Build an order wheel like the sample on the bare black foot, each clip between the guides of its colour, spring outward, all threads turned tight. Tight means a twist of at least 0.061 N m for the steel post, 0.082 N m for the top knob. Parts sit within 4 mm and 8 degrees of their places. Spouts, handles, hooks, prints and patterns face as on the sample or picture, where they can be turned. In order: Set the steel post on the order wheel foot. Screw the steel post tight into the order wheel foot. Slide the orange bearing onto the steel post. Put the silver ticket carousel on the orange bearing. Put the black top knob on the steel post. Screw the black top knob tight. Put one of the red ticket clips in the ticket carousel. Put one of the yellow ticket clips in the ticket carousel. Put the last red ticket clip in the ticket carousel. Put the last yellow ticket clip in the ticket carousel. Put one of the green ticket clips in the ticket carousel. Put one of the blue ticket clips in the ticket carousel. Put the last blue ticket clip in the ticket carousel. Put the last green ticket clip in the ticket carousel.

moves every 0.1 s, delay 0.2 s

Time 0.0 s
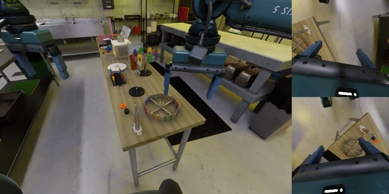C538 R527551319500600500401500517110e592507283 L419544335500600501401499517110e383495269 E510538

hold
R500498500 L500498500
R500491500e500491500 L500491500e500491500
R500483500e500482500 L500483500e500482500
R500477500e500478500 L500477500e500478500
R500474500e499478500 L500474500e501478500
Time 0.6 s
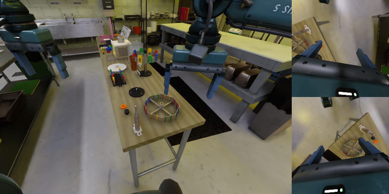C538 R527551319500600500401500517110e592508283 L419543335500600501401499517110e383496269 E510538

R500475500e499478500 L500476500e501478500
R500479500e500479500 L500479500e500479500
R500480500e500479500 L500480500e500479500
R500481500e500480500 L500480500e500480500
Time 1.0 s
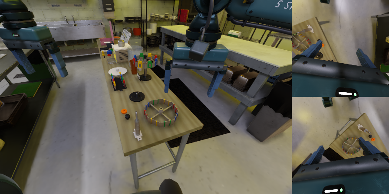C538 R527549320500600500401500517110e592507283 L419542335499600501401499517110e383496269 E510538

R500483500e500481500 L500482500e500481500
R500488500e501484501 L500488500e498484500
hold
hold
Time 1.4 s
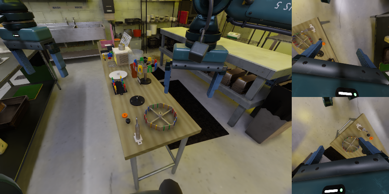C538 R527550320500600500401500517110e592507283 L419543335499600501401499517110e383495269 E510538

hold
hold
hold
R506500498
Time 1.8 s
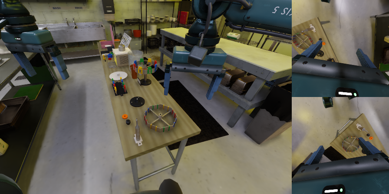C538 R527551319500600500401500517110e592507283 L419544335500600501401499517110e383495269 E510538

R515500496
R528500493
R539500490
R547500488
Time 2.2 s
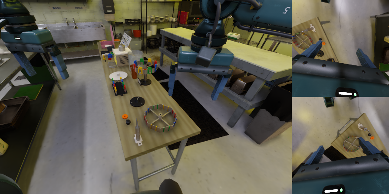C538 R532551318500600500401500517110e595507282 L419544335500600501401499517110e383495269 E510538

R551499487e536508468
R552499487e533508466
R552500487e530510465
R549500488
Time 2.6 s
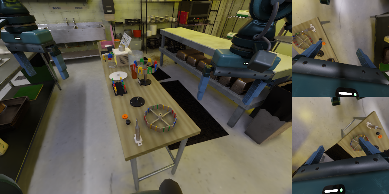C538 R553551313500600500401500517110e610511271 L419544335500600501401499517110e383495269 E510538

R543500489
R531500492
R519500496
R508500499
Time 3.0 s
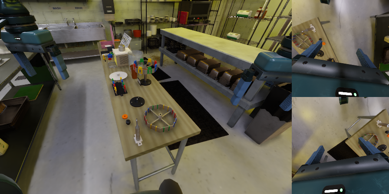C538 R573551308500600500401500517110e621516256 L419544335500600501401499517110e383495269 E510538

hold
R500499500
hold
R500500500
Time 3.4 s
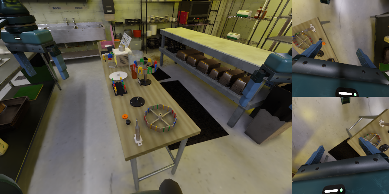C538 R577551307500600500401500517110e623518253 L419544335500600501401499517110e383495269 E510538

hold
B500501499
B500503497
B500505493
B499508490
B499511486
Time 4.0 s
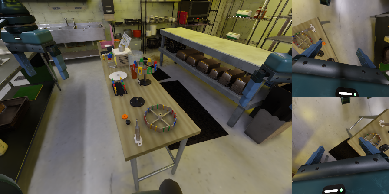C538 R577551307500600500401500517110e623518253 L419544335499600501401499517110e383495269 E510538

B499514482
B499517479
B499519476
B499521473
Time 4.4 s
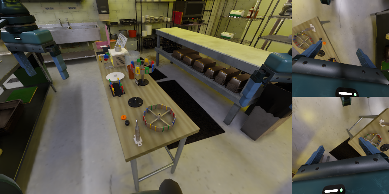C538 R577551307500600500401500517110e623518253 L419544335499600501401499517110e383495269 E510538

B498524470
B498526468
B499528465
B499530462
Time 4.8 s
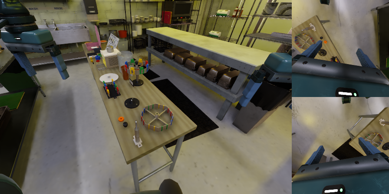C538 R577551307500600500401500517110e623518253 L419544335499600501401499517110e383495269 E510538

B498532460
B498533459
B499534457
B499536455
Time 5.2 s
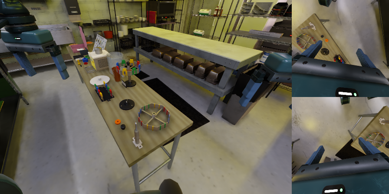C538 R577551307500600500401500517110e623518253 L419544335499600500401499517110e383495269 E510538

B498537453
B498538452
B499538452
B499539452
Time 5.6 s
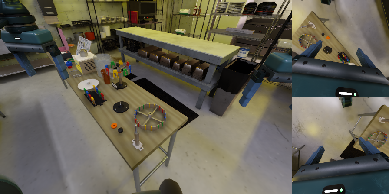C538 R577551307500600500401500517110e623518253 L419544335499600500401499517110e383495269 E510538

B498539451
B498539451
B499539451
B499538452
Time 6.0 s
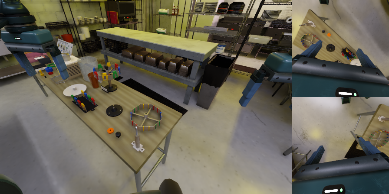C538 R577551307500600500401500517110e623518253 L419544335499600500401499517110e383495269 E510538

B498538452
B498537454
B499536455
B499534457
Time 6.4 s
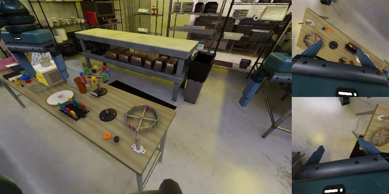C538 R577551307500600500401500517110e623518253 L419544335499600500401499517110e383495269 E510538

B498533458
B498531460
B499530462
B499528465
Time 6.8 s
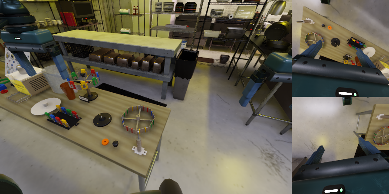C538 R577551307500600500401500517110e623518253 L419544335499600500401499517110e383495269 E510538

B499526468
B498524471
B498521473
B499518476
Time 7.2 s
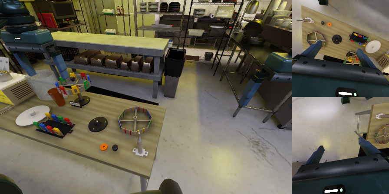C538 R577551307500600500401500517110e623518253 L419544335499600501401499517110e383495269 E510538

B499516479
B499514483
B499511487
B500508490
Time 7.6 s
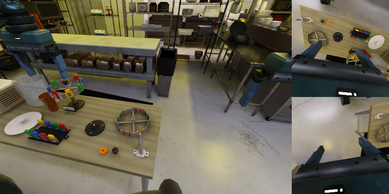C538 R577551307500600500401500517110e623518253 L419544335499600501401499517110e383495269 E510538

B500505493
hold
hold
hold
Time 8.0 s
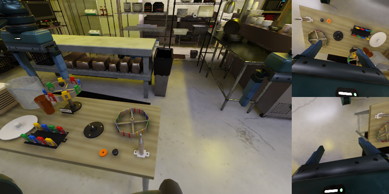C538 R577551307500600500401500517110e623518253 L419544335499600501401499517110e383495269 E510538

hold
hold
E504501
E524503
E555507
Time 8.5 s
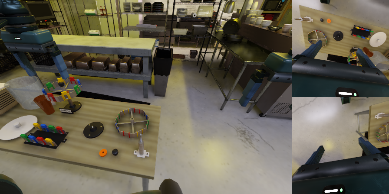C538 R577551307500600500401500517110e623518253 L419544335499600501401499517110e383495269 E510538

E584511
E598514
E591513
E564509
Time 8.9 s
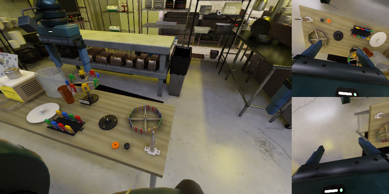C539 R590551291500600500406500535110e626517229 L440543348500600501406499535110e393494290 E521540

hold
hold
hold
hold
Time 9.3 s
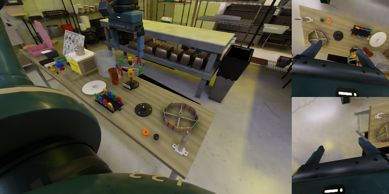C542 R606550259500600500422500563110e620516189 L481542360500600501422499563110e418493320 E539542

hold
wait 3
L498500500500499500500
L495501501500496499500
L492502502499494498500
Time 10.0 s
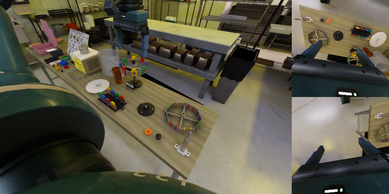C542 R606550257500600500423500564110e619516187 L483542361500600501423499564110e419493321 E540542

L490502502499493498500e491503496
L488503502499490498500e489503494
L486504501498488497500e486507494
L484507501498487496500e484510494
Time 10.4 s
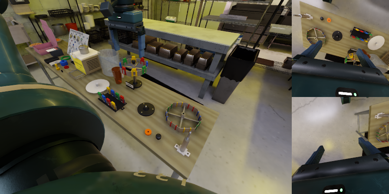C542 R606550257500600500423500564110e620516187 L480543361503600500417502556110e416495320 E540542

L483509501497486495500e482513494
L484510500496485495500e482516494
L485513499495484495500e482519495
L487516498494483494500e482521495
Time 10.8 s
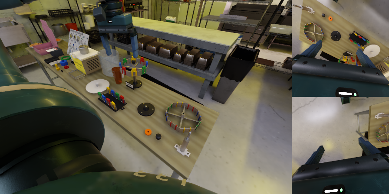C542 R606550257500600500423500564110e620516187 L473546362510599497408510537110e409500318 E540542

L491519497493483493500e483524496
L495521496491483493500e486528499
L501523495490484493500e489532502
L507525493489485493500e492535504
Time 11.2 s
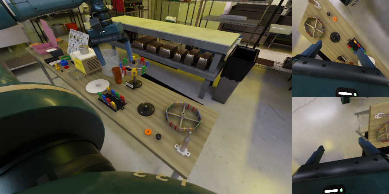C542 R606550257500600500423500564110e620516187 L468554360521597491403522510110e401509316 E540542

L514525492489487493500e496538507
L522524490488489493500e502538511
L530523487487490494500e508536514
L536521485487492496500e513536517
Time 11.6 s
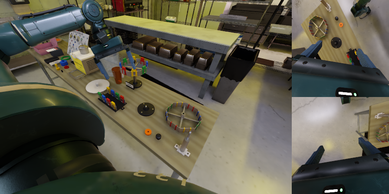C542 R606550257500600500423500564110e620516187 L472565357535592482407533484110e397525317 E540542

L542517482488495497500e519533519
L547512479489497498500e525526521
L549508476491499500500e529520522
L549504473492500502500e535516523
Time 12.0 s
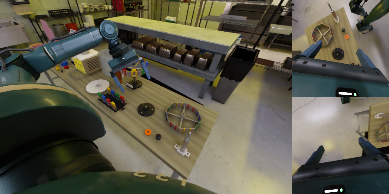C542 R606550257500600500423500564110e620516187 L489574350544584468411534468110e403541324 E540542

L548501470493501503500e537510522
L545499469496502505500e539503521
L542497468498503506500e541495520
L538497467500503507500e542489518
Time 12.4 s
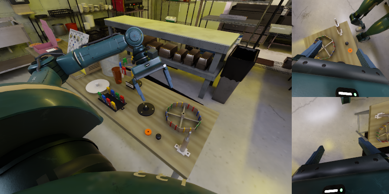C542 R606549257500600500423500564110e620516187 L511575337540582458410526465110e418548335 E540542

L533497468503502508500e541485515
L528496470505502509500e540481512
L523497473506501509500e538477509
Re500498499 L518499476508500509500e534475505
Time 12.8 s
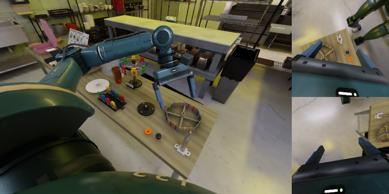C542 R606549257500600500423500564110e619516187 L528573323528587459406516469110e437543343 E540542

L514500480509500509500e533473502
L511500483510499508500e529472500
L508501487511498507500e525474498
L506501491511498506500e522472496
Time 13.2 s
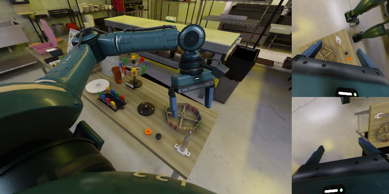C542 R606549257500600500423500564110e619515187 L535573313515594470404506471110e453532346 E540542

L504502494510498506500e521474494
L502501496510498506500e517477494
L501501498509497504500e515480493
L500501500508497503500e512482493
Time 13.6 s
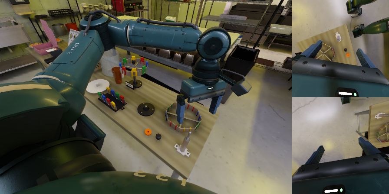C542 R606550257500600500423500564110e619516187 L538574309506599486405501468110e463521344 E540542

L500501500506498503500
L500500500505499502500e507489495
L500500501504499501500
hold
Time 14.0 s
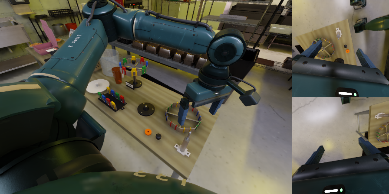C542 R606550257500600500423500564110e619516187 L538574309501600497406500465110e468513341 E540542

hold
L500501500500500500460
L500506500500500500460
L500514500500500500460
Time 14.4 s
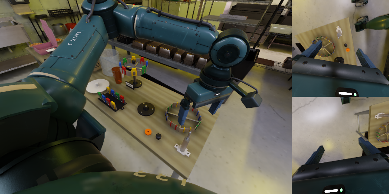C542 R606549257500600500423500564110e619516187 L538574309500600500407500464110e470511340 E540542

L500525500500500501460
L500532500500500501460
L500527500500501500460e504509502
L500518500500501500465
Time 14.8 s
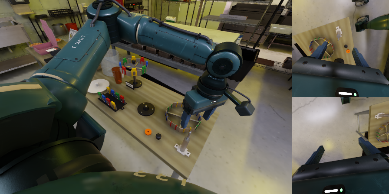C542 R606549257500600500423500564110e619516187 L538582309499600500407499464075e471514341 E540542

L500508500
hold
hold
L500500500
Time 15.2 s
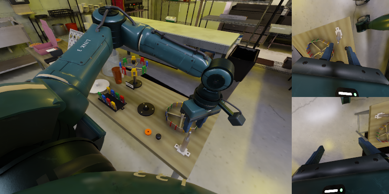C542 R606549257500600500423500564110e619516187 L538589309499600500406499465039e472517342 E540542

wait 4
L502505502
L503512504
L503519504
L503523503500499499500
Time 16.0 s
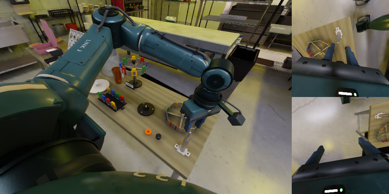C542 R606549257500600500423500564110e619516187 L538590310499600500406499465036e473518342 E540542

L502526502
L500526501500500500500
L500524500
L500520500
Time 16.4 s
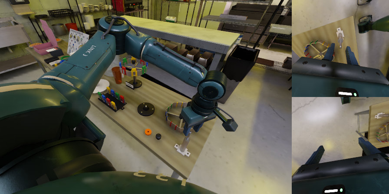C542 R606549257500600500423500564110e619516187 L539600311500600500407500464036e474523343 E540542

L500514500
L500510500e502503500
L500505500e503500499
hold
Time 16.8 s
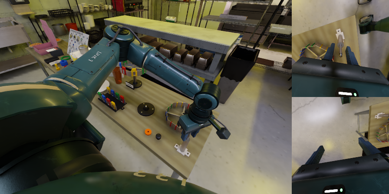C542 R606549257500600500423500564110e619516187 L539609311500600500406500465036e476528343 E540542

L500500500
hold
L500500500500500500465
hold
hold
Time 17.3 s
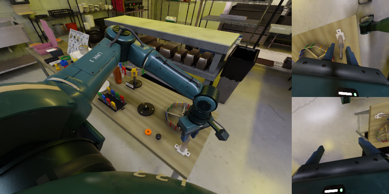C542 R606550257500600500423500564110e619516187 L539610311500600500406500465036e476528343 E540542

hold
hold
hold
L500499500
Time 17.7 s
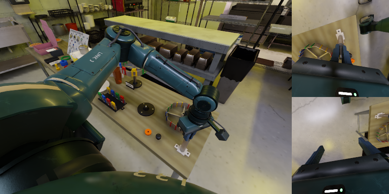C542 R606550257500600500423500564110e619516187 L539610311500600500406500465008e476528343 E540542

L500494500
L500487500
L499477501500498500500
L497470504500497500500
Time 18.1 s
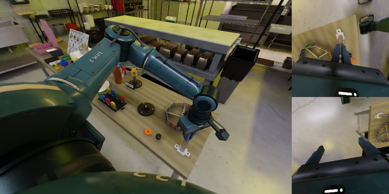C542 R606550257500600500423500564110e619516187 L539609311500600500406500465008e476528343 E540542

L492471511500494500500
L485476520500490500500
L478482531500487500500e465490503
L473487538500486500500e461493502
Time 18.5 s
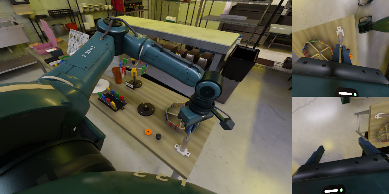C542 R606550257500600500423500564110e619516187 L537598313500600500408500460008e471523343 E540542

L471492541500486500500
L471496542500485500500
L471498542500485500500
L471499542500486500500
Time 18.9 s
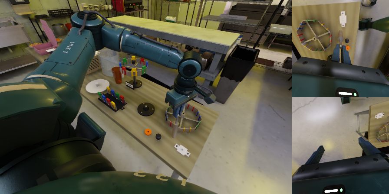C542 R606550257500600500423500564110e619516187 L526592329500600500419500442008e454520344 E540542

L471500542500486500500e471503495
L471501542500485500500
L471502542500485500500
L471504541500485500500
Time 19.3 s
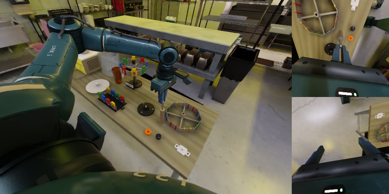C542 R606550257500600500423500564110e619516187 L513592348500600499434500425008e439523342 E540542

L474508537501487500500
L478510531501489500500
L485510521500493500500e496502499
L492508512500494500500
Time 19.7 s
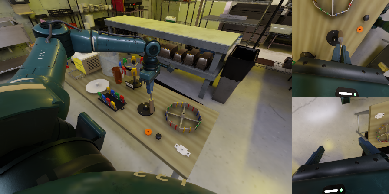C542 R606549257500600500423500564110e619516187 L500594366500600500452500412008e430526340 E540542

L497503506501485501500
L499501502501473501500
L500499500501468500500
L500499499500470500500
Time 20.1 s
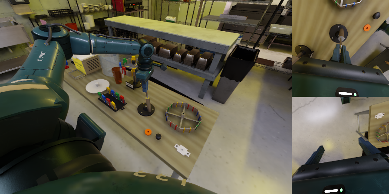C542 R606550257500600500423500564110e619516187 L495598372500600500467500406008e429527340 E540542

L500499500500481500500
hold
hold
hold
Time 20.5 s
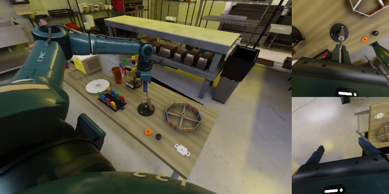C542 R606550257500600500423500564110e619516187 L495598372500600500508500400008e429528340 E540542

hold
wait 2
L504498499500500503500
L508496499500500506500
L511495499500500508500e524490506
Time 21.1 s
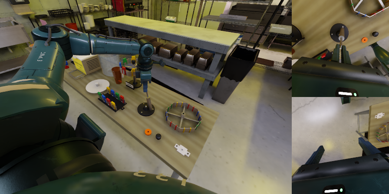C542 R606550257500600500423500564110e619516187 L496598372500600500508500400008e429528340 E540542

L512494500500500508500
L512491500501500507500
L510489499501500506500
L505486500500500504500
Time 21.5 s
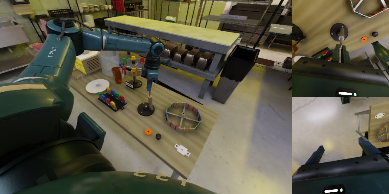C542 R606550257500600500423500564110e619516187 L500596372488599500508501400008e438524343 E540542

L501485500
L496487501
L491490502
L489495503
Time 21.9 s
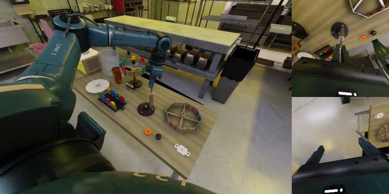C542 R606550257500600500423500564110e619516187 L502590372483599500508502400008e444522343 E540542

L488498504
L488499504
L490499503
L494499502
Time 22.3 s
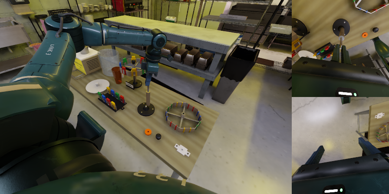C542 R606550257500600500423500564110e619516187 L497588374483599500508502400008e439522342 E540542

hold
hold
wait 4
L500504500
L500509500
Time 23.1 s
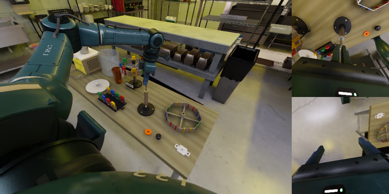C542 R606550257500600500423500564110e619516187 L495588374483599500508502400008e437522342 E540542

L499509500
L500508500
L500507500
L500505500
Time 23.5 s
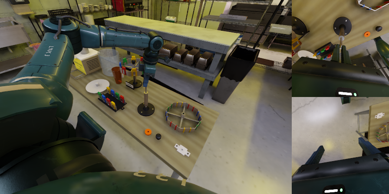C542 R606550257500600500423500564110e619516187 L495591374483599500508502400008e437523342 E540542

L500502500
hold
hold
L499502501500500500531
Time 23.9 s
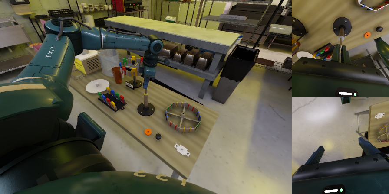C542 R606550257500600500423500564110e619516187 L495594374483599500508502400008e438524343 E540542

hold
hold
hold
hold
hold
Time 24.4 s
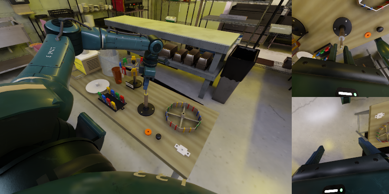C542 R606550257500600500423500564110e619516187 L495594374483599500508502400026e438524342 E540542

L501503500
L501507500500499498500
L501513500500499495500
L501518500500499494500e493506499
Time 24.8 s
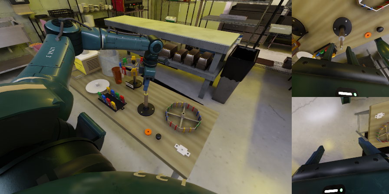C542 R606550257500600500423500564110e619516187 L495595374483599500508502400039e438524343 E540542

L502520500500498493500e494504499
L503520499500498493500e493507499
L502518500500498493500e493509499
L501515500500499494500
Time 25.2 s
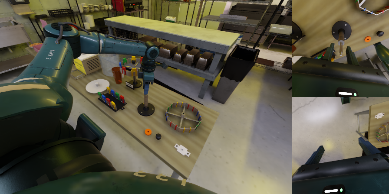C542 R606550257500600500423500564110e619516187 L496602374491600500510501401039e435527342 E540542

L501509500
L501503500500500499500
hold
hold
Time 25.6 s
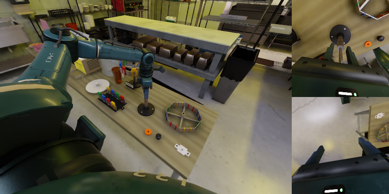C542 R606549257500600500423500564110e619516187 L496608374499600500512500401039e433530342 E540542

L500500500500499500480
hold
hold
hold
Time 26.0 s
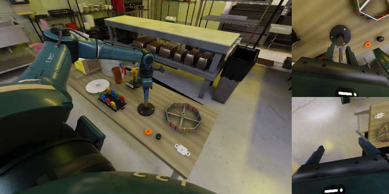C542 R606549257500600500423500564110e619516187 L496608374500600500513500401032e433530342 E540542

L500500501500504500500
L500500501500523500500
L500500501500544499500
L500500500500553499500e500499500
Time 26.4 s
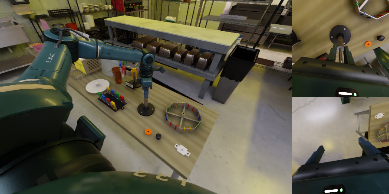C542 R606549257500600500423500564110e619516187 L496608374499600500506500400022e433530342 E540542

L500500500500554499500
L500500500500554499500
L500500500500554499500
L500500500500554500500e500501500
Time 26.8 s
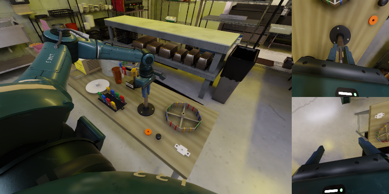C542 R606550257500600500423500564110e619516187 L496608374500600500433500426022e433530342 E540542

L500500500500554500500
L499500500500554499500e500498500
L499500500500554499500
L499500500500554500500
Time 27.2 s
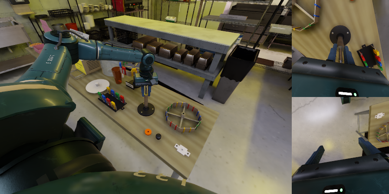C542 R606550257500600500423500564110e619516187 L496608374500600500400500499022e432531342 E540542

L499500500500554500500
L499500500500554500500e500500500
L499500500500554499500
L499500500499554499500
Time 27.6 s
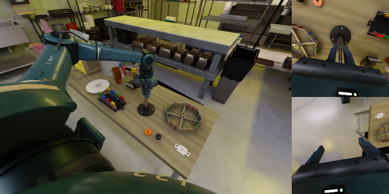C542 R606550257500600500423500564110e619516187 L496609374500600500431500573022e432532342 E540542

L499500500500554500500e500501500
L499501500500554500500
L499501501500554500500e500500500
L499501501500554500500
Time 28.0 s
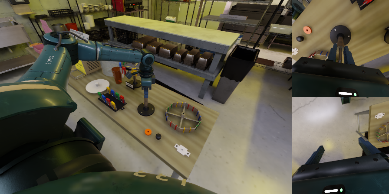C542 R606550257500600500423500564110e619516187 L496608374500600500507500600022e432532342 E540542

L499501501500555500500
L499501501500554500500e501498500
L499501501500554500500
L499501501500554500500
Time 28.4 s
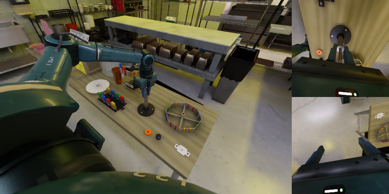C542 R606550257500600500423500564110e619516187 L497609374500600500579500562022e432533342 E540542

L499501501500554499500
L499501501500554499500e500500500
L499501501500554499500
L500501501500554500500
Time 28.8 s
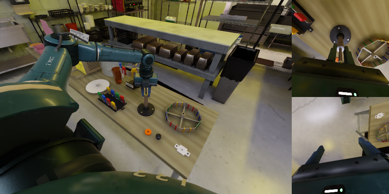C542 R606550257500600500423500564110e619516187 L496609374500600500599500484022e432533342 E540542

L500500501500551500500e500501500
L500499501500531499500
L500498501500511499500
hold
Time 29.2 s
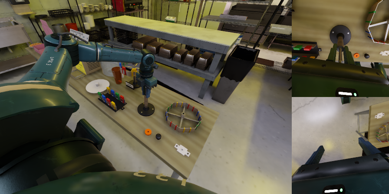C542 R606550257500600500423500564110e619516187 L496609374499600500561500421022e432533342 E540542

hold
L500498501500499500517
hold
L500498500
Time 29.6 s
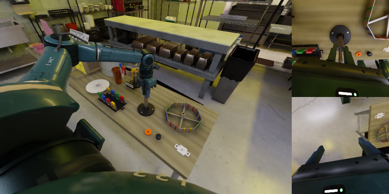C542 R606550257500600500423500564110e619516187 L496609374500600500557500418022e432533342 E540542

hold
L500500500500496500500
L501500500500478500500
L501500500500459500500e501497500
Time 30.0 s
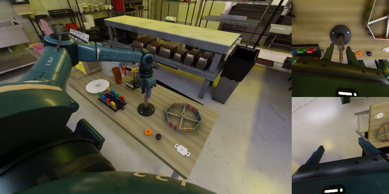C542 R606550257500600500423500564110e619516187 L496608374500600500558500419039e432533342 E540542

L500501499500451500500
L500500499500449501500
L500500500500449501500
L500500500500449500500e500499500
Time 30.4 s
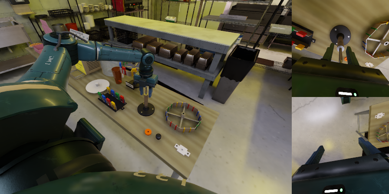C542 R606550257500600500423500564110e619516187 L496608374500600500594500467039e432532342 E540542

L499501500500449500500
L500500500500449501500
L500500500500449501500e501497500
L500500500500449500500
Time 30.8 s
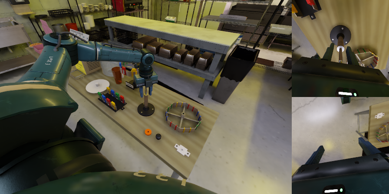C542 R606550257500600500423500564110e619516187 L496608374500600500590500543039e432532342 E540542

L501500500500449500500
L500501500500449501500
L500501500500449501500e501497500
L500500500500449500500
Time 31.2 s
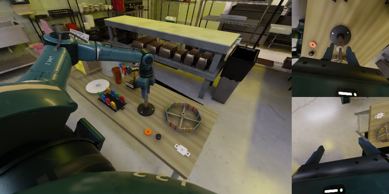C542 R606550257500600500423500564110e619516187 L496608374500600500534500594039e432532342 E540542

L500500500500449500500
L500500500500449501500
L500500500500448501500e501497500
L500500500500448500500
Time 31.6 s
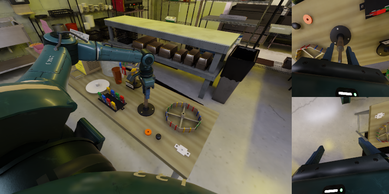C542 R606550257500600500423500564110e619516187 L496609374500600500458500591039e432532342 E540542

L500500500500449500500
L500501500500449501500e501498500
L500500500500449501500
L500500500500449500500
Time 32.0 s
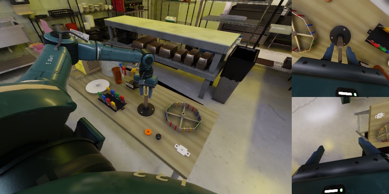C542 R606550257500600500423500564110e619516187 L496609374500600500406500535039e432532342 E540542

L499501500500449500500
L500501500500449500500e501496500
L500500500500449501500
L500499499500449501500
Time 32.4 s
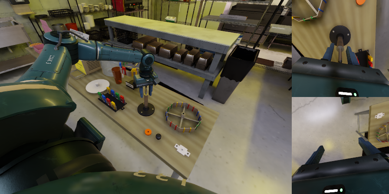C542 R606550257500600500423500564110e619516187 L496609374500600500409500459039e432531342 E540542

L500500500500449500500
L500500500500449500500
L500500500500449501500e501497500
L500500500500452501500
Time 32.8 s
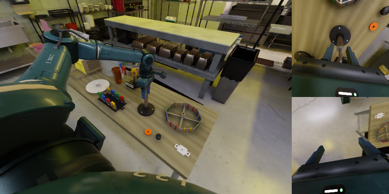C542 R606550257500600500423500564110e619516187 L496609374500600500464500407039e433531342 E540542

L501500500501470500500
hold
L500500500500499500500
hold
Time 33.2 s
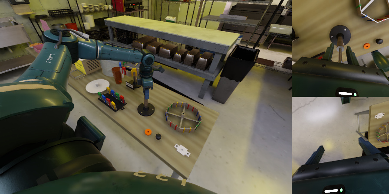C542 R606550257500600500423500564110e619516187 L496609374500600500519500402039e433530342 E540542

L500500500500500500480
hold
hold
hold
L500500500500504500500
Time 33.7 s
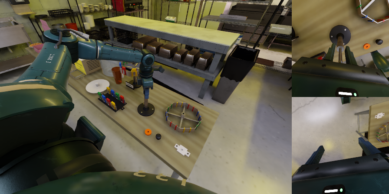C542 R606550257500600500423500564110e619516187 L496609374500600500520500402027e433530342 E540542

L500500500500522500500
L500500500500541500496
L500500500500549499500e500499500
L500500500499551499500
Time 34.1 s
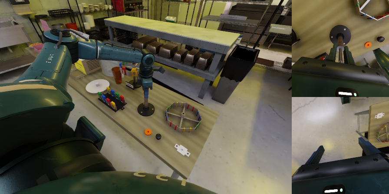C542 R606550257500600500423500564110e619516187 L496609374500600500505500400022e433531342 E540542

L500500499500552500500
L500500499500551500500
L500500499499551500500e501498500
L500500499499551500500
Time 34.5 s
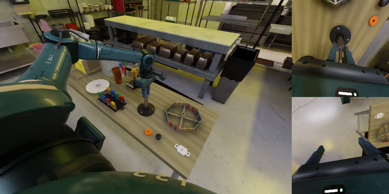C542 R606550257500600500423500564110e619516187 L496609374500600500434500425022e432531342 E540542

L500500499499551500500
L500500499499551499500
L500500499499552499500e500500500
L500500499500552500500
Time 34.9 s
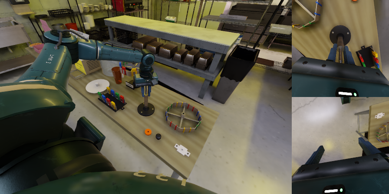C542 R606550257500600500423500564110e619516187 L496609374499600500400500493022e433531342 E540542

L500500499500551500500
L499500499500551499500e499501500
L499500499499551499500
L499500499499551500500
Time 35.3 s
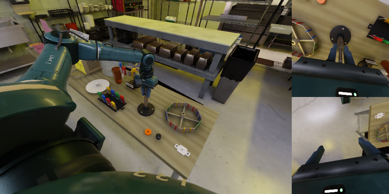C542 R606550257500600500423500564110e619516187 L497609374499600500424499565022e432532342 E540542

L499500499500551500500e500501500
L499500500500551500500
L499500500499551500500
L499500500499552500500e501498500
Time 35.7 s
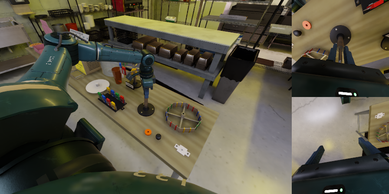C542 R606550257500600500423500564110e619516187 L496609374500600500492500600022e432532342 E540542

L499500500500552500500
L499500500500551500500
L499500500500551500500
L499500500500551499500e500498500
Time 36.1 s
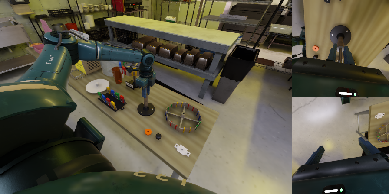C542 R606549257500600500423500564110e619516187 L496609374500600500565500576022e432532342 E540542

L499500500500551499500
L500500500500551500500
L500500500500551500500
L500500500500551499500e500500500
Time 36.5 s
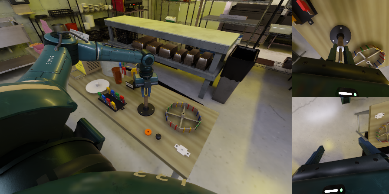C542 R606550257500600500423500564110e619516187 L496609374500600500600500508022e432532342 E540542

L500500500500552499500
L500500500500548499500
L500500500500529500500
L500500500500510500500
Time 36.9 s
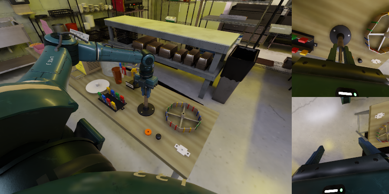C542 R606550257500600500423500564110e619516187 L496609374500600500576500435022e432533342 E540542

hold
hold
L500500500500500500517
hold
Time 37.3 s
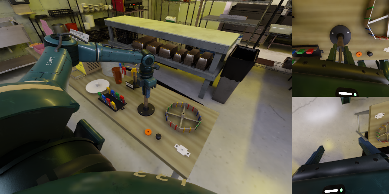C542 R606550257500600500423500564110e619516187 L496609374500600500557500418022e432533342 E540542

hold
hold
L500500500500496500500
L500500500500478500500e501496500
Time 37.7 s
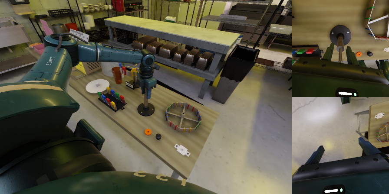C542 R606550257500600500423500564110e619516187 L496609374500600500557501418039e432533342 E540542

L500500500500459500500
L500500500500451500500
L499501500500449500500
L500500500500449500500e500499500
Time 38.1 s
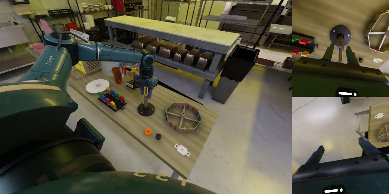C542 R606550257500600500423500564110e619516187 L496609374500600500585500448039e432532342 E540542

L501499500500449501500
L501499500500449501500
L500500500500449500500e501497500
L499501500500449500500
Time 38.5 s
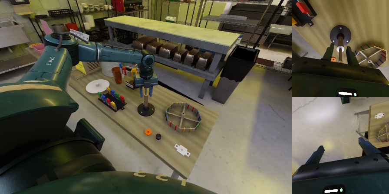C542 R606550257500600500423500564110e619516187 L497609374499600500597501523039e432533342 E540542

L500500500500449500500
L500500500500449501500
L500500500500449501500
L500500500500448500500e501496500
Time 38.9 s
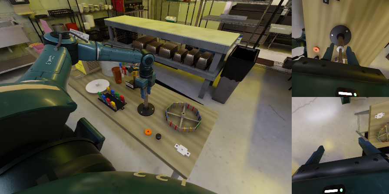C542 R606549257500600500423500564110e619516187 L496609374500600500553500585039e432532342 E540542

L500500500500448500500
L500499500500449501500
L500500499500449501500
L500501500500449500500
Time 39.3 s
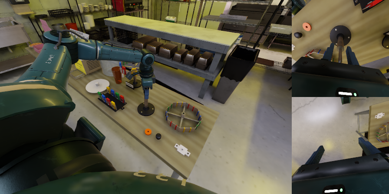C542 R606549257500600500423500564110e619516187 L497609374500600500477500597039e432531342 E540542

L499500500500449500500e500498500
L500500500500449500500
L501500500500449500500
L500500500500449501500
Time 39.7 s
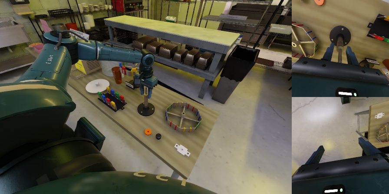C542 R606549257500600500423500564110e619516187 L496609374500600500415500553039e432531342 E540542

L499500500500449501500e501496500
L500500500500449500500
L500500500500449500500
L500500500500449500500
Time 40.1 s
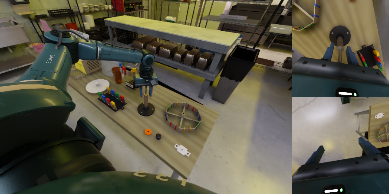C542 R606550257500600500423500564110e619516187 L496609374499600500402499478039e433531342 E540542

L500500500500449501500e501497500
L500500500500449501500
L500500500500449500500
L500500500500449500500
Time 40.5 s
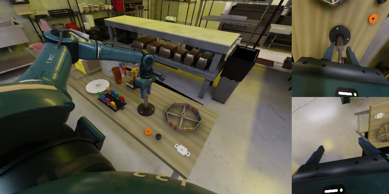C542 R606550257500600500423500564110e619516187 L496609374499600500446499416039e433531342 E540542

L500500500500452501500e501497500
L500500500500470501500
L500500500501490500500
L500500500
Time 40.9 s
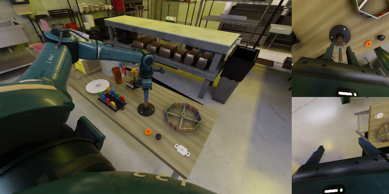C542 R606550257500600500423500564110e619516187 L496609374499600499514499401039e433530342 E540542

hold
L500500500500500500480
hold
L500500500
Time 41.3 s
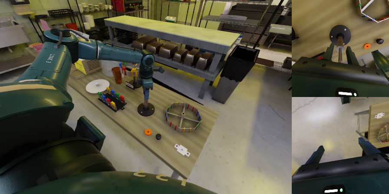C542 R606550257500600500423500564110e619516187 L496609374500600500518500402039e433530342 E540542

hold
L500500499499504500500
L500500499499522500500
L500500499500541500496
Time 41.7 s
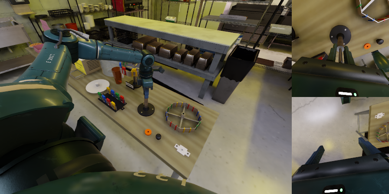C542 R606550257500600500423500564110e619516187 L496609374500600500517500402022e433530342 E540542

L500500499500549499500e500500500
L500500499499551499500
L500500499499552500500
L500500499499552500500
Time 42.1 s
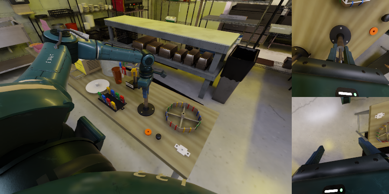C542 R606549257500600500423500564110e619516187 L496609374500600500458500409022e433530342 E540542

L500500499499551500500e500500500
L500500499499551500500
L500500499499551500500
L500500498500551499500e500499500
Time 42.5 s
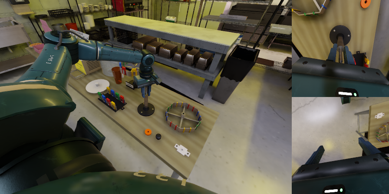C542 R606550257500600500423500564110e619516187 L496609374500600500406500465022e432531342 E540542

L500500498500552499500
L500500499499552500500
L499500499499551500500
L499500499499551500500e501498500
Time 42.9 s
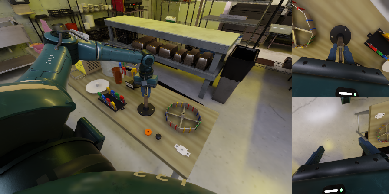C542 R606550257500600500423500564110e619516187 L497609374500600500409500541022e432531342 E540542

L499500499500551500500
L499500499500552500500
L499500499499552500500
L499500499499551500500e500501500
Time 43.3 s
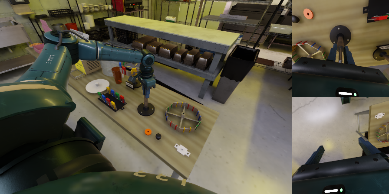C542 R606549257500600500423500564110e619516187 L497609374500600500464500593022e432531342 E540542

L499500499499551500500
L499500499499551500500
L499500499499551499500e500499500
L499500499499551499500
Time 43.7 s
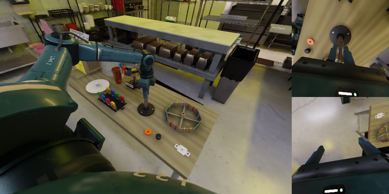C542 R606550257500600500423500564110e619516187 L497609374499600500541500591022e432532342 E540542

L499500500500551500500
L499500500500551500500
L499500500500551500500e501498500
L499500500500551500500
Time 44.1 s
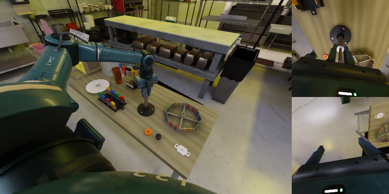C542 R606550257500600500423500564110e619516187 L496609374500600500593500536022e432533342 E540542

L500500500500551499500
L500500500500551499500
L500500500500551499500e500499500
L500500500500548499500
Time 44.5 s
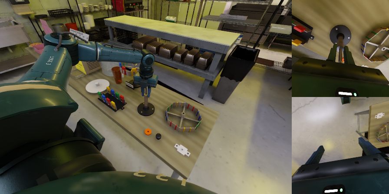C542 R606549257500600500423500564110e619516187 L496609374500600500592500460022e432533342 E540542

L500500500500530500500
hold
hold
hold
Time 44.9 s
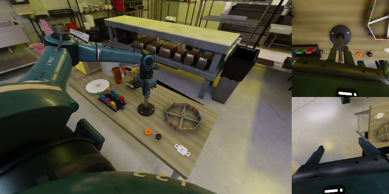C542 R606550257500600500423500564110e619516187 L496609374499600500557501418022e432533342 E540542

L500500500499500500517
hold
hold
hold
hold
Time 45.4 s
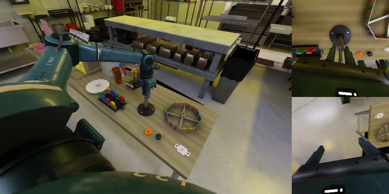C542 R606550257500600500423500564110e619516187 L496609374499600500557500418031e432533342 E540542

hold
L500500500501488500500
L500500500501468500500
L500500500500454500500e500499500
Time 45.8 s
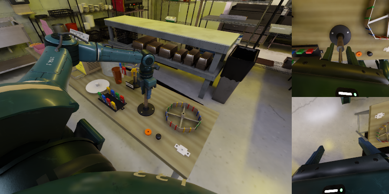C542 R606550257500600500423500564110e619516187 L496609374499600500559500419039e432533342 E540542

L500500500500449500500
L500500500500449500500
L500500499500449501500e501498500
L500500500500449501500
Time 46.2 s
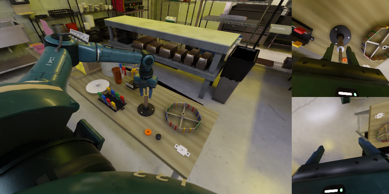C542 R606550257500600500423500564110e619516187 L496610374500600500597500475039e432533342 E540542

L500500500500449500500
L500500500500449500500e501497500
L500500500500449501500
L501499500500449501500
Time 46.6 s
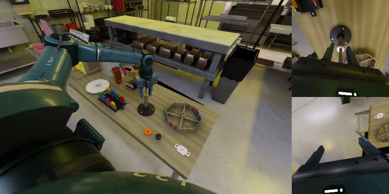C542 R606550257500600500423500564110e619516187 L496609374500600500586500550039e432533342 E540542

L500500500500449500500
L499500500500449500500e500498500
L499500500500449501500
L500500500500449501500
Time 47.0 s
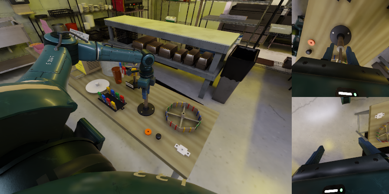C542 R606549257500600500423500564110e619516187 L496609374500600500526500597039e432532342 E540542

L500501500500449500500
L500500500500449500500e500499500
L500500500500449501500
L500500500500449501500
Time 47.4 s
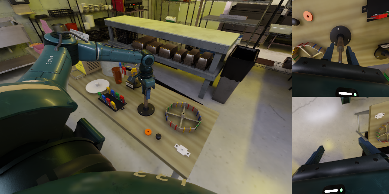C542 R606550257500600500423500564110e619516187 L496609374500600500451500587039e432532342 E540542

L500500500500449500500e500499500
L500500500500448500500
L500500500500448500500
L500500500500449501500e501498500
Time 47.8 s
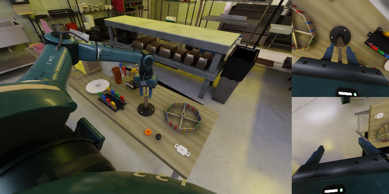C542 R606550257500600500423500564110e619516187 L496610374500600500404500527039e432532342 E540542

L500500500500449501500
L501499500501449500500
L500500500500449500500e500498500
L499500500500449500500
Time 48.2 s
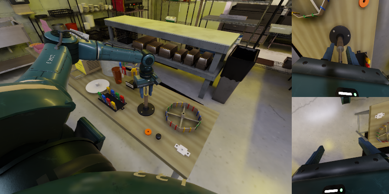C542 R606549257500600500423500564110e619516187 L496609374500600500413500451039e433531342 E540542

L500500500500449501500
L500501500500449501500e501498500
L500500500500449500500
L500499500500461500500
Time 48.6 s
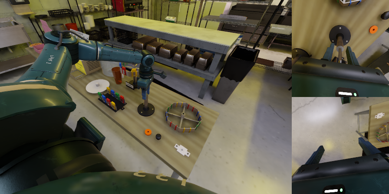C542 R606550257500600500423500564110e619516187 L496610374499600500473500404039e432531342 E540542

L500500500500481500500
hold
hold
L500500500500501500480
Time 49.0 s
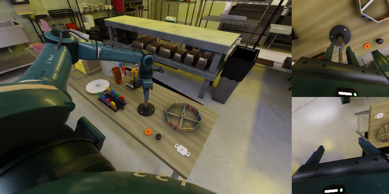C542 R606550257500600500423500564110e619516187 L496610374500600500518500402039e433531342 E540542

hold
hold
hold
L500500499
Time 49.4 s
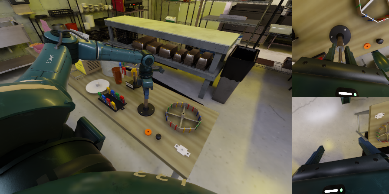C542 R606550257500600500423500564110e619516187 L496610374500600500518500402025e433531342 E540542

hold
L500500499500503500496
L500500499500521500500
L500500499500541500500e501498500
L500500499500550500500
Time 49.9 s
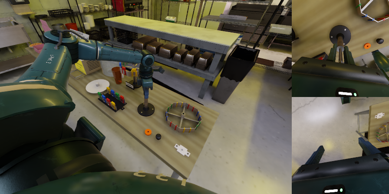C542 R606550257500600500423500564110e619516187 L496610374500600500516500401022e432531342 E540542

L500500499500552500500
L500500499499552500500
L500500499499552499500e500500500
L500500499499552499500
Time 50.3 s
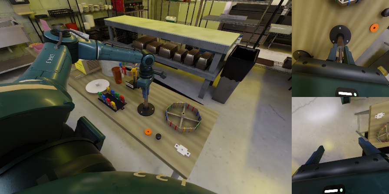C542 R606549257500600500423500564110e619516187 L496609374500600500450500414022e433531342 E540542

L500500499500552500500
L500500499500551500500e500500500
L500500499499552500500
L500500499499552500500
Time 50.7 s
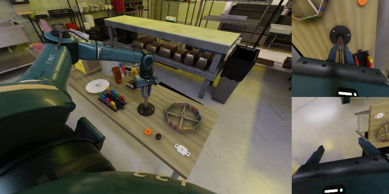C542 R606549257500600500423500564110e619516187 L496609374500600500403500474022e432531342 E540542

L499500499499552499500e500499500
L499500499499552499500
L499500499500552500500
L499500499500552500500
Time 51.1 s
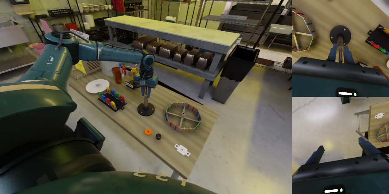C542 R606550257500600500423500564110e619516187 L496609374500600500413500550022e433531342 E540542

L499500499499551500500e498500499
L499500499499551500500
L499500499499552499500
L499500499499552499500e500499500
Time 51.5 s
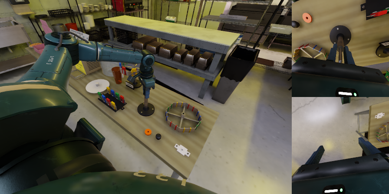C542 R606550257500600500423500564110e619516187 L497609374500600500473500596022e432532342 E540542

L499500499500552500500
L499500499500552500500
L499500499500551500500
L499500499500551500500e500500500
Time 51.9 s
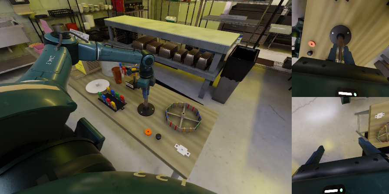C542 R606550257500600500423500564110e619516187 L497609374500600500549500587022e432532342 E540542

L499500499500552500500
L499500500500552500500
L499500500500552500500e500500500
L500500500499552499500
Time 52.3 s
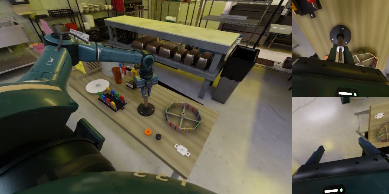C542 R606550257500600500423500564110e619516187 L496610374500600500596500528022e432533342 E540542

L500500499499551499500
L500500500500551499500e501498500
L500500500500548499500
L500500500500531499500
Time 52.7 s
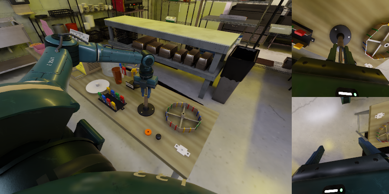C542 R606550257500600500423500564110e619516187 L496610374499600499588500452022e432534342 E540542

hold
hold
L500500500500501500500
L500500500500501500533
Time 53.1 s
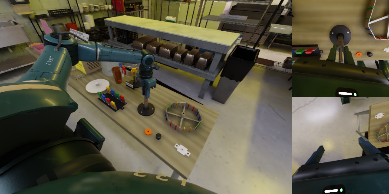C542 R606549257500600500423500564110e619516187 L496609374500600500557500418022e432532342 E540542

hold
hold
hold
hold
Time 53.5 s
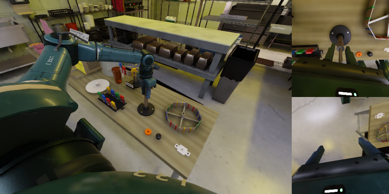C542 R606549257500600500423500564110e619516187 L496609374500600500557500418037e432532342 E540542

hold
L500499500
L500493500
L501486500
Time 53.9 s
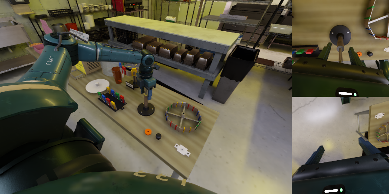C542 R606549257500600500423500564110e619516187 L496609374500600500557500418055e432532342 E540542

L501477500
L499469499500499500500
L497467497500495500500
L496471493500491500500
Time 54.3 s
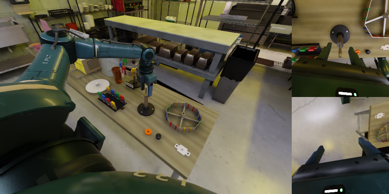C542 R606549257500600500423500564110e619516187 L497601374500600500557500418055e431531341 E540542

L494481486499486501500
L493490480499483501500e489495495
L494499477500482500500
L496507477500481500500
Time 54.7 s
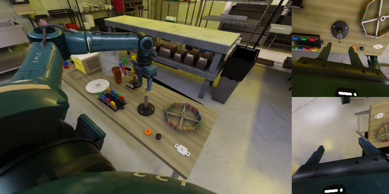C542 R606549257500600500423500564110e619516187 L494591369500600500570500429055e427528339 E540542

L499513478500481501500
L501515480500481501500
L502516481500482500500
L503518483500482500500
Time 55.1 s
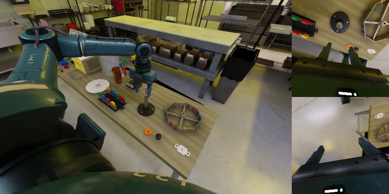C542 R606549257500600500423500564110e619516187 L493594359499600500587501451055e422529337 E540542

L503519484500481500500
L503519484500481500500
L503519484500481500500
L504519485500481500500e507501503
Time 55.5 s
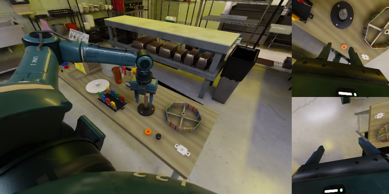C542 R606549257500600500423500564110e619516187 L495602352500600500598500478055e422531338 E540542

L504519485500482500500
L503519485500482500500
L503520485500481500500
L504521487500481500500
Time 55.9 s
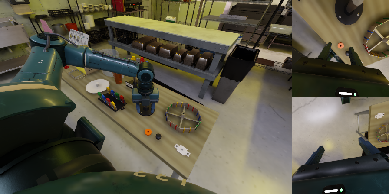C542 R606550257500600500423500564110e619516187 L496611345500600500600500506055e425532339 E540542

L504521487500481500500
L504521487500481500500
L503521488500482500500
L503521490500482500500
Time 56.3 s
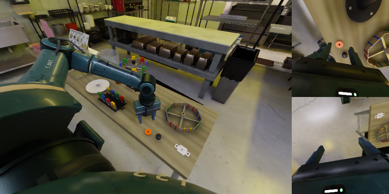C542 R606550257500600500423500564110e619516187 L498620338500600500594500535055e428536340 E540542

L502518493500485500500
L501514496500490500500
L500507498500495500500
hold
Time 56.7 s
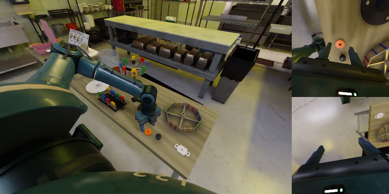C542 R606550257500600500423500564110e619516187 L499629334500600500583500556055e432540342 E540542

hold
hold
L500500500
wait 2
L501505499
L502510498
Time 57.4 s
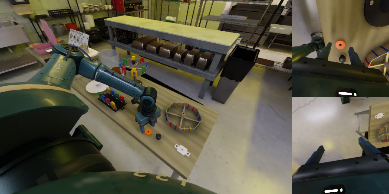C542 R606550257500600500423500564110e619516187 L499630334500600500581500558055e432540342 E540542

L502513499
L501513500501500500500e507502502
L501512499
L501508500
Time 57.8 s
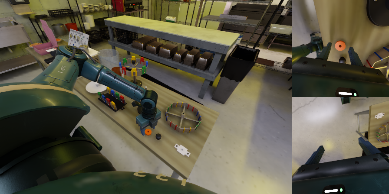C542 R606550257500600500423500564110e619516187 L500634334500600500581500558055e434542342 E540542

L500505500
hold
hold
L500500500500500500460
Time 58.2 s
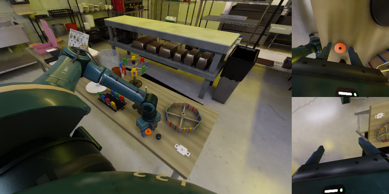C542 R606550257500600500423500564110e619516187 L500637334500600500581500558055e436543343 E540542

L500500500500500500460
L500500500500500500460
L500500500500500500460
hold
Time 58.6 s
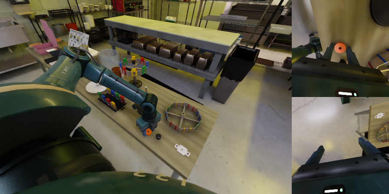C542 R606550257500600500423500564110e619516187 L500637334500600500581500558036e436543343 E540542

hold
L500499500
L500494500
L500488500500499500500
L500478503500493500500
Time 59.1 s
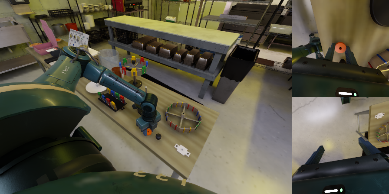C542 R606550257500600500423500564110e619516187 L500637333500600500581500558033e436543343 E540542

L499470506500487500500
L499467511499484500500
L499467514499483500500
L499468517500483500500
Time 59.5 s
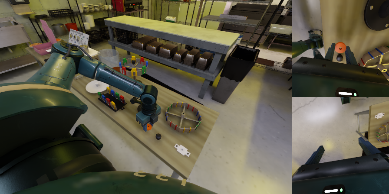C542 R606550257500600500423500564110e619516187 L500626335500600500573500569033e432540342 E540542

L499468518500483501500
Re500500499 L499468520500483501500e495487498
L499469520500483500500
L499469520500483500500
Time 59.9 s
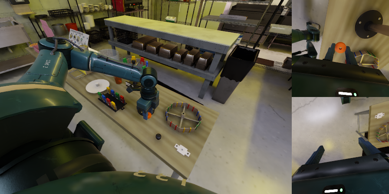C542 R606550257500600500423500564110e619516187 L499612343500600500552500585033e428535340 E540542

L499470522500483500500
L499471523500483500500
L498472524500483500500
L498475525500483500500
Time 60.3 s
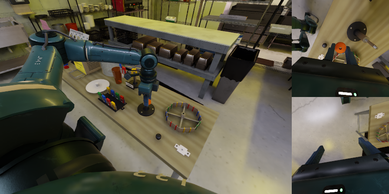C542 R606550257500600500423500564110e619516187 L499598353500600500528500596033e426531339 E540542

L498478528500483500500
L498485531500485501500
L498492532501487500500
L498499525501491500500e507495502
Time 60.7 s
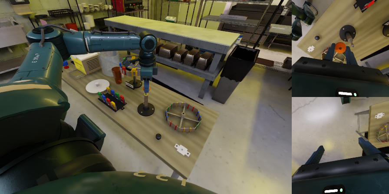C542 R606550257500600500423500564110e619516187 L497587365500600499502501600033e426528339 E540542

L498502516501495500500e504496501
L499501507
L500501502500500500500
hold
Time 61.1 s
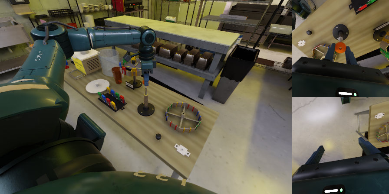C542 R606550257500600500423500564110e619516187 L496587374500600500490500599033e429527340 E540542

hold
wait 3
L500505499
L500509498
L500511499
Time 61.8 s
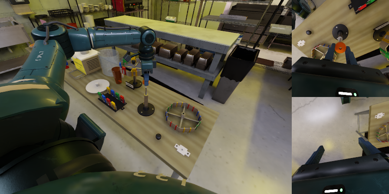C542 R606550257500600500423500564110e619516187 L496587375500600500490500600033e430527340 E540542

L500511500
L500510500
L500509500
L500508500
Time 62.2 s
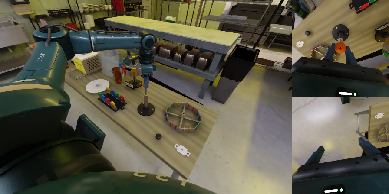C542 R606550257500600500423500564110e619516187 L497591374500600500490500600033e430528341 E540542

L500507500
L500505500
hold
hold
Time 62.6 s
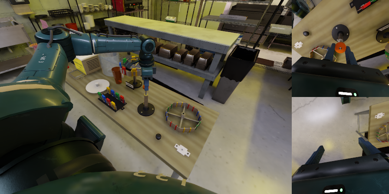C542 R606550257500600500423500564110e619516187 L497595374500600500490500600033e430529341 E540542

hold
L500504500
L500510500
L500517500
L500520500
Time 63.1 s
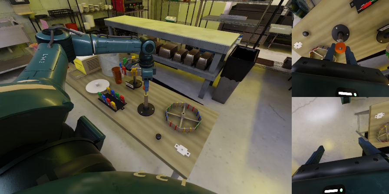C542 R606550257500600500423500564110e619516187 L497596374500600500490500600033e430530341 E540542

L500518500
L500513500
L500510500
L500507500
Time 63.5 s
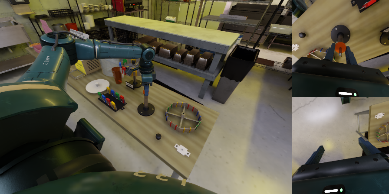C542 R606550257500600500423500564110e619516187 L497604374500600500490500600033e431532341 E540542

L500504500
hold
hold
L500502500500500500518
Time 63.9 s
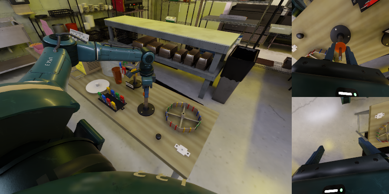C542 R606550257500600500423500564110e619516187 L497607374500600500490500600033e431533342 E540542

hold
L500501500
hold
L500496500
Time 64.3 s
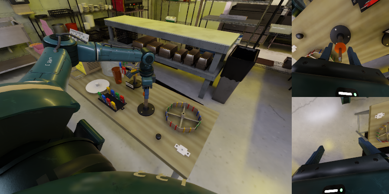C542 R606550257500600500423500564110e619516187 L497607374500600500490500600051e431533341 E540542

L500490500
L500481500
L500472500e496490498
L501467500500499500500e497488498
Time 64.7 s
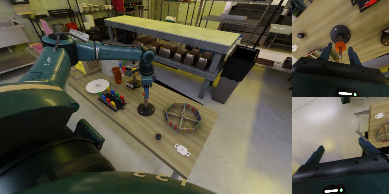C542 R606550257500600500423500564110e619516187 L497604374500600500490500600051e431533341 E540542

L502466499500497500500e500488499
L509472497499493500500e506490501
L520481493499489500500e515491504
L530493491500485501500
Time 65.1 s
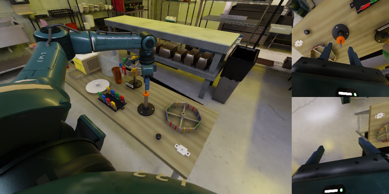C542 R606550257500600500423500564110e619516187 L498590374500600500487500599051e430528341 E540542

L537504489500482501500
L538514488500481500500
L536520489500482500500
L534524489500482500500
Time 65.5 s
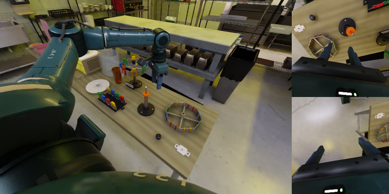C542 R606550257500600500423500564110e619516187 L511588370499600500463500593051e440526343 E540542

L534525489501481500500
L533525490501481500500e532506501
L533526490500481500500e532507499
L532527490500481499500
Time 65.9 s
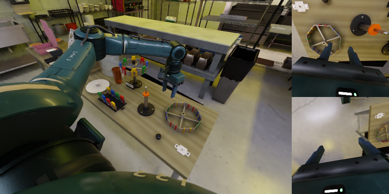C542 R606550257500600500423500564110e619516187 L527599365499600500439499579051e454529345 E540542

L531528490500482499500
L529528491500482500500
L527529492500482500500
L521526494501486500500
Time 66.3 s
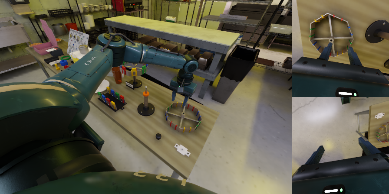C542 R606549257500600500423500564110e619516187 L541611360500600500419500558051e469534345 E540542

L512519496501491500500
L506510498500495499500
L502504500
hold
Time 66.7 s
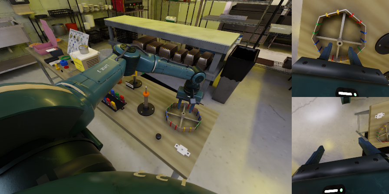C542 R606549257500600500423500564110e619516187 L549621358499600500409499542051e479540342 E540542

hold
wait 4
L500504500
L500509500
L500515499e503504498
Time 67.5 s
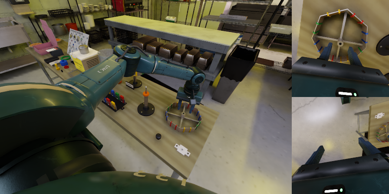C542 R606549257500600500423500564110e619516187 L549621358500600500409500541051e480541342 E540542

L500519500
L500518500
L499515500
L500510500
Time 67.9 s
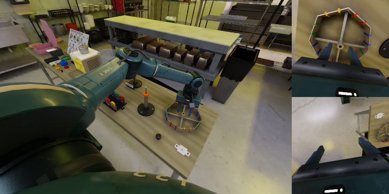C542 R606550257500600500423500564110e619516187 L549628358500600500409500541051e481544341 E540542

L500507500
L500504500
hold
hold
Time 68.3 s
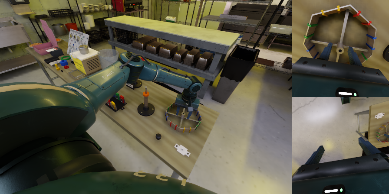C542 R606550257500600500423500564110e619516187 L549633358500600500409500541051e482547340 E540542

hold
L500500500500500500460
L500500500500500500460
L500500500500500500460
L500500500500500500461
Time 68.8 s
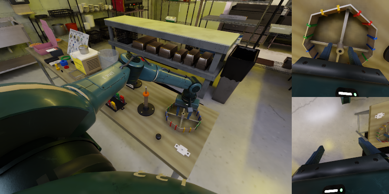C542 R606550257500600500423500564110e619516187 L549633358500600500409500541048e482547340 E540542

hold
hold
hold
hold
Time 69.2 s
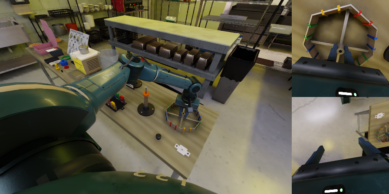C542 R606550257500600500423500564110e619516187 L549633358500600500409500541021e482547340 E540542

L500496501
L500490501
L498477501
L494463501500499500500
Re500500500 L487453502e480472508
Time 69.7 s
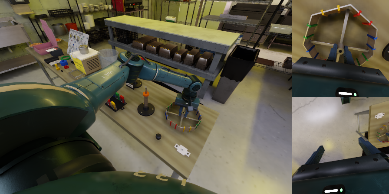C542 R606550257500600500423500564110e619516187 L548631358500600500409500541021e482547340 E540542

Re500500501 L481450504500498500500e474469508
L476450505e469471506
L474451505500499500500e468474504
L473452505500498501500e469477502
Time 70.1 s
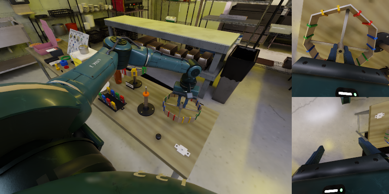C542 R606549257500600500423500564110e619516187 L542611359500600500408500539021e473535344 E540542

L472452507e469478500
L469456508499499500500e468483499
L464461511499499500500e463487497
L458469514500498500500e462491496
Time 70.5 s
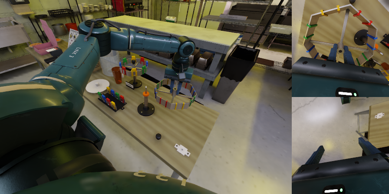C542 R606549257500600500423500564110e619516187 L530590362500600500407500537021e459525345 E540542

L454477516500498500500e460496494
L454487518e462500493
L456497518500499500500e467504493
L465503514
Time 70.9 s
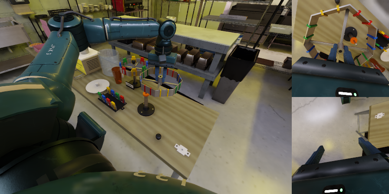C542 R606550257500600500423500564110e619516187 L511578369500600500406500535021e442521343 E540542

L477505509500499500500
L488503505
hold
hold
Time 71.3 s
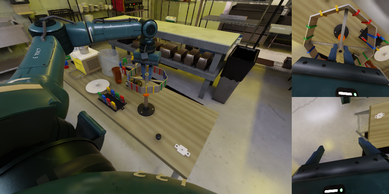C542 R606550257500600500423500564110e619516187 L497580374500600500406500534021e430524340 E540542

hold
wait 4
L500505500500501500500
L500512500500502500500
L499515500500502500500
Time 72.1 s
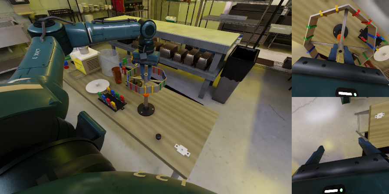C542 R606550257500600500423500564110e619516187 L497580374500600500406500534021e430524340 E540542

L499514500500502500500
L500512500
L500510500
L500508500
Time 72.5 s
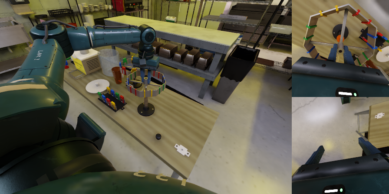C542 R606550257500600500423500564110e619516187 L496586374500600500407500537021e429526340 E540542

L500506500
L500503500
hold
hold
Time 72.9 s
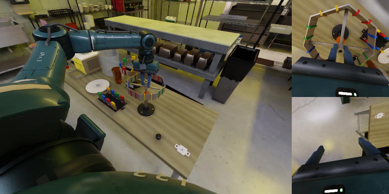C542 R606550257500600500423500564110e619516187 L497591374500600500407500537021e430528340 E540542

hold
L500505500
L500512500
L500516500
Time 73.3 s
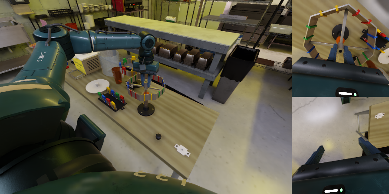C542 R606550257500600500423500564110e619516187 L497592374500600500407500537021e430528340 E540542

L500516500e502503501
L500513500e503500501
L500508500
L500503500
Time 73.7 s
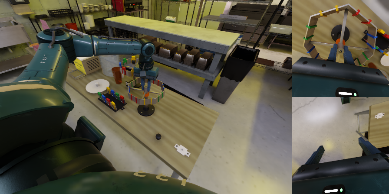C542 R606550257500600500423500564110e619516187 L496599374500600500407500537021e430530341 E540542

hold
hold
L500503500500500500534
hold
hold
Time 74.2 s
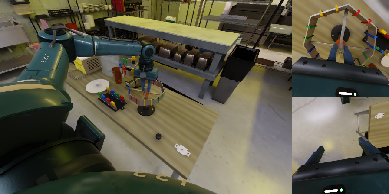C542 R606549257500600500423500564110e619516187 L497600374500600500407500537021e431529341 E540542

hold
hold
hold
L500499500
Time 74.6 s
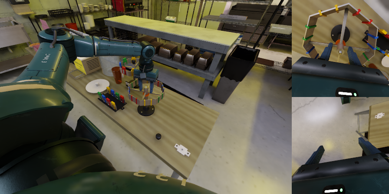C542 R606549257500600500423500564110e619516187 L497601374500600500407500537053e431530341 E540542

L500493500
L500486499
L500476499500499500500
L500469498500497500500
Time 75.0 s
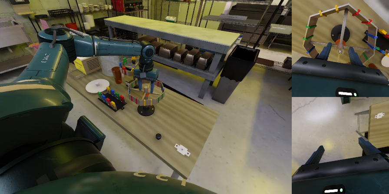C542 R606549257500600500423500564110e619516187 L497599374500600500407500537055e431529341 E540542

L502471489500493500500
L505478479500488501500
L508488468500485501500
L510498459500483500500
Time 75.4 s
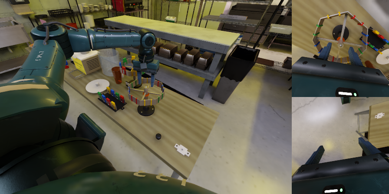C542 R606549257500600500423500564110e619516187 L497588372500600500405500532055e429526340 E540542

L510507456500482500500e498497499
L511514457500481500500
L511522461500481500500
L511529465499481500500
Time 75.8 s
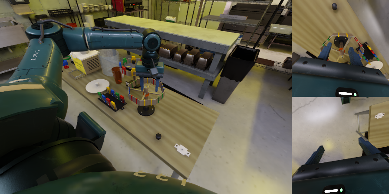C542 R606549257500600500423500564110e619516187 L501586356500600501400500507055e428525339 E540542

L511535469499481500500
L511539472500481500500
L510542475500481500500e520510507
L510543478500481500500
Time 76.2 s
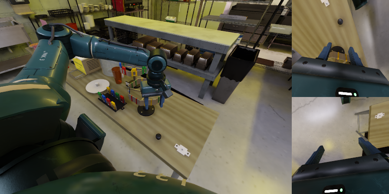C542 R606549257500600500423500564110e619516187 L506598340500600500402500478055e433528342 E540542

L509541481500482500500
L507537484500484500500
L504527490500488500500
L502517495500493499500
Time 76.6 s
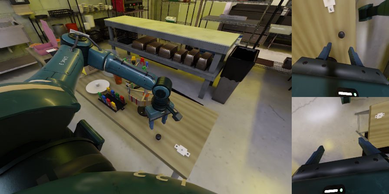C542 R606550257500600500423500564110e619516187 L511618329499600500412499452055e443535344 E540542

L501508498
hold
L500500500500500500500
hold
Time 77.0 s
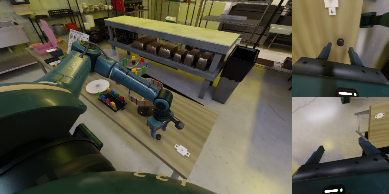C542 R606550257500600500423500564110e620516187 L512626326500600500419500442055e446539345 E540542

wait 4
L501503500
L501508499
L500515499
L500518500e507507500
L500517499e506504501
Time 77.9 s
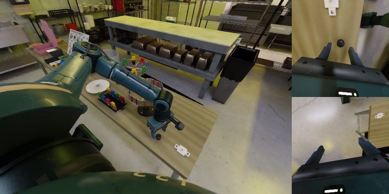C542 R606550257500600500423500564110e619516187 L512628326500600500419500442055e447540345 E540542

L500513500
L500509501
L500507500
hold
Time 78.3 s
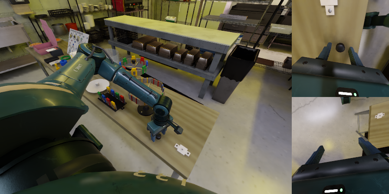C542 R606549257500600500423500564110e619516187 L512634326500600500419500442055e449542345 E540542

hold
L500500500
hold
L500500500500500500460
L500500500500500500460
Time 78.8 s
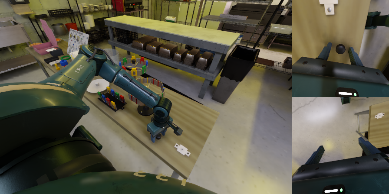C542 R606549257500600500423500564110e619516187 L512636326500600500419500442055e450543345 E540542

L500500500500500500460
L500500500500500500460
L500500500500500500465
hold
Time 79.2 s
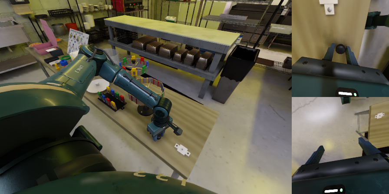C542 R606549257500600500423500564110e619516187 L512636326500600500419500442031e450543345 E540542

L500499500
L500494500
L500486501500499500500
L499473503500496500500
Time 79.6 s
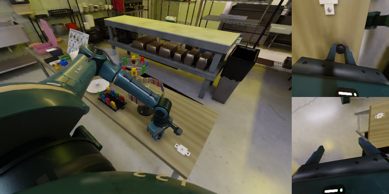C542 R606549257500600500423500564110e619516187 L512635326500600500419500442026e450543345 E540542

L498462507500493500500
L497455512500491500500
L495452516500491501500e481476497
L495452519500490501500
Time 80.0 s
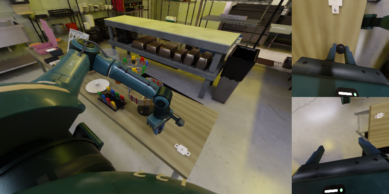C542 R606549257500600500423500564110e619516187 L512622328500600500423500436026e445538345 E540542

L495453521500490500500
L493455523500490500500
L492457527500490500500
L490463533500490500500
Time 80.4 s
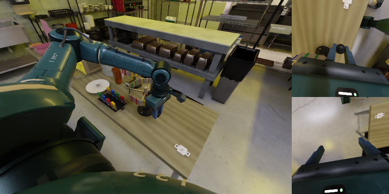C542 R606550257500600500423500564110e619516187 L509601337500600500434500425026e437530343 E540542

L487470540500490500500e490491495
L485477544500490501500e492493496
L485483546500490500500e496497498
L486492545500491500500e498498499
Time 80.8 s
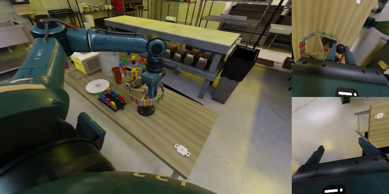C542 R606550257500600500423500564110e619516187 L504586353500600500447500415026e430525340 E540542

L487499540501493500500e502501501
L491503529501496500500
L494504517501495500500
L497503508501484500500
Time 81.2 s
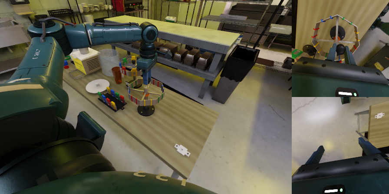C542 R606550257500600500423500564110e619516187 L498583371500600500458500409026e429524340 E540542

L499501502500472501500
L501500500500467501500
L501500500500469500500
L500500500500481500500
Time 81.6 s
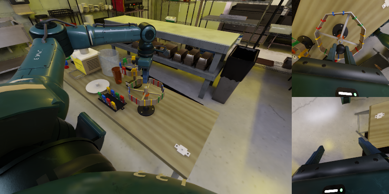C542 R606550257500600500423500564110e619516187 L497584374499600500487500401026e430525340 E540542

L500500500500493500500
hold
hold
hold
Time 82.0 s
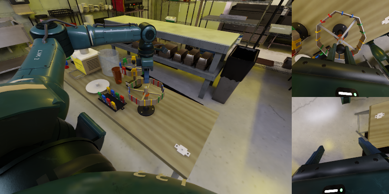C542 R606550257500600500423500564110e619516187 L497584374500600500511500401026e430526340 E540542

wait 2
L499505500e498499499
L499511500e500500500
L499514500e499503500
L499514500e499503500
L499512500
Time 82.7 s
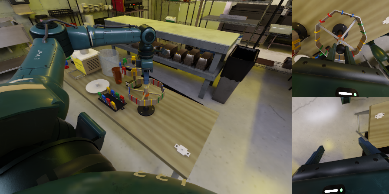C542 R606550257500600500423500564110e619516187 L496586374500600500510500401026e430525340 E540542

L500509500
L501506500
L500506500
hold
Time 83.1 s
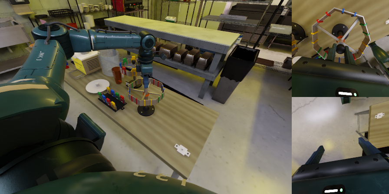C542 R606550257500600500423500564110e619516187 L496591374500600500510500401026e430527340 E540542

L500503501
hold
hold
L500503501500523500500
L500503501500546500500
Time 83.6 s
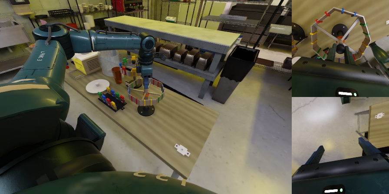C542 R606550257500600500423500564110e620516187 L496592374500600500510500401026e430527341 E540542

L500503500500553499500
L500503500500554499500e500499500
L500503500500555500500
L500503500500555500500
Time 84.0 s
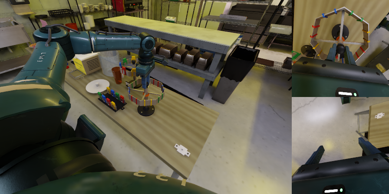C542 R606550257500600500423500564110e619516187 L496592374500600500449500414026e430528341 E540542

L500502500499555499500
L499502499499554499500e499502500
L499502499500554500500
L499502499500555500500
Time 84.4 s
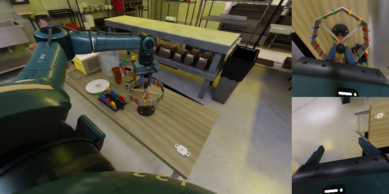C542 R606550257500600500423500564110e619516187 L496592375500600500402500480026e430528341 E540542

L499502499499555499500e500500500
L498502499499555500500
L498502499499555500500
L498502499499554500500
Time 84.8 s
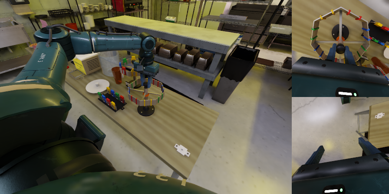C542 R606550257500600500423500564110e619516187 L497592375500600501418499558026e430528341 E540542

L497502499499554500500e498498499
L497501499499555500500
L497501499499555500500
L497501500499554500500
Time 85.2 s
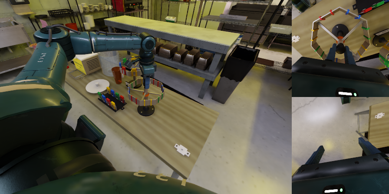C542 R606550257500600500423500564110e619516187 L497592374500600501487499599026e430529341 E540542

L497501500499554500500
L497501500499555500500e500499500
L497501500499555500500
L497501501500554501500
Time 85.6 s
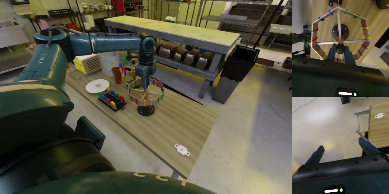C542 R606550257500600500423500564110e619516187 L497592374500600501564499577026e429530341 E540542

L497501501500554501500
L497501501500554500500e500499500
L498500501500555500500
L498500501500555501500
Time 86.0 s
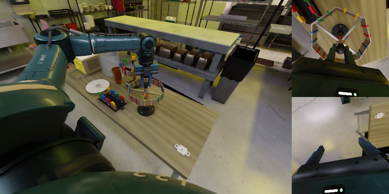C542 R606550257500600500423500564110e619516187 L497592374501600500600499505026e429530341 E540542

L498500501500554500500
L498500501500551500500e500499500
L499499501500532500500
L499497500500511500500
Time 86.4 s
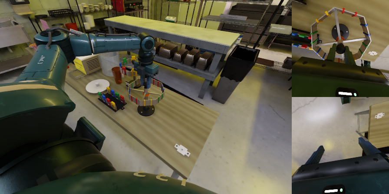C542 R606550257500600500423500564110e619516187 L496592374500600500572500431026e429530340 E540542

hold
hold
hold
L499497500500500500518
hold
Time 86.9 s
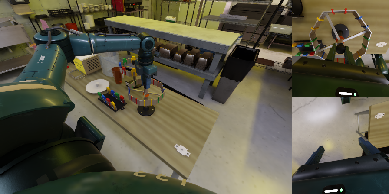C542 R606550257500600500423500564110e619516187 L496592374500600500558500419026e429530340 E540542

hold
hold
hold
hold
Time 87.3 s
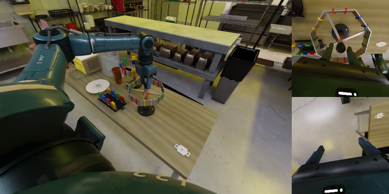C542 R606550257500600500423500564110e619516187 L496592374500600500558500419044e429530340 E540542

L500500500500489500500
L500500500500468501500
L500500500500454501500
L500500500500450500500e501497500
L500501500500449500500
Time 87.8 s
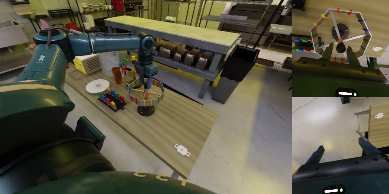C542 R606550257500600500423500564110e619516187 L496592374500600500575500434044e429530340 E540542

L501500500500449500500
L500500500500449501500
L500500500500449501500
L500501500500449500500e500498500
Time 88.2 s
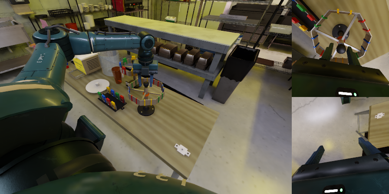C542 R606549257500600500423500564110e619516187 L496591374500600500600500505044e429529340 E540542

L500501500500449500500
L500500500500449500500
L500500499500449501500
L500500500500449501500e501497500
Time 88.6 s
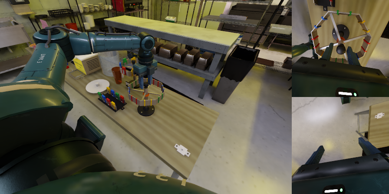C542 R606550257500600500423500564110e619516187 L496592374500600500568500574044e429529340 E540542

L500500500500449500500
L500500500500449500500
L500501500500449500500
L500500500500449500500e501496500
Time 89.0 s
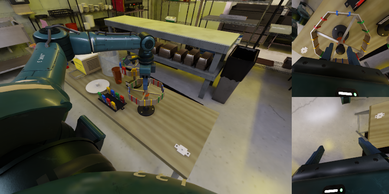C542 R606550257500600500423500564110e619516187 L496592374500600500496500600044e429529340 E540542

L500500500500449500500
L500500500500449501500
L500501500500449501500
L500500500500449500500
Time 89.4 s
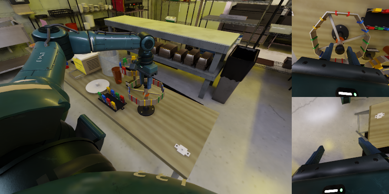C542 R606549257500600500423500564110e619516187 L496592374500600500427500568044e429528340 E540542

L500500499500449500500e501496500
L500500499500449500500
L500500500500449500500
L500501500500449500500
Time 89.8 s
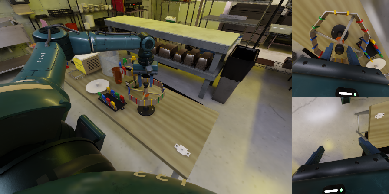C542 R606549257500600500423500564110e619516187 L496592374500600500400500497044e429528340 E540542

L500500500500449500500
L500500500500449500500e501496500
L500500500500449501500
L500500500500449501500
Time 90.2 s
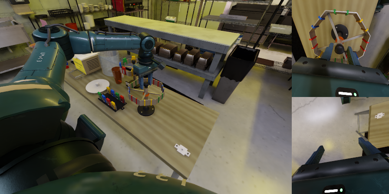C542 R606549257500600500423500564110e619516187 L496592374500600500431500428044e429528340 E540542

L500501500500449500500
L500500500500461500500
L500500500500482500500
hold
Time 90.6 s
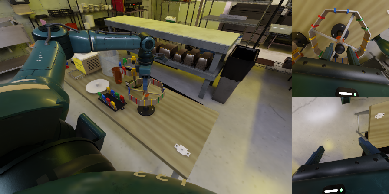C542 R606549257500600500423500564110e619516187 L496592374500600500502500400044e429527340 E540542

hold
L500500500500500500500
hold
hold
L500500500500500500480
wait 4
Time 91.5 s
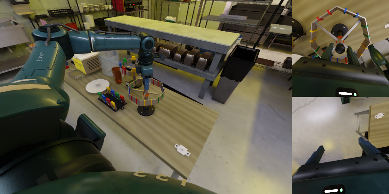C542 R606549257500600500423500564110e619516187 L496592374500600500518500402044e429528340 E540542

hold
hold
hold
L500500499500512500500
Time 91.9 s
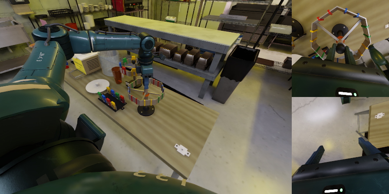C542 R606549257500600500423500564110e619516187 L496592374500600500518500402027e429528340 E540542

L500500499500533500500e500499500
L500500499500547500500
L500500499500551500500
L500500498500551499500e500500500
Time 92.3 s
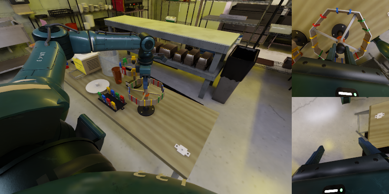C542 R606550257500600500423500564110e619516187 L496593374500600500486500401027e429528340 E540542

L500500498500552499500
L500500497500552500500
L500500497499552500500
L499500497499552500500e500499500
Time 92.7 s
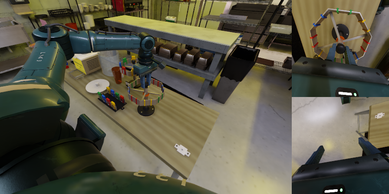C542 R606549257500600500423500564110e619516187 L496592374500600501421500439027e429528340 E540542

L499500496499552500500
L499500496499552500500
L498500496499552500500
L498500496499552500500e500499500
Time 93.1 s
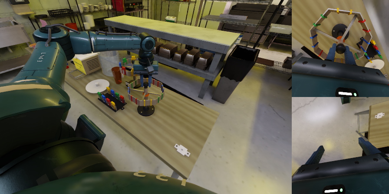C542 R606550257500600500423500564110e619516187 L496592374500600501401500513027e429528340 E540542

L497500496499551500500e500498500
L497500497499551501500e500500500
L497500497499552501500
L496500497499552501500
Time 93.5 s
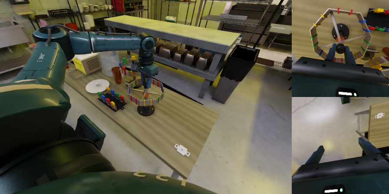C542 R606550257500600500423500564110e619516187 L497592374501600501438499579027e429528340 E540542

L496500498499552501500
L496500498499551501500e500499500
L496500498500551501500e500498500
L496500499500552501500e500499500
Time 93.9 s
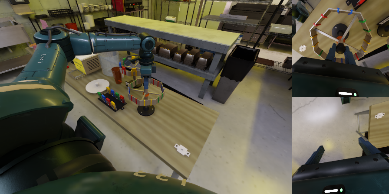C542 R606550257500600500423500564110e619516187 L497592374501600501512499599027e429529340 E540542

L496500499500552501500
L496500500500551501500
L496500500500551501500
L497500500500551500500e500499500
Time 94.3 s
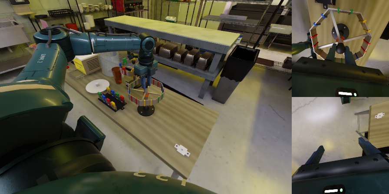C542 R606550257500600500423500564110e619516187 L497593374501600500578499562027e429529340 E540542

L497500501500551500500
L498500501500552500500
L498500501500552500500
L498500501500551500500e500500500
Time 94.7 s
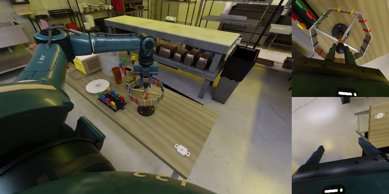C542 R606550257500600500423500564110e619516187 L496593374500600500599500489027e429530341 E540542

L499500500500551500500
L499500500500540499500
L499500500500519499500
hold
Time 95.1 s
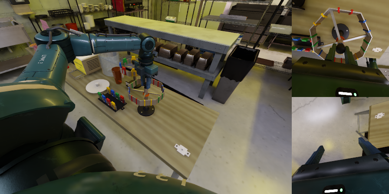C542 R606550257500600500423500564110e619516187 L496593374499600500564501424027e429530341 E540542

hold
L500500500500500500517
hold
hold
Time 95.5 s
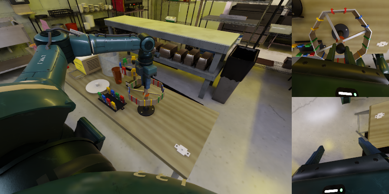C542 R606550257500600500423500564110e619516187 L496593374500600500557500418027e429531340 E540542

hold
L500500500500496500500
L500500500500478500500
L500500500500459500500e501496500
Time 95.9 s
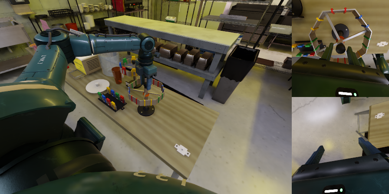C542 R606550257500600500423500564110e619516187 L496593374500600500558500418044e429531340 E540542

L500500500500450500500
L500499500500449500500
L500500500500449501500
L500500500500449501500
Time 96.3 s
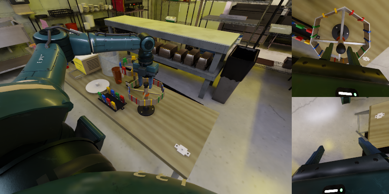C542 R606549257500600500423500564110e619516187 L496592374500600500594500466044e429529340 E540542

L500500500500449500500e500498500
L500500500500449500500
L500500500500449500500
L500500500500449500500e501497500
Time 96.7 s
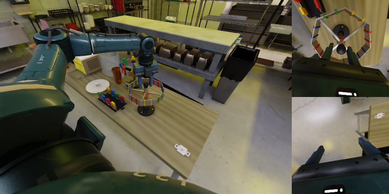C542 R606550257500600500423500564110e619516187 L496593374500600500591500542044e429530340 E540542

L500500500500449500500
L500499500500449501500
L500500499500449501500
L500500500500449500500
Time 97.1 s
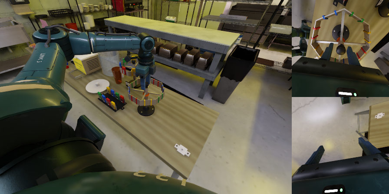C542 R606549257500600500423500564110e619516187 L496592374500600500535500594044e429529340 E540542

L500500500500449500500e501496500
L500500500500449500500
L500500500500449500500
L499501500500449500500
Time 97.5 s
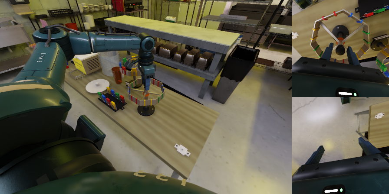C542 R606549257500600500423500564110e619516187 L496592374500600500459499591044e429529340 E540542

L500500500500449500500
L500500499500449500500e501496500
L500500500500449500500
L500499500500449500500
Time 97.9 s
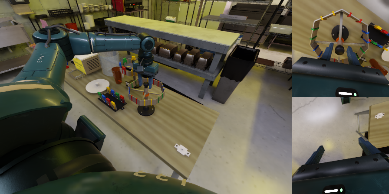C542 R606549257500600500423500564110e619516187 L496592374500600500407500536044e429529340 E540542

L500500500500449500500
L500500500500449500500
L500500500500448500500e501496500
L500500500500448500500
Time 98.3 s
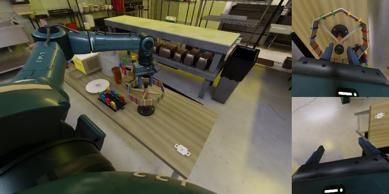C542 R606549257500600500423500564110e619516187 L496592374500600501408500460044e429528340 E540542

L500500500500449500500
L500500500499449501500
L500500500500449501500
L500500500500453500500e500498500
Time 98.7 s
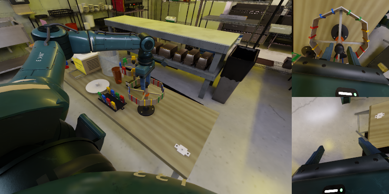C542 R606549257500600500423500564110e619516187 L496592374500600500464500407044e429527340 E540542

L500500500500471500500
L500500500500490500500
hold
hold
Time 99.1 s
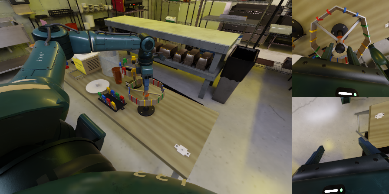C542 R606550257500600500423500564110e620516187 L496593374500600500518500402044e429527340 E540542

L500500500500500500480
hold
hold
hold
L500500499500504500500
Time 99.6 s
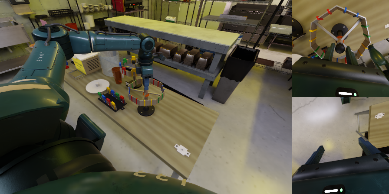C542 R606550257500600500423500564110e619516187 L496593374500600500519500402032e429528340 E540542

L500500499500522500500
L500500499500541500500
L500500498500550500500e500500500
L501500498500552499500
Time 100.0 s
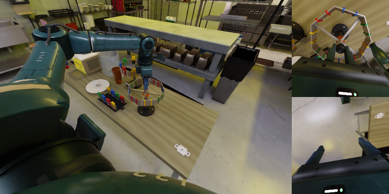C542 R606550257500600500423500564110e619516187 L496593374500600500505500400027e429528340 E540542

L501500497499553499500
L500500497499552500500e500500500
L500500496499552500500
L500500496499552500500
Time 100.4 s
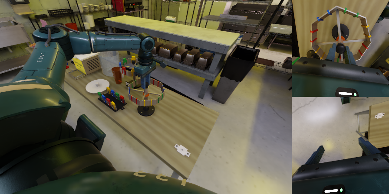C542 R606550257500600500423500564110e619516187 L496593374500600501434500425027e429528340 E540542

L499500495499552500500
L499500495499553500500e498499499
L498500495499553500500e498498499
L498500495499552500500e500499500
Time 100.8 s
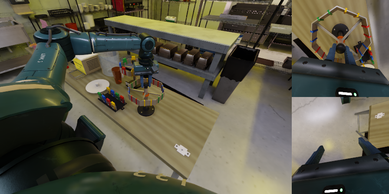C542 R606550257500600500423500564110e619516187 L496593375500600501400500492027e429529340 E540542

L497500495498552501500
L496500495498552501500
L496500496499552501500
L496500496499552501500
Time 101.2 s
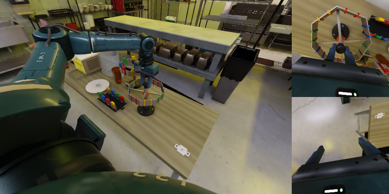C542 R606550257500600500423500564110e619516187 L497593374501600502424500565027e429528340 E540542

L495500497499552502500e500499500
L495500497499552502500e501496500
L495500498500551501500
L495500498500551501500
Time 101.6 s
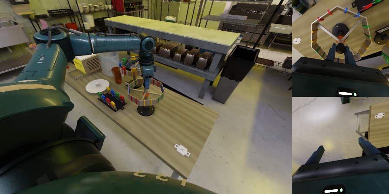C542 R606550257500600500423500564110e619516187 L497593374501600501493499600027e429529340 E540542

L495500499500552501500
L495500499500552501500
L495500500500551501500e500499500
L496500500500551501500e498498499
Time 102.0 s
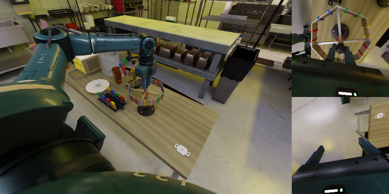C542 R606550257500600500423500564110e619516187 L497593374501600500565499576027e429530340 E540542

L496500500501552500500e498498499
L497500501500552500500
L497500501500551500500
L498500501500551500500
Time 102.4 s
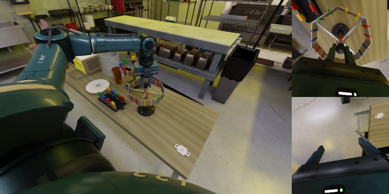C542 R606550257500600500423500564110e619516187 L496593373500600500600500508027e429529340 E540542

L498500501500552500500
L499500500500549500500e500500500
L499500500500530500500
hold
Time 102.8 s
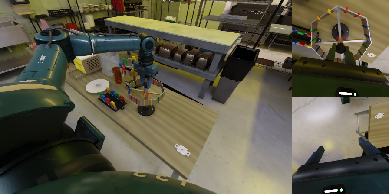C542 R606549257500600500423500564110e619516187 L496593374500600500576500436027e429530340 E540542

hold
hold
L500500500500500500517
hold
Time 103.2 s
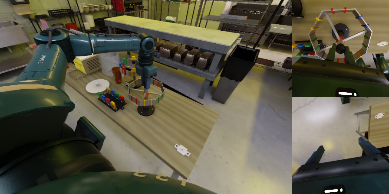C542 R606550257500600500423500564110e619516187 L496593374499600500557500418027e429530340 E540542

hold
hold
hold
hold
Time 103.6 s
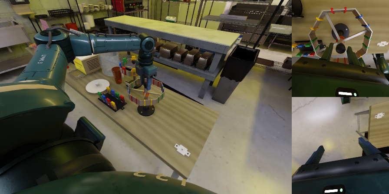C542 R606549257500600500423500564110e619516187 L496593374499600500557500418044e429530340 E540542

L500500500500488500500
L500500500500468500500
L500500500500454500500e500499500
L500500500500449500500
L500500500500449500500
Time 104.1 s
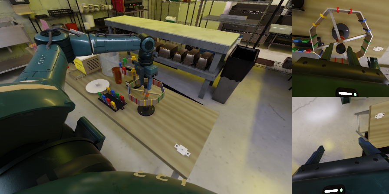C542 R606549257500600500423500564110e619516187 L496593374500600500574500433044e429530340 E540542

L500500500500449501500e501497500
L500500500500449501500
L500499500500449500500
L499500499500449500500
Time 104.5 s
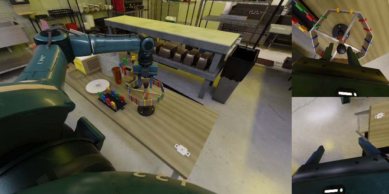C542 R606550257500600500423500564110e620516187 L496593374500600500600500504044e429530340 E540542

L500500500500449501500e501496500
L500500500500449501500
L500500500500449500500
L500500500500449500500
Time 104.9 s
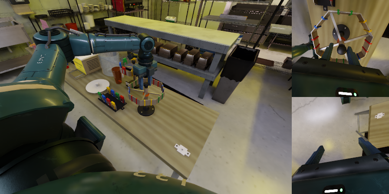C542 R606549257500600500423500564110e620516187 L496593374500600500568500573044e429529340 E540542

L500500500500449501500
L500500500500449501500e501497500
L500500500500448500500
L500500500500449500500
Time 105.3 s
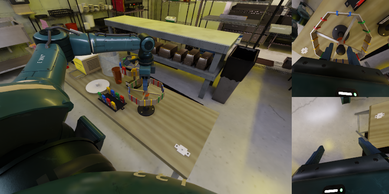C542 R606550257500600500423500564110e619516187 L496593374500600500497500600044e429530340 E540542

L500500500500449500500
L500500500500449500500e501496500
L500500499500449501500
L501499500500449500500
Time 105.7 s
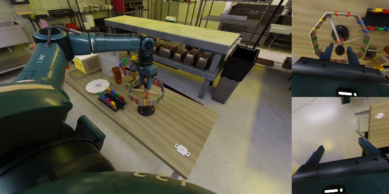C542 R606549257500600500423500564110e619516187 L496593374500600500427500569044e429529340 E540542

L500500500500449500500
L499500500500449500500
L500500500500449500500e500498500
L500501500500449501500
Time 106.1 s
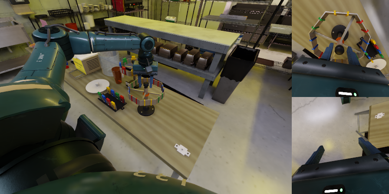C542 R606549257500600500423500564110e619516187 L496593374500600500400500498044e429528340 E540542

L500500500500449501500
L500500500500449500500
L500500500500449500500e499496499
L500500500500449500500
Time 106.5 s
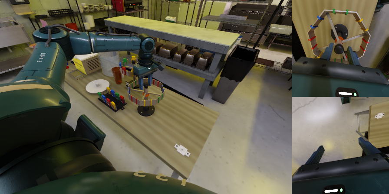C542 R606550257500600500423500564110e619516187 L496593374499600500430500428044e429529340 E540542

L501499500500449500500
L500500500500460500500
L500500500500481501500
L500500500
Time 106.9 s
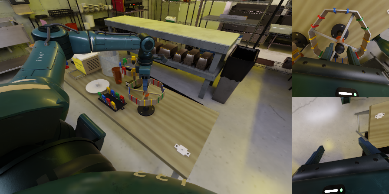C542 R606550257500600500423500564110e619516187 L496593374500600500501500400044e429528340 E540542

L500500500500500500500
hold
L500500500500500500480
hold
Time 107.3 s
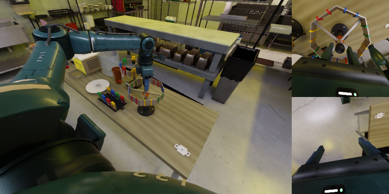C542 R606550257500600500423500564110e619516187 L496593374500600500518500402044e429528340 E540542

hold
hold
hold
hold
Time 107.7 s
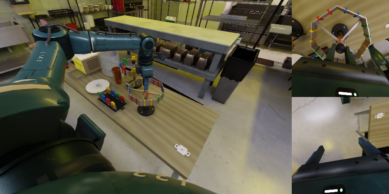C542 R606550257500600500423500564110e619516187 L496593374500600500518500402027e429528340 E540542

L500500498500512500500
L500500498500533499500
L500500498500547499500e500499500
L500500498500551500500
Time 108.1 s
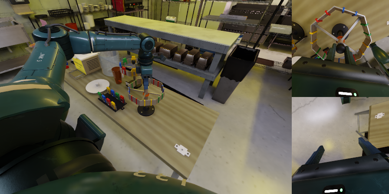C542 R606550257500600500423500564110e619516187 L496593374500600500505500400027e429528340 E540542

L500500497499552500500
L500500497499553500500
L500500496499552500500e500500500
L499500496499552500500e500499500
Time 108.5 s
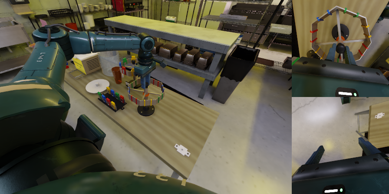C542 R606550257500600500423500564110e619516187 L496593374500600501434501425027e429528340 E540542

L499500495499552500500e500499500
L499500495499552500500e500500500
L498500495499552500500e500500500
L498500495499552500500
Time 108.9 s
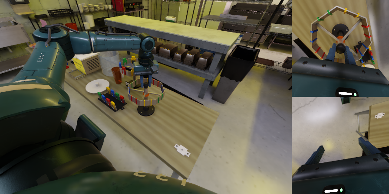C542 R606550257500600500423500564110e619516187 L496593375500600501400500493027e429528340 E540542

L497500495499552501500
L496500495499552501500
L496500495498552501500
L496500496499552501500e500498500
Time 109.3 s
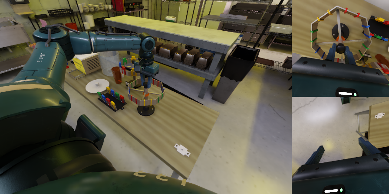C542 R606549257500600500423500564110e619516187 L497593374501600502424499565027e429528340 E540542

L495500496499552501500
L495500497499552502500
L495500497499552502500
L495500498500552501500
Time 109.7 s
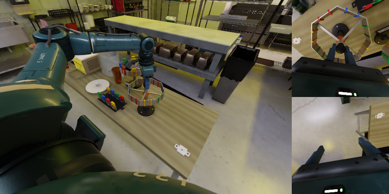C542 R606550257500600500423500564110e619516187 L497593374501600501492499600027e429529340 E540542

L495500498500551501500e498498499
L495500499500551501500
L495500499500552501500
L495500500500552501500
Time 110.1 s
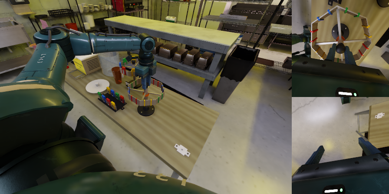C542 R606550257500600500423500564110e619516187 L497593374501600500565499576027e429529340 E540542

L496500500500551501500e498499499
L496500500500551501500e500499500
L497500500500552500500e500499500
L497500500500552500500
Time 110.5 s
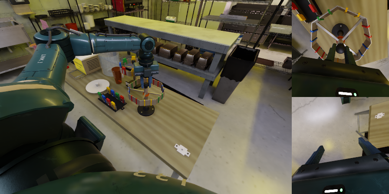C542 R606550257500600500423500564110e619516187 L496593373500600500600500509027e429530340 E540542

L498500500501552500500
L498501500500552500500
L499501500500541500500
L500501500500520500500
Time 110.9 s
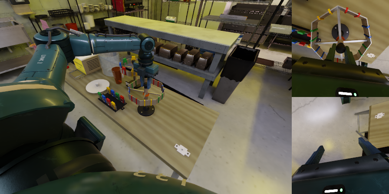C542 R606550257500600500423500564110e619516187 L496593373500600500577500436028e429530340 E540542

hold
hold
L500500500500501500517
hold
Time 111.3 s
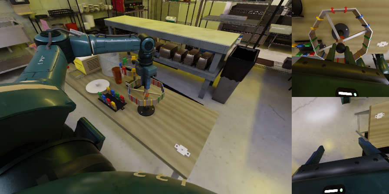C542 R606550257500600500423500564110e619516187 L496593374500600500557501418027e429531340 E540542

hold
L500500500
L500499500
L500494500
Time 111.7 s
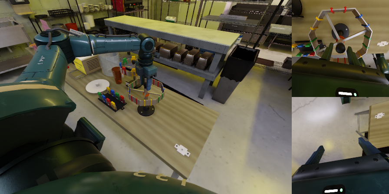C542 R606550257500600500423500564110e619516187 L496593373500600500557501418044e429531340 E540542

L500487500500499500500
L497480500500495500500e497491498
L493476501500490500500
L487479502500486500500
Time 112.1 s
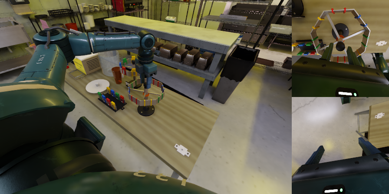C542 R606550257500600500423500564110e619516187 L496589373500600500558500419044e429530340 E540542

L481486503500483500500
L477493504500482500500
L475498504500482500500
L474502504499482500500
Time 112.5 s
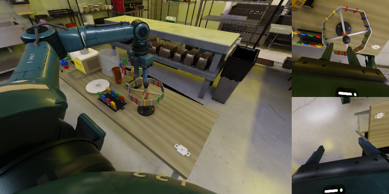C542 R606550257500600500423500564110e619516187 L489581375500600501575500434044e424528338 E540542

L474505503499482500500
L475508503500481500500
L476509504500481501500
L477510504500482501500
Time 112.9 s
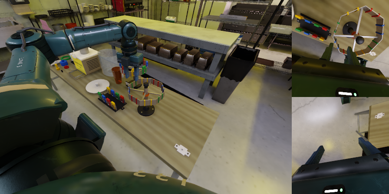C542 R606550257500600500423500564110e619516187 L478582376500600500590500457044e416530334 E540542

L477511503500482500500
L478511503500482500500
L478512504500482500500
L479514504500482500500
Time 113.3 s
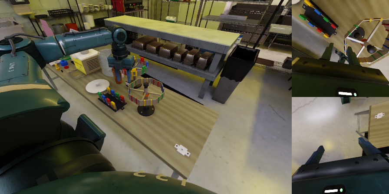C542 R606550257500600500423500564110e619516187 L467587377500600500599500485044e410532330 E540542

L479515503500482500500
L480516503500482500500
L480518503500482500500
L481519502500481501500
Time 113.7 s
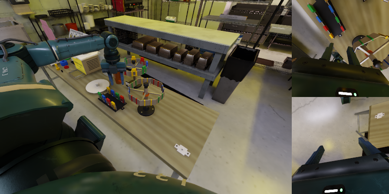C542 R606550257500600500423500564110e619516187 L458593379500600500599500513044e405534326 E540542

L482519502500481501500
L483520503500482500500
L483521503500482500500
L484521502500482500500
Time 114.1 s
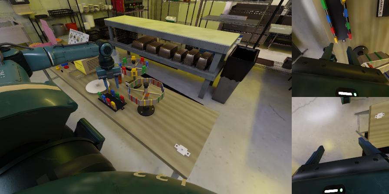C542 R606550257500600500423500564110e619516187 L449601380500600500591500540044e402536323 E540542

L485521502500482500500
L486522502500482500500
L487522502500482500500
L490518502500486500500
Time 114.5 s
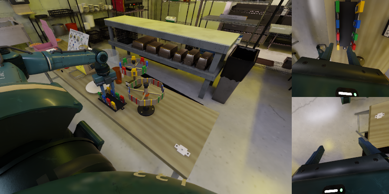C542 R606550257500600500423500564110e619516187 L442611381500600500577500564044e400537322 E540542

L494513501500491500500
L498507500
hold
hold
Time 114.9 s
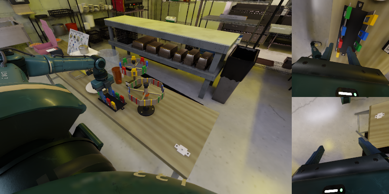C542 R606550257500600500423500564110e619516187 L438618381500600500564500577044e400537322 E540542

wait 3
L500504500
L500509500
L500513500
L501515500
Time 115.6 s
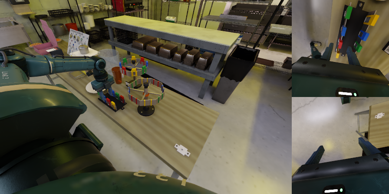C542 R606550257500600500423500564110e619516187 L438620381500600500564500577044e401538322 E540542

L500514500
L500511500
L500505500501499500500
hold
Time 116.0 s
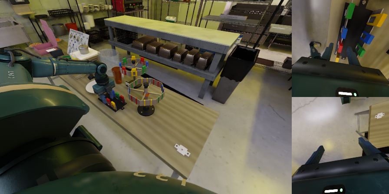C542 R606550257500600500423500564110e619516187 L438626381500600500564500577044e402538324 E540542

hold
hold
L500500500500500500460
L500500500500500500460
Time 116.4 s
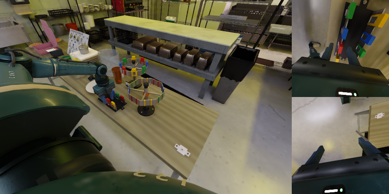C542 R606550257500600500423500564110e619516187 L439626381500600501563499577044e402538324 E540542

L500500500500500500463
hold
hold
hold
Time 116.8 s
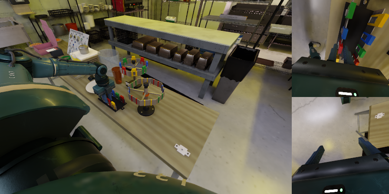C542 R606550257500600500423500564110e619516187 L439626381500600501563499577015e402538324 E540542

hold
hold
L500497500
L500492500
L500483500
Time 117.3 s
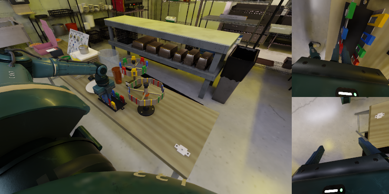C542 R606550257500600500423500564110e619516187 L439626381500600500563500577009e402538324 E540542

L500474500
L503468498
L507465494
L514463489
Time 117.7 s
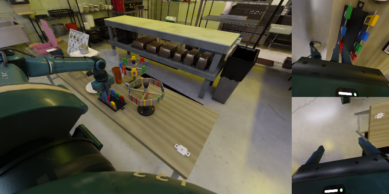C542 R606550257500600500423500564110e619516187 L439617381500600501563499578009e400538322 E540542

L522464484499501500500
L528466480
L530468478
L531470477
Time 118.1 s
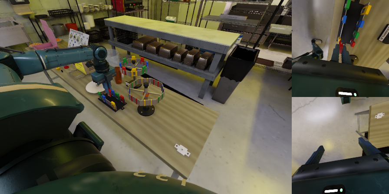C542 R606550257500600500423500564110e619516187 L446601376500600501564499577009e398537319 E540542

L534472477
L536476478499500501500
L539479479
L539486481
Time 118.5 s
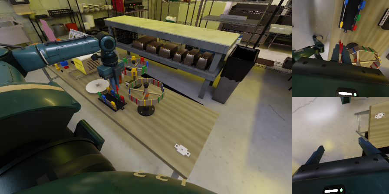C542 R606550257500600500423500564110e619516187 L461588366500600500564500577009e399536321 E540542

L537496484
Re500500500 L530502489e518494514
L520504493
L511503496
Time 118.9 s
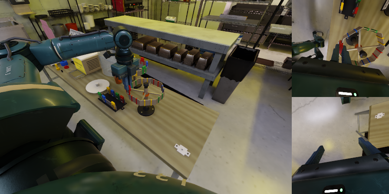C542 R606550257500600500423500564110e619516187 L478584358500600500564500577009e408534328 E540542

hold
hold
hold
hold
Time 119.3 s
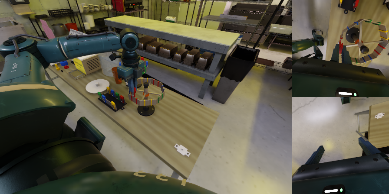C542 R606550257500600500423500564110e619516187 L482585357500600500564500577009e411533331 E540542

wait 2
L501505500
L501509500
L501511500
L501512500
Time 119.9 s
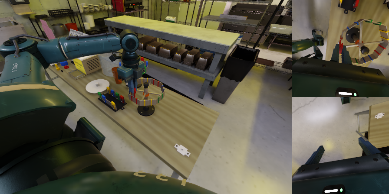C542 R606550257500600500423500564110e619516187 L482586357500600500564500577009e411533331 E540542

L500512500
L500511500
L500507500
hold
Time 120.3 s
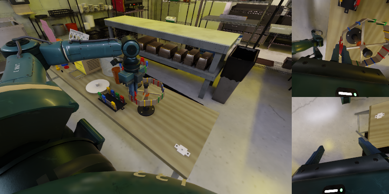C542 R606550257500600500423500564110e619516187 L482591357500600500564500577009e412534331 E540542

hold
L500507501
L500512501
L500514501
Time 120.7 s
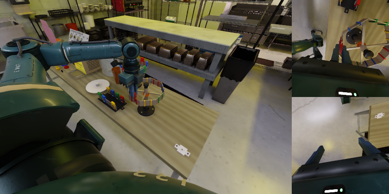C542 R606550257500600500423500564110e619516187 L482592357500600500564500577009e412534331 E540542

L500512500
L500508500
L500507501
hold
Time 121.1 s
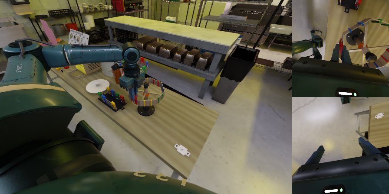C542 R606550257500600500423500564110e619516187 L482596357500600500564500577009e412535332 E540542

hold
L500504501
L500501501
L500498501
L500496501
L500496500
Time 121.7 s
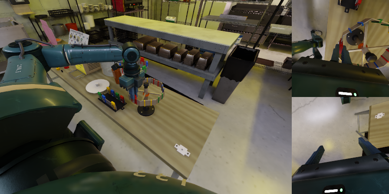C542 R606550257500600500423500564110e619516187 L482596356500600500564500577009e412535331 E540542

hold
hold
hold
L500500500500500500525
hold
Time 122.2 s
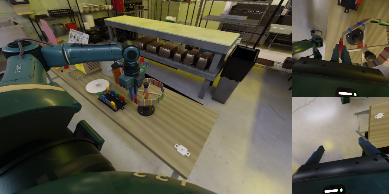C542 R606549257500600500423500564110e619516187 L482595357500600500564500577009e412535331 E540542

hold
hold
hold
hold
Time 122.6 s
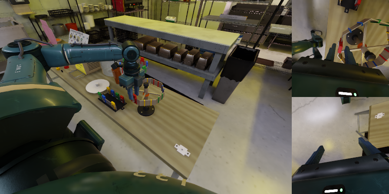C542 R606549257500600500423500564110e619516187 L482595357500600500564500577033e412535331 E540542

L500497500
L500491500
L498484501
L495478502
L487480506
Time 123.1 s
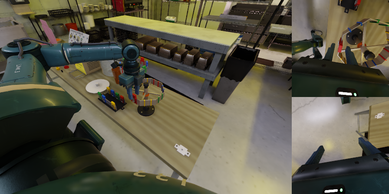C542 R606550257500600500423500564110e619516187 L482593357500600500564500577034e411535331 E540542

L477489511
L469501515
L464514517
L463525518
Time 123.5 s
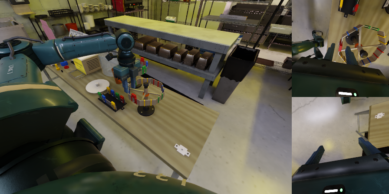C542 R606550257500600500423500564110e619516187 L476585359500600500563500577034e408534329 E540542

L466533517
L469537516
L471539516
L475541515501499500500
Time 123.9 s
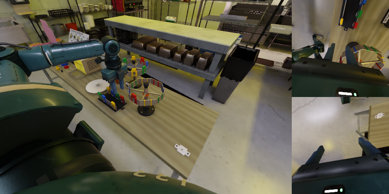C542 R606550257500600500423500564110e619516187 L460595367500600499564501577034e401536322 E540542

L480543512
L486540508
L493534504
L498526501
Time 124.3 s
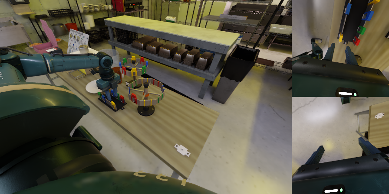C542 R606550257500600500423500564110e619516187 L449613373500600500563500578034e400537321 E540542

L500518500
L501511500
hold
hold
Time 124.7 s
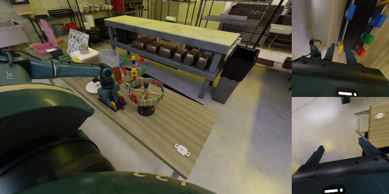C542 R606550257500600500423500564110e619516187 L447626374500600500563500577034e402539323 E540542

hold
hold
L500500500500500500466
hold
hold
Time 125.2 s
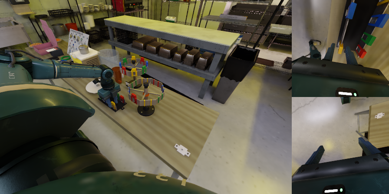C542 R606550257500600500423500564110e619516187 L447627374500600500563500577034e402539324 E540542

hold
hold
hold
L500499500
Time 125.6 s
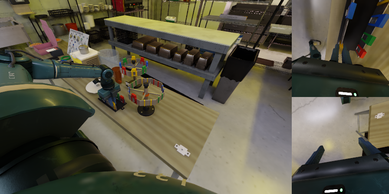C542 R606550257500600500423500564110e619516187 L447627374500600500563500577010e402539324 E540542

L500494500
L500487500
L500478500
L501469499500499500500
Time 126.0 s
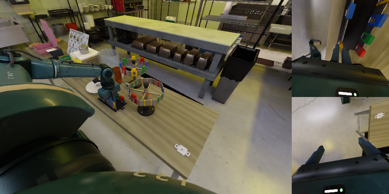C542 R606550257500600500423500564110e619516187 L447625374500600500563500577009e402539323 E540542

L505463497500495500500
L510459494500490500500
L518458490499487500500
L523458488499486500500
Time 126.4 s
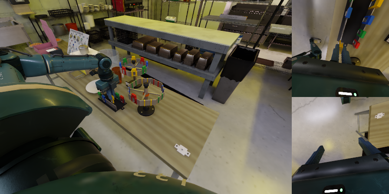C542 R606550257500600500423500564110e619516187 L449611373500600501559500581009e399537320 E540542

L527459486500486500500
L529461485500485500500
L531463485499485500500
L534466485499486500500
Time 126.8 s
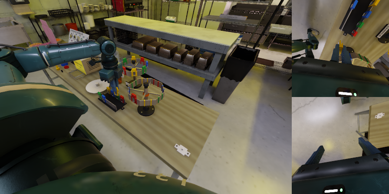C542 R606550257500600500423500564110e619516187 L460592368500600501540499592009e399536321 E540542

L538473484500486500500
L542481483500485500500e526494520
L545492482500485500500e531493521
L545502481500485500500e531496520
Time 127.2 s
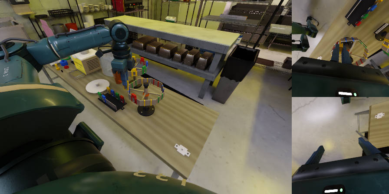C542 R606550257500600500423500564110e619516187 L476578361500600501518499598009e407535328 E540542

L539512484500486500500e530501517
L532518487499489500500e525502513
L521517491499492500500
L511512495500495499500
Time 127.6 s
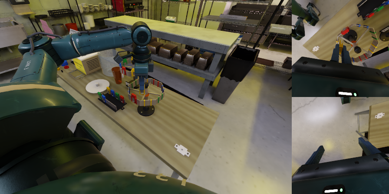C542 R606550257500600500423500564110e619516187 L494580353499600500497499600009e420533337 E540542

L505506498
hold
hold
hold
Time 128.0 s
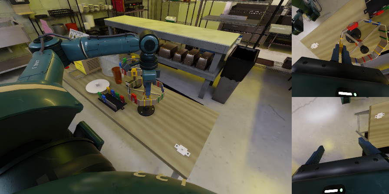C542 R606549257500600500423500564110e619516187 L499585351500600500491500600009e425534339 E540542

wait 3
L500504500
L500509500
L500513500500501501500
L500514500
L500512500
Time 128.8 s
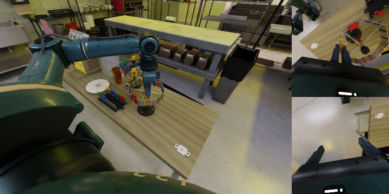C542 R606550257500600500423500564110e619516187 L499587351500600500491500600009e425535339 E540542

L500512500
L500510500
hold
hold
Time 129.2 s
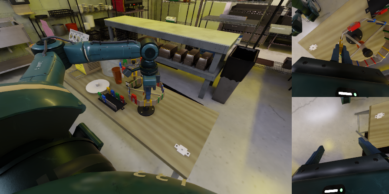C542 R606550257500600500423500564110e619516187 L499591352500600500492500600009e425536339 E540542

hold
L499509500
L499515500500500500500
L499518500
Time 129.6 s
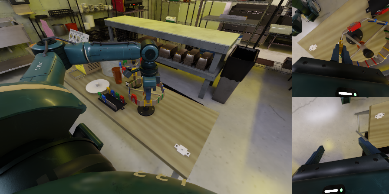C542 R606550257500600500423500564110e619516187 L499592351500600500492500600009e425536339 E540542

L499517500
hold
L499509500
hold
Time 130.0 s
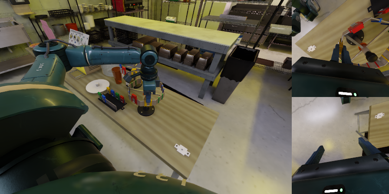C542 R606550257500600500423500564110e620516187 L499596352501600501492499600009e425538339 E540542

hold
L499505500
L499501500
L499497500
L499494500
hold
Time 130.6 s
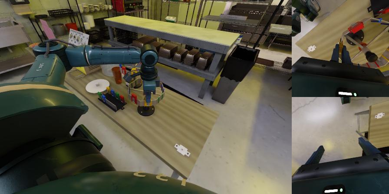C542 R606550257500600500423500564110e619516187 L499596351500600500492500600009e425538339 E540542

hold
hold
L500499500500500500525
hold
hold
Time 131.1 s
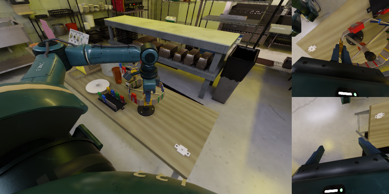C542 R606549257500600500423500564110e619516187 L499595351500600500492500600009e425537339 E540542

hold
hold
hold
L500496500
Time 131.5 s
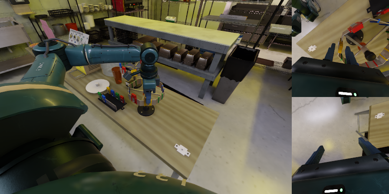C542 R606549257500600500423500564110e619516187 L499594351500600500492500600034e425537339 E540542

L500490500
L498483501500502500500
L493476504500505500500
L484477511500508500500
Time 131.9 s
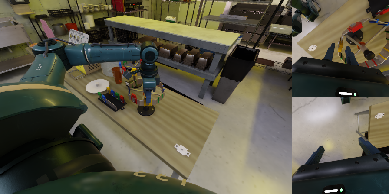C542 R606550257500600500423500564110e619516187 L499592351500600500492500600034e425537339 E540542

L474483519500510500500
L465493525499512500500
L460502529500514499500
L458510531500515500500
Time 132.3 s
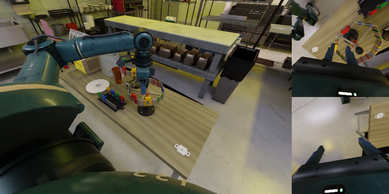C542 R606550257500600500423500564110e619516187 L492583356500600500503500600034e420535336 E540542

L459515531500515500500
L462520531500516500500
L466527530501516500500
L473534528501515500500
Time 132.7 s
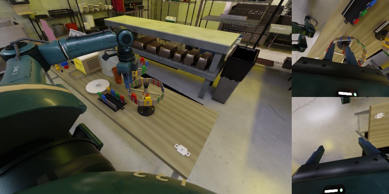C542 R606550257500600500423500564110e619516187 L474586369500600500525500597034e410536330 E540542

L481541526500515500500e503502504
L488546522501516500500
L493548518501515500500
L496545512501512500500
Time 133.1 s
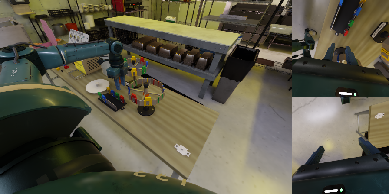C542 R606550257500600500423500564110e620516187 L461601382500600499547501588034e409538329 E540542

L499538506501508500500
L500529502500504500500
L501520501
L501511500
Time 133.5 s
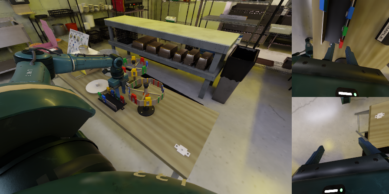C542 R606550257500600500423500564110e619516187 L458621387500600500562500578034e413542332 E540542

L500504499
hold
hold
L500500500501500500466
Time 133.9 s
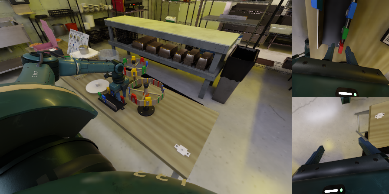C542 R606550257500600500423500564110e619516187 L459627387500600500563500578034e415543333 E540542

hold
L500500500
hold
hold
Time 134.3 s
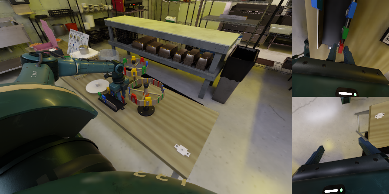C542 R606550257500600500423500564110e619516187 L459627387500600501563500578018e415543333 E540542

hold
L500499499
L500493500499500500500
L500486500
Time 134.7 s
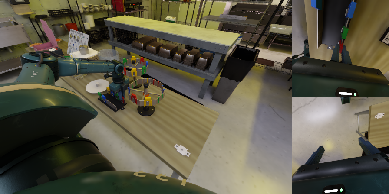C542 R606550257500600500423500564110e619516187 L459627387500600501563499578009e415543333 E540542

L499477500
L500472499500499500500
L501475500500492500500
L502481502500485500500
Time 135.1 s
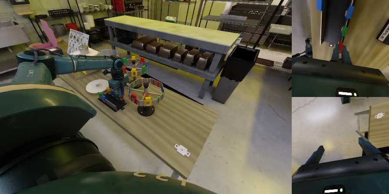C542 R606550257500600500423500564110e619516187 L459619387500600500563500578009e413542332 E540542

L503485502500482500500
L503486502500481500500
L504485504500481500500
L505485505500481500500
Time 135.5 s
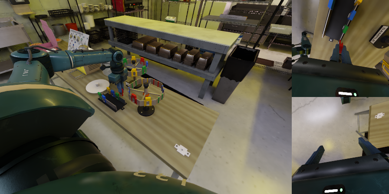C542 R606550257500600500423500564110e619516187 L459611388500600500544500590009e412540332 E540542

Re500501500 L505486505500482500500e505494504
L505486505500482500500
L506486505500481500500
L506487505499481501500
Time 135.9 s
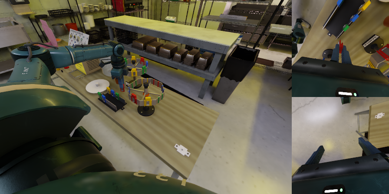C542 R606550257500600500423500564110e619516187 L462604390500600501516499599009e413538333 E540542

L507487506499482500500
L507487506500482500500
L506486505500481500500
L507486505500481500500
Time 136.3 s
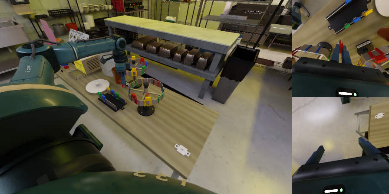C542 R606550257500600500423500564110e619516187 L464598393500600500487500599009e416537335 E540542

L507487505500481500500
L508488505500482500500
L509488505500482501500
L509488505500481501500
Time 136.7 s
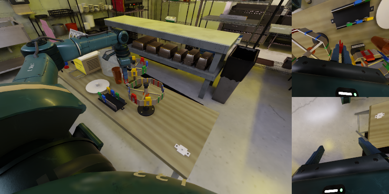C542 R606550257500600500423500564110e619516187 L467592395500600500459500591009e419536336 E540542

L509488504500481500500
L510489504500482500500
L511490503500482500500
L512490502500481500500e509495503
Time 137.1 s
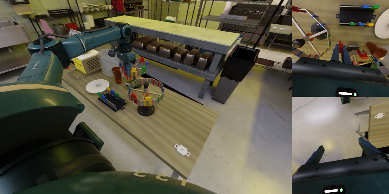C542 R606550257500600500423500564110e619516187 L471587397500600500435500576009e424535338 E540542

L512491502500481500500e509494503
L512492501500481500500e510495504
L514494500500482500500
L514495500500482500500
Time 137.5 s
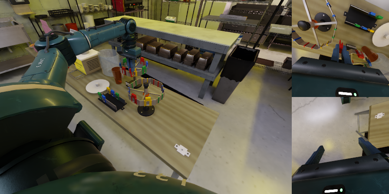C542 R606550257500600500423500564110e619516187 L477583398500600500416500554009e428533340 E540542

L515495499500481500500
L515496499500481500500
L516497498500482500500
L516498497500481500500
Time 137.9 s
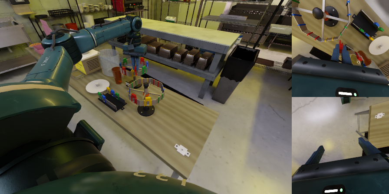C542 R606550257500600500423500564110e620516187 L483581398500600500404500527009e433532342 E540542

L516499497500481500500
L516500497500481500500
L516500497500481500500
L516500496500482500500
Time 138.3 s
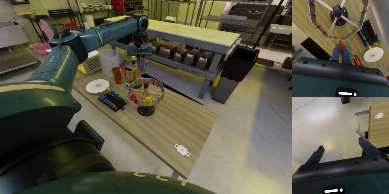C542 R606550257500600500423500564110e619516187 L490580397500600500400500499009e437532343 E540542

L516500496500482500500e512496503
L515501496500481500500
L515500497500481500500
L515501497500481500500
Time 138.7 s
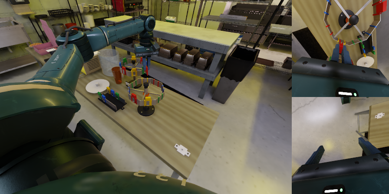C542 R606549257500600500423500564110e619516187 L497580395500600500405500470009e442531344 E540542

L515503497500481500500
L515504497500482500500
L516505496500482500500
L517507496500482500500
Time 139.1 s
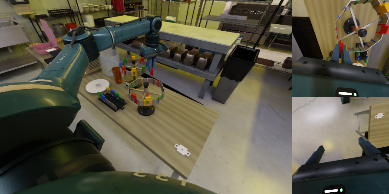C542 R606549257500600500423500564110e619516187 L504580394500600500417500444009e447531345 E540542

L515508497500485500500
L511507498500489500500
hold
L501501499500499500500
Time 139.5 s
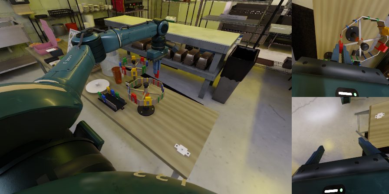C542 R606549257500600500423500564110e619516187 L511583392500600500433500425009e452533345 E540542

hold
L500500500
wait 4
L498504500500499500500
L497509501
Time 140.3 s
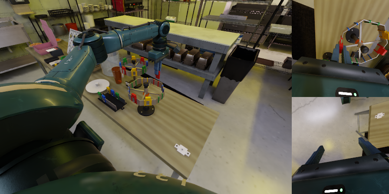C542 R606549257500600500423500564110e619516187 L512584392500600500435500424009e453533346 E540542

L497512501
L499513500
L500513500e500502499
L500512500
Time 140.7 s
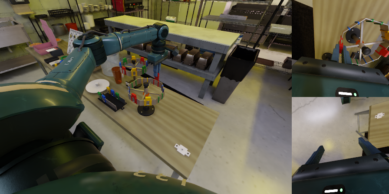C542 R606549257500600500423500564110e619516187 L511588392500600500436500423009e452534345 E540542

L500508500
hold
hold
hold
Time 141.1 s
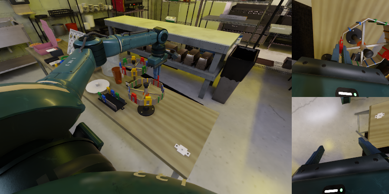C542 R606550257500600500423500564110e619516187 L511591392500600500436500423009e452535346 E540542

L500508500
L500514500
L499517500
L499515501
L500511501
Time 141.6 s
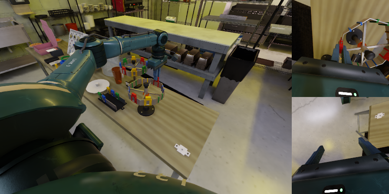C542 R606549257500600500423500564110e620516187 L511594392500600500436500423009e452536346 E540542

hold
hold
L500504500
L500500500
L500497501
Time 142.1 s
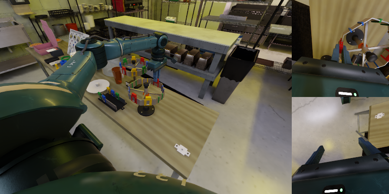C542 R606549257500600500423500564110e620516187 L511596392500600500436500423009e452538346 E540542

L500494501
hold
hold
hold
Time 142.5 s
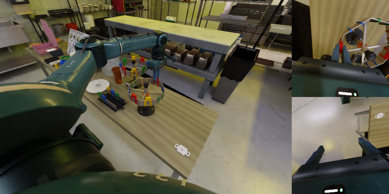C542 R606549257500600500423500564110e620516187 L511595392500600500436499423009e452537346 E540542

L501498501501500500525
hold
hold
hold
hold
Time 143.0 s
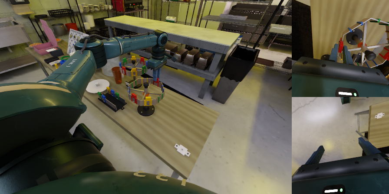C542 R606549257500600500423500564110e619516187 L511594392500600500436500423021e452537346 E540542

hold
L500497499
L500492499
L497484501
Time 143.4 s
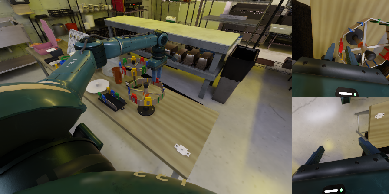C542 R606549257500600500423500564110e619516187 L511594392500600501436500423034e452537346 E540542

L493477502
L485478503
L475485505
L464494508e475496497
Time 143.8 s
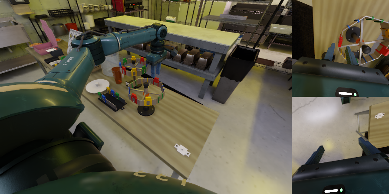C542 R606549257500600500423500564110e619516187 L509586393500600501436500423034e451534345 E540542

L457504510e469499494
L454512510e470502494
L454517510
L455519510
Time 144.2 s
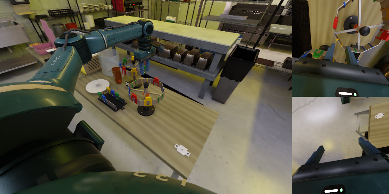C542 R606549257500600500423500564110e619516187 L492585396500600501436500423034e440533344 E540542

L455520510
L455521510500499500500
L455522510
L455522510
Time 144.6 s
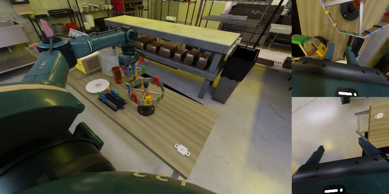C542 R606549257500600500423500564110e619516187 L472593400500600500436500423034e428535340 E540542

L456522510
L457523510
L457524510500500499500
L460524509
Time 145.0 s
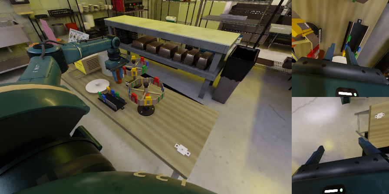C542 R606549257500600500423500564110e619516187 L452603405499600500437500423034e421539337 E540542

L465525508
L474522506
L485516503e504503501
L493509502
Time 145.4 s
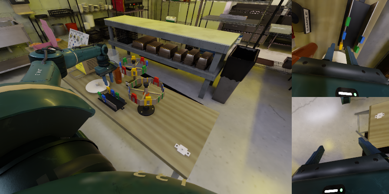C542 R606549257500600500423500564110e619516187 L435614408500600500437500423034e420542336 E540542

hold
hold
hold
hold
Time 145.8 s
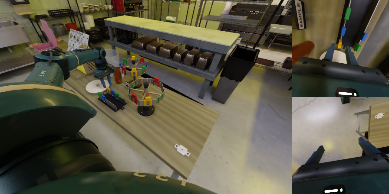C542 R606550257500600500423500564110e619516187 L432618409500600500436500423034e421544337 E540542

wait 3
L499504500
L499510501
L500515502
L500517501
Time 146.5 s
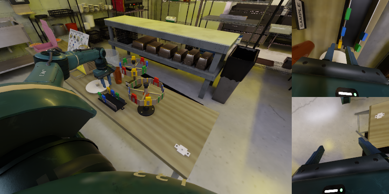C542 R606550257500600500423500564110e619516187 L432619409500600500437500423034e421544337 E540542

L500515501
L500511500
L500506500
hold
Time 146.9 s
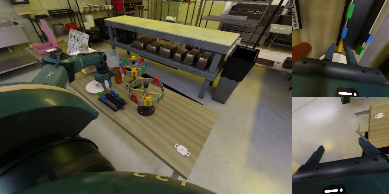C542 R606550257500600500423500564110e619516187 L432625409500600500437500423034e425548338 E540542

hold
hold
L500500500500499500466
hold
hold
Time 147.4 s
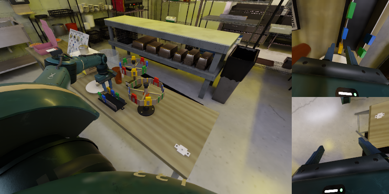C542 R606550257500600500423500564110e619516187 L432627409500600500437500423034e425549338 E540542

hold
hold
hold
L500496500
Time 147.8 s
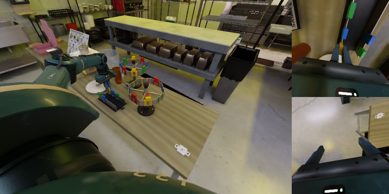C542 R606550257500600500423500564110e619516187 L432627409500600500437500422010e425549338 E540542

L500490500
L500481500
L500473500500501500500
L501472500500506500500
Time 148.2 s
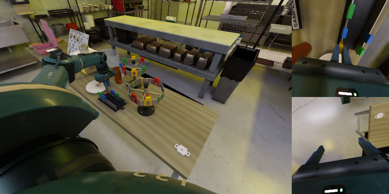C542 R606550257500600500423500564110e619516187 L431624409500600500437500422009e425547338 E540542

L503477499500512500500
L506481498500517500500
L509483498500519500500
L512484498500519500500
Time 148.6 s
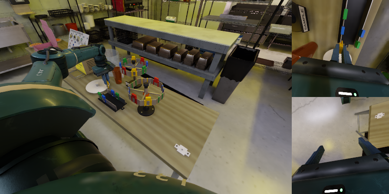C542 R606550257500600500423500564110e619516187 L433613409500600500428500431009e421543337 E540542

L514486498500518500500
L515487497500518500500
L516488497500519500500e500493500
L516489497500519500500
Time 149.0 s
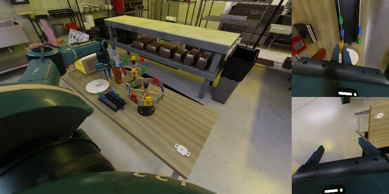C542 R606550257500600500423500564110e619516187 L438606408500600500411500454009e419541336 E540542

L517490497500519500500
L517490497500518500500
L516490497500518500500
L516490497500519500500
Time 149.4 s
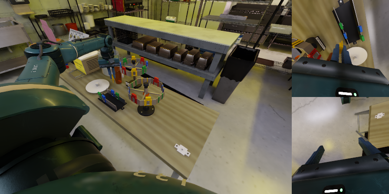C542 R606549257500600500423500564110e619516187 L445601407500600500402500482009e420538336 E540542

L517491497500519500500
L517491498500518500500
L517491497500518500500
L517490497500519500500
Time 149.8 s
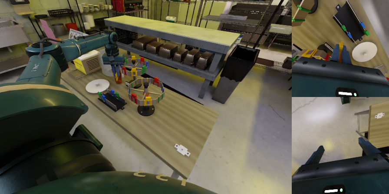C542 R606549257500600500423500564110e619516187 L453596406500600500401500511009e421537337 E540542

L518490497500519500500
L518491497500518500500
L517492497500518500500e507495504
L517492497500519500500e507495503
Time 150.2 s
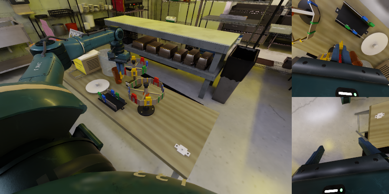C542 R606549257500600500423500564110e619516187 L461592405499600500408499539009e424537339 E540542

L518492497500519500500e509497503
L518492497500518500500e508497502
L518492496500518500500
L518492496500518499500
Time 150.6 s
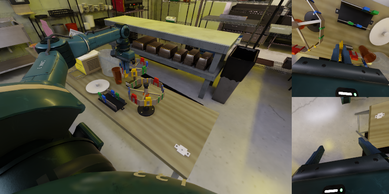C542 R606550257500600500423500564110e620516187 L468589403499600500423499563009e427535340 E540542

L518493497500518499500
L518494496500519500500
L518494496500519500500
L519494496500518500500
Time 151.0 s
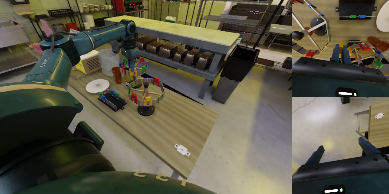C542 R606549257500600500423500564110e620516187 L477585402500600500444500583009e431534341 E540542

L520495495500518500500
L521498494500518500500
L523501494500518500500
L521504494500516500500
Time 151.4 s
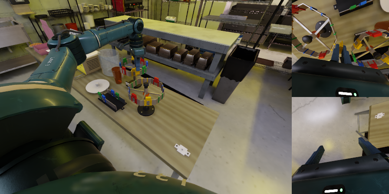C542 R606549257500600500423500564110e619516187 L485583400500600500469500595009e435533343 E540542

L517505495500511500500
L511504497500507500500
Le502498500
hold
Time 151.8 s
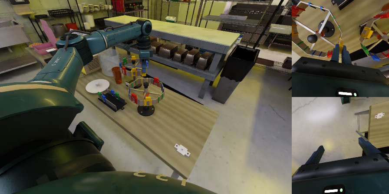C542 R606549257500600500423500564110e619516187 L494585397500600500490500599009e441534344 E540542

hold
hold
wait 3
L500504499
L500509499500499500500
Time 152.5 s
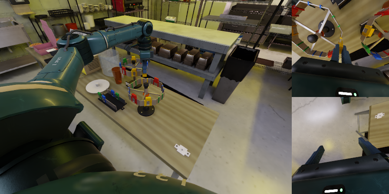C542 R606550257500600500423500564110e619516187 L494585397500600500491500600009e441534344 E540542

L500512500
L500512500
L500512500
L500511500
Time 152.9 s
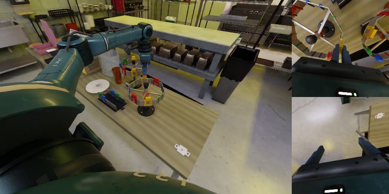C542 R606550257500600500423500564110e619516187 L494589397500600500490500600009e441535344 E540542

L499508500
hold
hold
hold
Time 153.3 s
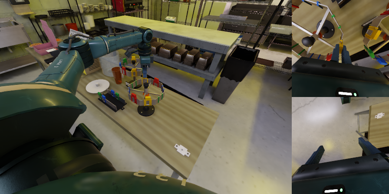C542 R606550257500600500423500564110e619516187 L494592397500600500491500600009e441537344 E540542

L500507501
L500512501
L500514500
L499514500
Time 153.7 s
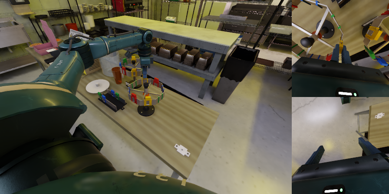C542 R606550257500600500423500564110e619516187 L494594397500600500490500600009e441537344 E540542

hold
L499506501
hold
hold
L499503501
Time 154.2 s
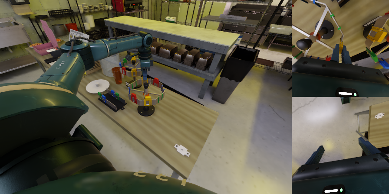C542 R606550257500600500423500564110e619516187 L494597397500600500490500600009e441538344 E540542

L499500501
L499497501
L500495500
L500496500
L500498501
hold
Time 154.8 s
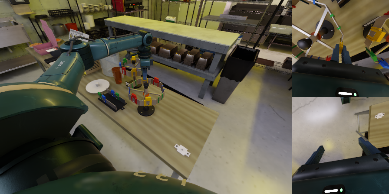C542 R606550257500600500423500564110e620516187 L494595397500600500491500600009e441538344 E540542

hold
L500499501500500500525
hold
hold
hold
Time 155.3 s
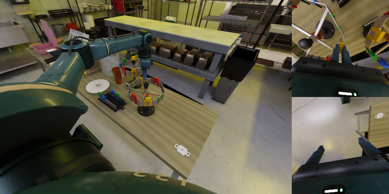C542 R606550257500600500423500564110e619516187 L494595397500600500491500600011e441538344 E540542

hold
hold
L500497500
L500490500
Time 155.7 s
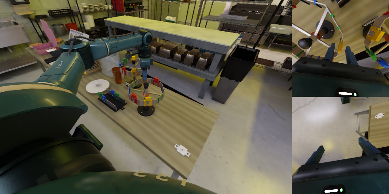C542 R606550257500600500423500564110e619516187 L494595397500600500491500600034e441538344 E540542

L497483500500502500500e496491500
L492478499500505500500e493488498
L483481499500509500500
L471490499500512500500
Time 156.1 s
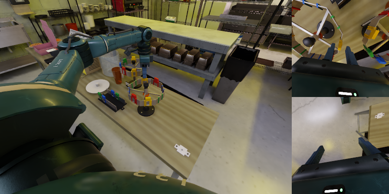C542 R606550257500600500423500564110e619516187 L493590397500600500493500600034e441536344 E540542

L462504498500514500500
L457517498500517500500
L457527498500518500500
L459532498500518499500
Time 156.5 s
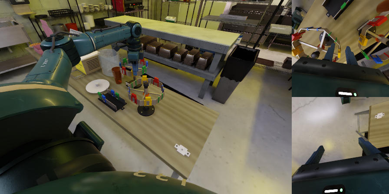C542 R606550257500600500423500564110e620516187 L480587396500600500513500599034e431534341 E540542

L461535498500519499500
L462536498500519500500
L466538498500518500500
L471541498500518500500
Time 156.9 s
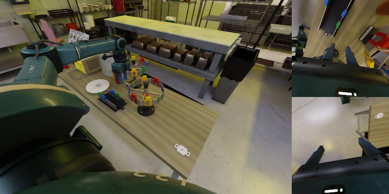C542 R606550257500600500423500564110e620516187 L461602395500600500540500591034e418538336 E540542

L479540499500515500500
L490535500500509500500
L497528500501504500500
L500520500
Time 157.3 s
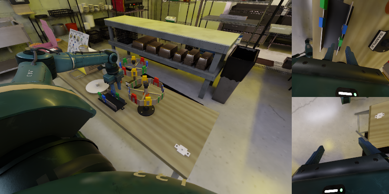C542 R606550257500600500423500564110e620516187 L450619394500600499561500579034e414542333 E540542

L500511500
L500504500500500500500
hold
hold
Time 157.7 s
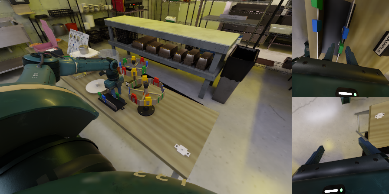C542 R606550257500600500423500564110e619516187 L450627394500600500563500578034e415544333 E540542

hold
L501500501500500500466e503497503
hold
L501499501
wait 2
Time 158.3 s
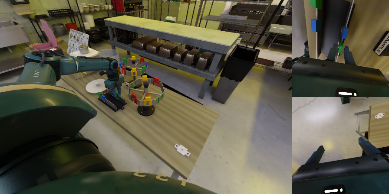C542 R606550257500600500423500564110e619516187 L450627395500600500563500578020e416543334 E540542

hold
hold
L500499500
L500494500
L500487500
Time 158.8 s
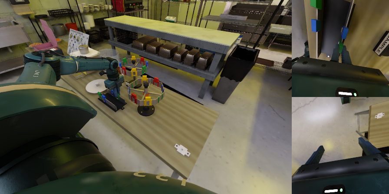C542 R606549257500600500423500564110e619516187 L450627395500600500563500578009e416543334 E540542

L500477500
L501469500500499500500
L503465497500492500500
L506464493500485500500
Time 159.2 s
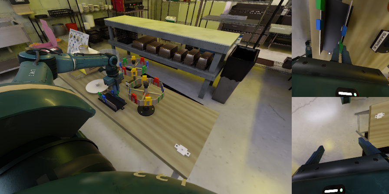C542 R606549257500600500423500564110e619516187 L450619395500600500563500578009e414542333 E540542

L509465489499482500500
L512467486499482500500
L513468484499482500500
L514469483499482500500
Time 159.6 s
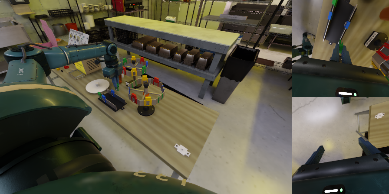C542 R606549257500600500423500564110e619516187 L453603391500600500544500590009e410538331 E540542

L516471483500482501500
L518473482500482501500
L520475482499482500500
L522477481499482500500
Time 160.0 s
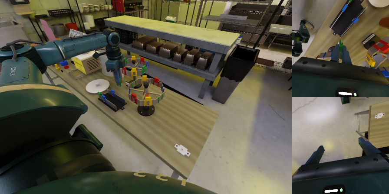C542 R606549257500600500423500564110e619516187 L460590384499600501518499598009e408536329 E540542

L525481480500482500500
L528485480500482500500
L530489481499482500500e513495508
L532492481499481500500e515493509
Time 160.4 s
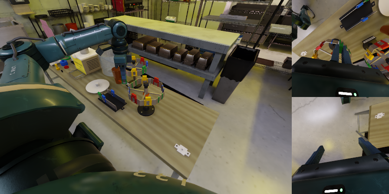C542 R606549257500600500423500564110e619516187 L471580375500600501490499599009e410535330 E540542

L533495481500481500500
L534498482500482500500
L535500484500482500500
L535502487500481500500
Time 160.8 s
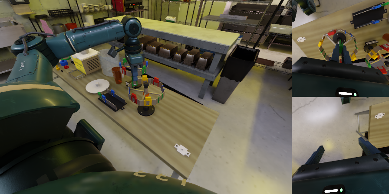C542 R606550257500600500423500564110e619516187 L485577367500600500462499593009e417533335 E540542

L536504489500481500500
L536507492500482500500
L535511494500483500500
L532515495500485499500
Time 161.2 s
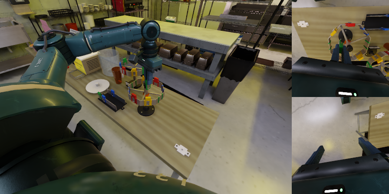C542 R606550257500600500423500564110e619516187 L501578361499600500438499578009e428533340 E540542

L523513497500489499500
L514510498500493500500
L506505499
hold
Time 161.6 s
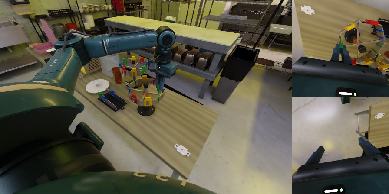C542 R606550257500600500423500564110e619516187 L513584360500600500424500565009e439534344 E540542

hold
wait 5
L502504502
L503509503e502499500
L502512502
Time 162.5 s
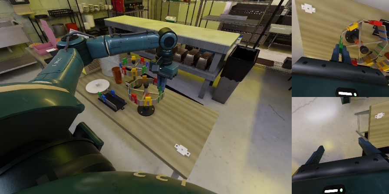C542 R606550257500600500423500564110e619516187 L514585359500600500423500564009e441535344 E540542

L501513501
L500513501
L500512500500499500500
L500509500
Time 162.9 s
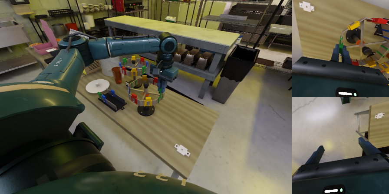C542 R606550257500600500423500564110e619516187 L515589360500600500423500564009e442535344 E540542

L500505500500500500500
hold
hold
L500508500
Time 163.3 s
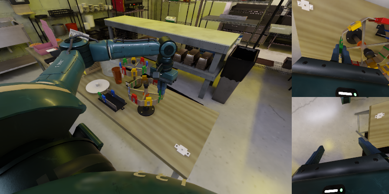C542 R606550257500600500423500564110e619516187 L515592361500600500422500563009e442536344 E540542

L500513500
L499516500
L499515499
L499511499
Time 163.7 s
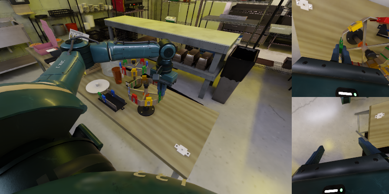C542 R606550257500600500423500564110e619516187 L515595361500600500422500563009e442537344 E540542

hold
hold
L499505499
L499501499
L499497499
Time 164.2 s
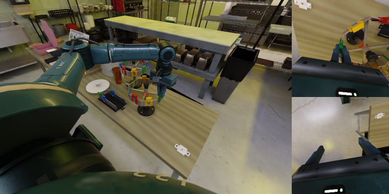C542 R606550257500600500423500564110e620516187 L515596361501600501422500563009e441538344 E540542

L500495500
L500495500
hold
hold
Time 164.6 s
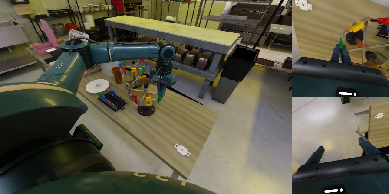C542 R606550257500600500423500564110e619516187 L515595360500600500422500563009e441538344 E540542

hold
L500499500500500500525
hold
L500500500
hold
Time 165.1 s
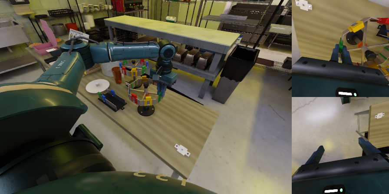C542 R606550257500600500423500564110e619516187 L515595360500600500422500563016e441538344 E540542

hold
hold
L500497500
L500490500
L497482501500503500500
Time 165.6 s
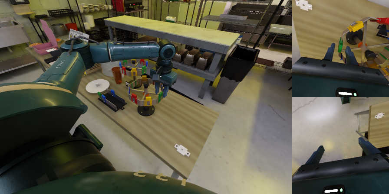C542 R606550257500600500423500564110e619516187 L515595360500600500422500563034e441538344 E540542

L491475502500508500500
L481476505500513500500
L470482509500516500500
L462491511500517500500
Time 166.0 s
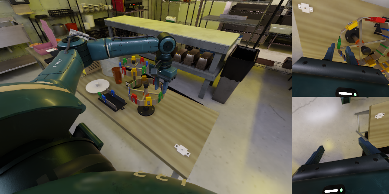C542 R606550257500600500423500564110e619516187 L513587361500600500426500567034e440535344 E540542

L459498512500518500500e467497488
L459504512500519500500
L461507512500519500500
L461510513500518500500
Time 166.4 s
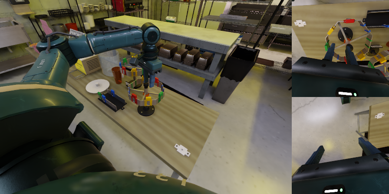C542 R606550257500600500423500564110e620516187 L498582365500600500446500584034e427534340 E540542

L462512513500518500500
L462513512500519500500
L462514513500519500500
L462516513500519500500
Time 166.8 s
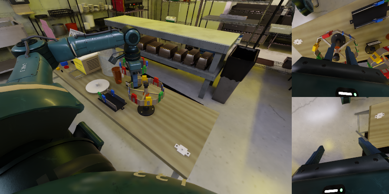C542 R606549257500600500423500564110e619516187 L480586371500600500472500596034e415535333 E540542

L463517513500519500500
L463518513500519500500
L464519513500519500500
L465521513501518500500
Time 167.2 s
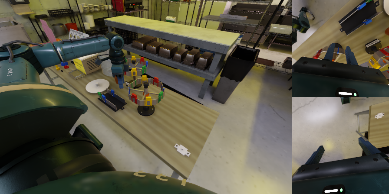C542 R606549257500600500423500564110e619516187 L463593376500600500501500600034e406536327 E540542

L465522513501518500500
L466522513500519500500
L466523513500519500500
L468526512501519500500
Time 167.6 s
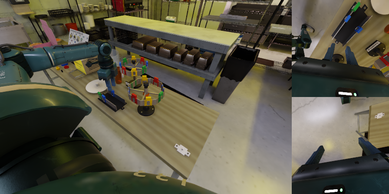C542 R606549257500600500423500564110e619516187 L447602382500600500528500596034e401537323 E540542

L472530511501519500500
L480532508500515500500
L490532504500510500500
L496527502501506500500
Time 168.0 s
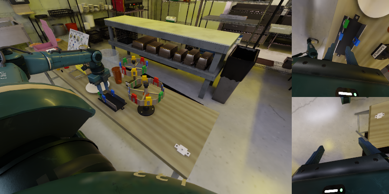C542 R606549257500600500423500564110e619516187 L433614387500600500555500584034e401538322 E540542

L499519501
L500511500
hold
hold
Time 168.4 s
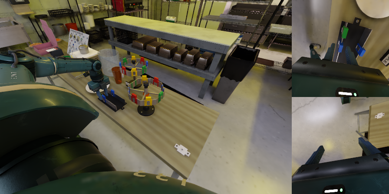C542 R606549257500600500423500564110e619516187 L430626388500600500563500577034e404540325 E540542

L500500500
hold
L500500500500500500466
hold
hold
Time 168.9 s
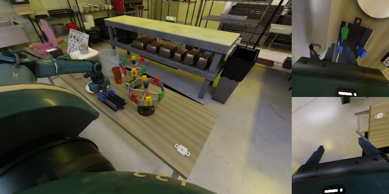C542 R606549257500600500423500564110e619516187 L430627388500600500563500578034e404540325 E540542

hold
hold
hold
L500496500
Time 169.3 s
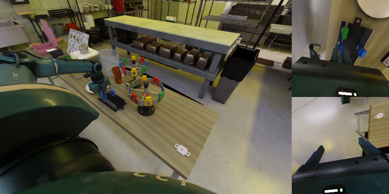C542 R606549257500600500423500564110e619516187 L430627388500600500563500577011e404540325 E540542

L500490500
L500482500
L501473499500499500500
L503468499500494500500
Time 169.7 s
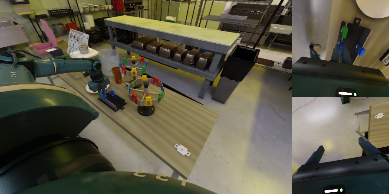C542 R606549257500600500423500564110e619516187 L430624388500600500563500578010e403540324 E540542

L507469500500487500500
L512473500499483500500
L516477500499482500500
L520479501500482500500
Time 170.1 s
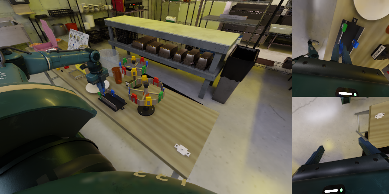C542 R606549257500600500423500564110e619516187 L432610388500600501552500585010e401537322 E540542

L522480501500482500500
L523481500499482500500
L524482500499481500500
Re500500499 L524483501500481500500e510496509
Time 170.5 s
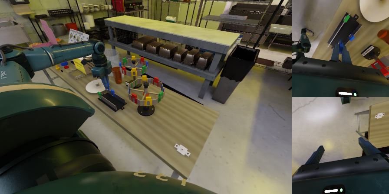C542 R606549257500600500423500564110e619516187 L441601388500600500526500596010e402537324 E540542

L523483501500482500500
L524483500500482500500
L524485499499481500500
L524484500499481500500
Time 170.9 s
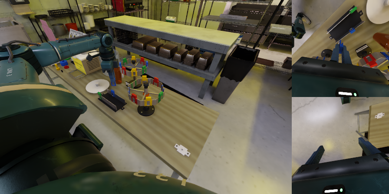C542 R606550257500600500423500564110e619516187 L451593389500600500498500600010e406536327 E540542

L524484501500482500500
L525485500500482500500
L525486500500481500500
L526488500500481500500
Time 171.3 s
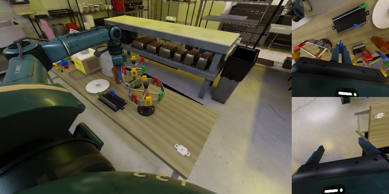C542 R606550257500600500423500564110e619516187 L462586389500600500470500595010e412535332 E540542

L527489499500482500500
L527490499500482500500
L528491499500481500500e519494509
L528494499500481500500
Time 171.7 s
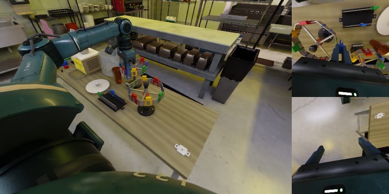C542 R606550257500600500423500564110e619516187 L474581389500600500444500583010e419534336 E540542

L528495498500482500500
L528497497499482500500
L528498497500481500500
L528499495500481500500
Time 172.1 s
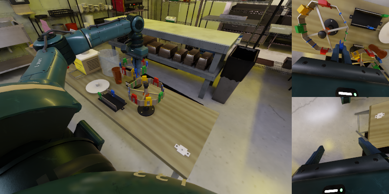C542 R606550257500600500423500564110e619516187 L487579388500600500423500564010e428533340 E540542

L528499494500482500500
L527500493500482500500
L527502492500481500500
L526503491500481500500e519497504
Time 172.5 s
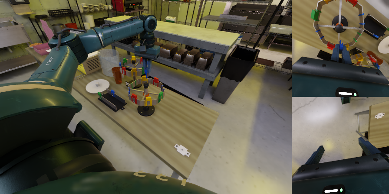C542 R606550257500600500423500564110e619516187 L499578386500600500408500539010e437532343 E540542

L526505489500482500500
L525507488500482500500
L525511487500482500500
L521512488500485500500
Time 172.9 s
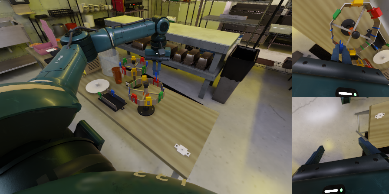C542 R606549257500600500423500564110e619516187 L511580382500600500401500512010e445532345 E540542

L515510491500489500500
L509507495500494500500
hold
hold
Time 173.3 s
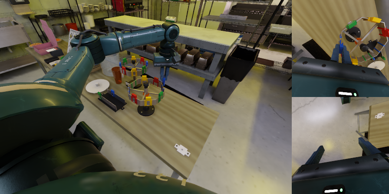C542 R606549257500600500423500564110e619516187 L519584377500600500400500491010e451534345 E540542

hold
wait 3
L500504501500499500500
L500509502500498500500
L500513502
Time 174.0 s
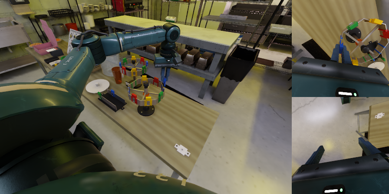C542 R606549257500600500423500564110e619516187 L520585377500600500400500491010e451534345 E540542

L500514501
L500513500
L500511500
L500509500
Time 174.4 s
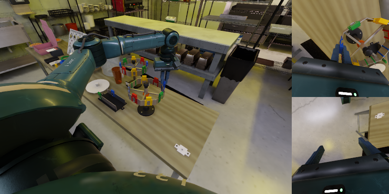C542 R606549257500600500423500564110e619516187 L520590378500600500401500489010e452536346 E540542

hold
hold
hold
L499506500
L499510500
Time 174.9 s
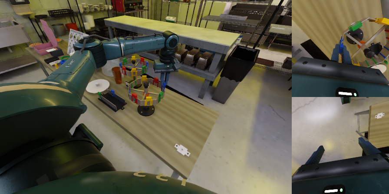C542 R606550257500600500423500564110e620516187 L520592378500600500401500489010e452537346 E540542

L499513500
L500515500
L500515500
L501514500e501503500
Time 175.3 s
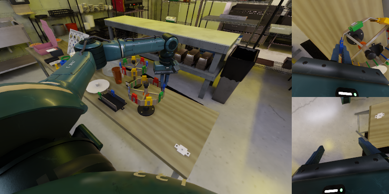C542 R606549257500600500423500564110e620516187 L520594378500600501401500489010e452538346 E540542

L501509500e500498500
Le501502500
hold
hold
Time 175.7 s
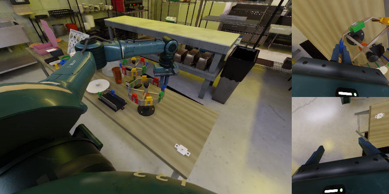C542 R606549257500600500423500564110e620516188 L520596378500600501401500489010e452538346 E540542

L501504499
L501501499
L501497500
L501494500
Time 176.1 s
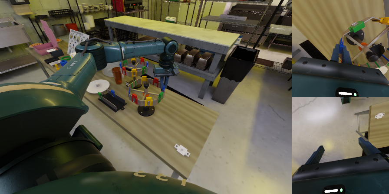C542 R606550257500600500423500564110e620516187 L520597378500600501401500489010e452539346 E540542

L501494500
hold
hold
L501497500500500500524
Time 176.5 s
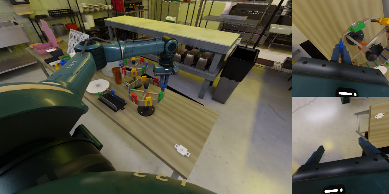C542 R606550257500600500423500564110e620516187 L519596377500600500401500489010e451539345 E540542

hold
hold
L500500500
hold
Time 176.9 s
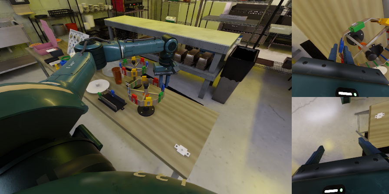C542 R606550257500600500423500564110e620516187 L520595377501600500401501488025e451539345 E540542

hold
L500499500
L500494500
L499487500
L494479502500498500500
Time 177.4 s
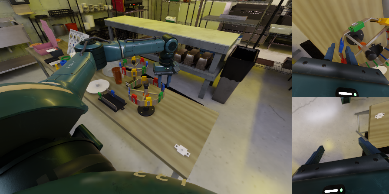C542 R606550257500600500423500564110e620516187 L520595377500600500401500488034e452538345 E540542

L488474504500495500500
L476478508500492500500
L465486512500491500500e473492496
L456496514500490500500
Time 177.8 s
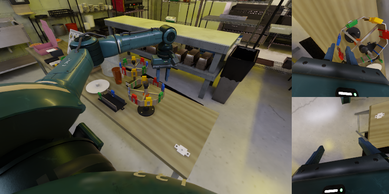C542 R606550257500600500423500564110e619516187 L516585379500600500401500483034e449536345 E540542

L452503515500489500500
L451507517500488501500
L451510517500488501500
L451513516500488500500
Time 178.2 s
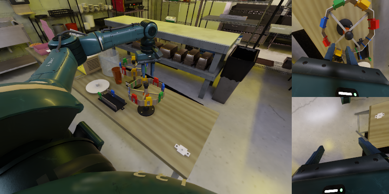C542 R606550257500600500423500564110e620516187 L496584385500600500405500467034e436534343 E540542

L452516516500488500500
L454520515500488500500
L455523514500488500500
L456525514500488500500
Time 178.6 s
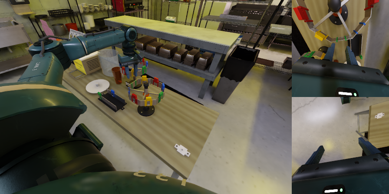C542 R606550257500600500423500564110e620516187 L474590392500600500413500450034e424536338 E540542

L458528513500488500500
L460531511500488500500
L462533511500488500500
L466535510500489500500e499504500
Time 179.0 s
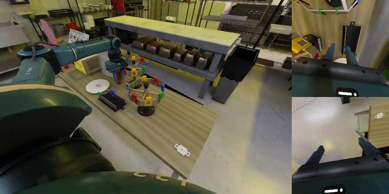C542 R606550257500600500423500564110e619516187 L455602398500600500424500435034e416539334 E540542

L472537508500490500500
L484535505501493500500
L493531502501496501500
L499523501
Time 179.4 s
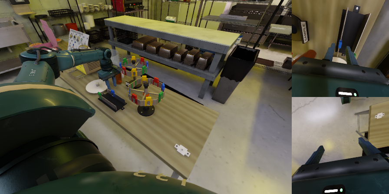C542 R606550257500600500423500564110e619516187 L441618401500600499435500424034e415541334 E540542

L500515500
L500507500
hold
hold
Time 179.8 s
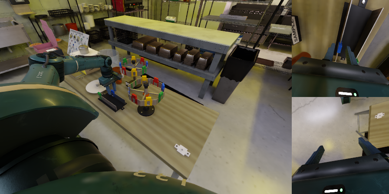C542 R606550257500600500423500564110e619516187 L440627402500600500437500423034e418545335 E540542

hold
L501500501500500500466
L502500502
hold
hold
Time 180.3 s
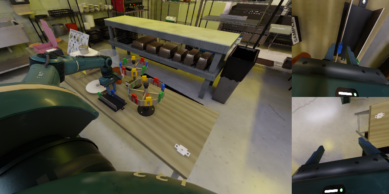C542 R606550257500600500423500564110e620516187 L440627402500600500437500423029e418545335 E540542

hold
hold
hold
L500499500
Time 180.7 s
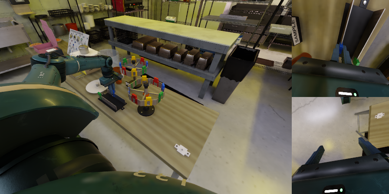C542 R606550257500600500423500564110e619516187 L441627402500600500437500423009e419546335 E540542

L500494500
L500487500
L500478500
L501471499500501500500
L504466496500507500500
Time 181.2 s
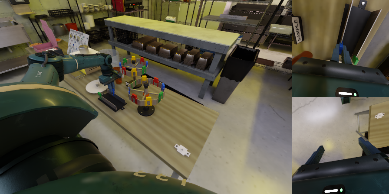C542 R606550257500600500423500564110e619516187 L441623402500600500437500423009e418544335 E540542

L509464491499513500500
L515466485499516500500
L520469481500517500500
L523471479500517500500
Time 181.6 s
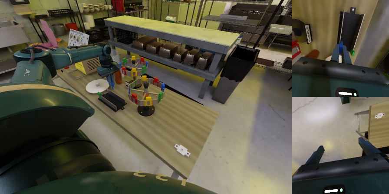C542 R606550257500600500423500564110e620516187 L444608400500600500427500432009e413540332 E540542

L523472478500518500500
L525474476499518500500
L526476475499517500500
L527479476500517500500
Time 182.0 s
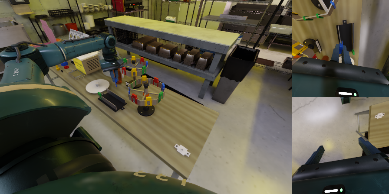C542 R606550257500600500423500564110e619516187 L454595390500600501411500454009e409537330 E540542

L527481476500517500500
L527486475499515500500
Re500501500 L525492476499512499500e504495503
L519498482499508499500
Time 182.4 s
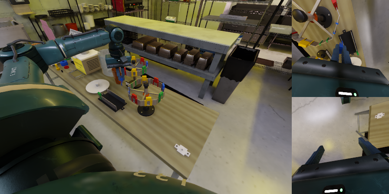C542 R606550257500600500423500564110e619516187 L466586379500600501402500478009e409536330 E540542

L512501489500504500500
L506502495500502500500
hold
L500500500
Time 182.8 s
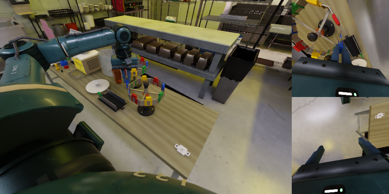C542 R606549257500600500423500564110e619516187 L473585372500600500401500489009e411535331 E540542

hold
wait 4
L500504499
L500509498
L500513498
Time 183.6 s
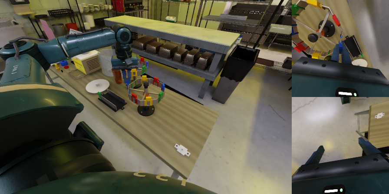C542 R606549257500600500423500564110e619516187 L474585372500600500401500489009e411535331 E540542

L500514499
L500513500
L500512500
L500509500
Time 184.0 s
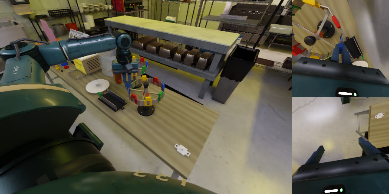C542 R606549257500600500423500564110e619516187 L474590372500600500401500489009e410536331 E540542

hold
hold
hold
L500508500
L500514500
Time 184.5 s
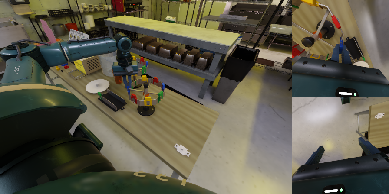C542 R606550257500600500423500564110e619516187 L474592372500600500401500489009e410536331 E540542

L499516500
L500514500
L500510500
hold
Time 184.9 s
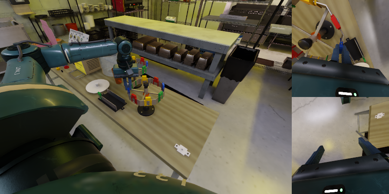C542 R606549257500600500423500564110e619516187 L474596372500600500401501489009e410537331 E540542

hold
L500505500
L500501500
L500498500
L500495500
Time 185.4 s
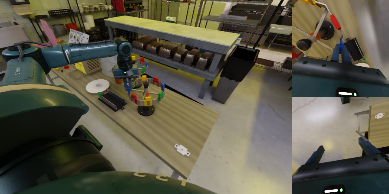C542 R606550257500600500423500564110e619516187 L474596372500600500401500489009e410537331 E540542

L500495500500499500500
hold
hold
L499499500500500500525
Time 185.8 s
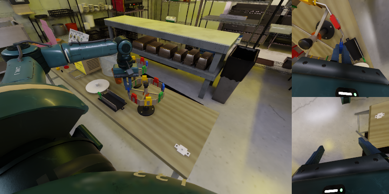C542 R606549257500600500423500564110e619516187 L474595371500600500401500488009e410537331 E540542

hold
hold
hold
hold
hold
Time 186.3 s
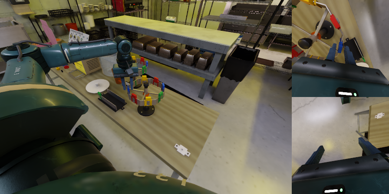C542 R606549257500600500423500564110e620516187 L474594372500600500401500488031e410537331 E540542

L500499500
L500494500
L500487501
L496480502500497500500
L490477505500494500500
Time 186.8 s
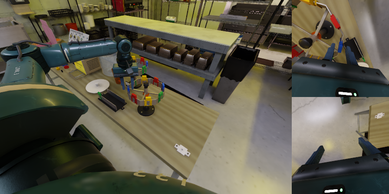C542 R606549257500600500423500564110e619516187 L474593372500600500401500488034e410537330 E540542

L479484509500491500500
L469494514500489500500
L461506518500487500500
L457516520500485500500
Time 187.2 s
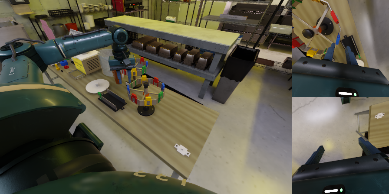C542 R606549257500600500423500564110e619516187 L469585374500600500402500480034e408535329 E540542

L458523520500484500500
L459527519500484501500
L459528519500484501500
L460529519500484500500
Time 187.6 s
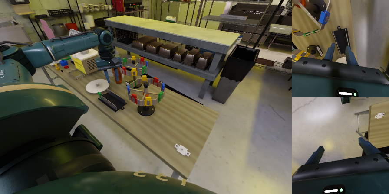C542 R606549257500600500423500564110e620516187 L451591382501600500409501459034e403536324 E540542

L461530518500485500500
L463532518500485500500
L468535516501485500500
L474536513501486500500
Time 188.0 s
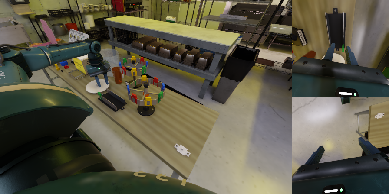C542 R606549257500600500423500564110e620516187 L432604390500600499421500438034e402537323 E540542

L485534507500490500500
L494531503500494501500
L499524501
L500515500e505500505
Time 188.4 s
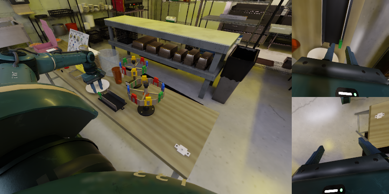C542 R606549257500600500423500564110e620516187 L421619395500600499435500424034e405540326 E540542

L500507500501500500500
hold
hold
hold
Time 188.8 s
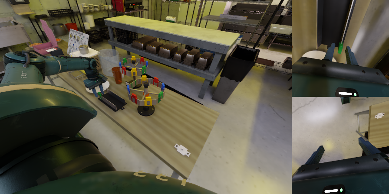C542 R606550257500600500423500564110e619516187 L420627396500600500437500422034e408541328 E540542

L500500499500500500466
hold
L500500500
hold
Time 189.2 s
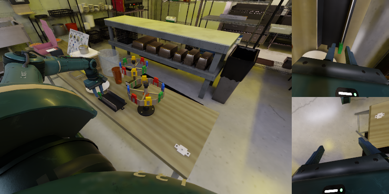C542 R606550257500600500423500564110e619516187 L420627395500600500437500422026e407541328 E540542

hold
hold
L500500500
L500494500
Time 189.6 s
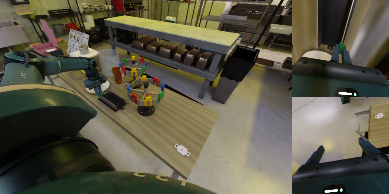C542 R606550257500600500423500564110e619516187 L420627396499600500437500422010e407541328 E540542

L500487500
L500477500
L500471500500502500500
L504471499500508500500
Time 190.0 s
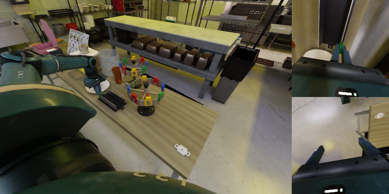C542 R606550257500600500423500564110e619516187 L420623396499600500437500422009e407540327 E540542

L508474499499514500500
L512477498499518500500
L517479498500519500500
L520481497500518499500
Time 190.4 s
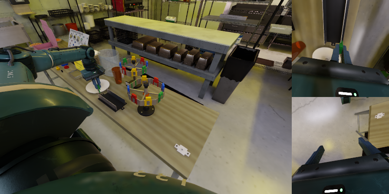C542 R606550257500600500423500564110e619516187 L423610395500600500426500433009e404538325 E540542

L522484497500518499500
L522486497500518500500
L522486497500518500500
L523486497500518500500
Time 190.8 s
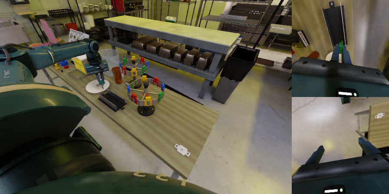C542 R606550257500600500423500564110e620516187 L432602394500600500410500456009e404537325 E540542

L523486497500517500500
L523487497500517500500
L523487497500518500500
L524487497500518500500
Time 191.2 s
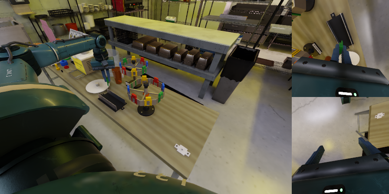C542 R606550257500600500423500564110e619516187 L442596393500600500402500482009e406537327 E540542

L525488497500518500500
L524489497500518500500
L524489497500518500500
L524489496500518500500
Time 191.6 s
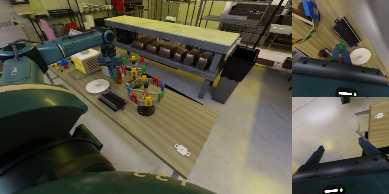C542 R606550257500600500423500564110e619516187 L453591392500600500401500510009e409536330 E540542

Re500500500 L524489497500518499500e511495507
L524490497500518499500
L525492497500517500500
L528496496500517500500
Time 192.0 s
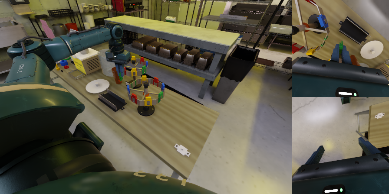C542 R606550257500600500423500564110e619516187 L464586390500600500407500537009e414535333 E540542

L528498496500515500500
L523501497500511500500
L515502498500507500500
L507502499
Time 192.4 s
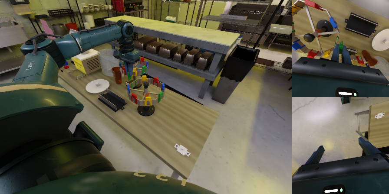C542 R606550257500600500423500564110e619516187 L476584389500600500419500558009e420534337 E540542

hold
hold
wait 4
L500504501
L500509501
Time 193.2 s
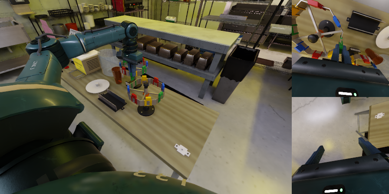C542 R606550257500600500423500564110e619516187 L478585388500600500421500562009e423535338 E540542

L500512501500501500500
L500513500
L500513500
L500512500
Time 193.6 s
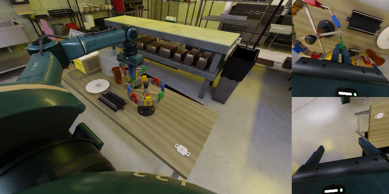C542 R606550257500600500423500564110e619516187 L478589389500600500422500562009e423536338 E540542

L500509500
L499506500
hold
hold
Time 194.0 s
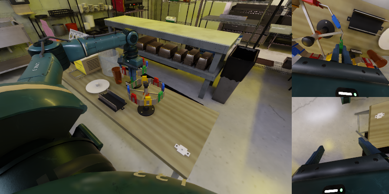C542 R606550257500600500423500564110e619516187 L479592389500600500422500562009e423537338 E540542

L499508500
L499514500
L500517500
L499516500
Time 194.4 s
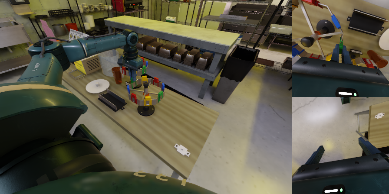C542 R606550257500600500423500564110e619516187 L478593389500600500422500563009e423537338 E540542

L499512500
hold
hold
L499504500
L499501500
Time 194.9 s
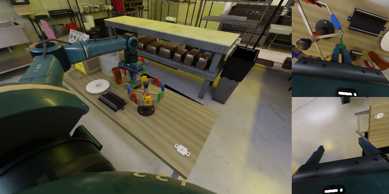C542 R606550257500600500423500564110e619516187 L479596389500600500422500563009e423538339 E540542

L499497500
L499494500
L499494501
hold
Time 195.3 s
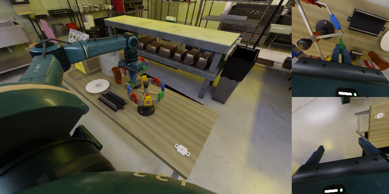C542 R606550257500600500423500564110e619516187 L478595389500600500422500563009e423538338 E540542

hold
L499498501500499500540
L499498501500499500540
L499498501500500499540
L499498501500500499540
L499498501500499500540
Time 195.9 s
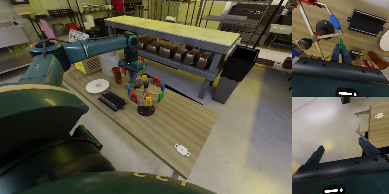C542 R606549257500600500423500564110e619516187 L478595388499600500422500563009e423538338 E540542

L500499500500500500540
L501500500500500500535
hold
hold
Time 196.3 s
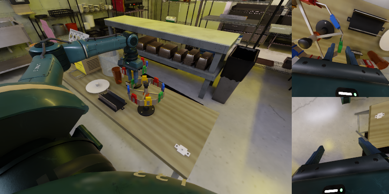C542 R606550257500600500423500564110e619516187 L478594389500600500422500563039e423538338 E540542

hold
L500499500
L500495500
L500490500e499494500
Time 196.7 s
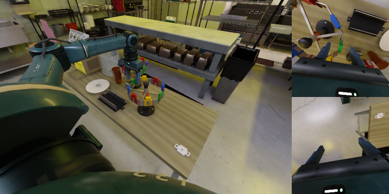C542 R606550257500600500423500564110e619516187 L478594389500600500422500562061e423538338 E540542

L501480499
L504471497
L509466492
L514463488
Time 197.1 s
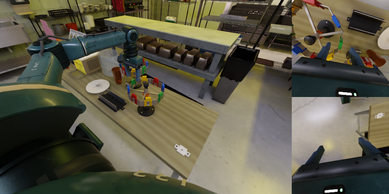C542 R606550257500600500423500564110e620516187 L479588388500600500422500562061e423536338 E540542

L516466487
L515472488
L511481491
L507489495
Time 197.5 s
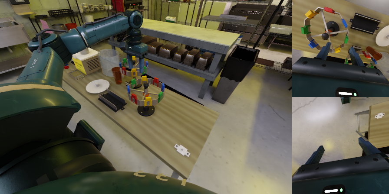C542 R606550257500600500423500564110e620516187 L485573384500600500421500562061e425532339 E540542

L503496498
hold
L500500500
hold
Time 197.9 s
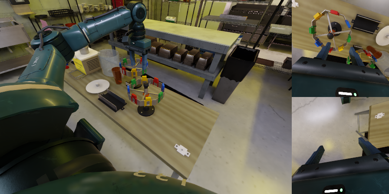C542 R606550257500600500423500564110e620516187 L488569382500600500422500562061e427531340 E540542

hold
hold
hold
hold
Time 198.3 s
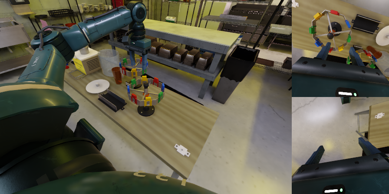C542 R606550257500600500423500564110e620516187 L488569382500600500422500562061e427531340 E540542

hold
hold
hold
hold
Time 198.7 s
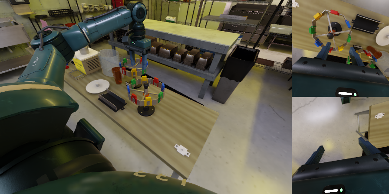C542 R606550257500600500423500564110e620516187 L488569382500600500422500562061e427531340 E540542

done
